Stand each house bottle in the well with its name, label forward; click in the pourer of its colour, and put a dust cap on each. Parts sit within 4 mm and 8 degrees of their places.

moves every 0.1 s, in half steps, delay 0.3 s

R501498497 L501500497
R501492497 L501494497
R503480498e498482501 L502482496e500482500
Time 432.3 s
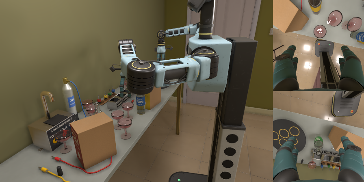C522 R545587609500600500477500403112t519434631i519566631m481566631r481434631e619525591 L486586462500600500523500597112t519566631i519434631m481434631r481566631e502546388

R503468498e498468501 L502468496e500468500
R503462498e498460501 L502462496e500460500
R502470496e498470501 L502470496e500470500
L502484499
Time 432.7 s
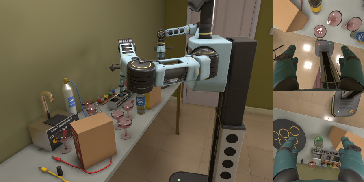C522 R545585609500600500477500403112t519434631i519566631m481566631r481434631e619524592 L486584462500600500523500597112t519566631i519434631m481434631r481566631e502545389

hold
hold
hold
L502498496
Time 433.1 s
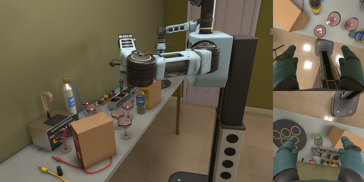C522 R545581609500600500477500403112t519434631i519566631m481566631r481434631e619519591 L486580462500600500523500597112t519566631i519434631m481434631r481566631e502539388

hold
B501499499
B506495494
B515486485
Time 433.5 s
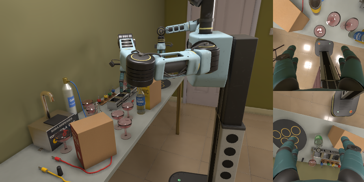C522 R545581609500600500477500403112t519434631i519566631m481566631r481434631e619519591 L486580462500600500523500597112t519566631i519434631m481434631r481566631e502539389

B526476475
B535467467
B541461461
B543458458
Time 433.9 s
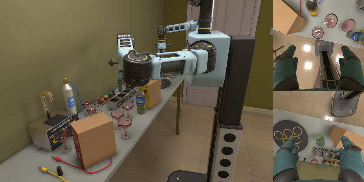C522 R547579613500600500474500403112t519434631i519566631m481566631r481434631e619519594 L483579468500600501526499597112t519566631i519434631m481434631r481566631e498539393

B542459458
B539462461
B532469468
B523478477
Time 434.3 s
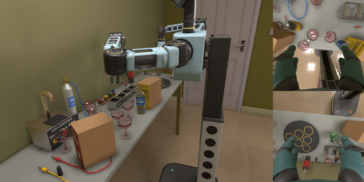C522 R550581641501600499463500407112t519434631i519566631m481566631r481434631e621519610 L470580504501600500537500593112t519566631i519434631m481434631r481566631e478539424

B513488487
hold
hold
hold
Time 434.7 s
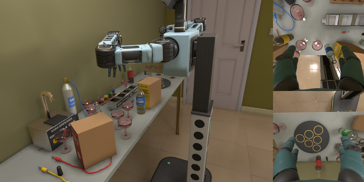C522 R556581659500600499455499411112t519434631i519566631m481566631r481434631e624518622 L464580529500600499545500589112t519566631i519434631m481434631r481566631e464539451

hold
hold
hold
hold
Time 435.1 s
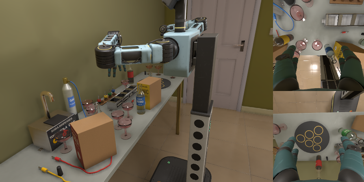C522 R557580657500600500455500411112t519434631i519566631m481566631r481434631e625518624 L465579528500600500545500589112t519566631i519434631m481434631r481566631e463539453

hold
hold
hold
hold
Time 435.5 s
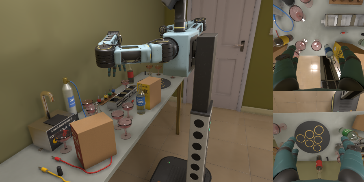C522 R556581659500600499455500411112t519434631i519566631m481566631r481434631e624519624 L464580530500600500545500589112t519566631i519434631m481434631r481566631e463539454

hold
L514504501500488500500t500488500i500512500m500512500r500488500
L533512501500472500500
L560522507500448500500t500489500i500511500m500511500r500489500
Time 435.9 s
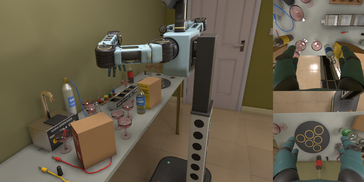C522 R556581659500600500455500411112t519434631i519566631m481566631r481434631e624519624 L464580529500600500545500589112t519566631i519434631m481434631r481566631e463539454

L581530511500430500500t500489499i500510499m500510499r500489499
L595536516500416500500t500489500i500511500m500511500r500489500
L600538515500412500500t500490500i500511500m500511500r500489500
L600540515500410500500t500497500i500505500m500505500r500495500
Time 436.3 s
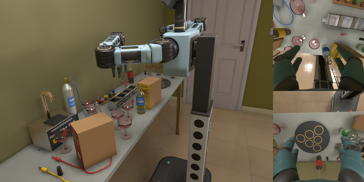C522 R556581658500600500455500411112t519434631i519566631m481566631r481434631e624519624 L469581530500600500532500595093t519554631i519445631m481445631r481555631e462540455

L596540513502414499500t500497500i500503500m500503500r500497500
L583538511502424499500t500496500i500505500m500505500r500495500
L570534508502438499500t500492500i500512500m500512500r500488500
L550526505500454500500t500498500i500503500m500503500r500497500
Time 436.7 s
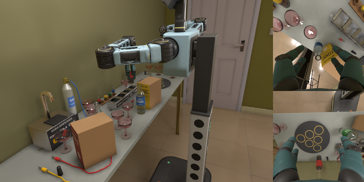C522 R556581659500600500455500411112t519434631i519566631m481566631r481434631e624519624 L485588533499600499483500598071t519543631i519456631m481456631r481544631e461542461

L534518503500470500500t500502500i500498500m500498500r500502500
L517508501500484500500
hold
hold
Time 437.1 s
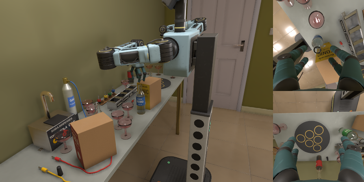C522 R556581659500600500455500411112t519434631i519566631m481566631r481434631e624519624 L499594535499600500444500583059t519538631i519463631m481463631r481537631e461546468

hold
hold
hold
L502498496
L501498495
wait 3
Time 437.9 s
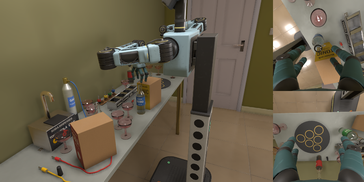C522 R556581659500600500455500411112t519434631i519566631m481566631r481434631e624519624 L500595536500600500440500580066t519541631i519459631m481459631r481541631e461546470

L501514495502500499500
L501534495
L501562495
L501584497
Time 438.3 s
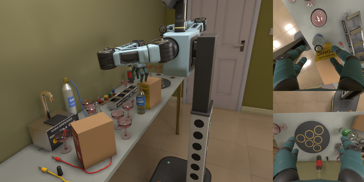C522 R556581659500600500455500411112t519434631i519566631m481566631r481434631e624519624 L500595535500600500440500580066t519541631i519459631m481459631r481541631e461546470

L501598497
L501600497e508540498
L501590497e508536498
L502576496e506528499
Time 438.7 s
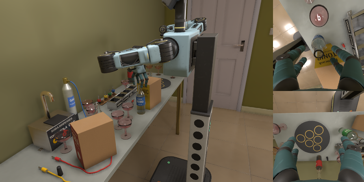C522 R556581659500600500455500411112t519434631i519566631m481566631r481434631e624519624 L500606535500600500440500580066t519541631i519459631m481459631r481541631e462550468

L502556496
L500536496
L501518497
hold
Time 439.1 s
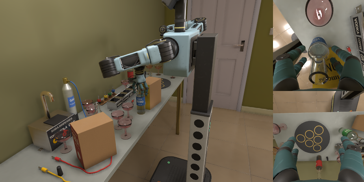C522 R556581659500600500455500411112t519434631i519566631m481566631r481434631e624519624 L500620535500600500440500580066t519541631i519459631m481459631r481541631e463557468

hold
hold
Lt500494500i500505500m500505500r500494500
Lt500488500i500512500m500512500r500488500
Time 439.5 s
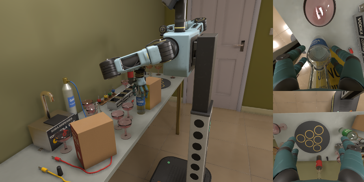C522 R556581659500600500455500411112t519434631i519566631m481566631r481434631e624519624 L500625535500600500440500580066t519541631i519459631m481459631r481541631e464559468

Lt500488500
Lt500489500i500512500m500512500r500488500
Lt500497499i500506499m500506499r500494499
Lt500488497i500520495m500521495r500480495
Lt500479493i500532488m500533488r500468488
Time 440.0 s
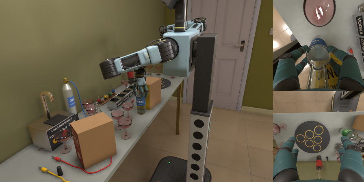C522 R556581659500600500455500411112t519434631i519566631m481566631r481434631e624519624 L500625535500600500440500580047t519531632i519468632m481467632r481532632e464559468

Lt500477492i500535486m500536486r500465486
Li500534487
Lt499479493
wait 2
Re502512503
Re505532509
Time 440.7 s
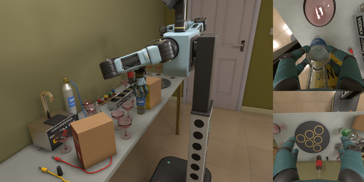C522 R556581659500600500455500411112t519434631i519566631m481566631r481434631e624519624 L500625535500600500440500580043t519529630i519470631m481469631r481530631e464559468

Re507548512
Re505554513
Re503552512
Re500550512
Re497546511
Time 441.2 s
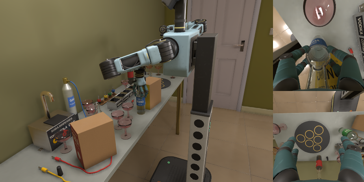C522 R556581659500600500455500411112t519434631i519566631m481566631r481434631e625523625 L500625535500600500440500580043t519529630i519470631m481469631r481530631e464559468

hold
hold
hold
hold
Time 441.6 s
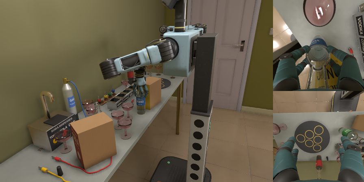C522 R556581659500600500455500411112t519434631i519566631m481566631r481434631e626531626 L500625535500600500440500580043t519529630i519470631m481469631r481530631e464559468

R492502482500492500500t500503500i500497500m500497500r500503500 L499480498500498500500
R478508467500482500500t500512500i500488500m500488500r500512500 L496456500500494500500
R457516439500464500500t500512500e480512517 L480422509500484500500
R440522417500452500500t500511500i500489500m500489500r500511500 L465396519500472500500
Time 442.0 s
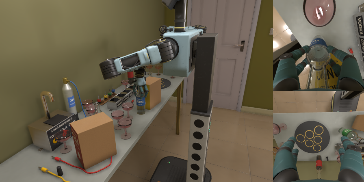C522 R556581659500600500455500411112t519434631i519566631m481566631r481434631e626533627 L500625535500600500440500580043t519529630i519470631m481469631r481530631e464559468

R429526403500442500500t500511499i500490499m500490499r500510499 L446384527500460500500
R426530398501440502500t500511500i500489500m500489500r500511500 L436384533500452500500
R425530396499438503500t500502500i500494500m500494500r500506500 L427394538500444500500
R426530395498438501500t500507500i500489500m500489500r500511500 L420406545500438500500
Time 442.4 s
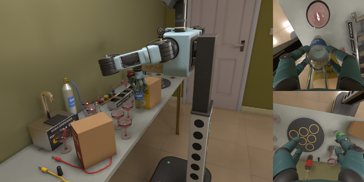C522 R548584648501600500475500403089t519448631i519553632m481553632r481447631e623534629 L496612537500600500432500573043t519529630i519470631m481469631r481530631e463554468

R427530397498438501500t500504500i500496500m500496500r500504500 L408434552500428500500
R430530402498442501500t500505500i500494500m500494500r500506500 L395462558501418502500
R437530414498450501500t500514498i500479497m500479497r500521497 L385492561501412502500
R448526428498460501500t500499500i500501500m500501500r500499500 L383510562501412502500
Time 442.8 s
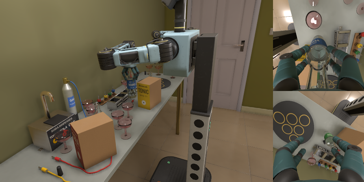C522 R537588633500600500507500400073t519455631i519544631m481544631r481456631e613537635 L485596543501600500414501551043t519529630i519470631m481469631r481530631e461547470

R465520449498470501500t500496500i500505500m500505500r500495500 L388528559501416502500
R480514466499480503500 L402540554502422503500
R491506480 L426546539500440504500
L451544524500460504500
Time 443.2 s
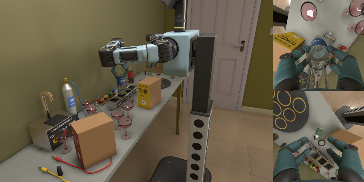C522 R525594617501600500539500408054t519464631i519534631m481534631r481466631e599543640 L463593555501600500400501498043t519529630i519470631m481469631r481530631e462545478

R501498495500500500500 L472538512502478503500
L486530504
L494518501501496502500
hold
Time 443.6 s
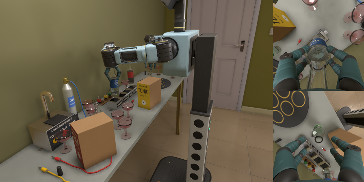C522 R523596615500600500545500411065t519459631i519541631m481541631r481459631e595545641 L451601562501600499407501464043t519529630i519470631m481469631r481530631e464547486

L501500497
hold
hold
hold
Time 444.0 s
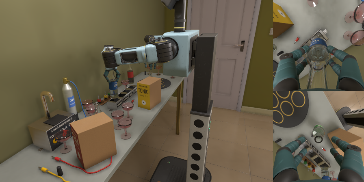C522 R523596614500600500545500411066t519459631i519541631m481541631r481459631e595545641 L450604563500600500408500462043t519529630i519470631m481469631r481530631e465548488

hold
hold
R502498496
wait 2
R503512494 L502506499502502499500
R503530494 L502518499502504499500
R504560495 L502538499
R502582496 L503552498
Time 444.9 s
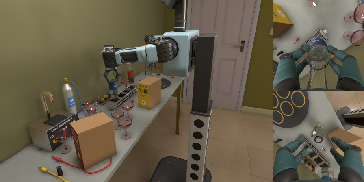C522 R523596614500600500545500411066t519459631i519541631m481541631r481459631e595545641 L450604563500600500408500462043t519529630i519470631m481469631r481530631e465549488

R503596498 L503562498
R502598496 L502564496
R502588496 L502558496
R502574496e488516500 L502548496
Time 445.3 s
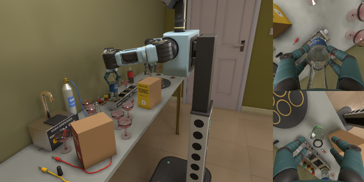C522 R523604614500600500545500411066t519459631i519541631m481541631r481459631e595546641 L450610563501600500407501463043t519529630i519470631m481469631r481530631e465551488

R502552496 L501534497
R501534497 L501522497
R502518496
hold
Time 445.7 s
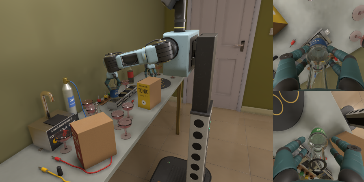C522 R523620614501600500545499411066t519459631i519541631m481541631r481459631e593550641 L450621564501600500407501463043t519529630i519470631m481469631r481530631e466556489

hold
hold
Rt500506500i500494500m500494500r500506500 L502498496t499484496i501526491m501527491r501474491
Rt500512500i500488500m500488500r500512500 Lt500495499i500509498m500510498r500491498
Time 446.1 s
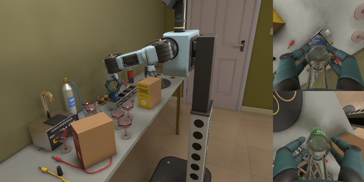C522 R523625614500600500545500411066t519459631i519541631m481541631r481459631e593551641 L450624564501600500407501463043t519529630i519470631m481469631r481530631e467557489

Rt500512500i500488500m500488500r500512500 Lt500501500i500499500m500499500r500501500
Rt500508500i500488500m500488500r500512500 L501498497t500503500i500497500m500497500r500503500
R501498497t500506499i500489498m500489498r500511498 Lt500505500i500495500m500495500r500504500
Rt500515496i500476493m500476493r500524493 Lt500511500i500490500m500490500r500510500
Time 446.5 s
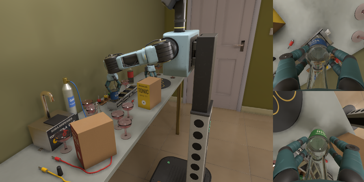C522 R523625614500600500545500411051t519467631i519534631m481534631r481466631e593551641 L450624564500600500407501463045t519530630i519469631m481468631r481531631e467557489

Rt500523492i500466486m500465486r500535486 Li500490500r500510500
Rt500522493i500467487m500466487 Li500495500m500495500r500506500
Lt499501501m500499500
Rr500533487
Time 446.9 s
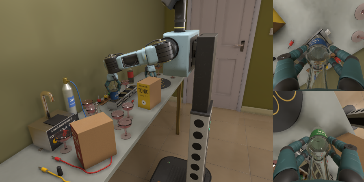C522 R523625614500600500545500411044t519470631i519530631m481531631r481469631e593551641 L450624564500600500407501463060t519538631i519462631m481461631r481538631e467557489

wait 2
R501480497 L502478496
R501458497 L502454496
R494424497 L500416493
R484396493500504500500 L500390488
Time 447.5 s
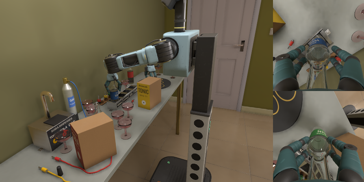C522 R523625614500600500545500411043t519470630i519530631m481530631r481470631e593551641 L450624564500600500407501463067t518541631i519458631m481458631r481541631e467557489

R464384491500510500500 L498374473500494500500
R445386486500516500500 L496380454500490500500
R424400485502522499500 L492404423499482498500
R407414480502526499500 L489432395499476498500
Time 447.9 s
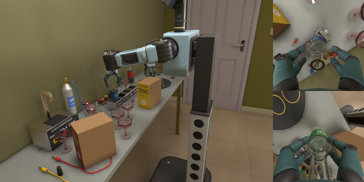C522 R522612614500600500544500410043t519470630i519530631m481530631r481470631e593549641 L450610563500600501407500463067t518541632i519458631m481458631r481541631e465552487

R395436479500530500500e381502491 L488460373499470498500
R385454475500534500500e379498483 L487478359499468498500
R381478475501536502500 L490490353499466498500
R379500476501536502500 L489494351499466498500e520492369
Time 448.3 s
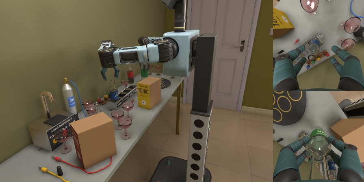C522 R511597612500600500534500406043t519470630i519530631m481530631r481470631e581549642 L449595553500600501411500455067t518541632i519458631m481458631r481541631e462545476

R383520479501534502500 L489494351499466498500
R392536482501532502500 L488496354497466499500
R413546486502526503500 L488496354497464499500
R436550489502520503500 L488496354497464499500
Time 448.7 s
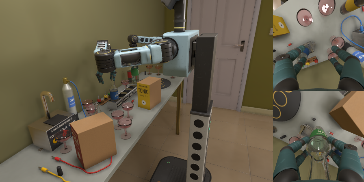C522 R488593608501600499512499401043t519470630i519530631m481530631r481470631e560549638 L446592526500600501422501437067t518541632i519458631m481458631r481541631e463545453

R461542493502512503500 L490496353499464498500
R479530496502508503500 L491496355499466498500
R490516499 L491498359497466499500
L491502366497468499500
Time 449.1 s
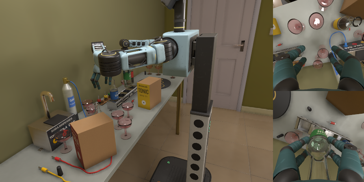C522 R474600606501600500498500400043t519470630i519530631m481530631r481470631e546551631 L443591504500600501435501424067t518541632i519458631m481458631r481541631e471543432

R501500502 L491512391497474499500
L493522418497480499500
L496524446497488499500
L500522465498492501500
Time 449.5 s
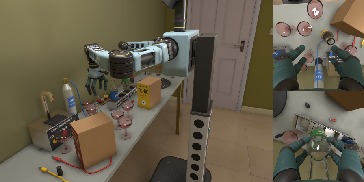C522 R470604605500600500494500400043t519470630i519530631m481530631r481470631e543553628 L441591480500600501451501413067t518541632i519458631m481458631r481541631e484541416

hold
L503506494500498500500
L503500498
hold
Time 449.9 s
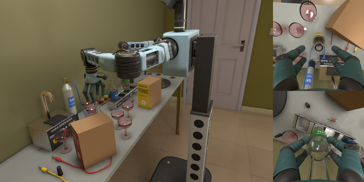C522 R470604605500600500494500400043t519470630i519530631m481530631r481470631e544553629 L440595469500600500460500409067t518541632i519458631m481458631r481541631e491540411

Rt499520494i501467487m501466487r501533487
Ri501467487m501466487r501533487
Ri501467487m501466487r501533487
Ri501467487m501466487r501533487
R505496501i501467487m501466487r501533487 L506498503
R506496503i501467487m501466487r501533487
Ri501467487m501466487r501533487
Ri501467487m501466487r501533487 L504498502
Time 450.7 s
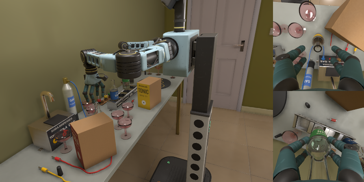C522 R470604605500600500494500400043t519470630i519530631m481530631r481470631e544553629 L440596468501600500460500408067t518541632i519458631m481458631r481541631e492540411

Ri501467487m501466487r501533487
Ri501467487m501466487r501533487
Ri501467487m501466487r501533487
R503502501i501467487m501466487r501533487 L503504501
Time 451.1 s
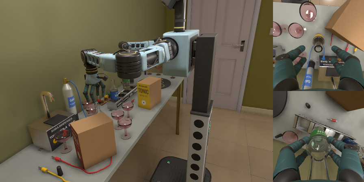C522 R471604605500600500494500400043t519470630i519530631m481530631r481470631e544553629 L440596468500600500460500408067t518541632i519458631m481458631r481541631e492540411

R503510501498498501500i502467487m501466487r502533487 L504518502
R503526501i502467487m502466486r502533487 L505540504
R503544501499498503500i502467487m502466486r502533487 L503566505499500503500
R503558501i502467487m502466486r502533487 L502586503
R503564501i502467487m502467487r502533487 L503598501
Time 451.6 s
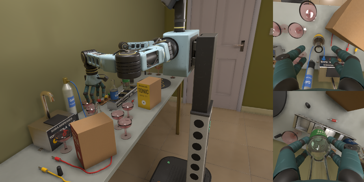C522 R471605605500600500495500400043t519470630i519530631m481530631r481470631e544553629 L440598468501600500460500408067t518541632i519458631m481458631r481541631e491540411

R504562500i502467487m502467487r502533487 L503594498
R504554500i502467487m502466487r502533487 L503584498
R504542500i502467487m502466487r502533487 L504566500
R504528500i502467487m502466487r502533487 L504546500
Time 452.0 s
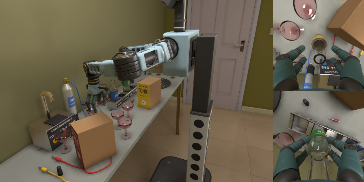C522 R471614606499600500495500400043t519470630i519530631m481530631r481470631e545557628 L440610469500600500460500408067t518541632i519458631m481458631r481541631e490542412

R503516501i502467487m502466486r502533487 L503526501
Ri502467487m502466486r502533487 L503512501
Ri502467487m502467486r502533487
Ri502467487m502467487r502533487
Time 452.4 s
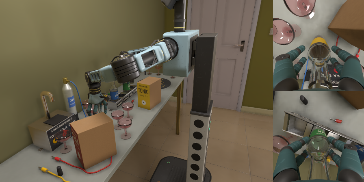C522 R471623605499600500495500400043t519470630i519530631m481530631r481470631e545560627 L440624469500600500460500408067t518541632i519458631m481458631r481541631e489545413

Ri502467487m502467487r502533487
Ri502467487m502467487r502533487
R504498500t499516496i502473491m502472491r502527491 Lt500496500i500505500m500504500r500495500
Rt500506499i501489498m501489498r501511498 Lt500489500i500512500m500512500r500488500
Rt500499500i500501500m500501500r500499500 Lt500489500i500512500r500488500
R503498501t500497500i500503500m500503500r500497500 Lt500496500i500512500m500512500r500488500
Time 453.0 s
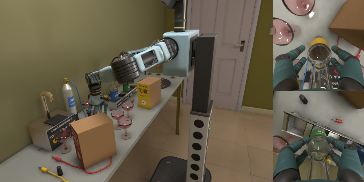C522 R471624606499600500495500400044t519470630i519530631m481530631r481470631e545561627 L440625469500600500460500408066t518541632i519458631m481458631r481541631e488545414

Rt500496500i500505500m500505500r500496500 Lt500497499i500505499m500504499r500496499
Rt500490500i500511500m500510500r500491500 Lt500487497i500518496m500517496r500483496
Rt499490501r500491500 Lt500477493i500530490m500530490r500470490
Rt499495501i500506500m500506500r500494500 Lt500475492i500535487m500534487r500465487
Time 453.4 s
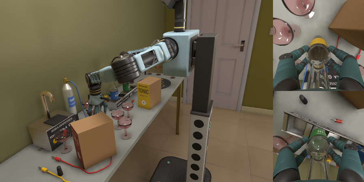C522 R471624605499600500495500400049t519467630i519532631m481533631r481466631e545561627 L440625469500600500460500408050t518533632i519468632m481468632r481531631e488545414

Rm500502500r500498500 L503496501r500467487
Rt500501500 Lt500478493i500535486m500534487
hold
hold
hold
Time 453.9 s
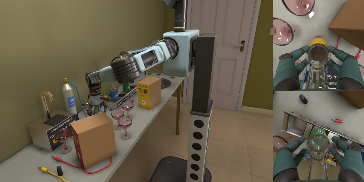C522 R471624605499600500495500400067t518458631i519541631m481541631r481459631e545561627 L440625469500600500460500408045t519530630i519469631m481469631r481529631e488545414

hold
hold
L503494501
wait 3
R503482501 L503476501500498500500
R504462500 L503452501500496500500
R507430500 L504416502500492500500
R513408499500498500500 L504384502500488500500
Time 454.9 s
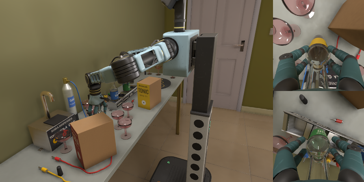C522 R471624605499600500495500400066t519459631i519541631m481541631r481459631e545561627 L440624469500600500460500408045t519530630i519469631m481469631r481529631e488545413

R526394496500494500500 L504364502500482500500
R541394490499490498500 L504356502500476500500
R562410487499486498500 L503354501499472498500
R576432483499484498500 L503354501499470498500
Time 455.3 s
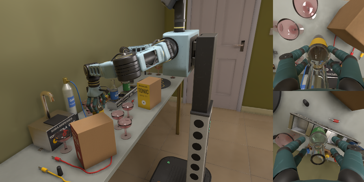C522 R472612605498600500496500400066t519459631i519541631m481541631r481459631e546557629 L440610469500600500465500406045t519530630i519469631m481469631r481529631e490543412

R579458481499482498500 L503358501500470500500
R575478481500484496500 L504364502500472500500
R559492486500486496500 L504380502500474500500
R541498490 L503400501499480498500
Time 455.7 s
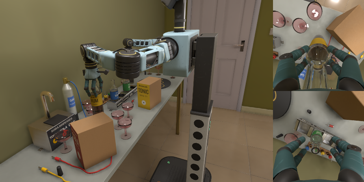C522 R481597603498600500504500400066t519459631i519541631m481541631r481459631e551552633 L440586469500600500481500402045t519530630i519469631m481469631r481529631e491540411

R523500496499494498500 L503428501499484498500e482488517
R511500498 L503452501
L504474502500494500500
hold
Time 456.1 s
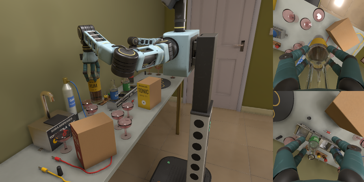C522 R490596600500600500511500401066t519459631i519541631m481541631r481459631e557551636 L440567469500600500495500400045t519530630i519469631m481469631r481529631e488538414

L503494501
hold
Lt499479494i501535486m501534487r501468487
Li501535486m501534487r501468487
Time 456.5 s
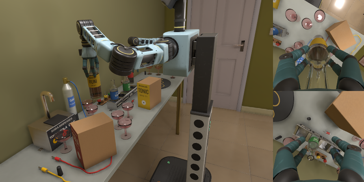C522 R491596600500600500512500401066t519459631i519541631m481541631r481459631e558551637 L440563469500600500499500400045t519530630i519469631m481469631r481529631e486537415

Li501536486m501534487r501468487
Li501536486m501534487r501468487
L505498501i501535486m501534487r501468487
Li501535486m501534487r501468487
Li501535486m501534487r501468487
L503498501i501536486m502534487r502468487
Li502536486m502534487r502468488
Li502535486m502534487r502468487
Li502535486m502534487r502468487
Li502535486m502534487r502468488 B501498500
Li502536486m502534487r502468488 B504491500
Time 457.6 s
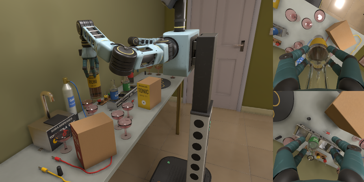C522 R491596600500600500512500401066t519459631i519541631m481541631r481459631e558551637 L440563469500600500499500400045t519530630i519469631m481469631r481529631e486537415

Li502536486m502534487r502468488 B508481500
L505494509498500501500i502535486m502534487r502468488 B513470500
Li502535486m502534487r502468488 B517461500
Li502536486m502534487r502468488 B520453499
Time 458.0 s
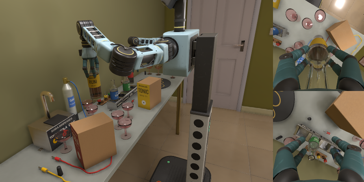C522 R491595602500600500512500401066t519459631i519541631m481541631r481459631e558551638 L440563470500600500499500400045t519530630i519469631m481469631r481529631e486537417

Li502536486m502534487r502468488 B523447499
Li502535486m502534487r502468488 B525442500
Li502535486m502534487r502468488 B526439500
Li502535486m502534487r502468488 B527438499
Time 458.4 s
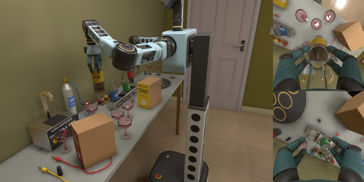C522 R492596622500600500512500401066t519459631i519541631m481541631r481459631e559551655 L441563491500600499498499400045t519530630i519469631m481469631r481529631e486537434

Lt499479495i502536486m502534487r502468488 B527438499
Li502536486m502534487r502468488 B526440500
Li502536486m502534487r502468488 B524444500
Li502535486m502534487r502468488 B522450500
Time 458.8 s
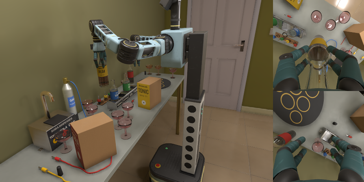C522 R494596650500600500512500401066t519459631i519541631m481541631r481459631e561551683 L443563519500600500498500400045t519530630i519469631m481469631r481529631e488537462

Li502535486m502534487r502468487 B519457499
Li502535486m502534487r502468487 B515465499
Li502535486m502534487r502468488 B511474500
Li502535486m502534487r502468488 B507484500
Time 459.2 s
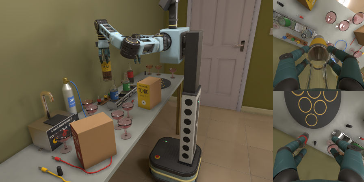C522 R496596676500600499512499401066t519459631i519541631m481541631r481459631e562551709 L444563545500600499498499400046t519530631i519469631m481469631r481529631e490537488

Li502535486m502534487r502468488 B503493500
Li502535486m502534487r502468488
Li502535486m502534487r502468488
Li502535486m502534487r502468488
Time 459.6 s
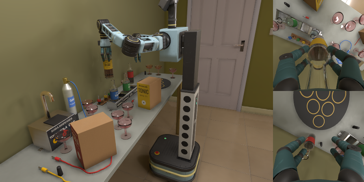C522 R496596687500600499512499401066t519459631i519541631m481541631r481459631e563551722 L445563556500600499498499400046t519530631i519469631m481469631r481529631e491537501

Li502535486m502534487r502468488
Li502535486m502534487r502468488
Li502535486m502534487r502468488
Li502535485m502534486r502468487
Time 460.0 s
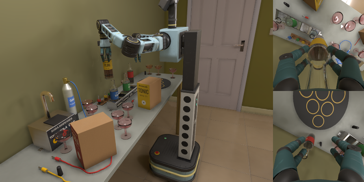C522 R496595686500600500512500401066t519459631i519541631m481541631r481459631e563551722 L445563555500600500498500400046t519530631i519469631m481469631r481529631e491537501

Li502535485m502534486r502468487
Li502535486m502534487r502468487
Li502535486m502533487r502467487
Li502535486m502533487r502467487
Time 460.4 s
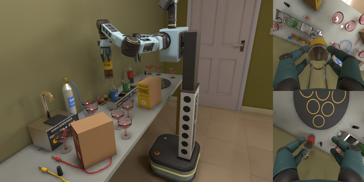C522 R496596686500600500512500401066t519459631i519541631m481541631r481459631e563551722 L445563555500600499498499400045t519531631i519469631m481470631r481529631e491537501

Li502535486m502533487r502467487
L506494506500508500500i502535486m502533487r502467487
L509490511500522500500i502535486m502533487r502467487
L515488521500544500500i502535486m502533487r502467487
L519486533500566500500i502535486m502533487r502467487
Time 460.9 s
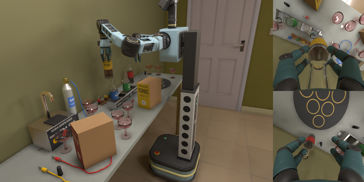C522 R496596686500600500512500401066t519459631i519541631m481541631r481459631e563551722 L445563555500600500498500400045t519531631i519469631m481470631r481529631e491537501

L524488541500584500500i502535486m502533487r502467487
L526492545500592500500i502535486m502533487r502467487
L527496546500596500500i502535486m503533487r503467487
L527498546500596500500i502535486m503533487r503467487
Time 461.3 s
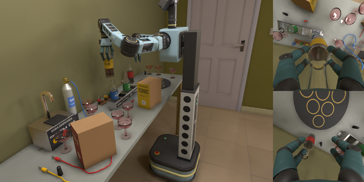C522 R496596686500600500512500401066t519459631i519541631m481541631r481459631e563551722 L447561559500600500471500404045t519531631i519469631m481470631r481529631e489537502

L527498546500596500500i503535486m503533487r503467487
L527498546500596500500i503535486m503533487r503467487
L527500546500596500500i503535486m503533487r503467487
L526500545500596500500i503535486m503533487r503467487e479498527
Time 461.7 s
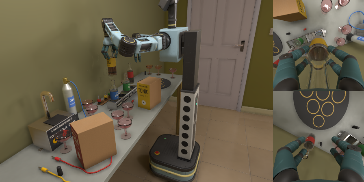C522 R496596686500600500512500401066t519459631i519541631m481541631r481459631e563551722 L451561567500600499424499435045t519531631i519469631m481470631r481529631e486537506

L526498545502598499500i503535486m503533487r503467487e479498527
L526498545502596499500i503535486m503533487r503467487e478498529
L527498546502596499500i503535486m503533487r503467487e477496532
L527498546500596500500i503535486m503533487r503467487e480490528
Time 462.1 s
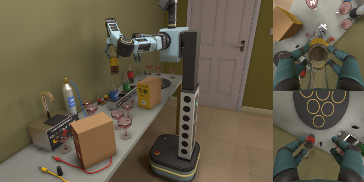C522 R496596686500600500512500401066t519459631i519541631m481541631r481459631e563551722 L454562574499600499402499479045t519531631i519469631m481470631r481529631e482538510

L526498548500596500500i503535486m503533487r503467487e481482530
L526498545500596500500i503535486m503533487r503467487e482480529
L526498545500596500500i503535486m503533487r503467487e480490533
L526498545502596499500i503535486m503533487r503467487e482488532
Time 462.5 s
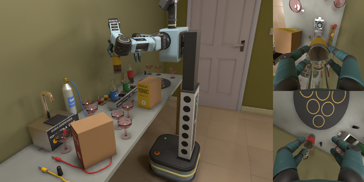C522 R496596686500600500512500401066t519459631i519541631m481541631r481459631e563551722 L459562583500600500410500543045t519531631i519469631m481470631r481529631e478537514

L526500545502596499500i503535486m503533487r503467487e483486533
L525498546502596499500i503535486m503533487r503467487e482488536
L526498545500596500500i503535486m503533487r503467487e485478537
L526498545500596500500i503535486m503533487r503467487e485480537
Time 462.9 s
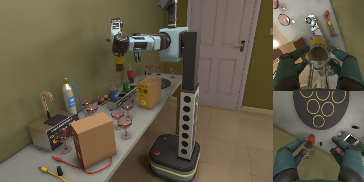C522 R496596686500600500512500401066t519459631i519541631m481541631r481459631e563551722 L462562590500600500441500581045t519531631i519469631m481470631r481529631e475534519

L526498545500596500500i503535486m503533487r503467487e485486537
L526498545502596499500i503535486m503533487r503467487e484494540
L526500545502598499500i503535486m503533487r503467487e487488540
L526500545502598499500i503535486m503533487r503467487e488484539
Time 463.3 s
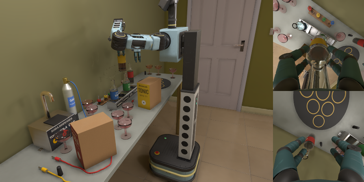C522 R496596686500600500512500401066t519459631i519541631m481541631r481459631e563551722 L467562598500600499502501600045t519531631i519469631m481470631r481529631e473531525

L526498545500596500500i503535486m503533487r503467487e488488542
L526498545500596500500i503535486m503533487r503467487e487496545
L526504545500596500500i503535486m503533487r503467487e487502549
L525512546502596499500i503535486m503533487r503467487e488508547
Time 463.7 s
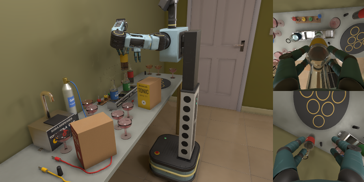C522 R496596686500600500512500401066t519459631i519541631m481541631r481459631e563551722 L471563606501600499556500583045t519531631i519469631m481470631r481529631e470529532

L525530546502596499500i503535486m503533487r503467487e489516544
L524554544502596499500i503535486m503533487r503467487e489528541
L524584541500594500500i503535486m503533487r503467487e490540538
L524606541500590500500i503535486m503533487r503467487e491552536
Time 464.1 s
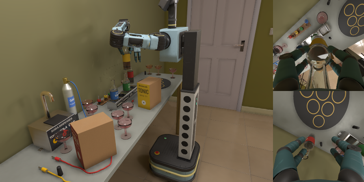C522 R496596686500600500512500401066t519459631i519541631m481541631r481459631e563551722 L475564614500600499592500539045t519531631i519469631m481470631r481529631e468529540

L524620537502582499500i503535486m503533487r503467487e494554534
L521624532502572499500i503535486m503533487r503467487
L516616523503558501500i503535486m503533487r503467487
L512598516503542501500i503535486m503533487r503467487
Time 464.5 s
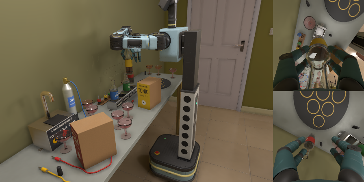C522 R496596686500600500512500401066t519459631i519541631m481541631r481459631e563551722 L478579622500600498599500485045t519531631i519469631m481470631r481529631e466535547

L510574508501528502500i503535486m503533487r503467487
L508550505500516500500i503535486m503533487r503467487
L504528502500508500500i503535486m503533487r503467487
L503512501i503535486m503533487r503467487
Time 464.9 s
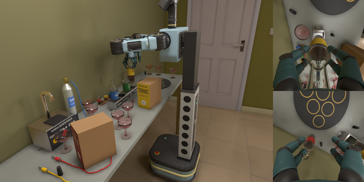C522 R496596687500600500512500401066t519459631i519541631m481541631r481459631e563551722 L481599627500600499589500454045t519531631i519469631m481470631r481529631e466543552

Li503535486m503533487r503467487
Li503535486m503533487r503467487
Li503535486m503533487r503467487
Li503535486m503533488r503467487
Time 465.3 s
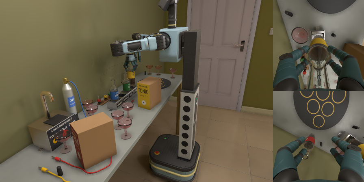C522 R496596687500600500512500401066t519459631i519541631m481541631r481459631e563551722 L481604627500600499586499449045t519531631i519469631m481470631r481529631e466546553

Li503535486m503533488r503467487
Li503535486m503533488r503467487
L501496497i503535486m503533488r503467487
L500496496i503535486m503533488r503467487
Li503535486m503533488r503467487
Li503535486m503533488r503467487
Li503535486m503533488r503467487
Li503535486m503533488r503467487
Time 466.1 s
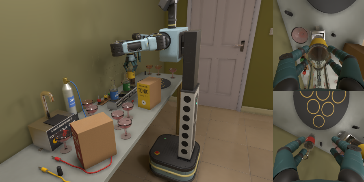C522 R496596687500600500512500401066t519459631i519541631m481541631r481459631e563551722 L481604627500600499586500449045t519531631i519469631m481470631r481529631e466547552

Li503535486m504533488r503467487
L502498499i503535486m504533488r503467487
L504508495503500501500i503535486m504533488r504467487
L505520492i503535486m504533488r504467487
L504540491503500501500i504535486m504533488r504467487
L501554495i504535486m504533488r504467487
L501564497i504535486m504533488r504467487
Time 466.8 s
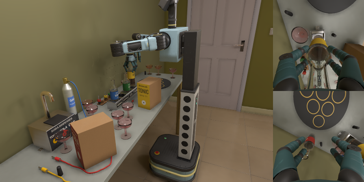C522 R496596687500600499512499401066t519459631i519541631m481541631r481459631e563551722 L481605627500600500586500449045t519531631i519469631m481470631r481529631e466547552

L502566499i504535486m504533488r504467487
L502558499i504535486m504533488r504467487
L503548498i504535486m504533488r504467487
L503532498i504535486m504533488r504467487
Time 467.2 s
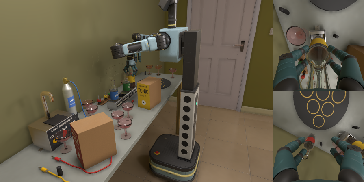C522 R496596686500600500512500401066t519459631i519541631m481541631r481459631e563551722 L481615626500600500586501449045t519531631i519469631m481470631r481529631e467551551

L503520498i504535486m504533488r504467487
Li504535486m504533488r504467487
L502502499i504535486m504533488r504467487
Li504535486m504533488r504467487
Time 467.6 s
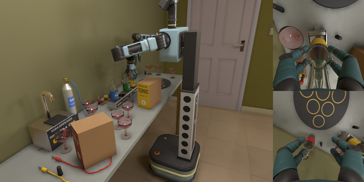C522 R496596686500600500512500401066t519459631i519541631m481541631r481459631e563551722 L481623626500600500586501449045t519531631i519469631m481470631r481529631e468555552

Li504535486m504533488r504467487
Li504535486m504533488r504467487
Lt499480495i502534487m503532488r503468488
L502502496t499490498i502517496m502516496r502484496
Lt500501500i500499500m500499500r500501500
Lt500502500i500498500m500498500r500502500
Lt500504500i500497500m500497500r500504500
Lt500510500i500492500m500492500r500511500
Li500491500m500491500
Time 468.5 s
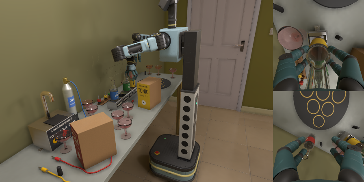C522 R496596687500600500512500401066t519459631i519541631m481541631r481459631e563551722 L481624626500600501586501449048t518531631i519468631m481468631r481530631e468555552

Lt500505500i500493500
Li500498500m500497500r500503500
R493498504 L500494500
R478496513 L500486500
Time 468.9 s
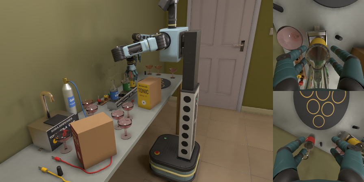C522 R496596686500600500512500401066t519459631i519541631m481541631r481459631e563551722 L481624626500600501586501449063t519540631i519461631m481461631r481538631e468555552

R454496527 L502472499m500501500
R428496543 L502456499
R419498548 L502434496
R424500547 L501414497
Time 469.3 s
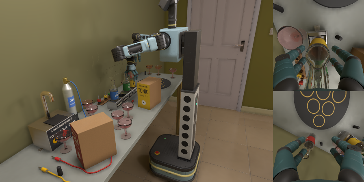C522 R495596687500600499512499401066t519459631i519541631m481541631r481459631e562551722 L481623626500600501586501449067t519541631i519458631m481458631r481541631e468555552

R441502535 L499396498
R460502523 L496386498500496500500
R478500513 L484396496500490500500
L469420495500480500500
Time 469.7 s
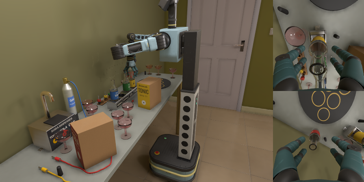C522 R482595695501600499512499401066t519459631i519541631m481541631r481459631e554550718 L481614626499600501586501449067t519541631i519458631m481459631r481541631e467551551

L442454492500466500500
L414484488499448498500
L394518486500438500500
L393552484500436500500
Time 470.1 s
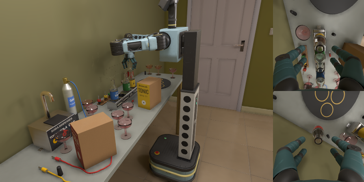C522 R477596698500600499512499401066t519459631i519541631m481541631r481459631e551549716 L479596626499600501589501454067t519541631i519458631m481459631r481541631e466544550

L401580486500442500500
L411596487500448500500
L421598488499454503500
L429594491499458503500
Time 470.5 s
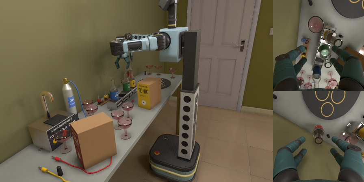C522 R476596698500600500512500401066t519459631i519541631m481541631r481459631e551549716 L463597624500600501599500484067t519541631i519458631m481459631r481541631e466544547

L442586492499464503500e504528519
L454578492501472502500e504526519
L468566493501480502500e503522517
L481558495501488502500
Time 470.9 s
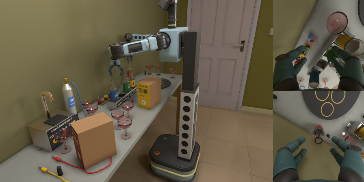C522 R476596698500600500512500401066t519459631i519541631m481541631r481459631e551549716 L448613622501600500599499513067t519541631i519458631m481459631r481541631e467550548

L489544497
L495530499501496502500
L499516498
hold
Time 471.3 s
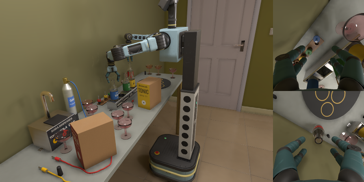C522 R476596698500600500512500401066t519459631i519541631m481541631r481459631e551550716 L442624621501600500596499526067t519541631i519458631m481459631r481541631e467554551

hold
hold
hold
hold
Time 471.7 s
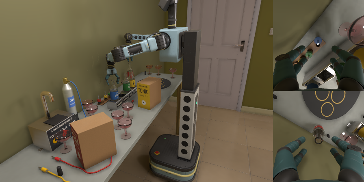C522 R477596698500600500512500401066t519459631i519541631m481541631r481459631e551550716 L440629621500600500596499529067t519541631i519458631m481459631r481541631e468556552

hold
R502500499
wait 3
R500512496 L502508499t500492500i500507500m500508500r500492500
R497530495501498502500 L499520498498500501500t500498500i500503500m500503500r500497500
R497560495 L499538498t500494500i500509500m500509500r500491500
R501582497 L499552498t500495500i500505500m500505500r500495500
R502596499 L502560499i500505500m500505500r500495500
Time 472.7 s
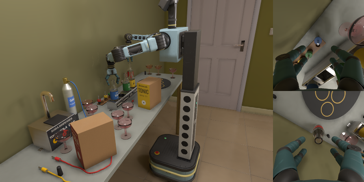C522 R476597698500600500512500401066t519459631i519541631m481541631r481459631e551550716 L440630621500600500596500529060t519537631i519461631m481462631r481538631e468556552

R502598499 L502560499t500495500i500505500m500504500r500496500
R503588501 L501556497i500506500m500506500r500494500
R503574498 L502546499501500502500i500503500m500502500r500498500
R503554498 L503534498t500496499i500506499m500506499r500494499
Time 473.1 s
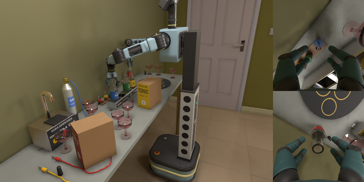C522 R476611698500600500513500401066t519459631i519541631m481541631r481459631e551555715 L440639621500600499596500529050t519532631i519467631m481468631r481532631e469559554

R503536498 L502522499t500499500i500501500m500499500r500501500
R502518499 Li500499500m500499500r500501500
hold
hold
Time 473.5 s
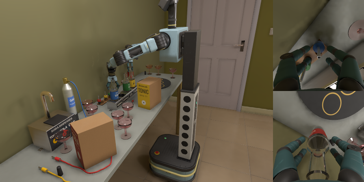C522 R476623698500600500513500401066t519459631i519541631m481541631r481459631e551560714 L440647621500600500596500529040t519528630i519472631m481473631r481528631e470563556

hold
Rt500506500i500494500m500494500r500506500 Lt500495500i500506500m500505500r500495500
Rt500512500i500488500m500488500r500512500 Lt500489500i500512500m500511500r500489500
Rt500512500r500512500 Lt500489500i500512500m500511500r500489500
Rt500511500i500488500m500488500r500512500 Lt500497499i500504499m500505499r500496499
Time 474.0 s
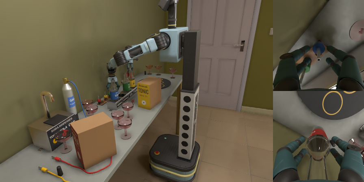C522 R476625698499600500513500401066t519459631i519541631m481541631r481459631e551561713 L440648621500600500596500529042t519529631i519471631m481471631r481529631e470564557

Rt500504499i500494499m500494499r500505499 Lt500492496i500515494m500513495r500487495
Rt500512496i500480495m500480495r500518495 Lt500483493i500528487m500524489r500476489
Rt500521493i500467488m500467488r500531489 Lt500479491i500533483m500528485r500472485
Rt500524492i500465486m500465486r500534487 Li500532484m500519489r500481489
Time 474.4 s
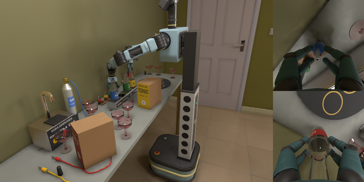C522 R476625698499600500513500401048t519469632i519533632m481533632r481469632e551561713 L440648621500600500596501529028t519521631i519478631m481481630r481519630e470564557

Rt500522493i500466487 Lt500477491i500534483m500516491r500484491
Rm500466487
hold
hold
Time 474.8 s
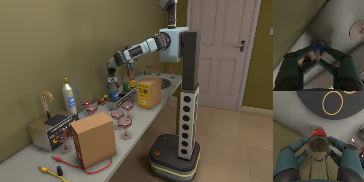C522 R476625698499600500513500401044t519470630i519531631m481530631r481470631e551561713 L440648621500600500596500529024t519520630i519480630m481495625r481505625e470564557

hold
hold
R502496499
hold
R502494499
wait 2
R504476495 L503492498
R504454491 L502482496
R509422476 L504466495
R515394459 L505450492
R521382441 L508432486
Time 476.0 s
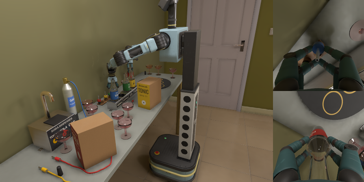C522 R476624698500600500513500401044t520470630i519531631m481530631r481470631e551561713 L440648621500600500596500529024t519519630i519479631m481495625r481505625e470564556

R527380431 L509414481
R527384424 L514400469
R528384421499498498500 L518390459
R528386418e473448490 L523386452
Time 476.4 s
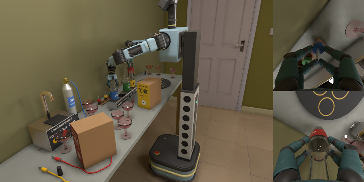C522 R477609692499600500513500401044t520470630i519531631m481530631r481470631e551556715 L440640621499600500596501529024t519519630i519479631m481495625r481505625e469560553

R532386416e473426490 L526386445
R531388414 L528386442
R531390414502498499500e474404480 L528388442e506470459
R532390413e476398475 L528390442e513460443
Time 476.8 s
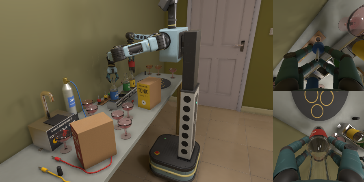C522 R482590680499600500513500401044t520470630i519531631m481530631r481470631e549549715 L442623615499600500596501529024t519519630i519479631m481495625r481505625e468553543

R531396419499498498500e480398470 L525396444499502498500
R526420434e483426471 L525408448
R520448451e490450478 L522426455
R513476471e494468485 L516446468
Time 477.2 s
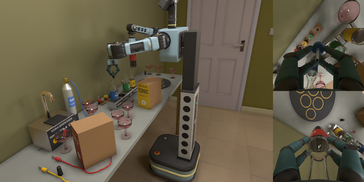C522 R486572665499600501514501401044t520470630i519531631m481530631r481470631e545534712 L447604605499600500596501529024t519519630i519479631m481495625r481505625e470546532

R509490483t499521494i501466487m501466487r501533487e497480490 L511466479
R507498491i501466487m501466487r501533487e500488496 L507480491
R506500494i501466487m501466487r501533487e498496497 L505490497
Ri501466487m501466487r501533487e499498498
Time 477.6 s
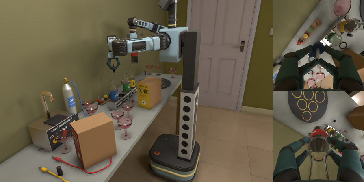C522 R490562656500600500514500401044t520470630i519531631m481530631r481470631e543523709 L450590597499600500596501528024t519519630i519479631m481495625r481505625e473540524

Ri501466487m501466487r501533487
Ri501466487m501466487r501533487
Ri501466487m501466487r501533487 Li500535482
Ri502466487m502466487r502533487
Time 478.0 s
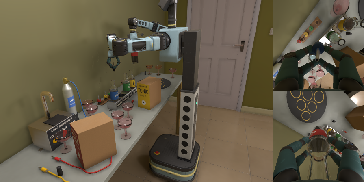C522 R490562655500600500514500401044t519470630i519531631m481530631r481470631e543522708 L450588596500600500596500528024t519519630i519479631m481495625r481505625e473539523

Ri502466487m502466487r502533487
Ri502466487m502466487r502533487
Ri502466487m502466487r502533487
R505498501i502466487m502466487r502533487 L505498501
Ri502466487m502466487r502533487
Ri502466487m502466487r502533487
Ri502466487m502466487r502533487
Ri502466487m502466487r502533487
Ri502466487m502466487r502533487
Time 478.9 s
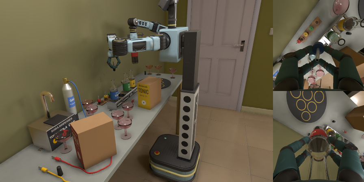C522 R490562655500600500514500401044t519470630i519531631m481530631r481470631e543522708 L451588596500600500596500528024t519519630i519479631m481495625r481505625e473539523

Ri502466487m502466487r502533487
Ri502466487m502466487r502533487 B500502500
Ri502466487m502466487r502533487 B500509500
Ri502466487m502466487r502533487 B500520500
Ri502466487m502466487r502533487 B500530501
Rt499521494i502466487m502466487r502533487 B500539501
Ri502466487m502466487r502533487 B501547502
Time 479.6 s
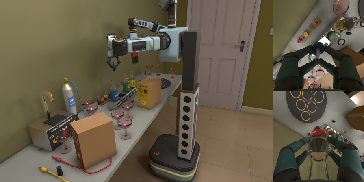C522 R490562654500600500514500401044t519470630i519531631m481530631r481470631e542522707 L450587595500600500596501528024t519519630i519479631m481495625r481505625e473539522

Ri502466487m502466487r502533487 B501554501
Ri502466487m502466487r502533487 B500558501
Ri502466487m502466487r502533487 B500560501
Ri502466487m502466487r502533487 B500560502
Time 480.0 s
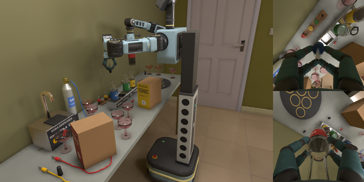C522 R483562639500600500515500401044t519470630i519531631m481530631r481470631e535522693 L443588581500600500596500528024t519519630i519479631m481495625r481505625e466539507

Ri502466487m502466487r502533487 B501559502
Ri502466487m502466487r502533487 B500555502
Ri502466487m502466487r502533487 B500550501
Ri502466487m502466487r502533487 B500544501
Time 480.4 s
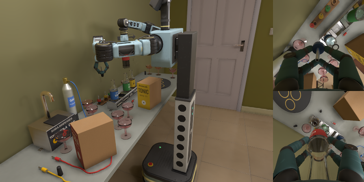C522 R472562619500600500515500401044t519470630i519531631m481530631r481470631e523522671 L433588560500600500596500529024t519519630i519479631m481495625r481505625e455539484

Ri502466487m502466487r502533487 B501536501
Ri502466487m502466487r502533487 B501527501
Ri502466487m502466487r502533487 B500516500
Ri502466487m502466487r502533487
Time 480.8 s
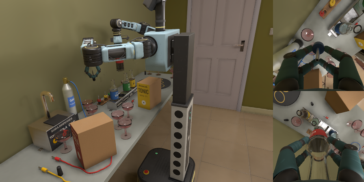C522 R461562596500600500515500401044t519470630i519531631m481530631r481470631e513522651 L421588537500600500596500529024t519519630i519479631m481495625r481505625e445539465

Ri502466487m502466487r502533487
Ri502466487m502466487r502533487
Ri502466487m502466487r502533487 Lt500479492i500535481
Ri503466487m503466487r503533487
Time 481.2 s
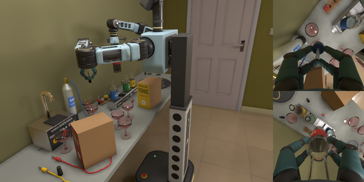C522 R457563589500600500516500401044t519470630i519531631m481530631r481470631e510522644 L418588530500600500596500529024t519519630i519479631m481495625r481505625e441539458

R499496494i503466487m503466487r503533487
Ri503466487m503466487r503533487
Ri503466487m503466487r503533487
Ri503466487m503466487r503533487
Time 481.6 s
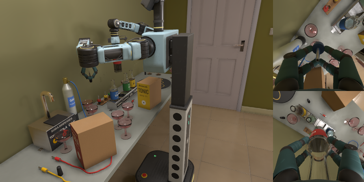C522 R458562590500600500516500401044t519470630i519531631m481530631r481470631e509522644 L418588531500600500596500529024t519520630i519480630m481495625r481505625e442539458

Ri503466487m503466487r503533487
Ri503466487m503466487r503533487
Ri503466487m503466487r503533487
Ri503466487m503466487r503533487
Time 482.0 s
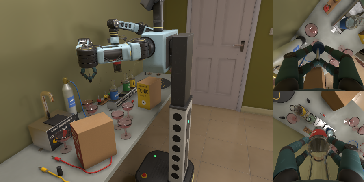C522 R457562590500600500516500401044t519470630i519531631m481530631r481470631e509522644 L418588530500600500596500529024t519520630i519480630m481495625r481505625e442539458

R504498500500492500500i503466487m503466487r503533487
R504502500500480500500i503466487m503466487r503533487
R504510500500456500500i503466487m503466487r503533487
R505516497500434500500i503466486m503466487r503533487
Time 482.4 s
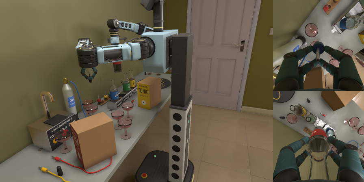C522 R457562589500600500516500401044t519470630i519531631m481530631r481470631e509522644 L418588530500600500596500529024t519520630i519480630m481495625r481505625e442539458

R505522497500416500500i503466486m503466487r503533487
R505524497500410500500i503466487m503466487r503533487
R505524497501406502500i503466487m503466487r503533487
R505524497499406503500i503466487m503466487r503533487
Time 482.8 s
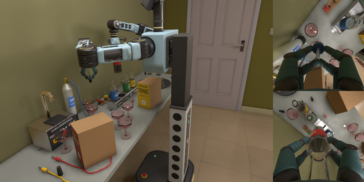C522 R457564589500600500536500407044t519470630i519531631m481530631r481470631e509524644 L418588530500600500596500529024t519520630i519480630m481495625r481505625e442539458

R507524496500406500500i503466487m503466487r503533487
R507526496500406500500i503466487m503466487r503533487
R507526496500406500500i503466487m503466487r503533487
R505526497500404500500i503466487m503466487r503533487
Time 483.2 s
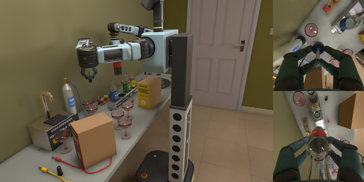C522 R458569589500600500575500434044t519470630i519531631m481530631r481470631e508528645 L418588530500600500596500529024t519520630i519480630m481495625r481505625e442539458

R505524497500404500500i503466487m503466487r503533487
R505524497501404502500i503466487m503466487r503533487
R507524496501406502500i503466487m503466487r503533487
R507524496500406500500i503466487m503466487r503533487
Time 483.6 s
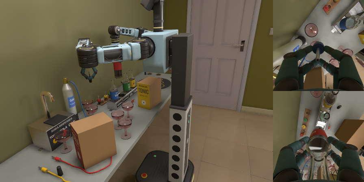C522 R458574588500600500600500491044t519470630i519531631m481530631r481470631e508532645 L418588530500600500596500529024t519520630i519480630m481495625r481505625e442539458

R505526497500406500500i503466487m503466487r503533487
R505526497498404501500i503466487m503466487r503533487
R505526497498404501500i503466487m503466487r503533487
R505524497500406500500i503466487m503466487r503533487
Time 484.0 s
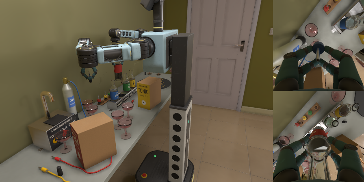C522 R459579588500600500589500546044t519470630i519531631m481530631r481470631e508535645 L418588530500600500596500529024t519520630i519480630m481495625r481505625e442539458

R505524497500406500500i503466487m503466487r503533487
R505524497500406500500i503466487m503466487r503533487
R507526496500404500500i503466487m503466487r503533487e500510500
R505524497500404500500i503466487m503466487r503533487e500508500
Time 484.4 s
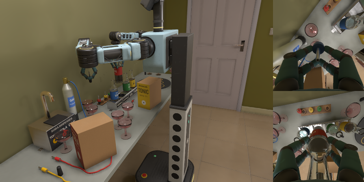C522 R459584587500600500557500583044t519470630i519531631m481530631r481470631e508538645 L418588530500600500596500529024t519520630i519480630m481495625r481505625e442539458

R505524497500406500500i503466487m503466487r503533487e500508500
R505524497500406500500i503466487m503466487r503533487e500510500
R507526496500406500500i503466487m503466487r503533487e500510500
R505526497498404501500i503466487m503466487r503533487
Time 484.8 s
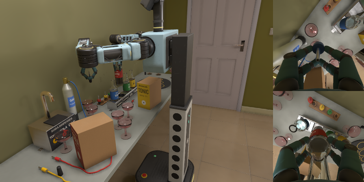C522 R459589586501600500497500600044t519470630i519531631m481530631r481470631e507540645 L418588530500600500596500529024t519520630i519480630m481495625r481505625e442539458

R505524497498404501500i503466487m503466487r503533487
R505524497500404500500i503466487m503466487r503533487
R505524497501406502500i503466487m504466487r504533487
R505526497501410502500i504466487m504466487r504533487
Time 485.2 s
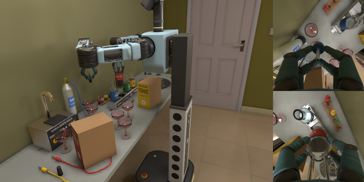C522 R460594586501600500444500583044t519470630i519531631m481530631r481470631e507542645 L418588530500600500596500529024t519520630i519480630m481495625r481505625e442540458

R505526497500418500500i504466487m504466487r504533487
R505524497500430500500i504466487m504466487r504533487
R503520498500446500500i504466487m504466487r504533487
R504514500500462500500i504466487m504466487r504533487
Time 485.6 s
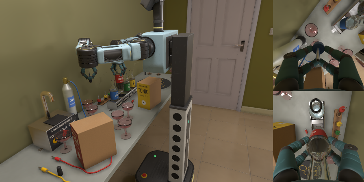C522 R460599585500600500408500540044t519470630i519531631m481530631r481470631e507544645 L418588530500600500596500529024t519520630i519480630m481495625r481505625e442540458

R504506500500478500500i504466487m504466487r504533487
Ri504466487m504466487r504533487
Ri504466487m504466487r504533487
Rt498521495i504466487m504466487r504533487
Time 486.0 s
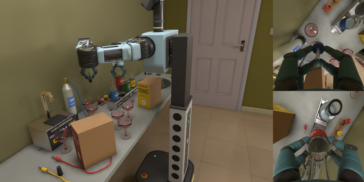C522 R460604585500600501400500506044t519470630i519531631m481530631r481470631e507546645 L418588530500600500596500529024t519520630i519480630m481495625r481505625e442540458

Ri504466487m504466487r504533487
Ri504466487m504466487r504533487
R503500501i504466487m504466487r504533487
R504508500501496502500i504466487m504466487r504533487
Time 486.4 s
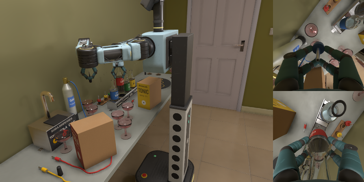C522 R460604585500600501400500501044t519470630i519530631m481530631r481470631e507546645 L418588530500600500596500529024t519520630i519480630m481495625r481505625e442540458

R505520501499494503500i504466487m504466487r504533487
R505538501i504466487m504466487r504533487
R505554501i504466487m504466487r504533487
R504564500i504466487m504466487r504533487
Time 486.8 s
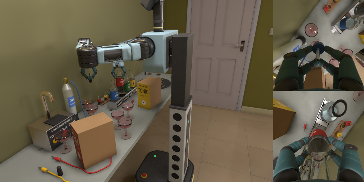C522 R460605585500600501400500500045t518470631i519530631m481530631r481470631e507546645 L418588530500600500596500529024t519520630i519480630m481495625r481505625e442540458

R504564500i504466487m504466487r504533487
R503558501i504466487m504466487r504533487
R503548501i504466487m504466487r504533487
R504534500i504466487m504466487r504533487
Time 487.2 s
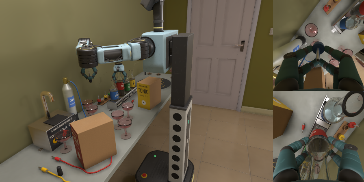C522 R461615585499600500400499499045t518470631i519530631m481530631r481470631e508550645 L418588530500600500596500529024t519520630i519480630m481495625r481505625e442540458

R502520499i504466487m504466487r504533487
Ri504466487m504466487r504533487
Ri504466487m504466487r504533487
Ri504466487m504466487r504533487
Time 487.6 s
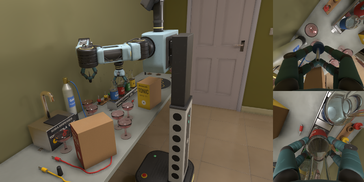C522 R461623585499600500400499499045t518470631i519530631m481530631r481470631e508554644 L418588530500600500596500529024t519520630i519480630m481495625r481505625e442540458

Ri504466487m504466487r504533487
Ri504466487m504466487r504533487
Rt500520495i503468488m503468488r503531488
R504502500t500510498i502484496m502484496r502516496
Rt500499500i500501500m500501500r500499500
Rt500498500i500502500m500502500r500498500
R503502501t499496500i500504500m500504500r500496500
Rt500490500i500509500m500509500r500490500
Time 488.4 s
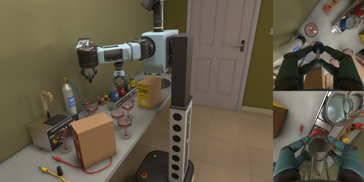C522 R460624585499600500400499499046t519469631i519531631m481531631r481470631e508555643 L418588530500600500596500529024t519520630i519480630m481495625r481505625e442540458

Rt500489500i500510500m500510500r500489500
Rt500494500i500506500m500506500r500493500
Rt500499500i500502500m500502500
R503494501
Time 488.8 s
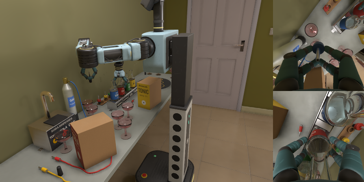C522 R461624585499600500400499499060t518462631i519538631m481538631r481463631e508555643 L418588530500600500596500529024t519520630i519480630m481495625r481505625e442540458

R503488501
R503472501
R503456501
R503434501
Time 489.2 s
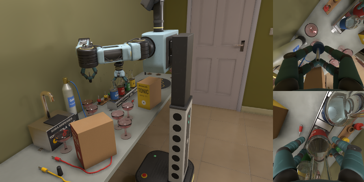C522 R461624585499600500400499499067t518458631i519542631m481542631r481459631e508555643 L418588530500600500596500529024t519520630i519480630m481495625r481505625e442540458

R503414501
R498400501500510500500
R492392502500522500500
R486404504497540499500
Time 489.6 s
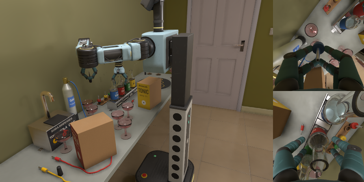C522 R461616585499600500400499499067t518459631i519542631m481542631r481459631e508552644 L418588530500600500596500529024t519520630i519480630m481495625r481505625e442540458

R480430505496558500500
R473458505494572501500
R466478506492584502500
R463488508493590504500
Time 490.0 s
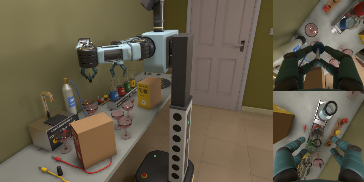C522 R459599585499600499401499514067t518459631i519542631m481542631r481459631e507545645 L418588530500600500596500529024t519520630i519480630m481495625r481505625e442540458

R463496508493594504500
R463504508494594506500
R465512507493594509500
R465526507496594509500e492510491
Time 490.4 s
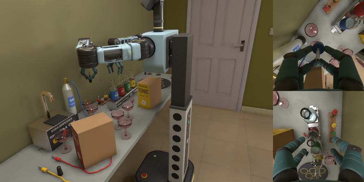C522 R453595586497600497419499559067t518459631i519542631m481542631r481459631e506543644 L418588530500600500596500529024t519520630i519480630m481495625r481505625e442540458

R463540508496594509500e491512489
R463554508498594508500
R465564507499594510500
R465572507502594511500
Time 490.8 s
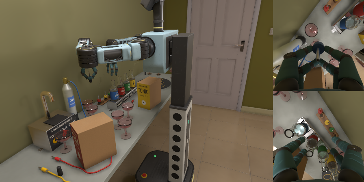C522 R446598587491600497463499593067t518459631i519542631m481542631r481459631e505545643 L418588530500600500596500529024t519520630i519480630m481495625r481505625e442540458

R464576505502594511500
R464578505502594511500
R464580505503590510500
R468580505505582509500
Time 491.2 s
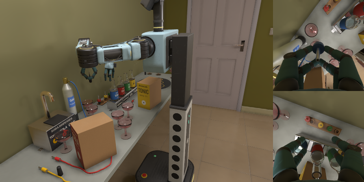C522 R440607588487599502511499599067t518459631i519542631m481542631r481459631e503548640 L418588530500600500596500529024t519520630i519480630m481495625r481505625e442539458

R473576505504570507500
R481564504503552505500
R490546503502536503500
R497528502502520503500
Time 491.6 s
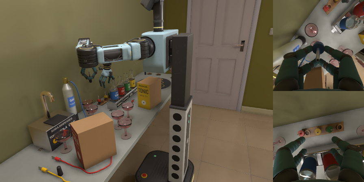C522 R433621589486598512561499579067t518459631i519542631m481542631r481459631e499555632 L418588530500600500596500529024t519520630i519480630m481495625r481505625e442539458

hold
R501504502501504502500
hold
hold
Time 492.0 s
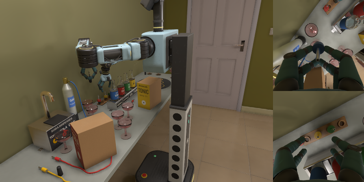C522 R430630590488598517579500561067t518459631i519542631m481542631r481459631e497560626 L418588530500600500596500529024t519520630i519480630m481495625r481505625e442539458

R503500501t500502500i500499500m500499500r500502500
R504512500t500512500i500488500m500488500r500512500 Li500536480
R503528498498498501500t500504500i500494500m500494500r500506500
R503552498t500503500
R502570499t500505500i500495500m500495500r500505500
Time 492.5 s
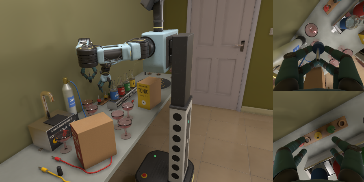C522 R430631590487598517580500560067t518459631i519542631m481542631r481459631e497560626 L418588530500600500596500529024t519520630i519480630m481495625r481505625e442539458

R503574501500500500500t500505500
R503566501t500504500i500495500m500495500
R504548500t500504499i500494499m500494499r500506499
R504532502t500501500i500499500m500499500r500501500
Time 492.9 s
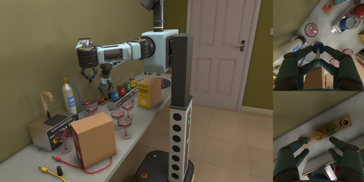C522 R430638590487598516580500560052t518466631i519534631m481534631r481466631e497563624 L418588530500600500596500529024t519520630i519480630m481495625r481505625e442539458

hold
R503506501i500501500m500501500
hold
hold
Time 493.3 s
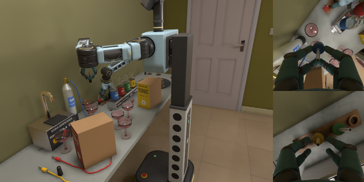C522 R430648590488598517580500560041t518471631i519529631m481529631r481472631e497568620 L418588530500600500596500529024t519520630i519480630m481495625r481505625e442539458

hold
hold
hold
R503496501
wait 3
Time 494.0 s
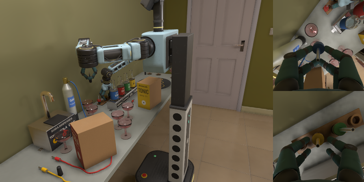C522 R430649590487598516580500560043t518471631i519529631m481529631r481471631e497568620 L418588530500600500596500529024t519520630i519480630m481495625r481505625e442539458

Rt500506500i500494500m500495500r500506500
Rt500512500i500488500m500488500r500512500
Rt500512500i500488500r500512500
Rt500502500i500497500m500497500r500503500
Rt500504498i500492497m500494498r500506498
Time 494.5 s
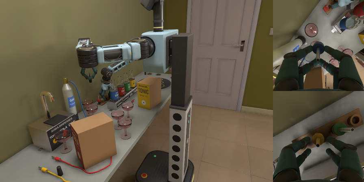C522 R430649590487598516580500560037t518474631i519527631m481527631r481473631e497568620 L418588530500600500596500529024t519520630i519480630m481495625r481505625e442539458

Rt500508496i500485494m500489495r500511495
Rt500510496i500484494m500487495r500513495
Rt500512497i500483495m500489497r500511496
Rr500506498
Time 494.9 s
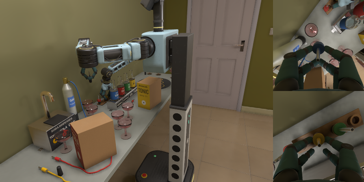C522 R430649590487598517580500560028t518478631i519522631m481520631r481481631e497568620 L418588530500600500596500529024t519520630i519480630m481495625r481505625e442539458

Rt500511497m500497499
Ri500482494
hold
hold
R504480502 Lt500482494i500531484m500512494r500488494
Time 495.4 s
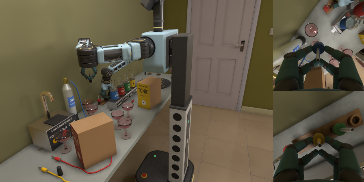C522 R430649590487598516580500560026t518480631i519522631m481507627r481493626e497568620 L418588530500600500596500529024t519520630i519480630m481495625r481505625e442539458

R505456504 Lt500485495i500528486m500509496r500491496
R511418507500504500500 Lt500486496i500525488m500506497r500493497
R522392513500510500500 L506498503t500487496i500523490m500505498r500495498
R534374522500516500500 L516498511t500488496i500521491m500504498r500496498
R549372532500524500500 L531496526t500488497i500520492m500503499r500497499
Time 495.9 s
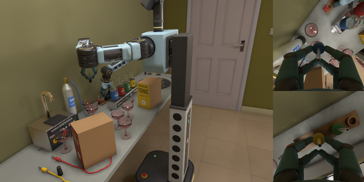C522 R430644590487598516580500560025t518480631i519522631m481507626r481493626e497567621 L418588530500600500596500529024t519521631i519480630m481494626r481506626e442539458

R561378541499530498500 L555496546i500519492
R571384546499536498500 L577494564t500489497i500519493m500502499r500498499
R579390551501538497500 L591496576i500518493
R584396555501540497500 L596496580m500502499r500498499
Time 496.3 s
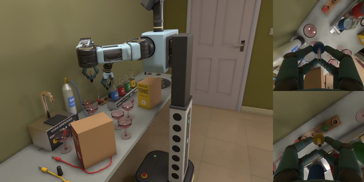C522 R436624593488598517585501552025t518480631i519522631m481507626r481493626e499559631 L421588533500600500596500529025t519521631i519480630m481494626r481507626e441539459

R587402558501544497500 L596496580
R591408560501546497500 L591498576
R598416563501550497500e570456559 L581500566i500517494
R601426566501550497500e578442558 L568504553
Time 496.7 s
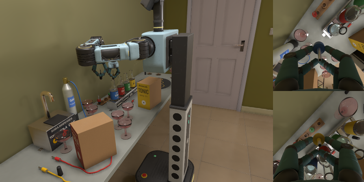C522 R448605602492598519595501532025t518480631i519522631m481507626r481493626e507551643 L436587545499600500596501529025t519522631i519480630m481494626r481507626e437539468

R603438565501552497500 L550504538
R598454560501550497500e586458544 L533504525e496504528
R580476548501540497500 L517502513e497498518
R558494535501530497500
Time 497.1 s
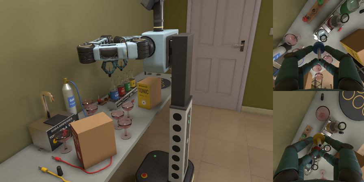C522 R465592613498598520600502504025t518480631i519522631m481507626r481493626e519544654 L449587556499600499596501529025t519522631i519480630m481494626r481507626e434539481

R538506522501520497500
R525510515499514498500 L501498497
R516508507
hold
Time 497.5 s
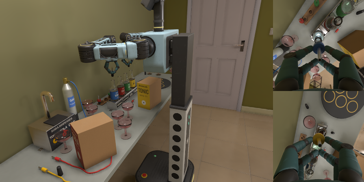C522 R477587621502598520599501483025t518480631i519522631m481507626r481493626e532539660 L452588559500600500596500529025t519522631i519480630m481494626r481507626e434539485

R504500500
hold
R502498499502500499500
hold
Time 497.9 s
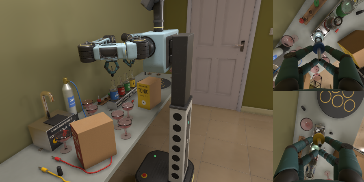C522 R480589623504598520597501477025t518480631i519522631m481507626r481493626e536539661 L452588559500600500596500529025t519521631i519480630m481494626r481507626e434539485

hold
hold
hold
R501500497
R500500496 L500500496
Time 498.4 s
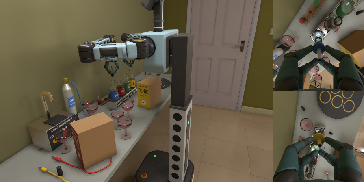C522 R480589623505598520597500477025t518480631i519522631m481507626r481493626e535539661 L452588559500600500596500529025t519521631i519480630m481494626r481507626e434539485

hold
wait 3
R503506498500500496500 L502506499502500499500
R502512496500500493500 L500514500
R502524496500500493500 L500526500503500498500
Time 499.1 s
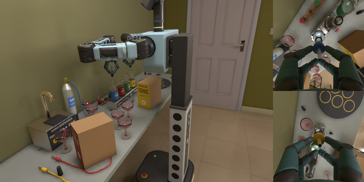C522 R480589622505598520597500477025t518480631i519522631m481507626r481493626e535539661 L451588559500600500596500529025t519522631i519480630m481494626r481507626e434539485

R501534497 L499536498
R501540497501500497500 L499542498
R502542496 L501542497
R503536498 L502540499
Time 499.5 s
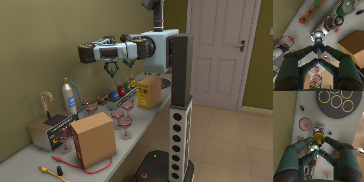C522 R480591622507598520597497477025t518480631i519522631m481507626r481493626e534540661 L451590559500600501596499529025t519522631i519480630m481494626r481507626e434540484

R503532498 L502534499
R502522499 L502524499i500516495m500501500
R502514499 L502514499
R502506499
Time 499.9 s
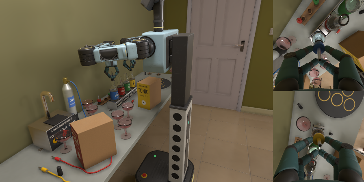C522 R480598622509597521597496477025t518480631i519522631m481507626r481493626e533543660 L451597559501600501596499529025t519522631i519480630m481494626r481507626e434544483

R502502499 L502502496
hold
hold
L502500499
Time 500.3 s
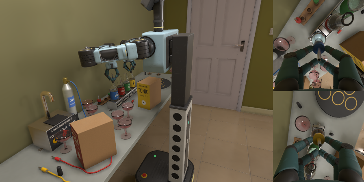C522 R480601622509597521597496477025t518480631i519522631m481507626r481493626e533544660 L451601559501600501596499529025t519521631i519480631m481493627r481507626e434545483

hold
Rt500505499i500490497m500499500r500501500 Lt500494499i500508498r500499500
Rt499500500i500499500m500501500r500501500 Lt500501500i500501500m500501500r500501500
Rt500498500i500502500m500502500r500498500 Lt500502500i500498500m500498500r500502500
Rt500496500i500504500m500504500r500496500 Lt500504499i500496499m500495500r500504500
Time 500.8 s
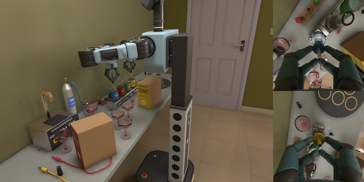C522 R480601622509597521597496477026t518480631i519522631m481507626r481493626e533544660 L451601559501600501596499529025t519521631i519480631m481493627r481507626e434545483

Rt501491500i500509500m500514502r500485502 Lt500509500i500490500m500485502r500514502
Rm500516504r500483504 Lt500508500m500483503r500516503
Rt500496500i500504500m500515504r500484504 Lt500503500i500496500m500485503r500515503
Rm500510502r500490502 Li500499500m500490502r500510503
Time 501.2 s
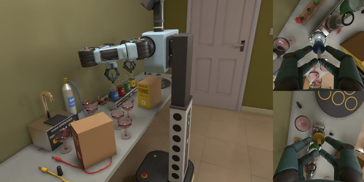C522 R480601622509597521597496477032t518476631i519525631m481510627r481491627e533544660 L451601559501600501596499529032t519525631i519477631m481490627r481510627e434545483

Ri500499500m500506501r500494501 Lm500494501r500506502
Lr500504501
R503504505492500502500 L499502503
R506510515479500508500m500502500r500498500 L496510514498500501500
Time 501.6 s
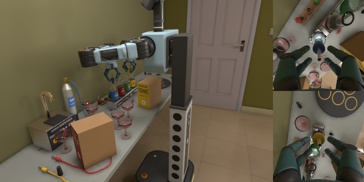C522 R480601622509597521597496477044t518470631i519530631m481526631r481474631e533544660 L451601559501600501596499529043t519530631i519471631m481474630r481526630e434545483

R510520524470502513500 L494522522
R513532530467502515500 L495536526497500502500
R510538524475500513500 L496542521
R505540513483500507500 L499542510
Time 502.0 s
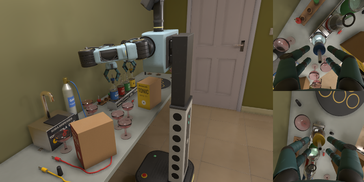C522 R480603623507599514597497478043t518471631i519530631m481529631r481471631e536545661 L450602560501600501596499529043t519530631i519471631m481472631r481529631e434546484

R502536503 L498538501
R499532498 L496534498
R497528499 L497530499
R496526500 L497526499
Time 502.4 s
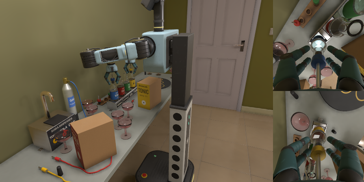C522 R481609627500600500597499477043t518471631i519530631m481530631r481470631e548546663 L450609564500600499596500529043t519530631i519471631m481472631r481529631e434548489

R498528501 L497526499
R497530502 L494530501
R495530503
hold
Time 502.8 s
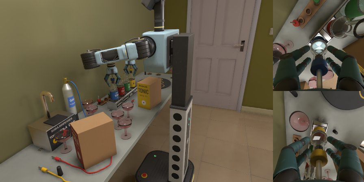C522 R481612627500600499597500477043t518471631i519530631m481530631r481470631e548548663 L449612564500600500596500529043t519530631i519471631m481472631r481529631e435550489

L496528500
hold
hold
R501510502 L499508498
R504488500 L502484496
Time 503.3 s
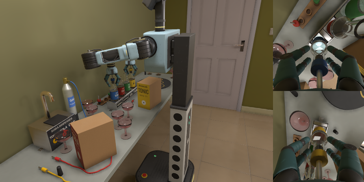C522 R481612627499600499597501477043t518471631i519530631m481530631r481470631e547548663 L449612564499600501596500529043t519530631i519471631m481472631r481529631e435550490

R503450498 L502442499
R503408498e502462503 L501398497
R501376495503498501500 L497368495
R498370489503496501500 L491366489
R483384482500490500500 L474390487
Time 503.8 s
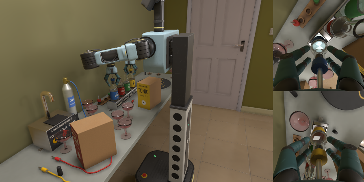C522 R481610627500600499597500477043t518471631i519530631m481530631r481470631e548548663 L449610564500600500596500529043t519530631i519471631m481472631r481529631e435549489

R463408477499484498500 L457424486
R449442472499478498500 L439464483
R440472466500474500500 L425498479e502492471
R429508458500468500500 L413534475
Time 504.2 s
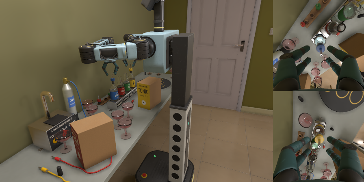C522 R481592627499600500598501478043t518471631i519530631m481530631r481470631e547540664 L448590563500600500596500529043t519530631i519471631m481472631r481529631e434540488

R419536450500462500500 L406562470
R413562447500460500500 L404582471
R411576448501460502500 L408590473
R413586451501462502500 L424586478
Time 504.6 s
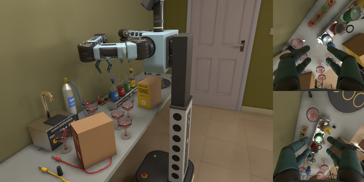C522 R470583621500600499600500494043t518471631i519530631m481530631r481470631e535538661 L435586560500600500596500529043t519530631i519471631m481472631r481529631e434538484

R419592453500464504500 L443576482
R425598456499466503500 L465556488
R432602459500468504500 L479538492
R440606466500472504500 L492520495
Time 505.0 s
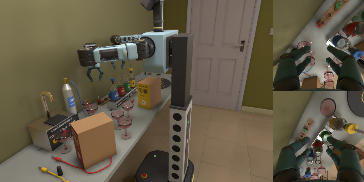C522 R455594613502600500599499517043t518471631i519530631m481530631r481470631e519543654 L419600556501600499596499529043t519530631i519471631m481471631r481529631e435544481

R448608470500476504500
R461598477499482503500
R474584483501486502500 L503500501
R485560490
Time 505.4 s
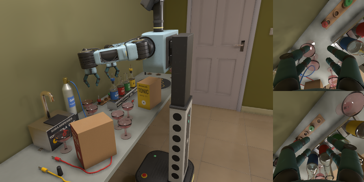C522 R442611606501600499593499535043t518471631i519530631m481530631r481470631e508550645 L414608554500600500596500529043t519530631i519471631m481472631r481529631e435547481

R492542495500494504500
hold
R500510500
hold
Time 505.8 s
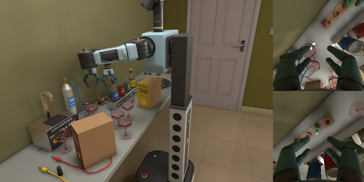C522 R436626602501600500590499544043t518471631i519530631m481530631r481470631e503556637 L414608554500600500596500529043t519530631i519471631m481472631r481529631e435547481

R502500499500500500500
hold
hold
hold
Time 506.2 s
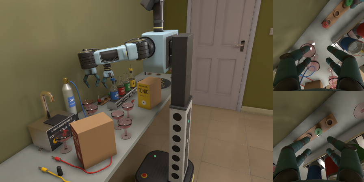C522 R435629602500600499589500545043t518471631i519530631m481530631r481470631e503558637 L414608554500600500596500529043t519530631i519471631m481472631r481529631e435547481

hold
R504498502 L503498501
hold
hold
hold
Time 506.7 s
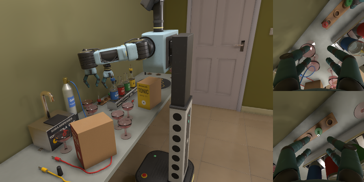C522 R435629602500600499589500545043t518471631i519530631m481530631r481470631e502558636 L414608554500600500596500529043t519530631i519471631m481472631r481529631e435547481

hold
R504508500
R504520500
R504538500
R504552500
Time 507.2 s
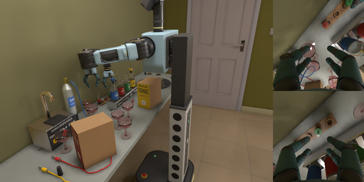C522 R436629602500600499589500545043t518471631i519530631m481530631r481470631e503558637 L414608554500600500596500529043t519530631i519471631m481472631r481529631e435547481

R504562500
R503564501
R503558498
R502546499501500502500
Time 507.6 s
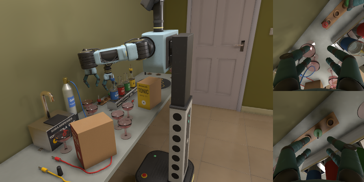C522 R436636602500600499589500545043t518471631i519530631m481530631r481470631e503560635 L414608554500600500596500529043t519530631i519471631m481472631r481529631e435547481

R504534500
R503522501
hold
hold
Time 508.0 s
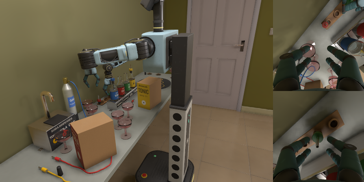C522 R436645602500600500589500545043t518471631i519530631m481530631r481470631e502565632 L414608554500600500596500529043t519530631i519471631m481472631r481529631e435547481

hold
hold
Rt500512500i500487500m500489500r500511500
hold
Rt500510500i500492500m500489500r500511500
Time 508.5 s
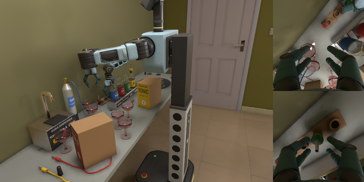C522 R436648602500600500589500545043t518471631i519530631m481530631r481470631e502566631 L414608554500600500596500529043t519530631i519471631m481472631r481529631e435547481

Rt500500499i500499499m500495500r500505500
Rt500503499i500495498m500499500r500501500
Rt500507498i500488496m500495498r500505498
Rt500511497i500483495m500489496r500511496
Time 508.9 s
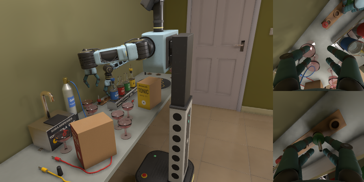C522 R436648602500600500589500545028t518479632i519523632m481519631r481481631e502566631 L414608554500600500596500529043t519530631i519471631m481472631r481529631e435547481

Rt500513496i500480493m500486495r500514495
Rm500490496r500510496
hold
Rm500498499r500502499
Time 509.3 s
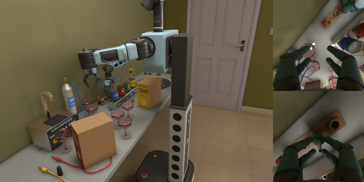C522 R436648602500600500589500545026t518479631i519521631m481512629r481488629e502566631 L414608554500600500596500529043t519530631i519471631m481472631r481529631e435547481

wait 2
R504480500 L506510510
R504456500 L510522522
R512420500 L515542537
R521392499 L519558552
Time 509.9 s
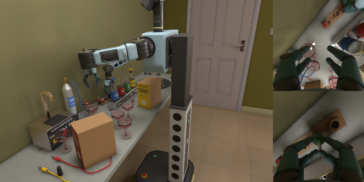C522 R436648602500600500589500545025t518479631i519521631m481507627r481493627e502566631 L414608554500600500596500529043t519530631i519471631m481472631r481529631e435547481

R532374500 L519570561
R544368500e522438550 L517570560
R553370499e525440546 L514564555
R559372498e527442542 L509552543
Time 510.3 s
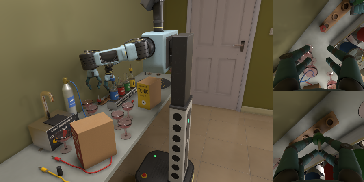C522 R438634602499600500589501545025t518480631i519521631m481507627r481493627e504561636 L416616561500600499596500529043t519530631i519471631m481472631r481529631e435550486

R565376496e533448541 L507538531
R574380496e537450539 L505524520
R584388497 L503512510
R593396496
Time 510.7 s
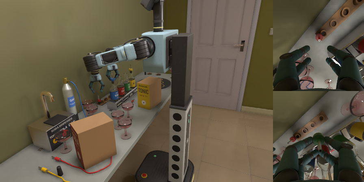C522 R446612602499600500589501545025t518480631i519521631m481507627r481493627e509551645 L418626570500600499596500529043t519530631i519471631m481472631r481529631e436555497

R591414497 L502500499
R584434497
R565462496
R547484498
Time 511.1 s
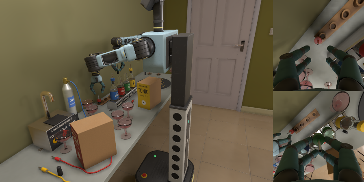C522 R460593602498600500589501545025t518480631i519521631m481507627r481493627e516543652 L418629572500600500596500529043t519530631i519471631m481472631r481529631e437557500

R533498497
R524504497
R515504498
hold
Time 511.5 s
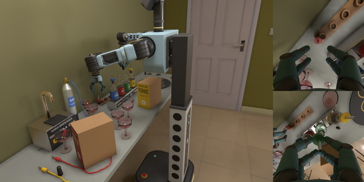C522 R471587602499600500589501545025t518480631i519521631m481507627r481493627e523540656 L418629572500600500596500529043t519530631i519471631m481472631r481529631e437557500

hold
R503500498
hold
hold
hold
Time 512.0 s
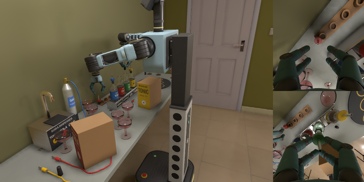C522 R473588602500600500589500545025t518480631i519521631m481507627r481493627e525540657 L418629572500600500596500529043t519530631i519471631m481472631r481529631e437557500

hold
hold
R501500497 L501498497
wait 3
R501504497504500495500 L501508497
R498510497509500492500 L500520496502502499500
R498524497510500489500 L500538496
R498536497508500493500 L500552496
R501544497 L500562496
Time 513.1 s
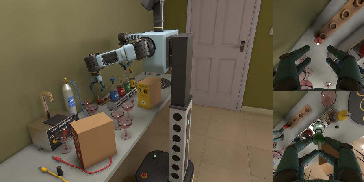C522 R473588601500600500589499545025t518480631i519521631m481507627r481493627e524540657 L418629572500600500596500529043t519530631i519471631m481472631r481529631e437557499

R502544499 L502564499
R502540499 L504558500
R502534499 L503548498
R502524499 L503534498
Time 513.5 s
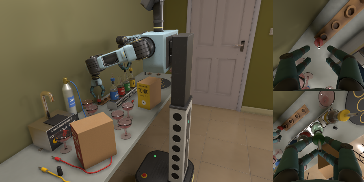C522 R472594601505600505589493545025t518480631i519521631m481507627r481493627e521542655 L417637571501600500596499528043t519530631i519471631m481472631r481529631e438560501

R502516499 L501522497
hold
hold
hold
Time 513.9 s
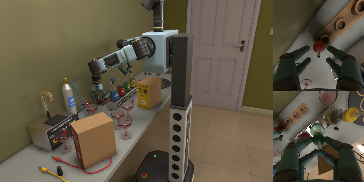C522 R472599601505600505589493545025t518480631i519521631m481507627r481493627e521544655 L417645572501600500596499528043t519530631i519471631m481472631r481529631e440565503

hold
Rt500506498i500490497m500499499r500501499 Lt500488500i500511500m500511500r500488500
Rt500501500i500500499m500501500r500501500
Rt500498500i500502500m500502500r500498500 Lt500489500i500511500m500510500
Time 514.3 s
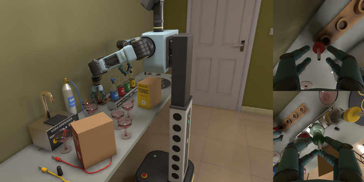C522 R472601601505600505589493545025t518480631i519521631m481507627r481493627e521545655 L417648571501600500596499528043t519530631i519471631m481472631r481529631e440565503

Rt500496500i500504500m500504501r500496501 Lt500498499i500505499m500504499r500496499
Rt500490500i500509500m500514502r500485502 Lt500494497i500511496m500507497r500492497
Rm500517503r500483503 Lt500491496i500517494m500512495r500488495
Rt500496500i500504500m500515503r500484503 Li500516494m500510496
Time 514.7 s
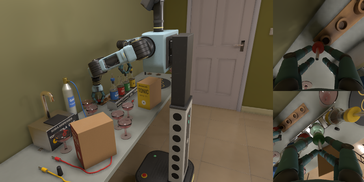C522 R472601601505600505589493545029t518479631i519523631m481508627r481493627e521545655 L417648571501600500596499528028t519521632i519477631m481481631r481519631e440565503

Rm500510502r500490502 Lt500488496i500517494m500509497r500491496
Ri500499500r500494502 Lm500504499r500496499
Rm500504501
R499504503498500501500
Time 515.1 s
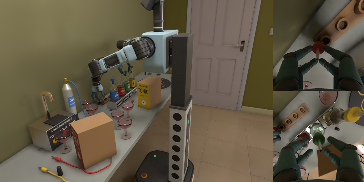C522 R472601601505600505589493545045t518470631i519530631m481524630r481476630e521545655 L417648571501600500596499528026t519521631i519479631m481492626r481508627e440565503

R497510511496500505500r500499500
R493522520492500507500
R493534523493500509500
R495542519495500508500
R497542511
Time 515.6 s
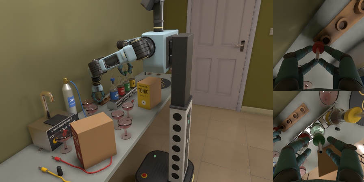C522 R472602602504600504589494545043t518470631i519530631m481529631r481471631e522545655 L417648571501600500596499528026t519520630i519479631m481493627r481507627e440565503

R500538504
R500534500498500501500
R499528498
R499524498
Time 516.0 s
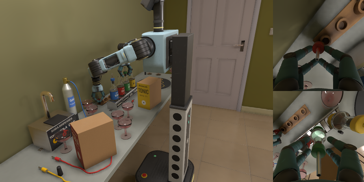C522 R471607605501600501589499545043t518470631i519530631m481529631r481471631e526548657 L417648572500600500596499528026t519520630i519479631m481493627r481507627e440565503

R502528499 L502500499
R500530500
R501530502
hold
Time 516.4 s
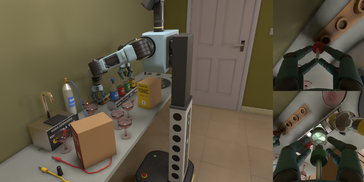C522 R470612605499600500589501545043t518470631i519530631m481529631r481471631e526550657 L418647571500600501596500528026t519520630i519479631m481493627r481507627e440565503

hold
hold
hold
L498500504
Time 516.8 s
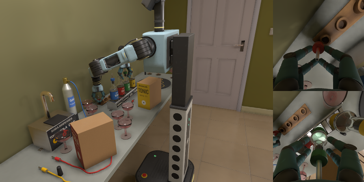C522 R470612605499600500589501545043t518470631i519530631m481529631r481471631e526550657 L418647571500600501596500528026t519520630i519479631m481493627r481507627e440565504

L496500505
hold
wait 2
R504522500 L500482500
R504512500 L501462502
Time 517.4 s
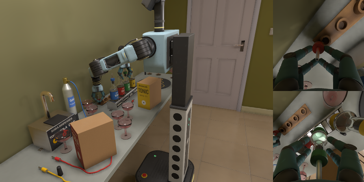C522 R470612605499600500589501545043t518470631i519530631m481529631r481471631e526550657 L417648571500600501596499528026t519520630i519479631m481493627r481507627e441565504

R504494500 L506428503
R504470500e499480503 L516402504
R505438497 L528382504
R505408497 L540378504
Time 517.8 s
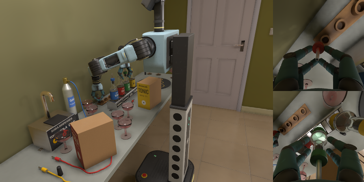C522 R470612605499600500589501545043t518470631i519530631m481529631r481471631e526550657 L417644572500600501596500528026t519520630i519479631m481493627r481507627e440564503

R504386500 L550378505
R503378510502500499500 L553380508t500489497i500518494r500498499
R500388528503500501500 L556384509
R498408552505500501500 L562388510
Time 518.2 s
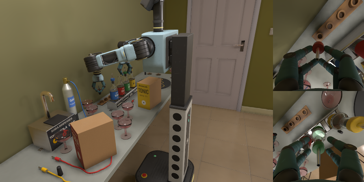C522 R470601606500600500589500545043t518470631i519530631m481529631r481471631e526546658 L422625573500600501596500528026t519520630i519479631m481493627r481507627e437556499

R495438582506500503500 L570394512
R493468606509500504500 L581402515
R494502620509500504500 L594412517
R495532621512500505500 L602424519497498499500
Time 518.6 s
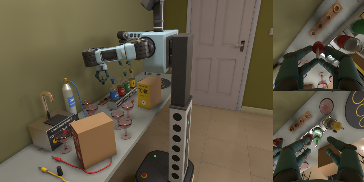C522 R470583611499600502589500545043t518470631i519530631m481529631r481471631e528538659 L431605575500600501596500528026t519520631i519479631m481493627r481507627e435548497

R496562611512500505500 L602440519
R494584601512500505500 L595456516
R497598593509500504500 L576476511
R496604588509500504500e525524504 L555494507
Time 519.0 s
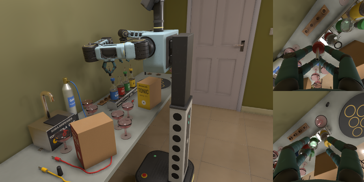C522 R469584631496600506589500545043t518470631i519530631m481529631r481471631e537538662 L447591578500600500596500529026t519520631i519479631m481493627r481507627e435542501

R496606584509500504500 L539506503
R496606584509500504500 L527510503
R495606582508500505500 L517508501
R497606581509500507500 L509504499502500499500
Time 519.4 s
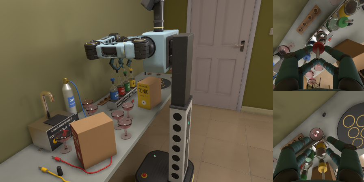C522 R468598646495599511589500545043t518470631i519530631m481529631r481471631e543543663 L458586580500600500596500529026t519520631i519479631m481493627r481507627e436540507

R496608576509500507500
R497606567508500505500
R497598550506500503500
R500584535
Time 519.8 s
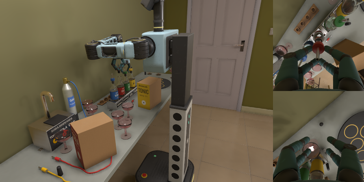C522 R466618663493599515589500545043t518470631i519530631m481529631r481471631e545547663 L462588581500600500596500529026t519520631i519479631m481493627r481507627e437540509

R501564521504498502500
R502542511
R501522502
hold
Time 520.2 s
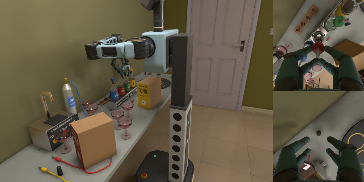C522 R466634672492598518590500545043t518470631i519530631m481529631r481471631e543553662 L462588581500600500596500529026t519520631i519479631m481493627r481507627e437541508

R501502497
hold
hold
hold
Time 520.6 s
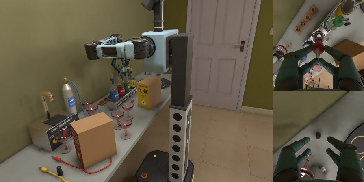C522 R466638673491598518589500545043t518470631i519530631m481529631r481471631e542555661 L462588581500600500596500529026t519520631i519479631m481493627r481507627e437541508

hold
L503498494
R501496497
L503498494
hold
R501498497 L502500496
hold
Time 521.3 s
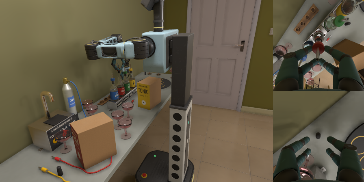C522 R466638673491598518589500545043t518470631i519530631m481529631r481471631e542555661 L462588580500600500596500529026t519520631i519479631m481493627r481507627e437541508

hold
R502508496t500502500i500498500m500498500r500502500 L502506496500500504500
R501522495t500505499i500492499m500493499r500507499 L504512495501500509500
R501540495t500505500i500495500m500496500r500504500 L504526495499500510500
R500554496t500504499i500494499m500494499r500506499 L502536496
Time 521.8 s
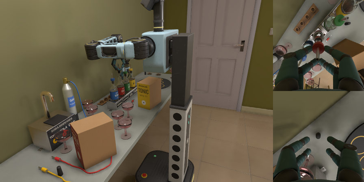C522 R466638673491598518589500545043t518470631i519530631m481529631r481471631e542555661 L462588580500600500596500529026t519520631i519479631m481493627r481507627e436541508

R501556497t501500500i500499500m500500501r500501500 L502542496
R501550497t501500500i500501500m500501500r500499500 L501542497
R502536496 L500538496
R502524496 L500532496
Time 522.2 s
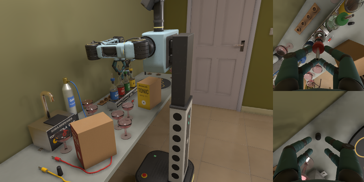C522 R466644673491598518589500545033t518475631i519524631m481524631r481476631e540557660 L462592580496600500596504529026t519520631i519479631m481493627r481507627e437541509

Rt499500500 L501524495
L502516496
hold
hold
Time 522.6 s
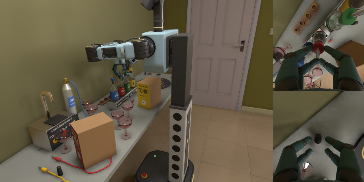C522 R466652673491598518589500545033t519475631i519525631m481525631r481475631e538560659 L462599580496600499596504529026t519520631i519479631m481493627r481507627e437544509

L501500497
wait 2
Rt500504500i500495500m500496500r500504500 Lt500495499i500509498m500501500r500499500
Lt501500500i500499500m500501500r500501500
Rt500505500m500496500r500504500 Lt500502500i500498500m500498500r500502500
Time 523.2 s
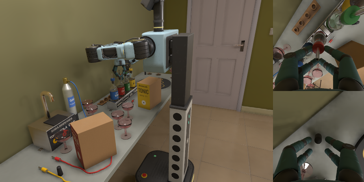C522 R466652672491598518589500545033t518475631i519525631m481525631r481475631e538561658 L462601580496600500596504529026t519520631i519479631m481493627r481507627e437545509

Rt500504500i500495500m500496500r500504500 Lt500504500i500496500m500496500r500504500
Rt500504500i500495500m500496500r500504500 Lt500509500i500491500m500485502r500515502
Rt500504500m500496500r500504500 Li500492500m500483503r500517503
Rt500504500i500495500m500496500r500504500 Lt500504500i500497500m500485503r500515503
Rt500504500i500496500m500496500r500504500 Lm500490502r500510502
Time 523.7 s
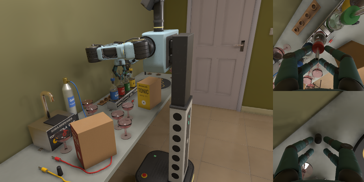C522 R466652672491598518589500545024t518480631i519520631m481521631r481479631e538561658 L462601580496600500596504529030t519522631i519476631m481492627r481508627e437545509

Rt501500500i500501500m500496500r500504500 Lr500506501
Rt500499500i500501500m500496500r500504500 Lm500497501r500504501
Rm500496501r500504501 Lm500498501
Rm500496501r500504501
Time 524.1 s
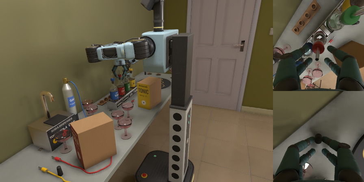C522 R466652672491598518589500545015t518484631i519515631m481516631r481484631e538561658 L462601580496600500596504529044t519530631i519470631m481474630r481525630e437545509

Rt500505499i500493498m500496498r500504498
Rt500509497i500486495m500490495r500510495
Rt500501500i500499500m500498500r500502500
Rt500504499i500493498m500495499r500505499
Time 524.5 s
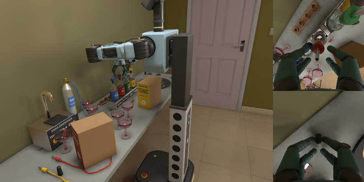C522 R466652672491598518589500545017t518483631i519517631m481512631r481488631e538561658 L462601580496600500596504529043t519530631i519470631m481471631r481529631e437545509

Rt500508497i500487495m500490496r500510496
Rt500510495i500483492m500486493r500514493
Rt500510496i500484493 L499502503
Rt500510496i500484493m500487494r500513494 L495510512501500497500
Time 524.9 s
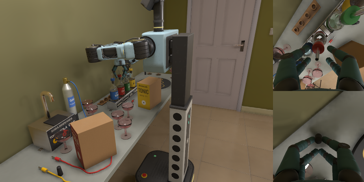C522 R466652672491598518589500545014t518485631i519515631m481507630r481493630e538561658 L462601580496600500596504529043t519530631i519470631m481471631r481529631e437545509

L492522521501500495500
L489534525500500493500
L491542519501500495500
L496544509
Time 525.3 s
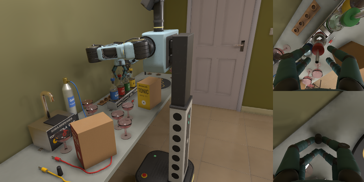C522 R466652672491598518589500545012t518486630i519514631m481506629r481495629e538561658 L462601581496600500596504529043t519530631i519470631m481471631r481529631e437546509

R501498497 L498540501
L501534497
L499530498
L499524498
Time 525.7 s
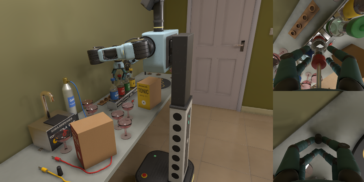C522 R466652673491598518589500545012t518486630i519514631m481506630r481495630e538561658 L460609585500600500596500529043t519530631i519470631m481471631r481529631e438549511

L499526498
L496530498
L496530498
L497500499500500500500
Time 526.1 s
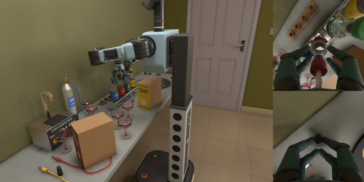C522 R466652672490598518589500545012t518486630i519514631m481506630r481495630e538561658 L460612585499600501596501529043t519530631i519470631m481471631r481529631e439551511

hold
hold
hold
hold
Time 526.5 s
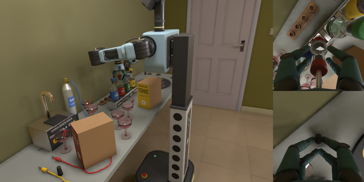C522 R466652672491598518589500545012t518486630i519514631m481506630r481495630e537561658 L460612585499600501596501529043t519530631i519470631m481471631r481529631e439551511

R501478495 L502494496
R500454493 L502486496
R501418486 L502466496
R505388476 L502446496
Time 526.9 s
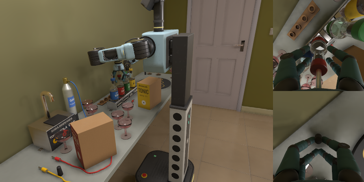C522 R466652672491598518589500545012t518486630i519514631m481506630r481495630e538561658 L460612585499600501596501529043t519530631i519470631m481471631r481529631e439551511

R506372459 L502422496
R509370444 L501404495
R508374428 L497390488500498500500
R509380418 L495386475500496500500
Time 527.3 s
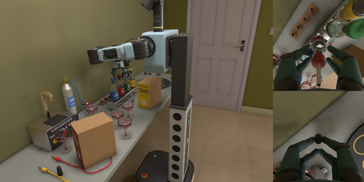C522 R466638670490598519589500545012t518486630i519514631m481506630r481495630e542556661 L460606585499600501596500529043t519530631i519470631m481471631r481529631e438549511

R510384411 L488402452500492500500
R511386408 L481426425503486501500
R511388405e485464502 L474458397503480501500
R511388405 L469480377503476501500
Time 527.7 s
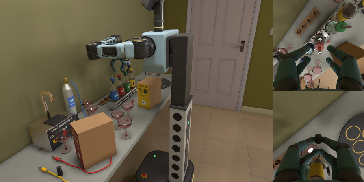C522 R467617659490598519589501545012t518486630i519514631m481506630r481495630e546549663 L459587583499600501595500530043t519530631i519470631m481471631r481529631e437541510

R511392401 L468500363503476501500
R511398396 L466508360501474502500
R512410386 L468514359501474502500
R514424378 L466514360501474502500
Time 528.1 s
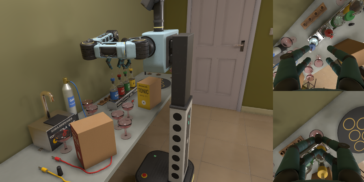C522 R469598643490598519589501545012t518486630i519514631m481506630r481495630e545544663 L455580566498600503591500541043t519530631i519470631m481471631r481529631e434538495

R515442373 L468516359501474502500
R517456371 L466516360501474502500
R514476382e422468467 L468516359501472502500
R514490401e435468469 L467516362501472502500
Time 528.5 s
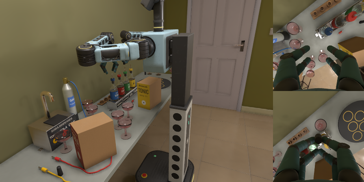C522 R470584627490598519589501545012t518486630i519514631m481506630r481495630e537539662 L449582546497600505585500552043t519530631i519470631m481471631r481529631e437540469

R511500428e451474473 L469516361501474502500
R508502454 L470516362501474502500
R505502476 L470514362502474503500
L468514363500474504500
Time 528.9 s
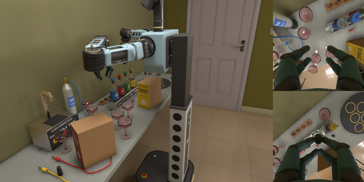C522 R472579607490598519589500545012t518486630i519514631m481506630r481495630e524534657 L443584522495600506576500565043t519530631i519470631m481471631r481529631e451540443

R503500498 L468514363500474504500e628484450
L468514363499474503500e616490464
L468514363500474504500e605492477
L468514363500474504500e590496487
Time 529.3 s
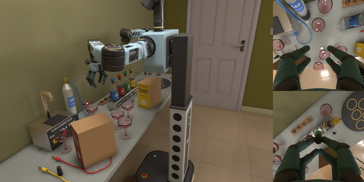C522 R473579601491598519589500545012t518486630i519514631m481506630r481495630e520533654 L436587496492599507564499577043t519530631i519470631m481471631r481529631e475537426

L468514363500474504500
L468514363500474504500
L468514363500472504500
L468514363500472504500
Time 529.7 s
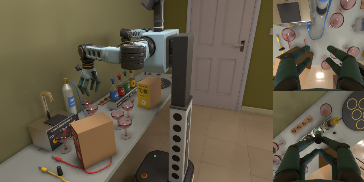C522 R473579601491598518589500545012t518486630i519514631m481506630r481495630e520533654 L431589476489599507553499585043t519530631i519470631m481471631r481529631e495535421

L466514364500474504500e519500500
L466514364499474505500e509508499
L466514364499474505500e497510499
L466516364499474505500e486508499
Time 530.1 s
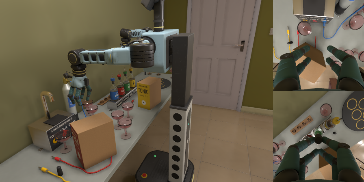C522 R473579601491598518589500545012t518486630i519514631m481506630r481495630e520533654 L424592449486599507537499593043t519530631i519470631m481471631r481529631e504534421

L467522366498474504500e474506499
L468532370498474504500e469510499
L472552377498476504500
L474574392499478505500
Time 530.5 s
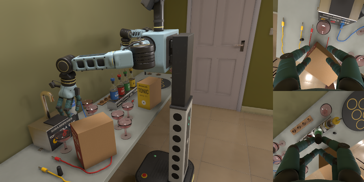C522 R473579601491598518589500545012t518486630i519514631m481506630r481495630e520533654 L418595426483598505523499597043t519530631i519470631m481471631r481529631e505535421

L481600416498484504500
L487618443498488504500
L493628469497494502500
L499628487e452528510
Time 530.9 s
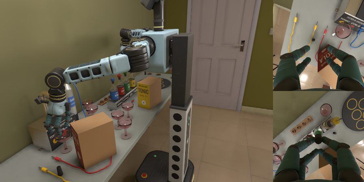C522 R473579601491598518589500545012t518486630i519514631m481506630r481495630e520533654 L413604406481598503509499600043t519530631i519470631m481471631r481529631e499537421

L500612496
L500594500
L501566502
L503544501
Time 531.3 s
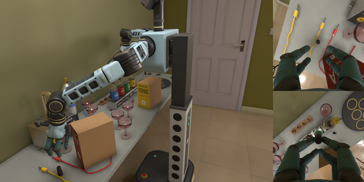C522 R473579601491598518589500545012t518486630i519514631m481506630r481495630e520533654 L412626400480598502505499600043t519530631i519470631m481471631r481529631e490540422

hold
L503508501
hold
hold
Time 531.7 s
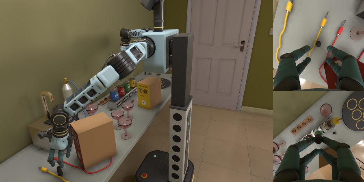C522 R473579601491598518589500545012t518486630i519514631m481506630r481495630e520533654 L412638400480598501505500600043t519529631i519470631m481471631r481529631e484543423

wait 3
R504500502t500510497i500483493 L504496502
R505500504 L503494505
hold
hold
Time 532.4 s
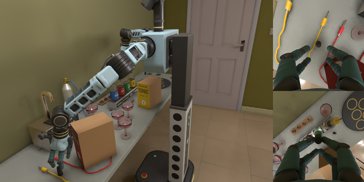C522 R473579601491598519589500545012t518486630i519514631m481506630r481495630e520533654 L411638400480598501505500600043t519529631i519470631m481471631r481529631e483543424

hold
R501506502 L503510501t500497500i500504500m500504500r500496500
R501516502501500502500 L503522501i500504499m500504499r500496499
R501530502 L501540502t500494499i500510498m500510498r500490498
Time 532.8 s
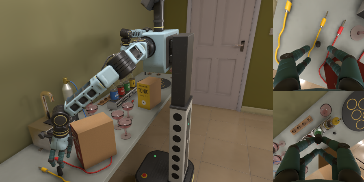C522 R473579601491598518589500545012t518486631i519514631m481506630r481495630e520533655 L411638400480598501505500600043t519530631i519470631m481471631r481529631e483543423

R503540501 L501552502t500499500i500503500m500503500r500498500e448502519
R503546501 L501554502t500495499i500508499m500508499r500492499e443504525
R503546501 L502548499498500501500t500500501i500498501m500498501r500502501e445506525
R503542501 L502534499
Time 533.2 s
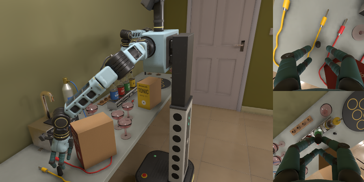C522 R473582601490598519589500545012t518486631i519514631m481506630r481495630e520534655 L412642400480598501505500600035t519526631i519475630m481475631r481525630e481544424

R504536502 L503522498r500504501
R505526501
R504516500 L503504501
R503508501 Lm500499500
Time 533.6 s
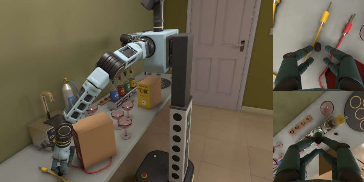C522 R473589601490598519589500545012t518486631i519514631m481506630r481495630e520538655 L411650400480598501505500600030t519524631i519478630m481479631r481521630e472545428

hold
hold
hold
Lt500494500i500505500m500505500r500495500
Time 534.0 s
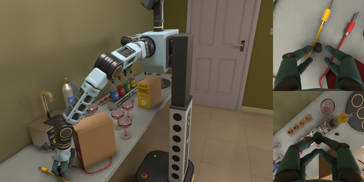C522 R473593601490598519589500545012t518486631i519514631m481506630r481495630e520539655 L411652400479598501505500600033t519525631i519476631m481476631r481524631e470545429

hold
Lt500494500i500505500m500505500r500495500
Lt500494500i500505500m500505500r500495500
Lt500494500i500505500m500505500r500495500
Lt500494500i500505500m500505500r500495500
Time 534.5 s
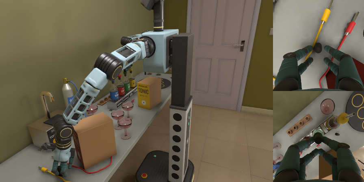C522 R473593601490598519589500545012t518486631i519514631m481506630r481495630e520539655 L411652400479598501505500600026t519521632i519479631m481478631r481521631e470545429

Lt500499500i500501500m500505500r500495500
Lm500505500r500495500
Lt500500499i500500499m500505500r500495500
Lt500493498i500508498m500505498r500495498
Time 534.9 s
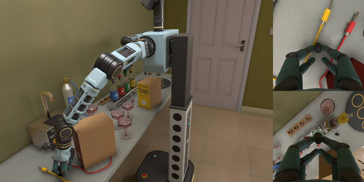C522 R473593601490598519589500545012t518486631i519514631m481506630r481495630e520539655 L411652400479598501506500600016t519515632i519483631m481484631r481516631e470545429

Lt500489496i500514495m500510495r500490495
Lt500487495i500519493m500513493r500487493
Lm500510495r500490495
hold
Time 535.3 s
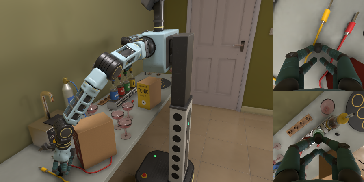C522 R473593601490598519589500545012t518486631i519514631m481506630r481495630e520539655 L411652400479598501505500600016t519514631i519482631m481490631r481510631e470545429

hold
R503490501
R503476501
R503458501
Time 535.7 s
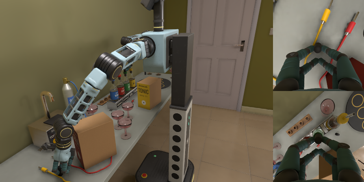C522 R473593601490598519589500545012t518486631i519514631m481506630r481495630e520539655 L411652400479598501505500600013t519513631i519483631m481494628r481506628e470545429

R503444501
R503442501
R503446501
R503460501
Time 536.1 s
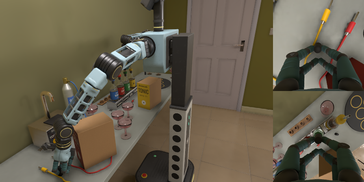C522 R473589601490598519589500545012t518486631i519514631m481506630r481495630e520538655 L411652400479598501505500600013t519513631i519483631m481494628r481506628e470545429

R504474502
R503486501
hold
hold
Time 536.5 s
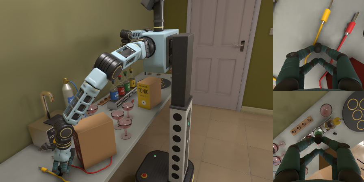C522 R473581601490598519589500545012t518486631i519514631m481506630r481495630e520534655 L411652400479598501505500600013t519513631i519483631m481494628r481506628e470545429

hold
R503498501506508503500e494478494 L504478502
R501498502513518506500e485462486 L504456502e540484477
R500496500524530509500e468442470 L504418502501498502500e566472466
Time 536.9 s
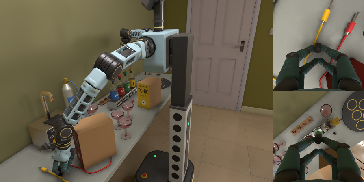C522 R473579601490598519589500545012t518486631i519514631m481506630r481495630e520533655 L411652400479598501505500600013t519513631i519483631m481494628r481506628e470545429

R497498499530540512500e457432455 L504388500500496500500
R496500500532542511500e452434447 L503366498500492500500
R494504501528538509500e459438446 L503358498500488500500
R497504502522528506500 L503356501500482500500
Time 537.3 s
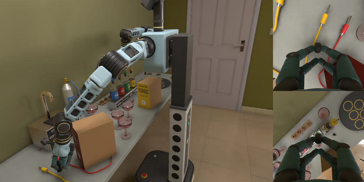C522 R472579601490596526593500537012t518486631i519514631m481506630r481495630e518528652 L411646401479598501505500600013t519513631i519483631m481494628r481506628e476543426

R499504503515518503500e478468467 L504356502500478500500
L504358502500476500500
L504358502500474500500
L504362502502474499500
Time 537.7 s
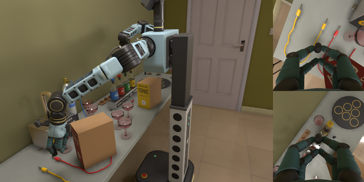C522 R471580602493589544599500516012t518486631i519514631m481506630r481495630e511518644 L411623400479598499499500600013t519513631i519483631m481494628r481506628e489536422

L504368502502474499500
L504386502502478499500e510490501
L504406502503482501500e503492501
L502432503503486501500e498494501
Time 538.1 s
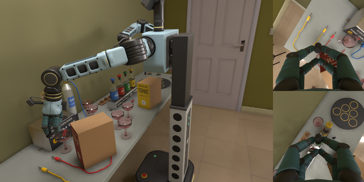C522 R471580602494588548599500512012t518486631i519514631m481506630r481495630e510516642 L412596400479598495482501598013t519513631i519483631m481494628r481506628e496530421

L502454503i500519492e497492502
Le496498500
L504488502500498500500
L504496502
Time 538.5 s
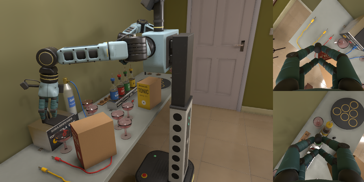C522 R471580602494588548599500512012t518486631i519514631m481506630r481495630e510516642 L412581400480598494472500596013t519513631i519483631m481494628r481506628e498528422

hold
hold
hold
hold
R505504497e497494495
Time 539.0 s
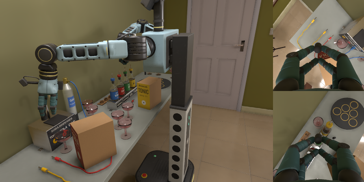C522 R471580602494588548599500512012t518486631i519514631m481506630r481495630e510516642 L412579400480598494471500596013t519513631i519484631m481494628r481506628e498527422

R508512493e495492491
R508526493498500501500e494488485
R506538494e490496487
R505546497
R504548500
R503546501
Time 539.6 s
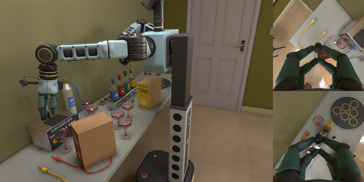C522 R472582601494588548599500512012t518486631i519514631m481506630r481495630e509515641 L412579400480598494471500596013t519513631i519484631m481494628r481506628e498528422

R504544502
R501528502i500494497m500489494r500511494
R503518501t500505498i500493497m500488494r500512494
hold
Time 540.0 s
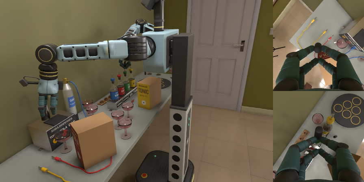C522 R472590600494588548599500512000t518492629i519505628m481506630r481495630e507516639 L412579400480598494471500596013t519513631i519484631m481494628r481506628e498527422

Rt500501500i500496499m500489496r500511496
Rt500502500i500497499m500491496r500509496
Rt500497503i500506504m500504501r500496501
R504498500t500498501i500502501m500499499r500501499
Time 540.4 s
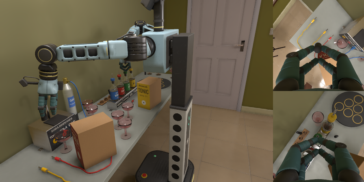C522 R472594600494588548599500512000t519494628i519503627m481506630r481495630e506518639 L412579400480598494471500596013t519513631i519484631m481494628r481506628e498528422

Rt500499502i500504503m500503501r500497501
Ri500503501
hold
Rt500487500i500512500m500512500r500488500
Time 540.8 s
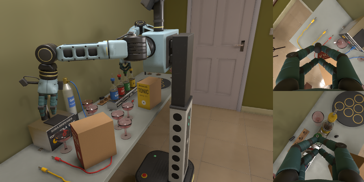C522 R472594600494588547599500512000t519491630i519507630m481508630r481493630e506518639 L412579400480598494471500596013t519513631i519484631m481494628r481506628e498527422

Rt500480499i500515500m500516500r500484500
Ri500513500
Rt500494500
Rt500501500
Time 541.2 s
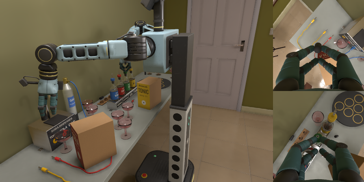C522 R472594600494588547599500512008t519488632i519512631m481511631r481489631e506518639 L412579400480598494471500596013t519513631i519484631m481494628r481506628e498527422

hold
R503492501t500502500 L503498510
R503476501 L504498530
R501454506498504501500 L507496559
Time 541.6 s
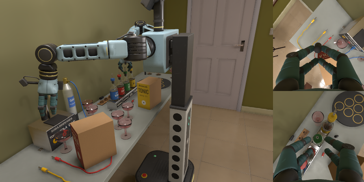C522 R472594600494588547599500512034t519474631i519524631m481525631r481476631e506518639 L412579400480598494471500596013t519513631i519484631m481494628r481506628e498527422

R501430518496510500500 L508494595
R500424532493520500500 L510492624499500498500
R497436550488532500500 L511492640e503496501
R493458571482546501500 L511492644497500499500e496500500
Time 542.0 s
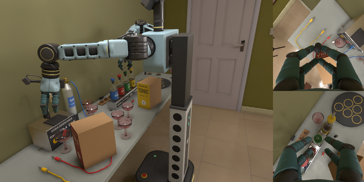C522 R472590600494588547599501512033t519475631i519524631m481525631r481476631e507517640 L412579404480598494471500596013t519513631i519484631m481494628r481506628e499527422

R489478595476562503500 L509492645e484504500
R488494609471572506500 L509494645e469504502
R489504618468578509500 L510494647e455508503
R490510620471580515500 L510492647499500498500t500490496
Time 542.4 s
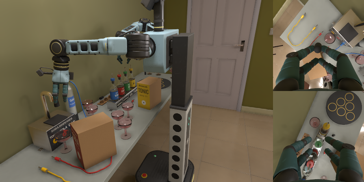C522 R471579608501591541600501495033t519475631i519524631m481525631r481475631e515514646 L413578426480598492471502596013t519513631i519484631m481494628r481506628e500525422

R491512622473580518500 L509492645
R491514619476578519500 L510494643
R492514612480574521500 L509494641
R494516596484564521500 L509494629
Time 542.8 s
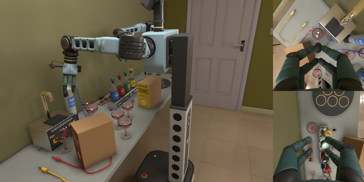C522 R468580629511598518585500447033t519475631i519524631m481525631r481475631e527519655 L414577454481598491470503595013t519513631i519484631m481494628r481506628e494526422

R495520570489548516500 L508494612500500500500
R499522545493532511500e523510507 L507496586
R499522526497518506500 L507498559
R502516515500510504500 L504498535
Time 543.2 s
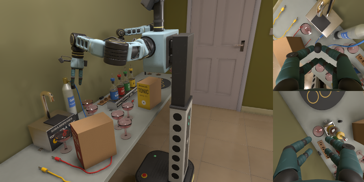C522 R466582647504600502556500417033t519475631i519524631m481525631r481475631e538525661 L415576477481598490470504595013t519513631i519484631m481494628r481506628e479531425

hold
R504502502501502502500 L503498505
hold
hold
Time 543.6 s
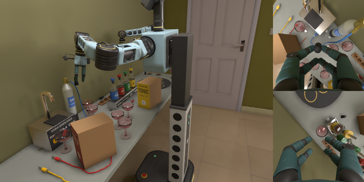C522 R466586652500600500546500411033t519475631i519524631m481525631r481475631e542527662 L416576487481598490470504595013t519513631i519484631m481494628r481506628e468536430

hold
Li501520491
R501500497 L502500499
hold
R501498497
L502500499
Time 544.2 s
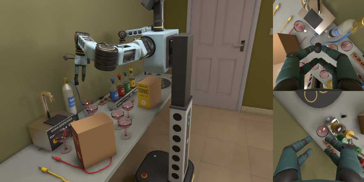C522 R466586652500600500545500411033t519475631i519524631m481525631r481475631e542527662 L416576488481598490470504595013t519513631i519484631m481494628r481506628e468536430

hold
hold
hold
B500496500
B500489500
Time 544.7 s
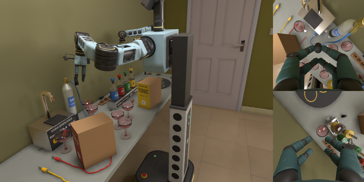C522 R466586652500600500545500411033t519475631i519524631m481525631r481475631e542527662 L416576488481598490470504595013t519513631i519484631m481494628r481506628e468536430

B500480500
B500472500
B499463500
B499456500
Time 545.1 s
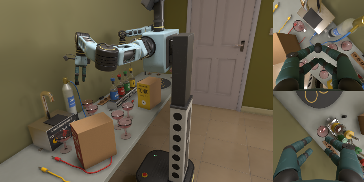C522 R466586653500600500545500411033t519475631i519524631m481525631r481475631e542527663 L417576489481598491470503595013t519513631i519484631m481494628r481506628e469536432

B500450500
B500445500
B499440500
B499436499
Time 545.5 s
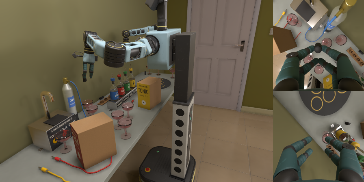C522 R474586669500600500545500411033t519475631i519524631m481525631r481475631e550527677 L425576505481598490470504595013t519513631i519484631m481494628r481506628e475537445

B499433499
B500432500
Li501519492 B500432500
B499432500
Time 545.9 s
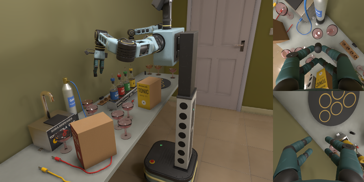C522 R486586692500600500545500411033t519475631i519524631m481525631r481475631e561527699 L436576528481598490470504595013t519513631i519484631m481494628r481506628e487536467

B499434500
B499438500
B500442499
B500447499
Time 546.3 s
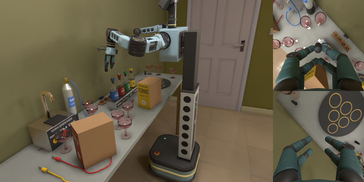C522 R499586718500600500545500411033t519475631i519524631m481525631r481475631e574527725 L449576555481598490470504595013t519513631i519484631m481494628r481506628e500536494

B500453500
B499460500
B499467500
B500475500
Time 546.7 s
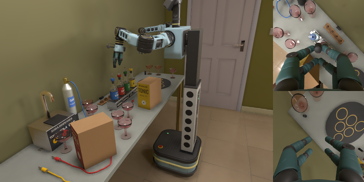C522 R509586738500600500545500411033t519475631i519524631m481525631r481475631e585527748 L459576575481598490471504596013t519513631i519484631m481494628r481506628e511536516

B500484500
Li501519492 B500493500
Li501519492
Li501519492
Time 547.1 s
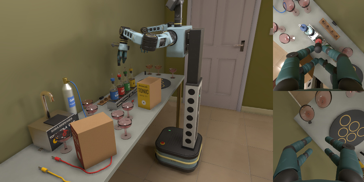C522 R517586752500600500545500411033t519475631i519524631m481525631r481475631e592527761 L467576588481598490471504595013t519513631i519484631m481494628r481506628e518536529

Li501519492
Li501519492
Li501519492
Li501519492
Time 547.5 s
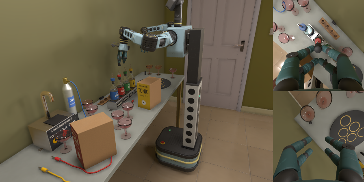C522 R516586752500600500545500411033t519475631i519524631m481525631r481475631e593527762 L466576588481598490471504595013t519513631i519484631m481494628r481506628e518536531

Li501519492
Li501519492
Li501519492
Li501519492
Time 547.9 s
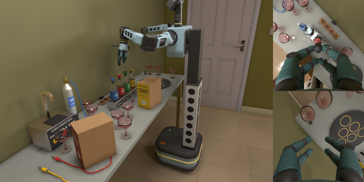C522 R517586753500600500545500411033t519475631i519524631m481525631r481475631e593527762 L466576589481598490471504596013t519513631i519484631m481494628r481506628e518536531

R503500501 Li501519492
Li502519492
R501506502 Li502519492
R501520506 Li502519491
R499542514 Li502519491
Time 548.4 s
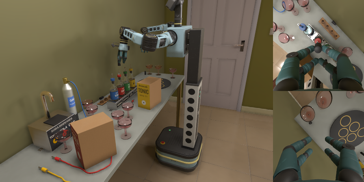C522 R516586752500600500545500411033t519475631i519524631m481525631r481475631e593527762 L466576589481598490471504596013t519513631i519484631m481494628r481506628e518536531

R496570525 Li502519492
R494594534 Lt499489496i502519492
R494608541 Li502518492
R494614541 Li502518492
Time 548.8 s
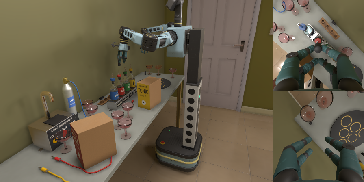C522 R516589753500600500545500411033t519475631i519524631m481525631r481475631e592528762 L466576589481598490471504596013t519513631i519484631m481494628r481506628e518536531

R494616541 Li502518492
R495616538 Li502518492
R494614534e466538490 Li502518492
R496606528 Li501518492
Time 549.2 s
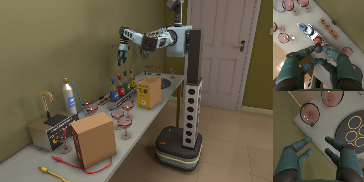C522 R515606760500600500545499411033t519475631i519524631m481525631r481475631e589534762 L466576589481598490471504596013t518513631i519485631m481494628r481506628e518536531

R496592521 Li501518492
R498574513 Li501518492
R499552505 Li501518492
R499532503
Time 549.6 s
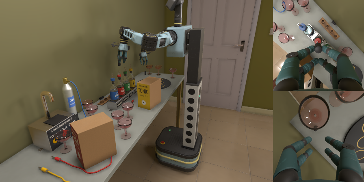C522 R513626766501600499545499411033t519475631i519524631m481525631r481475631e584541761 L466576589481598490471504596013t518514631i519485631m481494628r481506628e518536531

hold
hold
hold
hold
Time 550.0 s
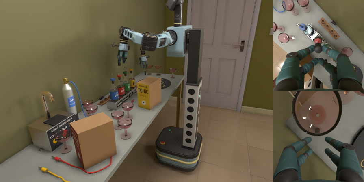C522 R513637767500600500545500411033t519475631i519524631m481525631r481475631e580546759 L466576589481598490471504596013t518514631i519485631m481494628r481506628e518536531

R503510501 L500506496503500501500
R504522502500498500500 L495514491506500503500
R504540502 L493530488506500503500
R501552502 L493544488508502505500
R501556502 L497556490
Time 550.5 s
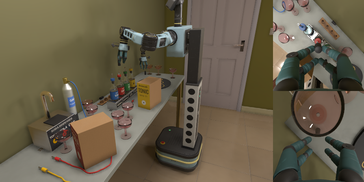C522 R513638768500600500545500411033t519475631i519524631m481525631r481475631e580546759 L466576589481598491471503596013t518514631i519485631m481494628r481506628e519536531

R501550502 L500558496
R503536501 L501552497
R503524501 L503544501
L504532500
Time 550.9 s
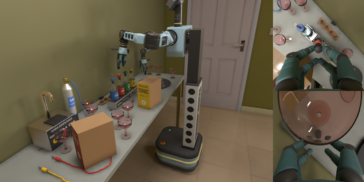C522 R513646768500600500546500411033t519475631i519524631m481525631r481475631e577551757 L465583587479598495471499596013t518514631i519485631m481494628r481506628e522534529

R502504499 L504520500
R502500499 L502510499
L502504499
hold
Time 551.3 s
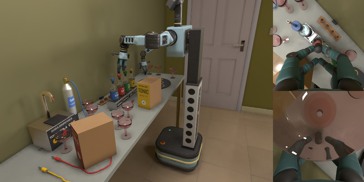C522 R513651768500600500546500411033t519475631i519524631m481525631r481475631e576554756 L464591587479598495471499596013t518514631i519485631m481494628r481506628e523534528

hold
Rt500505500i500495500m500495500r500505500 Lt500491497i500514495m500506497r500494497
Lt500497499i500505498m500502499r500498499
Rt500505500i500495500m500495500r500505500 Lt500501500i500499500m500499500r500501500
Rt500505500i500495500m500495500r500505500 Lt500503500i500497500m500497500r500503500
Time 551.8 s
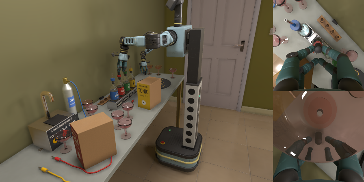C522 R513651768500600500546500411033t519475631i519524631m481525631r481475631e576554756 L464593587479598495471499596013t518514631i519485631m481494628r481506628e523534528

Rt500505500i500495500m500495500r500505500 Lt500505500i500495500m500495500r500505500
Rt500505500i500495500m500495500r500505500 Lt500511500i500489500m500486502r500514502
Rt500505500i500495500m500495500r500505500 Lt500508499i500492500m500486502r500514502
Rt500499500i500501500m500495500r500505500 Li500497500m500489502r500512502
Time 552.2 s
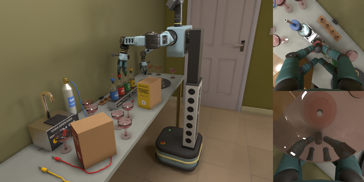C522 R513651768500600500546500411021t519481631i519519631m481519631r481481631e576554756 L465593587479598495471499596017t518516632i519482631m481492629r481507629e523534528

Rt500499500m500495500r500505500 Lt500501500m500493501
Rt500504498i500494498m500496498r500504498
Rt500509497i500487496m500492496r500508496
Rt500512495i500482493m500487493r500513493 Lr500501500
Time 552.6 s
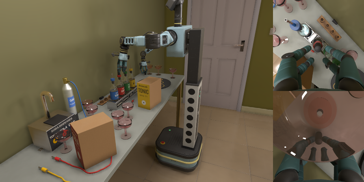C522 R513651768500600500546500411015t519485631i519516632m481514631r481487631e576554756 L465593587479598495471499596035t518525631i519474631m481479630r481521630e523534528

Lr500501500
Rt500511496i500483493m500492496
hold
hold
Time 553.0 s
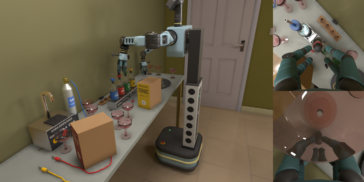C522 R513651768500600500546500411013t519486631i519515631m481507628r481494628e576554756 L464593587479598495471499596034t518525631i519475631m481476631r481524631e523534528

R502492499 L503480501
R502482499 L503460501500498500500
R503466501 L503436505501492497500
R504448500 L500424512501484497500
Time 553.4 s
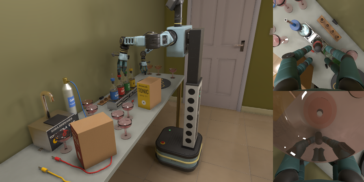C522 R513651768500600500546500411012t519487630i519515631m481506628r481494628e576554756 L465593587479598495471499596034t518525631i519475631m481476631r481524631e523534528

R504426500 L496434521501472495500
R502408499 L493454532503458494500
R499392491 L490478546506440490500
R499382479 L487490557509424488500
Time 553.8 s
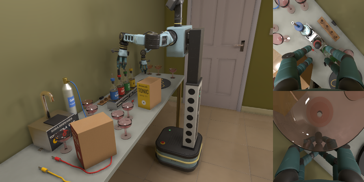C522 R513646768500600500546500411012t519487630i519515631m481506628r481494628e577551757 L465584587480598495468499595034t518525631i519475631m481476631r481524631e522534529

R499384454 L487498564511414487500
R497394428 L488502565512412486500
R494410404e502454499 L488504565514410489500
R495424389 L487504564515410491500e458524550
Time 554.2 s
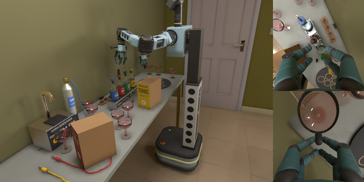C522 R513632768500600500546501411012t519487630i519515631m481506628r481494628e583543761 L463578593486599493445498583034t518525631i519475631m481476631r481524631e511541536

R494434383 L487504564516410495500e465514544
R493438379497502499500 L488504563517410497500e473512537
R493438379 L489504564519410500500
R492438377 L489504564520410502500
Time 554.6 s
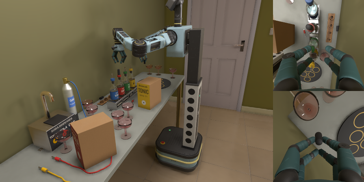C522 R511613753499600501546501411012t519487630i519515631m481506628r481494628e585535761 L460579606498600497408499538034t518525631i519475631m481476631r481524631e501547546

R492438380 L489504564518410503500
R492438380 L489504564517410506500
R492438380 L489504564517410509500
R493438379 L489504564516410511500
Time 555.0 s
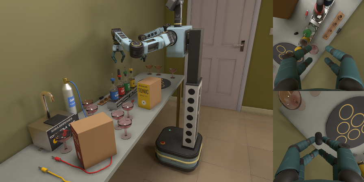C522 R510604735499600500545501411012t519487630i519515631m481506628r481494628e580530759 L458580616499600505400499493034t518525631i519475631m481476631r481524631e497549552

R493438379e439460452 L492506561514416512500
R494438380e438460446 L493510555512426512500
R494438383 L497514541510444508500
R494442387499502498500 L497516527506462506500
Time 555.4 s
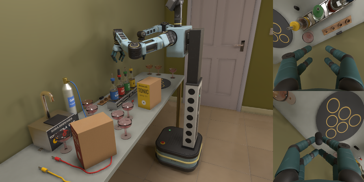C522 R508592712499600500545501411012t519487630i519515631m481506628r481494628e572525754 L455581628489599512422499437034t518525631i519475631m481476631r481524631e494552557

R495448401 L500518516503478505500
R496458419 L502516511502486503500
R499470443498500501500 L501512506
R499480463 L502504503501496502500
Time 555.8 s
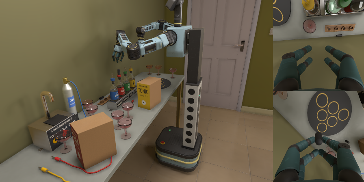C522 R506581692500600500545500411012t519487630i519515631m481506628r481494628e562518745 L454583636479597512450500413034t518525631i519475631m481476631r481524631e492554562

R501490483
hold
hold
R503498501
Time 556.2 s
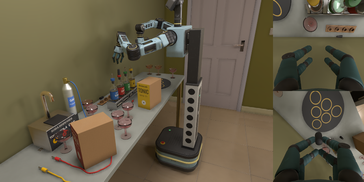C522 R505576681500600500544500410012t519487630i519515631m481506628r481494628e556515738 L453585637477597511455500410034t518525631i519475631m481476631r481524631e492555563

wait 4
L504498502
R504500502
hold
hold
hold
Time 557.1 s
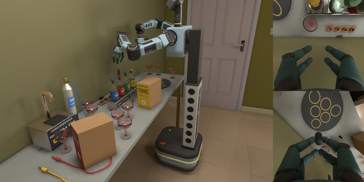C522 R505575680500600500544500410012t519487630i519515631m481506628r481494628e556515737 L453585638477597511456500410034t518525631i519475631m481476631r481524631e492555563

hold
B500506500
B500516500
R502498496 B501527501
Rt500510496i500482492 B501537501
B501546502
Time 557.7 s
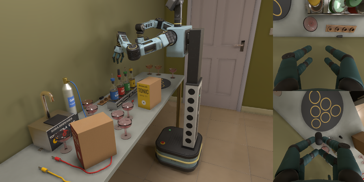C522 R505575680500600500544500410012t519487630i519515631m481506628r481494628e556515737 L453585637477597511456500410034t518525631i519475631m481476631r481524631e492555562

B501552502
L502498496 B501556502
B501558501
B501558501
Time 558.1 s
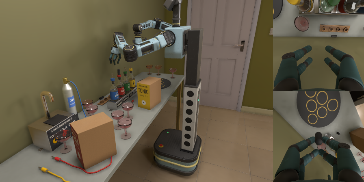C522 R498575666500600500545500410012t519487630i519515631m481506628r481494628e548515723 L446585624477597511456500410034t518525631i519475631m481476631r481524631e485555549

B501555501
B501549502
B501542501
B501533501
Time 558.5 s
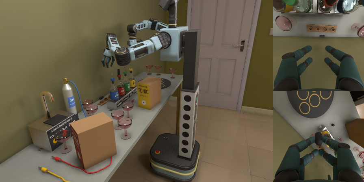C522 R487575644500600500545500411012t519487630i519515631m481506628r481494628e537515702 L435585601477597511456500410034t518525631i519475631m481476631r481524631e474555527

B501523501
B500512501
hold
hold
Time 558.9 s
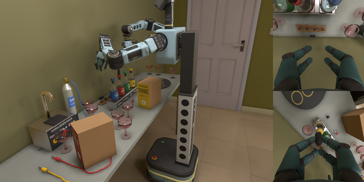C522 R478575626500600500545500411012t519487630i519515631m481506628r481494628e529515685 L426585583477597512457500410034t518525631i519475631m481476631r481524631e466555510

hold
hold
hold
L501500497
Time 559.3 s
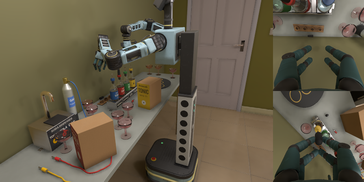C522 R477575624500600500545500411012t519487630i519515631m481506628r481494628e527515683 L426585581477597511457500410034t518525631i519475631m481476631r481524631e465555507

Le496470493
Le495444487
Le495428484
Le497428488
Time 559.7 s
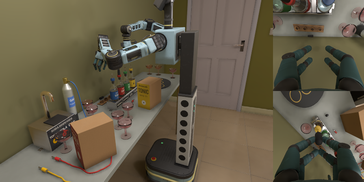C522 R477575624500600500545500411012t519487630i519515631m481506628r481494628e527515682 L425585581477597511457500410034t518525631i519475631m481476631r481524631e465555507

Le498430489
Re499500498 Le501428495
Le504428495
Le505426501
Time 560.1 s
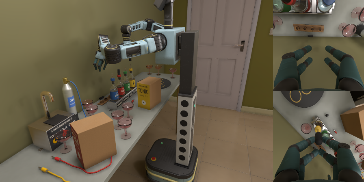C522 R477575624500600500545500411012t519487630i519515631m481506628r481494628e527515682 L425585582477597511457500410034t518525631i519475631m481476631r481524631e464545505

Le506430506
Le508428509
L503498501e509428515
Le511428519
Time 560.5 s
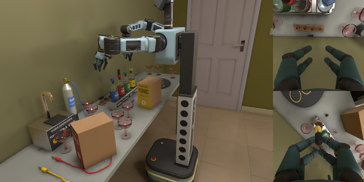C522 R477575624500600500545500411012t519487630i519515631m481506628r481494628e527515682 L425585581477597511457500410034t518525631i519475631m481476631r481524631e465532503

hold
Rt500509497
hold
hold
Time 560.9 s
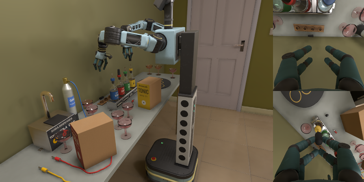C522 R477575624500600500545500411012t519487630i519515631m481506628r481494628e527515682 L425585582477597511457500410034t518525631i519475631m481476631r481524631e467520505

hold
L503516505
L501536513
L498570524e477526532
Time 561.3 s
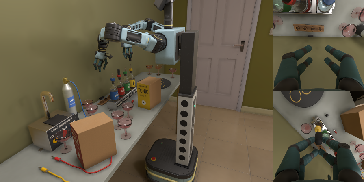C522 R477575624500600500545500411012t519486631i519514631m481506628r481494628e527515682 L425585581477597511457500410034t518525631i519475631m481476631r481524631e467517506

L494596534e470540543
L496616540e467546554
L495622542
L495624542e471560561
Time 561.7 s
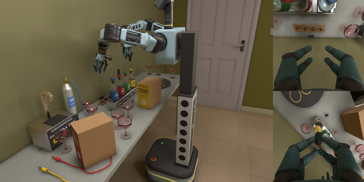C522 R477575624500600500545500411012t519486631i519514631m481506628r481494628e527515682 L425591583477597511457500410034t518525631i519475631m481476631r481524631e466519508

L495624542501502502500e476570561
L496622540e480576561
L496618537e484570563
L496602533
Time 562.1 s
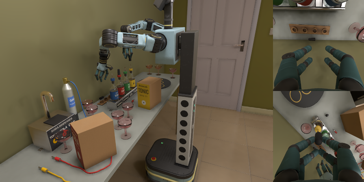C522 R477575624500600500545500411012t519486631i519514631m481506628r481494628e527515682 L423611590477597511457500410034t518525631i519475631m481476631r481524631e460527518

L496586525
L498560520
L500540512
L501520506
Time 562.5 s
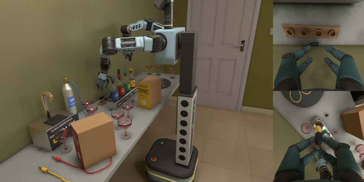C522 R477575624500600500545500411012t519486631i519514631m481506628r481494628e527515682 L422631596477597511456500410034t518525631i519475631m481476631r481524631e457539528

hold
hold
hold
Lm500499500r500501500
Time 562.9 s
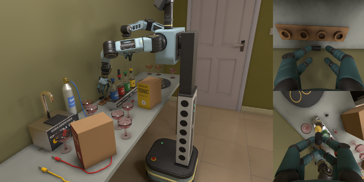C522 R477575624500600500545500411012t519486631i519514631m481506628r481494628e527515682 L421640599477597511456500410034t518525631i519475631m481476631r481524631e457544533

Lt500511502i500489502m500489502r500511502
Lt500531501i500465501m500465501r500535501
Lt500556489i500444490m500444490r500556490
Lt500553483i500444482m500444482r500556482
Lt500538480i500460480m500460480r500540480
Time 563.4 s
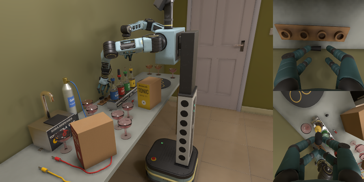C522 R477575624500600500545500411012t519486631i519514631m481506628r481494628e527515682 L421640599477597511456500410045t518531633i519470632m481470632r481530632e457544533

Lm500479486r500521486
hold
Rm500493496r500507496
Rm500494496r500506496 Lm500504504r500495504
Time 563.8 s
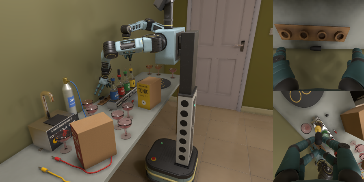C522 R477575624500600500545500411012t519486631i519514631m481506628r481494628e527515682 L421640599477597511456500410112t518591616i519411618m481411617r481589618e457544533

Rt500510496m500493496r500507496 Lm500506505
Lr500494505
Lm500506505r500494505
Lm500506505r500494505
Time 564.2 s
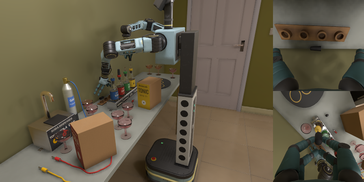C522 R477575624500600500545500411012t519486631i519514631m481506627r481494627e527515682 L421640599477597511456500410112t518593614i519406613m481408615r481592615e457544533

Lm500506505r500494505
Lm500506504r500494504
Lm500506504r500494504
Lm500505503r500494504
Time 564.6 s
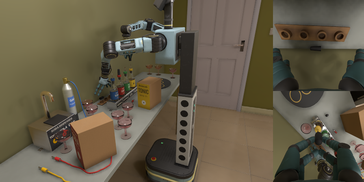C522 R477575624500600500545500411012t519486631i519514631m481506627r481494627e527515682 L421640599477597511456500410112t518593614i519406613m481415621r481585621e457544533

Lm500505503r500493504
Lr500493504
Lm500503502r500493504
Lr500493503
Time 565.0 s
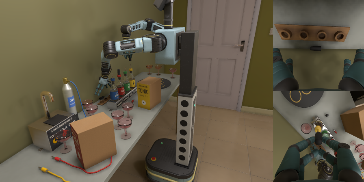C522 R477575624500600500545500411012t519486631i519514631m481506627r481494627e527515682 L421640599477597511456500410112t518593614i519406613m481422625r481578626e457544533

Lr500493503
Lr500493503
R503504501 L500502500r500493503
R502512503499500498500 L498506501m500499500r500493503
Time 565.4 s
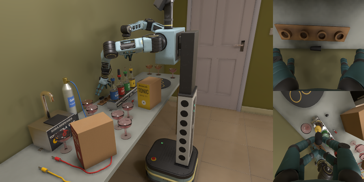C522 R477575624500600500545500411012t519486631i519514631m481506627r481494627e527515682 L421640599477597511456500410112t518593614i519406613m481425627r481570630e457544533

R502526503 L498516504500498500500m500499499r500493502
R500542504 L494526506500496500500m500498499r500494502
R502554503499500498500 L493534509m500498498
R502560503 L492538507501496502500m500499499r500496501
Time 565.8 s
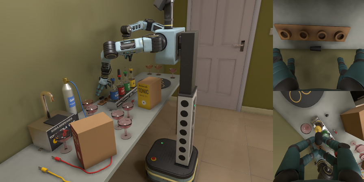C522 R477576624500600500545499411012t519486631i519514631m481506627r481494627e527515682 L421641599477597511456500410112t518593614i519406613m481424628r481562633e457545533

R503556501 L496540505
R503550501 L499542503m500502501
R504538500 L500538500m500503501r500498500
R504526500 L500532500r500498500
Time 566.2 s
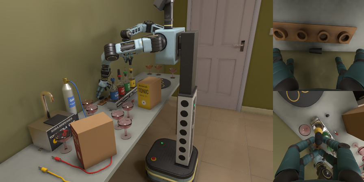C522 R477585625502600499545498411012t519486631i519514631m481506627r481494627e526519683 L419647601477597511458500409112t518593614i519406613m481423626r481557635e458549537

R504516500 L503524501m500503501r500498500
L502516499m500503502r500497501
L504510500m500504502r500497501
L502504499m500503501r500498500
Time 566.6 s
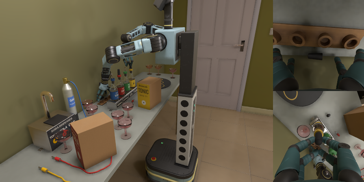C522 R477592625502600499545498411012t519486631i519514631m481506627r481494627e525522683 L419654601476597511458500409112t518593614i519406613m481426627r481554635e459553539

Lm500501500
Lm500501500
Lm500502501r500499500
Lr500498500
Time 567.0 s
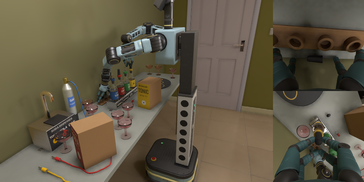C522 R477593625502600499545498411012t519486631i519514631m481506627r481494627e524523683 L419656601476597511458500409112t518593614i519406613m481429629r481551636e459555540

Rt500508498i500487495m500494498r500506498 Lm500502501
Rt500503499i500495498m500498499r500502499 Lm500501500r500498500
Rt500499500i500501500m500501500r500499500 Lr500498500
Rt500497500i500503500m500503500r500497500 Lm500501500r500498500
Rt500495500i500505500m500505500r500495500 Lm500502500r500498500
Rt500490500i500510500m500512502r500487502 Lr500498500
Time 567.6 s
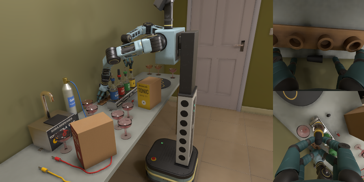C522 R477593625502600499545498411014t519485631i519515631m481507628r481494628e525523683 L419656601476596511458500409112t518593614i519406613m481432630r481549635e459555540

Rt500492500i500507500m500513503r500486503 Lm500502501r500498500
Rt500496500m500511502r500488502 Lm500503501r500498500
Rt500499500m500507502 Lr500498500
Rm500504501r500496501 Lr500498500
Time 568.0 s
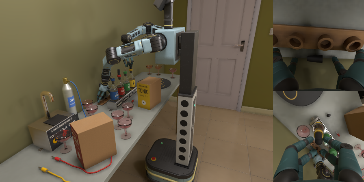C522 R477593625502600499545498411028t519478631i519522631m481514629r481486629e525523683 L419656601476596511458500409112t518593614i519406613m481434630r481547635e459555540

R502496499m500503501
R502480499m500502500 L504496500m500501500r500498500
R504460500 L504494500m500501500
R508436498500494500500 Lm500501500
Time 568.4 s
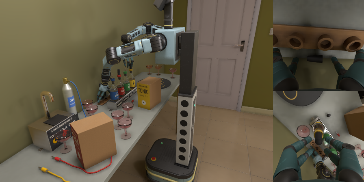C522 R477593625502600499545498411033t519475631i519524631m481523631r481476631e525523683 L419656601476596511458500409112t518593614i519406613m481436631r481545635e459555540

R514422496500484500500 L502494499m500502500r500499500
R524432493501470502500 Lr500499500
R533456490500454500500 Lm500502500
R546478484500436500500 Lm500502501r500499500
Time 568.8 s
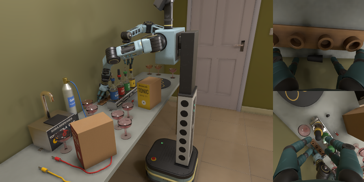C522 R477587625501600499546498411033t519475631i519525631m481525631r481476631e525520683 L419655601476596511458500409112t518593614i519406613m481437631r481544635e459555540

R556492481500420500500 Lm500502501
R564502478501410502500 Lm500502500
R566512477501406502500 Lm500501500r500499500
R566528477500406500500
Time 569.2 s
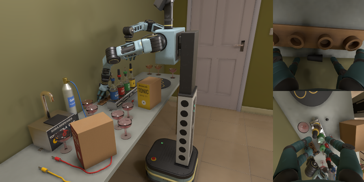C522 R482578623501600499566499425033t519475631i519525631m481525631r481476631e528517684 L419655601476596511458500409112t518593614i519406613m481440631r481543635e459555540

R564546478500408500500 Lm500501500
R561574481500414500500
R554598482500424500500e487544501
R544618483500440500500e482550497 Lm500501500
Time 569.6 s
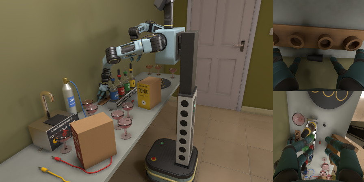C522 R494581619500600500597500476033t519475631i519525631m481525631r481476631e529519686 L419655601476596511458500409112t518593614i519406613m481441631r481543635e459555540

R532628488500454500500e481556495 Lm500501500
R527632491500464500500e479562489
R524632493498470501500e481564483 Lm500501500
R522630494498472501500 Lm500501500e500498507
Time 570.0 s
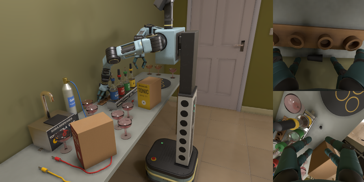C522 R502598616500600500598500519033t519475631i519525631m481525631r481476631e527526687 L419655601476596511458500409112t518593614i519406613m481443632r481542635e459555540

R519624493498474501500
R516608495498480501500 L503498501m500501500
R512590497501486502500
R508564498 Lm500501500
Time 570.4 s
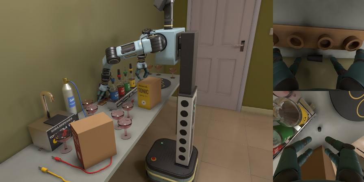C522 R505621615500600500593500537033t519475631i519525631m481525631r481476631e523537684 L419655601476596511458500409112t518593614i519406613m481444632r481542635e459555540

R504542500501496502500
R504522500 Lm500501500
hold
Lm500501500
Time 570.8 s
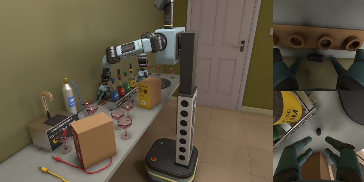C522 R507635614500600500589500545033t519475631i519525631m481525631r481476631e521545681 L419655601476596511458500409112t518593614i519406613m481445632r481542635e459554541

hold
Lm500501500
hold
Lm500507501r500496500
Lm500507501r500493500
Lm500507501r500493500
Lm500506501r500493500
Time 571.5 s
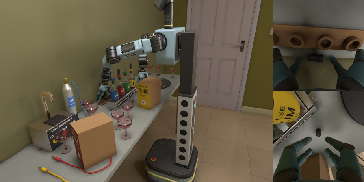C522 R507637614500600500589500545033t519475631i519525631m481525631r481476631e521547680 L419655601476596511458500409112t518593614i519406613m481446632r481542635e459554541

Lm500505500r500493500
Lr500493500
Lr500493500
Lm500503500r500493500
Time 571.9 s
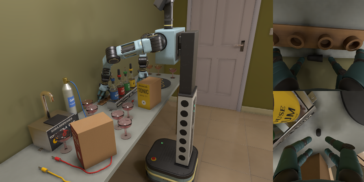C522 R507637614500600500589500545033t519475631i519525631m481525631r481476631e521547680 L419655601476596511458500409112t518593614i519406613m481453633r481536635e459554541

Lr500493499
Lr500493499
Lr500493499
Lr500493499
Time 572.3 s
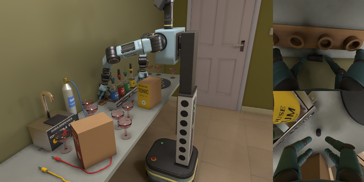C522 R507637614500600500589500545033t519475631i519525631m481525631r481476631e521547680 L419655601476596511458500409112t518593614i519406613m481457633r481529635e459554541

Lr500494499
Lm500501500r500495499
Lr500497499
Lm500501499r500497499
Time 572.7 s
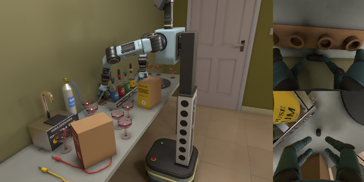C522 R507637614500600500589500545033t519475631i519525631m481525631r481476631e521547680 L419655601476596511458500409112t518593614i519406613m481459633r481520634e459554541

R502506499 Lm500500499r500497499
R503516501 Lm500499499
R503532501 Lm500501499
R503548501 Lm500503500r500498499
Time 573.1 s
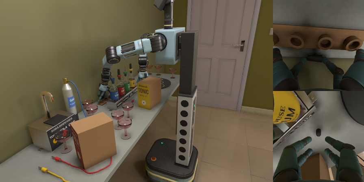C522 R507637614500600500589500545033t519475631i519525631m481525631r481476631e521547680 L419655601476596511458500409112t518593614i519406613m481458633r481517633e459554541

R502556499 Lm500505500r500498499
R502554499 Lm500507500
R503542501498500501500 Lm500507500
R503528501 Lm500507500
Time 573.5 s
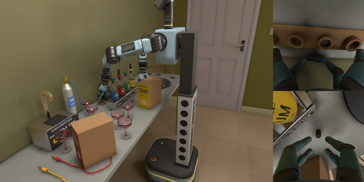C522 R507642614500600500589500545033t519475631i519525631m481525631r481476631e521550680 L419655601476596511458500409112t518593614i519406613m481458631r481515633e459554541

R503516501 Lm500507500r500497499
hold
hold
hold
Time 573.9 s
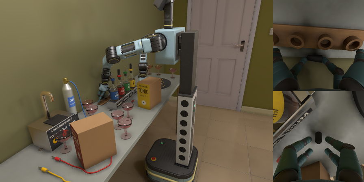C522 R507650614500600500589500545033t519475631i519525631m481525631r481476631e521555678 L419655601476596511458500409112t518593614i519406613m481461632r481516633e459554541

Rt500505500i500495500m500495500r500505500
hold
Rt500505500i500495500m500495500r500505500
Rt500505500i500495500m500495500r500505500
Rt500505500i500495500m500495500r500505500
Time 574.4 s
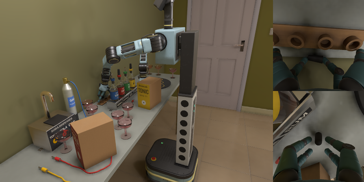C522 R507651614500600499589501545031t519476631i519524631m481524631r481476631e521556678 L419655601476596511458500409112t518593614i519406613m481462632r481516633e459554541

Rt500505500i500495500m500495500r500505500
Rt500505500i500495500m500495500r500505500
Rt500501500i500500501m500495500r500505500
Ri500501500m500495500r500505500
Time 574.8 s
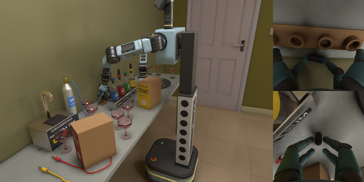C522 R507651614500600499589501545018t519483631i519517631m481518631r481483631e521556678 L419655601476596511458500409112t518593614i519406613m481462632r481516633e459554541

Rt500504499i500495498m500497499r500503499
Rt500508497i500488495m500493496r500508496
Rt500512495i500482493m500488494r500513493
Ri500482492m500488494r500512494
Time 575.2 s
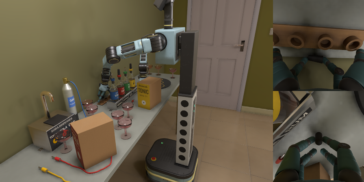C522 R507651614500600499589501545015t519485632i519517632m481513631r481488631e521556678 L419655601476596511458500409112t518593614i519406613m481462632r481516633e459554541

Rt500511496i500482493m500491496
hold
hold
R500480500 L502500499
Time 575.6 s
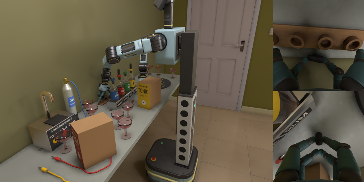C522 R507651614500600499589501545012t519487631i519516631m481507628r481494628e521556678 L419655601476596511458500409112t518593614i519406613m481462632r481516633e459554541

R497456499 L502502499
R494418497 L502504499
R488388495 L503506501
R482368492e498424513 L503506501
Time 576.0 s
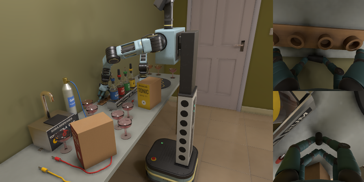C522 R507650614500600499589501545012t519487631i519515631m481506628r481494628e521555678 L419655601476596511458500409112t518593614i519406613m481462632r481516633e459554541

R479362492e500420512 L502506499t501500500m500501499
R473360490 Lt501500500m500500499
R467362487 Lt499500500m500500499
R458364483 Lt499500500m500502499
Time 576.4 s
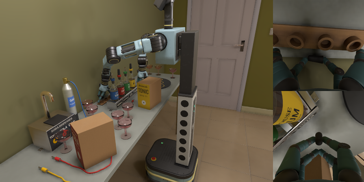C522 R505634613499600499589501545012t519487631i519515631m481506628r481494628e521546681 L419656601476596511458500409112t518593614i519406613m481463632r481517633e459555541

R447370478 L503500501m500504500
R436374475 Lm500505500
R427380471
R420388471
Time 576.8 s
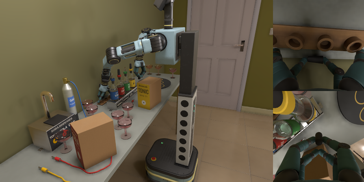C522 R501613612499600499589501545012t519487631i519515631m481506628r481494628e521534682 L419656601476596511458500409112t518593614i519406613m481461631r481517633e459555541

R419400469
R424422470500500500500
R434448474
R449470481
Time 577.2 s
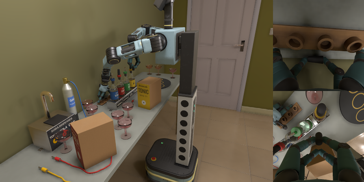C522 R488590607500600500589500545012t519487631i519515631m481506628r481494628e519526676 L419656601476596511458500409112t518593614i519406613m481461631r481517633e459555541

R464486486
R481494495
hold
hold
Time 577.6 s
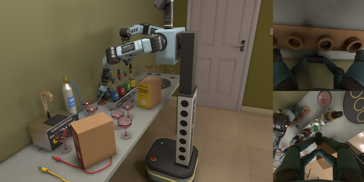C522 R475579602501600500589500545012t519487631i519515631m481506628r481494628e515522668 L419656601476596511458500409112t518593614i519406613m481461631r481517633e459555541

hold
R500506500 L503492501
R497514502502500499500 L504482500
R497526502 L506466499
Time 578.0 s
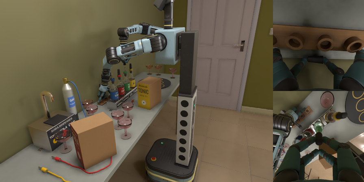C522 R473579602500600500589500545012t519487631i519515631m481506628r481494628e515522666 L419656601476596511458500409112t518593614i519406613m481461631r481517633e459555541

R499536503 L508454498
R503544501 L511446498
R503548501 L512446497
R503544501 L514452496
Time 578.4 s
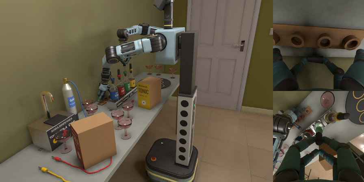C522 R472582602501600501589499545012t519487631i519515631m481506628r481494628e514523665 L419653601476596511458500409112t518593614i519406613m481461631r481517633e459553540

R503536501 L511460496
R503526501 L510472497
R503516501 L508480498
hold
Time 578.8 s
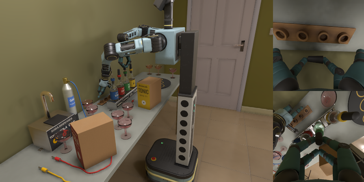C522 R472589602501600501589499545012t519487631i519515631m481506628r481494628e513527665 L421644600476596511458500409112t518593614i519406613m481461631r481517633e458548536

hold
hold
hold
Rt500505498i500491497m500496498r500504498
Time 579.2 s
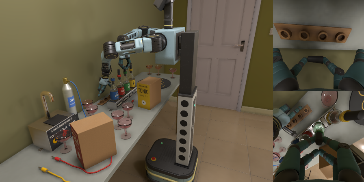C522 R472592602501600501589499545012t519487631i519515631m481506628r481494628e513529665 L422641600476596511458500409112t518593614i519406613m481461631r481517633e457545534

Rt500499500i500499500m500501500r500501500
Rt500498500i500502500m500502500r500498500
Rt500496500i500504500m500504500r500496500
Rt500490500i500510500m500511501r500487501
Rt500490500i500511499m500513502r500486502
Rt500494500i500505500m500512502r500487502
Rt500498500m500508502
Rm500505501r500495501
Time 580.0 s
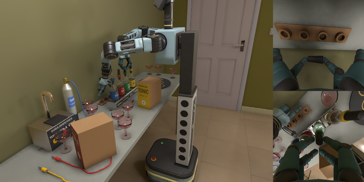C522 R472592602501600501589499545019t519484631i519519631m481510628r481491628e513529665 L422641600476596511458500409112t518593614i519406613m481461631r481517633e457545534

Ri500499500
R503496501 L503488498
R503490501 L505470492499500498500
R503474501 L509440483
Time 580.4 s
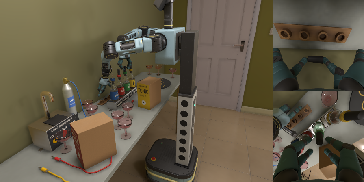C522 R472592602501600501589499545034t519476631i519526631m481523631r481477631e513529665 L422641600476596511458500409112t518593614i519406613m481461631r481517633e457545534

R503456501e500492500 L512408470498502497500e503446454
R503442505e505472501 L517386455497504495500
R504438511 L519376442495504491500
R505442527 L523378433494504490500
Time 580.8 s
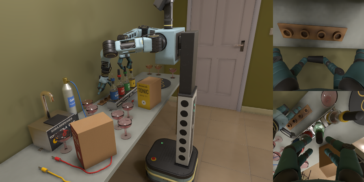C522 R471590602501600500589499545034t519476631i519525631m481524631r481476631e513528665 L422635598477597511458500409112t518593614i519406613m481461631r481517633e457543531

R502450547 L525382425494506490500
R501464576 L529390415493506488500
R500474607 L533402406492506486500
R503482626 L536412395491508485500
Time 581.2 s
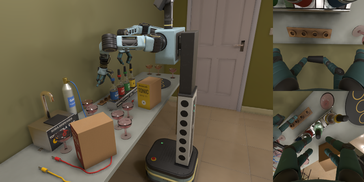C522 R472580604500600500589499545034t519476631i519525631m481524631r481476631e515523666 L425615588481598509456500410112t518593614i519406613m481461631r481517633e459532518

R501484636 L536422388491508485500
R502486638 L538432383491508485500
R501486639 L539442377490508483500
R501486639500500500500 L540464379490508483500
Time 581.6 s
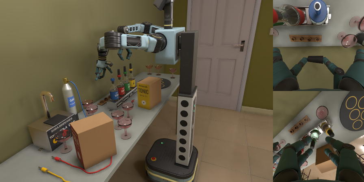C522 R471576622500600500589500545034t519476631i519525631m481524631r481476631e521522678 L430599571488599507453500412112t518593614i519406613m481461631r481517633e467527502

R501486639 L539494384488508484500
R501488636 L534534396489508486500
R500490630 L530572406490506487500
R501496608 L527598416491506489500
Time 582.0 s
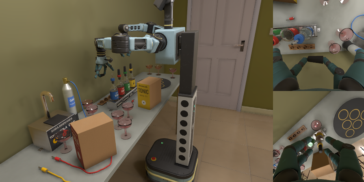C522 R471573645500600499589500545034t519476631i519525631m481524631r481476631e531523690 L436590551497600503448501414112t518593614i519406613m481461631r481517633e478531486

R502506578 L526614422492504491500
R502512547 L523618426493504492500
R501516530 L525618427493504492500
R501512518 L524618430493506492500
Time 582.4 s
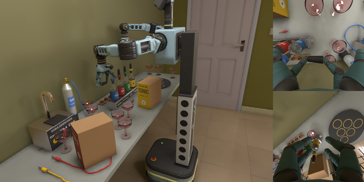C522 R470572664500600499589500545034t519476631i519525631m481524631r481476631e539524697 L440600537503600498446500416112t518593614i519406613m481461631r481517633e487538478

L521620434493506492500
L520624444
L516624456496502498500
R503500501e497500499 L510616471497502499500e462518527
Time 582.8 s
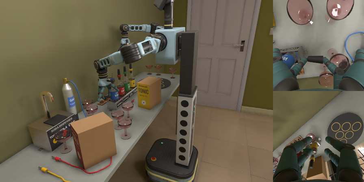C522 R470574671500600500589500545034t519476631i519525631m481524631r481476631e542526699 L444620524508599494443500418112t518593614i519406613m481461631r481517633e491541475

Re499496498 L507600484
L506578494
L503554501
L503530501
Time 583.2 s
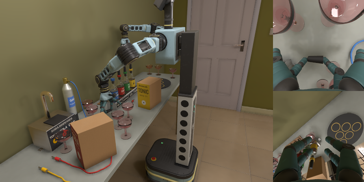C522 R470574672500600500589500545034t519476631i519525631m481524631r481476631e542526699 L447644515512599491441500419112t518593614i519406613m481461631r481517633e487543478

L503514501
hold
hold
hold
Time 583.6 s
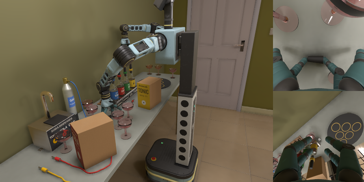C522 R470575671500600500589500545034t519476631i519525631m481524631r481476631e542525699 L447653515511599491441500419112t518593614i519406613m481461631r481517633e482546482

Lm500502501
Lt500496503i500504503m500497501r500504501
Lt500488510i500512510m500488503r500521504
Lt501479514i500522515m500480501r500539501
Lt501478513i500524514m500477499r500543497
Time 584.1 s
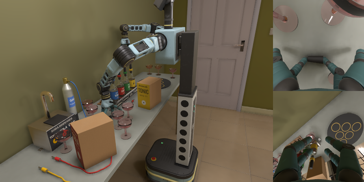C522 R470574672500600500589500545034t519476631i519525631m481524631r481476631e542525699 L447654515511599492441500419112t518593614i519406613m481461631r481517633e482546482

Li500518510r500532495
Lt500492504
hold
hold
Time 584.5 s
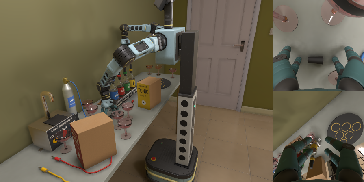C522 R470574671500600500589500545034t519476631i519525631m481524631r481476631e542525699 L447654515511599492441500419112t519571629i519427628m481440632r481554634e482546482

hold
hold
hold
hold
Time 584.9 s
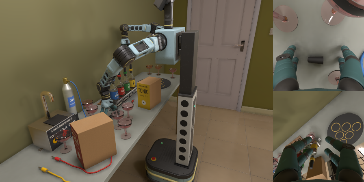C522 R470574672500600500589500545034t519476631i519525631m481524631r481476631e542525699 L447654515511599492441500419112t519566631i519434631m481435631r481566631e482546482

hold
hold
L501478502t500490500i500511500m500510500r500490500
L501454502t500488500i500512500m500512500r500488500
L501418502500504500500t500490499i500511499m500511499
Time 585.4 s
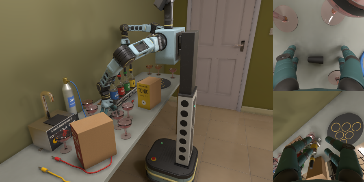C522 R470574672500600500589500545034t519476631i519525631m481524631r481476631e542525699 L447654515511599492441500419112t519566631i519434631m481435631r481566631e482546482

L503390501501512502500t500490499i500510499m500510499r500490499
L504376502505530504500t500489500i500511500m500511500r500490500
L504380502506550506500t500488500i500512500m500512500r500490500
L504406502510570508500t500488500i500512500m500512500r500489500
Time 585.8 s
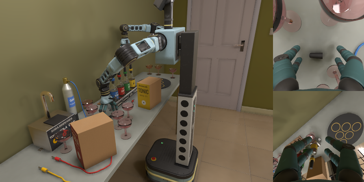C522 R470574671500600500589500545034t519476631i519525631m481524631r481476631e542525699 L447645515511599492440500420092t519554631i519446631m481446631r481554632e485544480

R503500501 L501436502512584509500t500489500i500511500m500512500r500489500
L501462502516592507500t500488500i500512500m500512500r500489500
L499480503516596504500t500488500i500512500m500512500r500489500e532502488
L501488502518596503500t500495500i500511500m500511500r500488500
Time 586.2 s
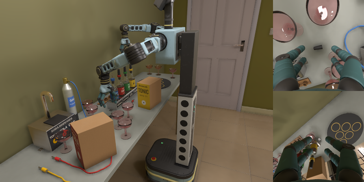C522 R470574671500600500589500545034t519476631i519525631m481524631r481476631e542525699 L447628515505600493423500436067t519541631i519458631m481458631r481544632e497542473

L498492501519596500500t500495500i500505500m500505500r500495500
L500492500518596499500i500504500m500504500r500494500
L498494501519596496500t500496499i500505499m500504499r500495499
L498494504518596494500t500493498i500511497m500511497r500489497
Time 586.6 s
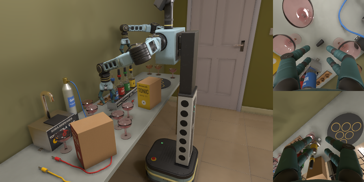C522 R470575671500600500589500545034t519476631i519525631m481524631r481476631e542526699 L446623516500600503400501493039t519528631i519472631m481473631r481529632e503542470

L498494504518596492500t500501500i500501500m500501500r500498500
L499494503517594490500t500502501m500498501
L498492504513594487500t500503501r500503501
L498492504512596486500
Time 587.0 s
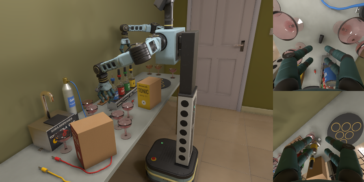C522 R470574671500600500589500545034t519476631i519525631m481524631r481476631e542526699 L446622516507599512412501548026t519521630i519479630m481479630r481522630e503541470

L499492505510596485500
L499494505508596482500
L499494505503596482500
L498494508500596481500
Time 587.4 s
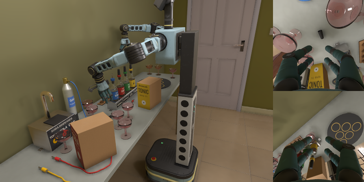C522 R470575671500600500589500545034t519476631i519525631m481524631r481476631e542526699 L445621516522597512451501587033t519524631i519476631m481476631r481524631e496541473

L500494507499596482500e443498541
L500494507496594481500
L500492507494594482500
L500494507493594483500e453498539
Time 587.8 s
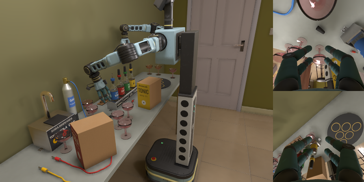C522 R470575671500600500589500545034t519476631i519525631m481524631r481476631e542526699 L445620517534594500499501600033t519525631i519476631m481476631r481524631e487542478

L501494506489596486500
L501492506487596487500
L504492507484594489500
L504492507482594490500
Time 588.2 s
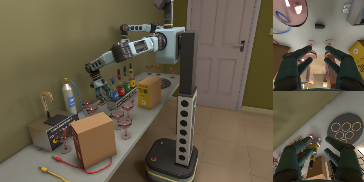C522 R470575671500600500589500545034t519476631i519525631m481524631r481476631e542525699 L444620517537589473559500581033t519525631i519476631m481476631r481524631e479541485

L504494507482594492500
L504496507481594495500
L504500507482594497500
L505510504482594501500e502500496
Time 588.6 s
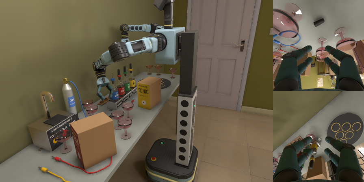C522 R470575672500600500589500545034t519476631i519525631m481524631r481476631e542525699 L444618518520583448593500537033t519525631i519476631m481476631r481524631e475541489

L505526501483594503500e506504494
L505552501484586505500e502512499
L505574501487574505500e500532504
L505586501491554505500
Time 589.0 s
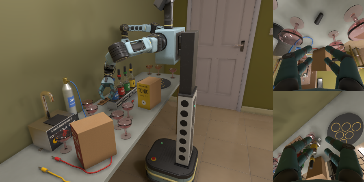C522 R470575672500600500589500545034t519476631i519525631m481524631r481476631e542526699 L444619518488577437598500481033t519525631i519476631m481476631r481524631e474542489

L505582501495534503500
L503564501498518501500
L503544501501510502500
L503524501501504502500
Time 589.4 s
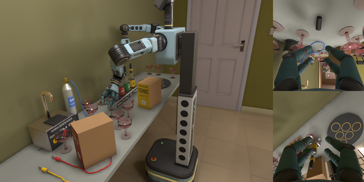C522 R470575672500600500589500545034t519476631i519525631m481524631r481476631e542526699 L444631519460571442582499443033t519525631i519476631m481476631r481524631e474545490

hold
hold
L502498499
hold
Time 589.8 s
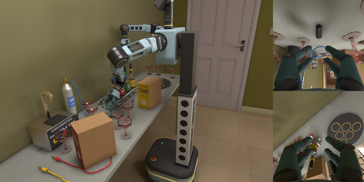C522 R470575672500600500589500545034t519476631i519525631m481524631r481476631e542526699 L444639519456570444579500438033t519525631i519476631m481476631r481524631e472549493

hold
L502508499500498500500
L501520497500496500500
L501540497500494500500
L502552499
L500556500
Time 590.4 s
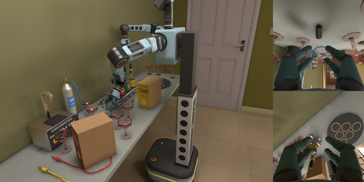C522 R470575672500600500589500545034t519476631i519525631m481524631r481476631e542526699 L444639519457571444579500439033t519525631i519476631m481476631r481524631e472549493

L503548501
L503536501
L503524501
hold
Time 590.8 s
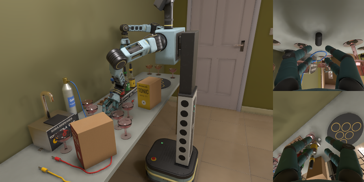C522 R470575672500600500589500545034t519476631i519525631m481524631r481476631e542526699 L443647518458570443581500441033t519525631i519476631m481476631r481524631e470553497

hold
hold
hold
Lt500495500i500505500m500506500r500495500
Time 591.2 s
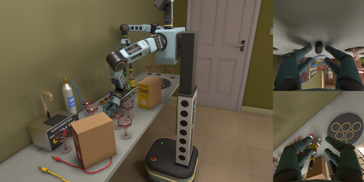C522 R470575672500600500589500545034t519476631i519525631m481524631r481476631e542526699 L443652518458570443581500441033t519525631i519476631m481476631r481524631e469556500

hold
Lt500495500i500505500m500506500r500495500
Lt500495500i500505500m500506500r500495500
Lt500495500i500505500m500506500r500495500
Lt500495500i500505500m500506500r500495500
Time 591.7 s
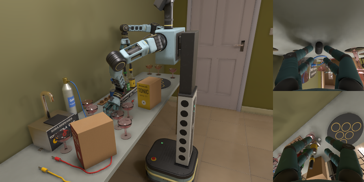C522 R470575672500600500589500545034t519476631i519525631m481524631r481476631e542526699 L443653519458571443580500441025t519520631i519479631m481480631r481521631e469556500

Lt500495500i500505500m500506500r500495500
Lt500499500i500501500r500495500
Lt500498499i500502499m500502499r500499499
Lt500494498i500509497m500506497r500494498
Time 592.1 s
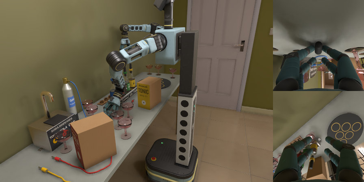C522 R470575672500600500589500545034t519476631i519525631m481524631r481476631e542526699 L443653519458571443580500441016t519515631i519484631m481487631r481515631e469556500

Lt500490496i500515494m500512494r500489495
Lt500488495i500519492m500514493r500486493
Lr500489495
hold
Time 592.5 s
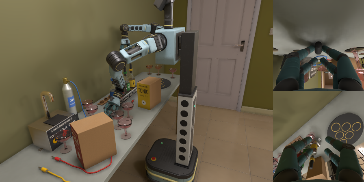C522 R470575672500600500589500545034t519476631i519525631m481524631r481476631e542526699 L443653519458571443580500441014t519514631i519484632m481491630r481512630e469556500

hold
L503480501502500499500
L504456502503498498500
L502420508509494495500
L504392514514490489500
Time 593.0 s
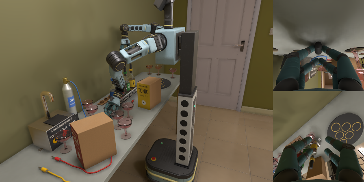C522 R470575672500600500589500545034t519476631i519525631m481524631r481476631e542526699 L443652519458571443580500441012t519513631i519485631m481495628r481507629e469556500

L505374525525486483500
L506368534535480477500
L507368543546476473500
L509370550554472470500
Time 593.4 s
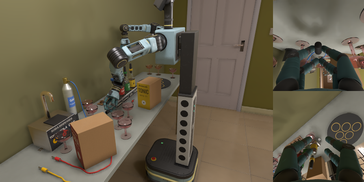C522 R470575672500600500589500545034t519476631i519525631m481524631r481476631e542526699 L444639520463576446583500444012t519513631i519485631m481495628r481507629e472550493

L510376557563468470500
L512382563572464469500
L512390567579462472500
L513396569582460475500
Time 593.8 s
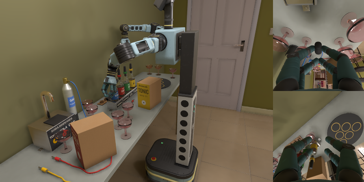C522 R470575672500600500589500545034t519476631i519525631m481524631r481476631e542526699 L445617528483592465590500456012t519513631i519485631m481495628r481507629e482542482

L513402569586460480500
L515408568588460483500
L514418566587460490500e575522470
L514430564585462494500e577530473
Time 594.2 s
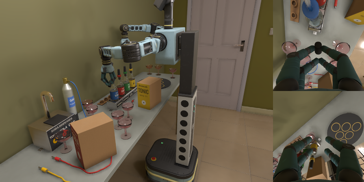C522 R470575672500600500589500545034t519476631i519525631m481524631r481476631e542526699 L447599540502600508597500477012t519513631i519485631m481495628r481507629e492540475

L513450557573466498500e573532478
L512468548561472501500e560532488
L510482536545480501500e546524491
L507490524532486502500
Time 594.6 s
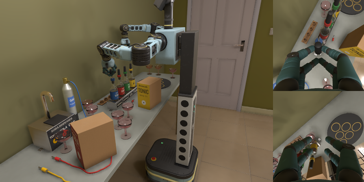C522 R470575671500600500589500545034t519476631i519525631m481524631r481476631e542526699 L449586552500584554600501500012t519513631i519485631m481495628r481507629e504543470

L505494513
hold
hold
L503500501
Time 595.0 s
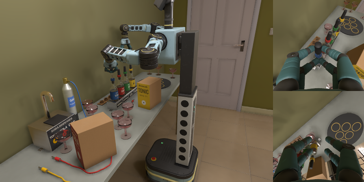C522 R470575671500600500589500545034t519476631i519525631m481524631r481476631e542525699 L450583558492569572599500511012t519513631i519485631m481495628r481507629e513547468

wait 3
L503506501501500502500
L503514498500500504500
L503528498
L503538498
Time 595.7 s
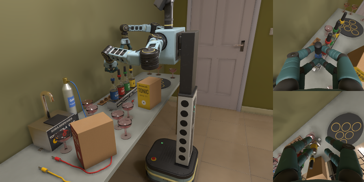C522 R470575671500600500589500545034t519476631i519525631m481524631r481476631e542525699 L450582559491566574599500512012t519513631i519485631m481495628r481507629e514548468

L503546501
L503546501498500501500
L503542501
L503534501
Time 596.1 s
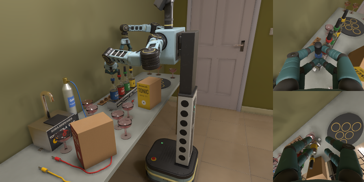C522 R470575671500600500589500545034t519476631i519525631m481524631r481476631e542525699 L451587558490566574599502512012t519513631i519485631m481495628r481507629e515548468

L504526500
L503516501
hold
hold
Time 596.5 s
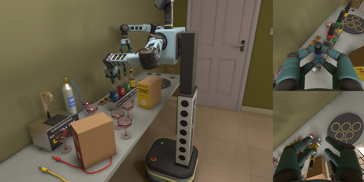C522 R470575672500600500589500545034t519476631i519525631m481524631r481476631e542525699 L451594559490566574599502512012t519513631i519485631m481495628r481507629e514547468

hold
hold
Lt500495498i500510496m500505498r500495498
Lt500501500i500501500m500501500r500501500
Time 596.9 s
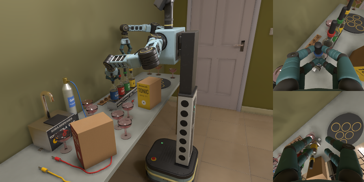C522 R470575671500600500589500545034t519476631i519525631m481524631r481476631e542525699 L451596559489566574599502512012t519513631i519485631m481495628r481507629e513547468

Lt500502500i500498500m500498500r500502500
Lt500504500i500496500m500496500r500504500
Lt500510500i500490500m500486501r500511501
Lm500484502r500513502
Lt500506500i500495500m500486502r500511502
Lr500507501
Lr500504500
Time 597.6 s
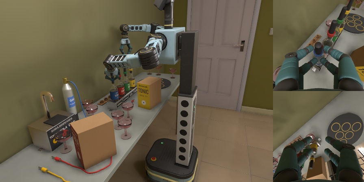C522 R470575671500600500589500545034t519476631i519525631m481524631r481476631e542525699 L451596559489566574599502512027t519521631i519478632m481487629r481515630e513547468

Lm500497500
L503496501
L503490501m500499500r500501500
L502476499
L503460498
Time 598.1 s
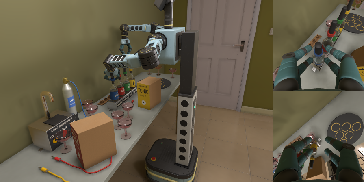C522 R470575671500600500589500545034t519476631i519525631m481524631r481476631e542525699 L451596559489566574599502512034t519525631i519475632m481477631r481524631e513547468

L503444494497496499500e511506498
L504430486492488498500e517506497
L504428475485478497500
L504436460476466495500
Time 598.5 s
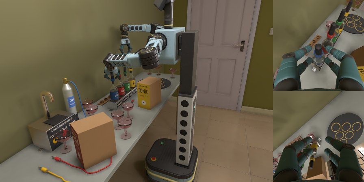C522 R470575671500600500589500545034t519476631i519525631m481524631r481476631e542525699 L450593558489566574599502512034t519525631i519475632m481475631r481524631e514547468

L504454444469452491500
L502468432463440485500
L501478423459432478500e497486499
L499482419459428473500
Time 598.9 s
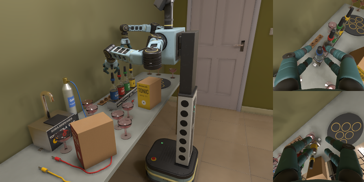C522 R470575671500600500589500545034t519476631i519525631m481524631r481476631e542526699 L451582554483572567597502523034t519525631i519475632m481475631r481524631e518548467

L497484416460428468500
L497486416463428464500
L497486416466428462500
L498486418471430459500
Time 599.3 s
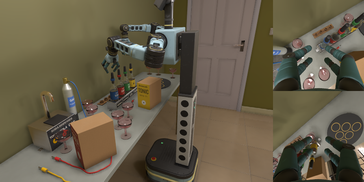C522 R470574672500600500589500545034t519476631i519525631m481524631r481476631e542525699 L450578541472587540583500556034t519525631i519475632m481475631r481524631e519545467

L499488424477436460500
L499490436481444465500
L501492451488458472500
L501494467493470481500
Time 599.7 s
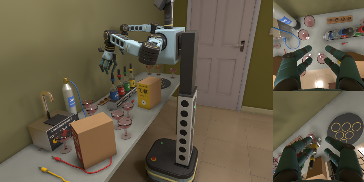C522 R470575672500600500589500545034t519476631i519525631m481524631r481476631e542525699 L450576528479597515556500583034t519525631i519475632m481475631r481524631e513541467

L502496480496482489500
hold
hold
hold
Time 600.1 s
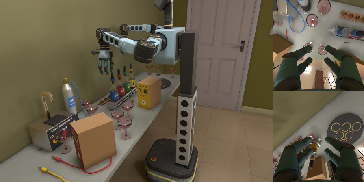C522 R470575671500600500589500545034t519476631i519525631m481524631r481476631e542525699 L449574516497600501526499596034t519525631i519475632m481475631r481524631e508539468

hold
hold
hold
hold
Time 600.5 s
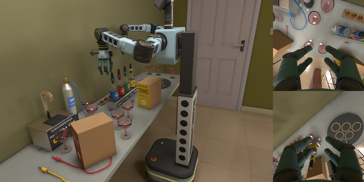C522 R470575671500600500589500545034t519476631i519525631m481524631r481476631e542525699 L449574515500600500523500597034t519525631i519475632m481475631r481524631e507539469

hold
hold
hold
hold
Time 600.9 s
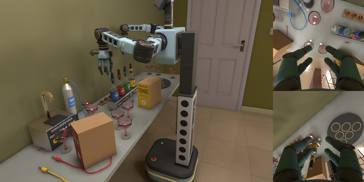C522 R470575671500600500589500545034t519476631i519525631m481524631r481476631e542525699 L449574515500600500523500597034t519525631i519475632m481475631r481524631e507539469

hold
hold
hold
hold
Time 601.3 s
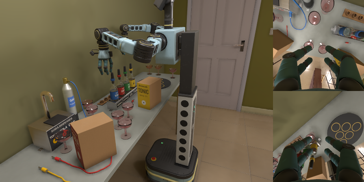C522 R470575671500600500589500545034t519476631i519525631m481524631r481476631e542525699 L449574515500600500523500597034t519525631i519475632m481475631r481524631e507539469

done
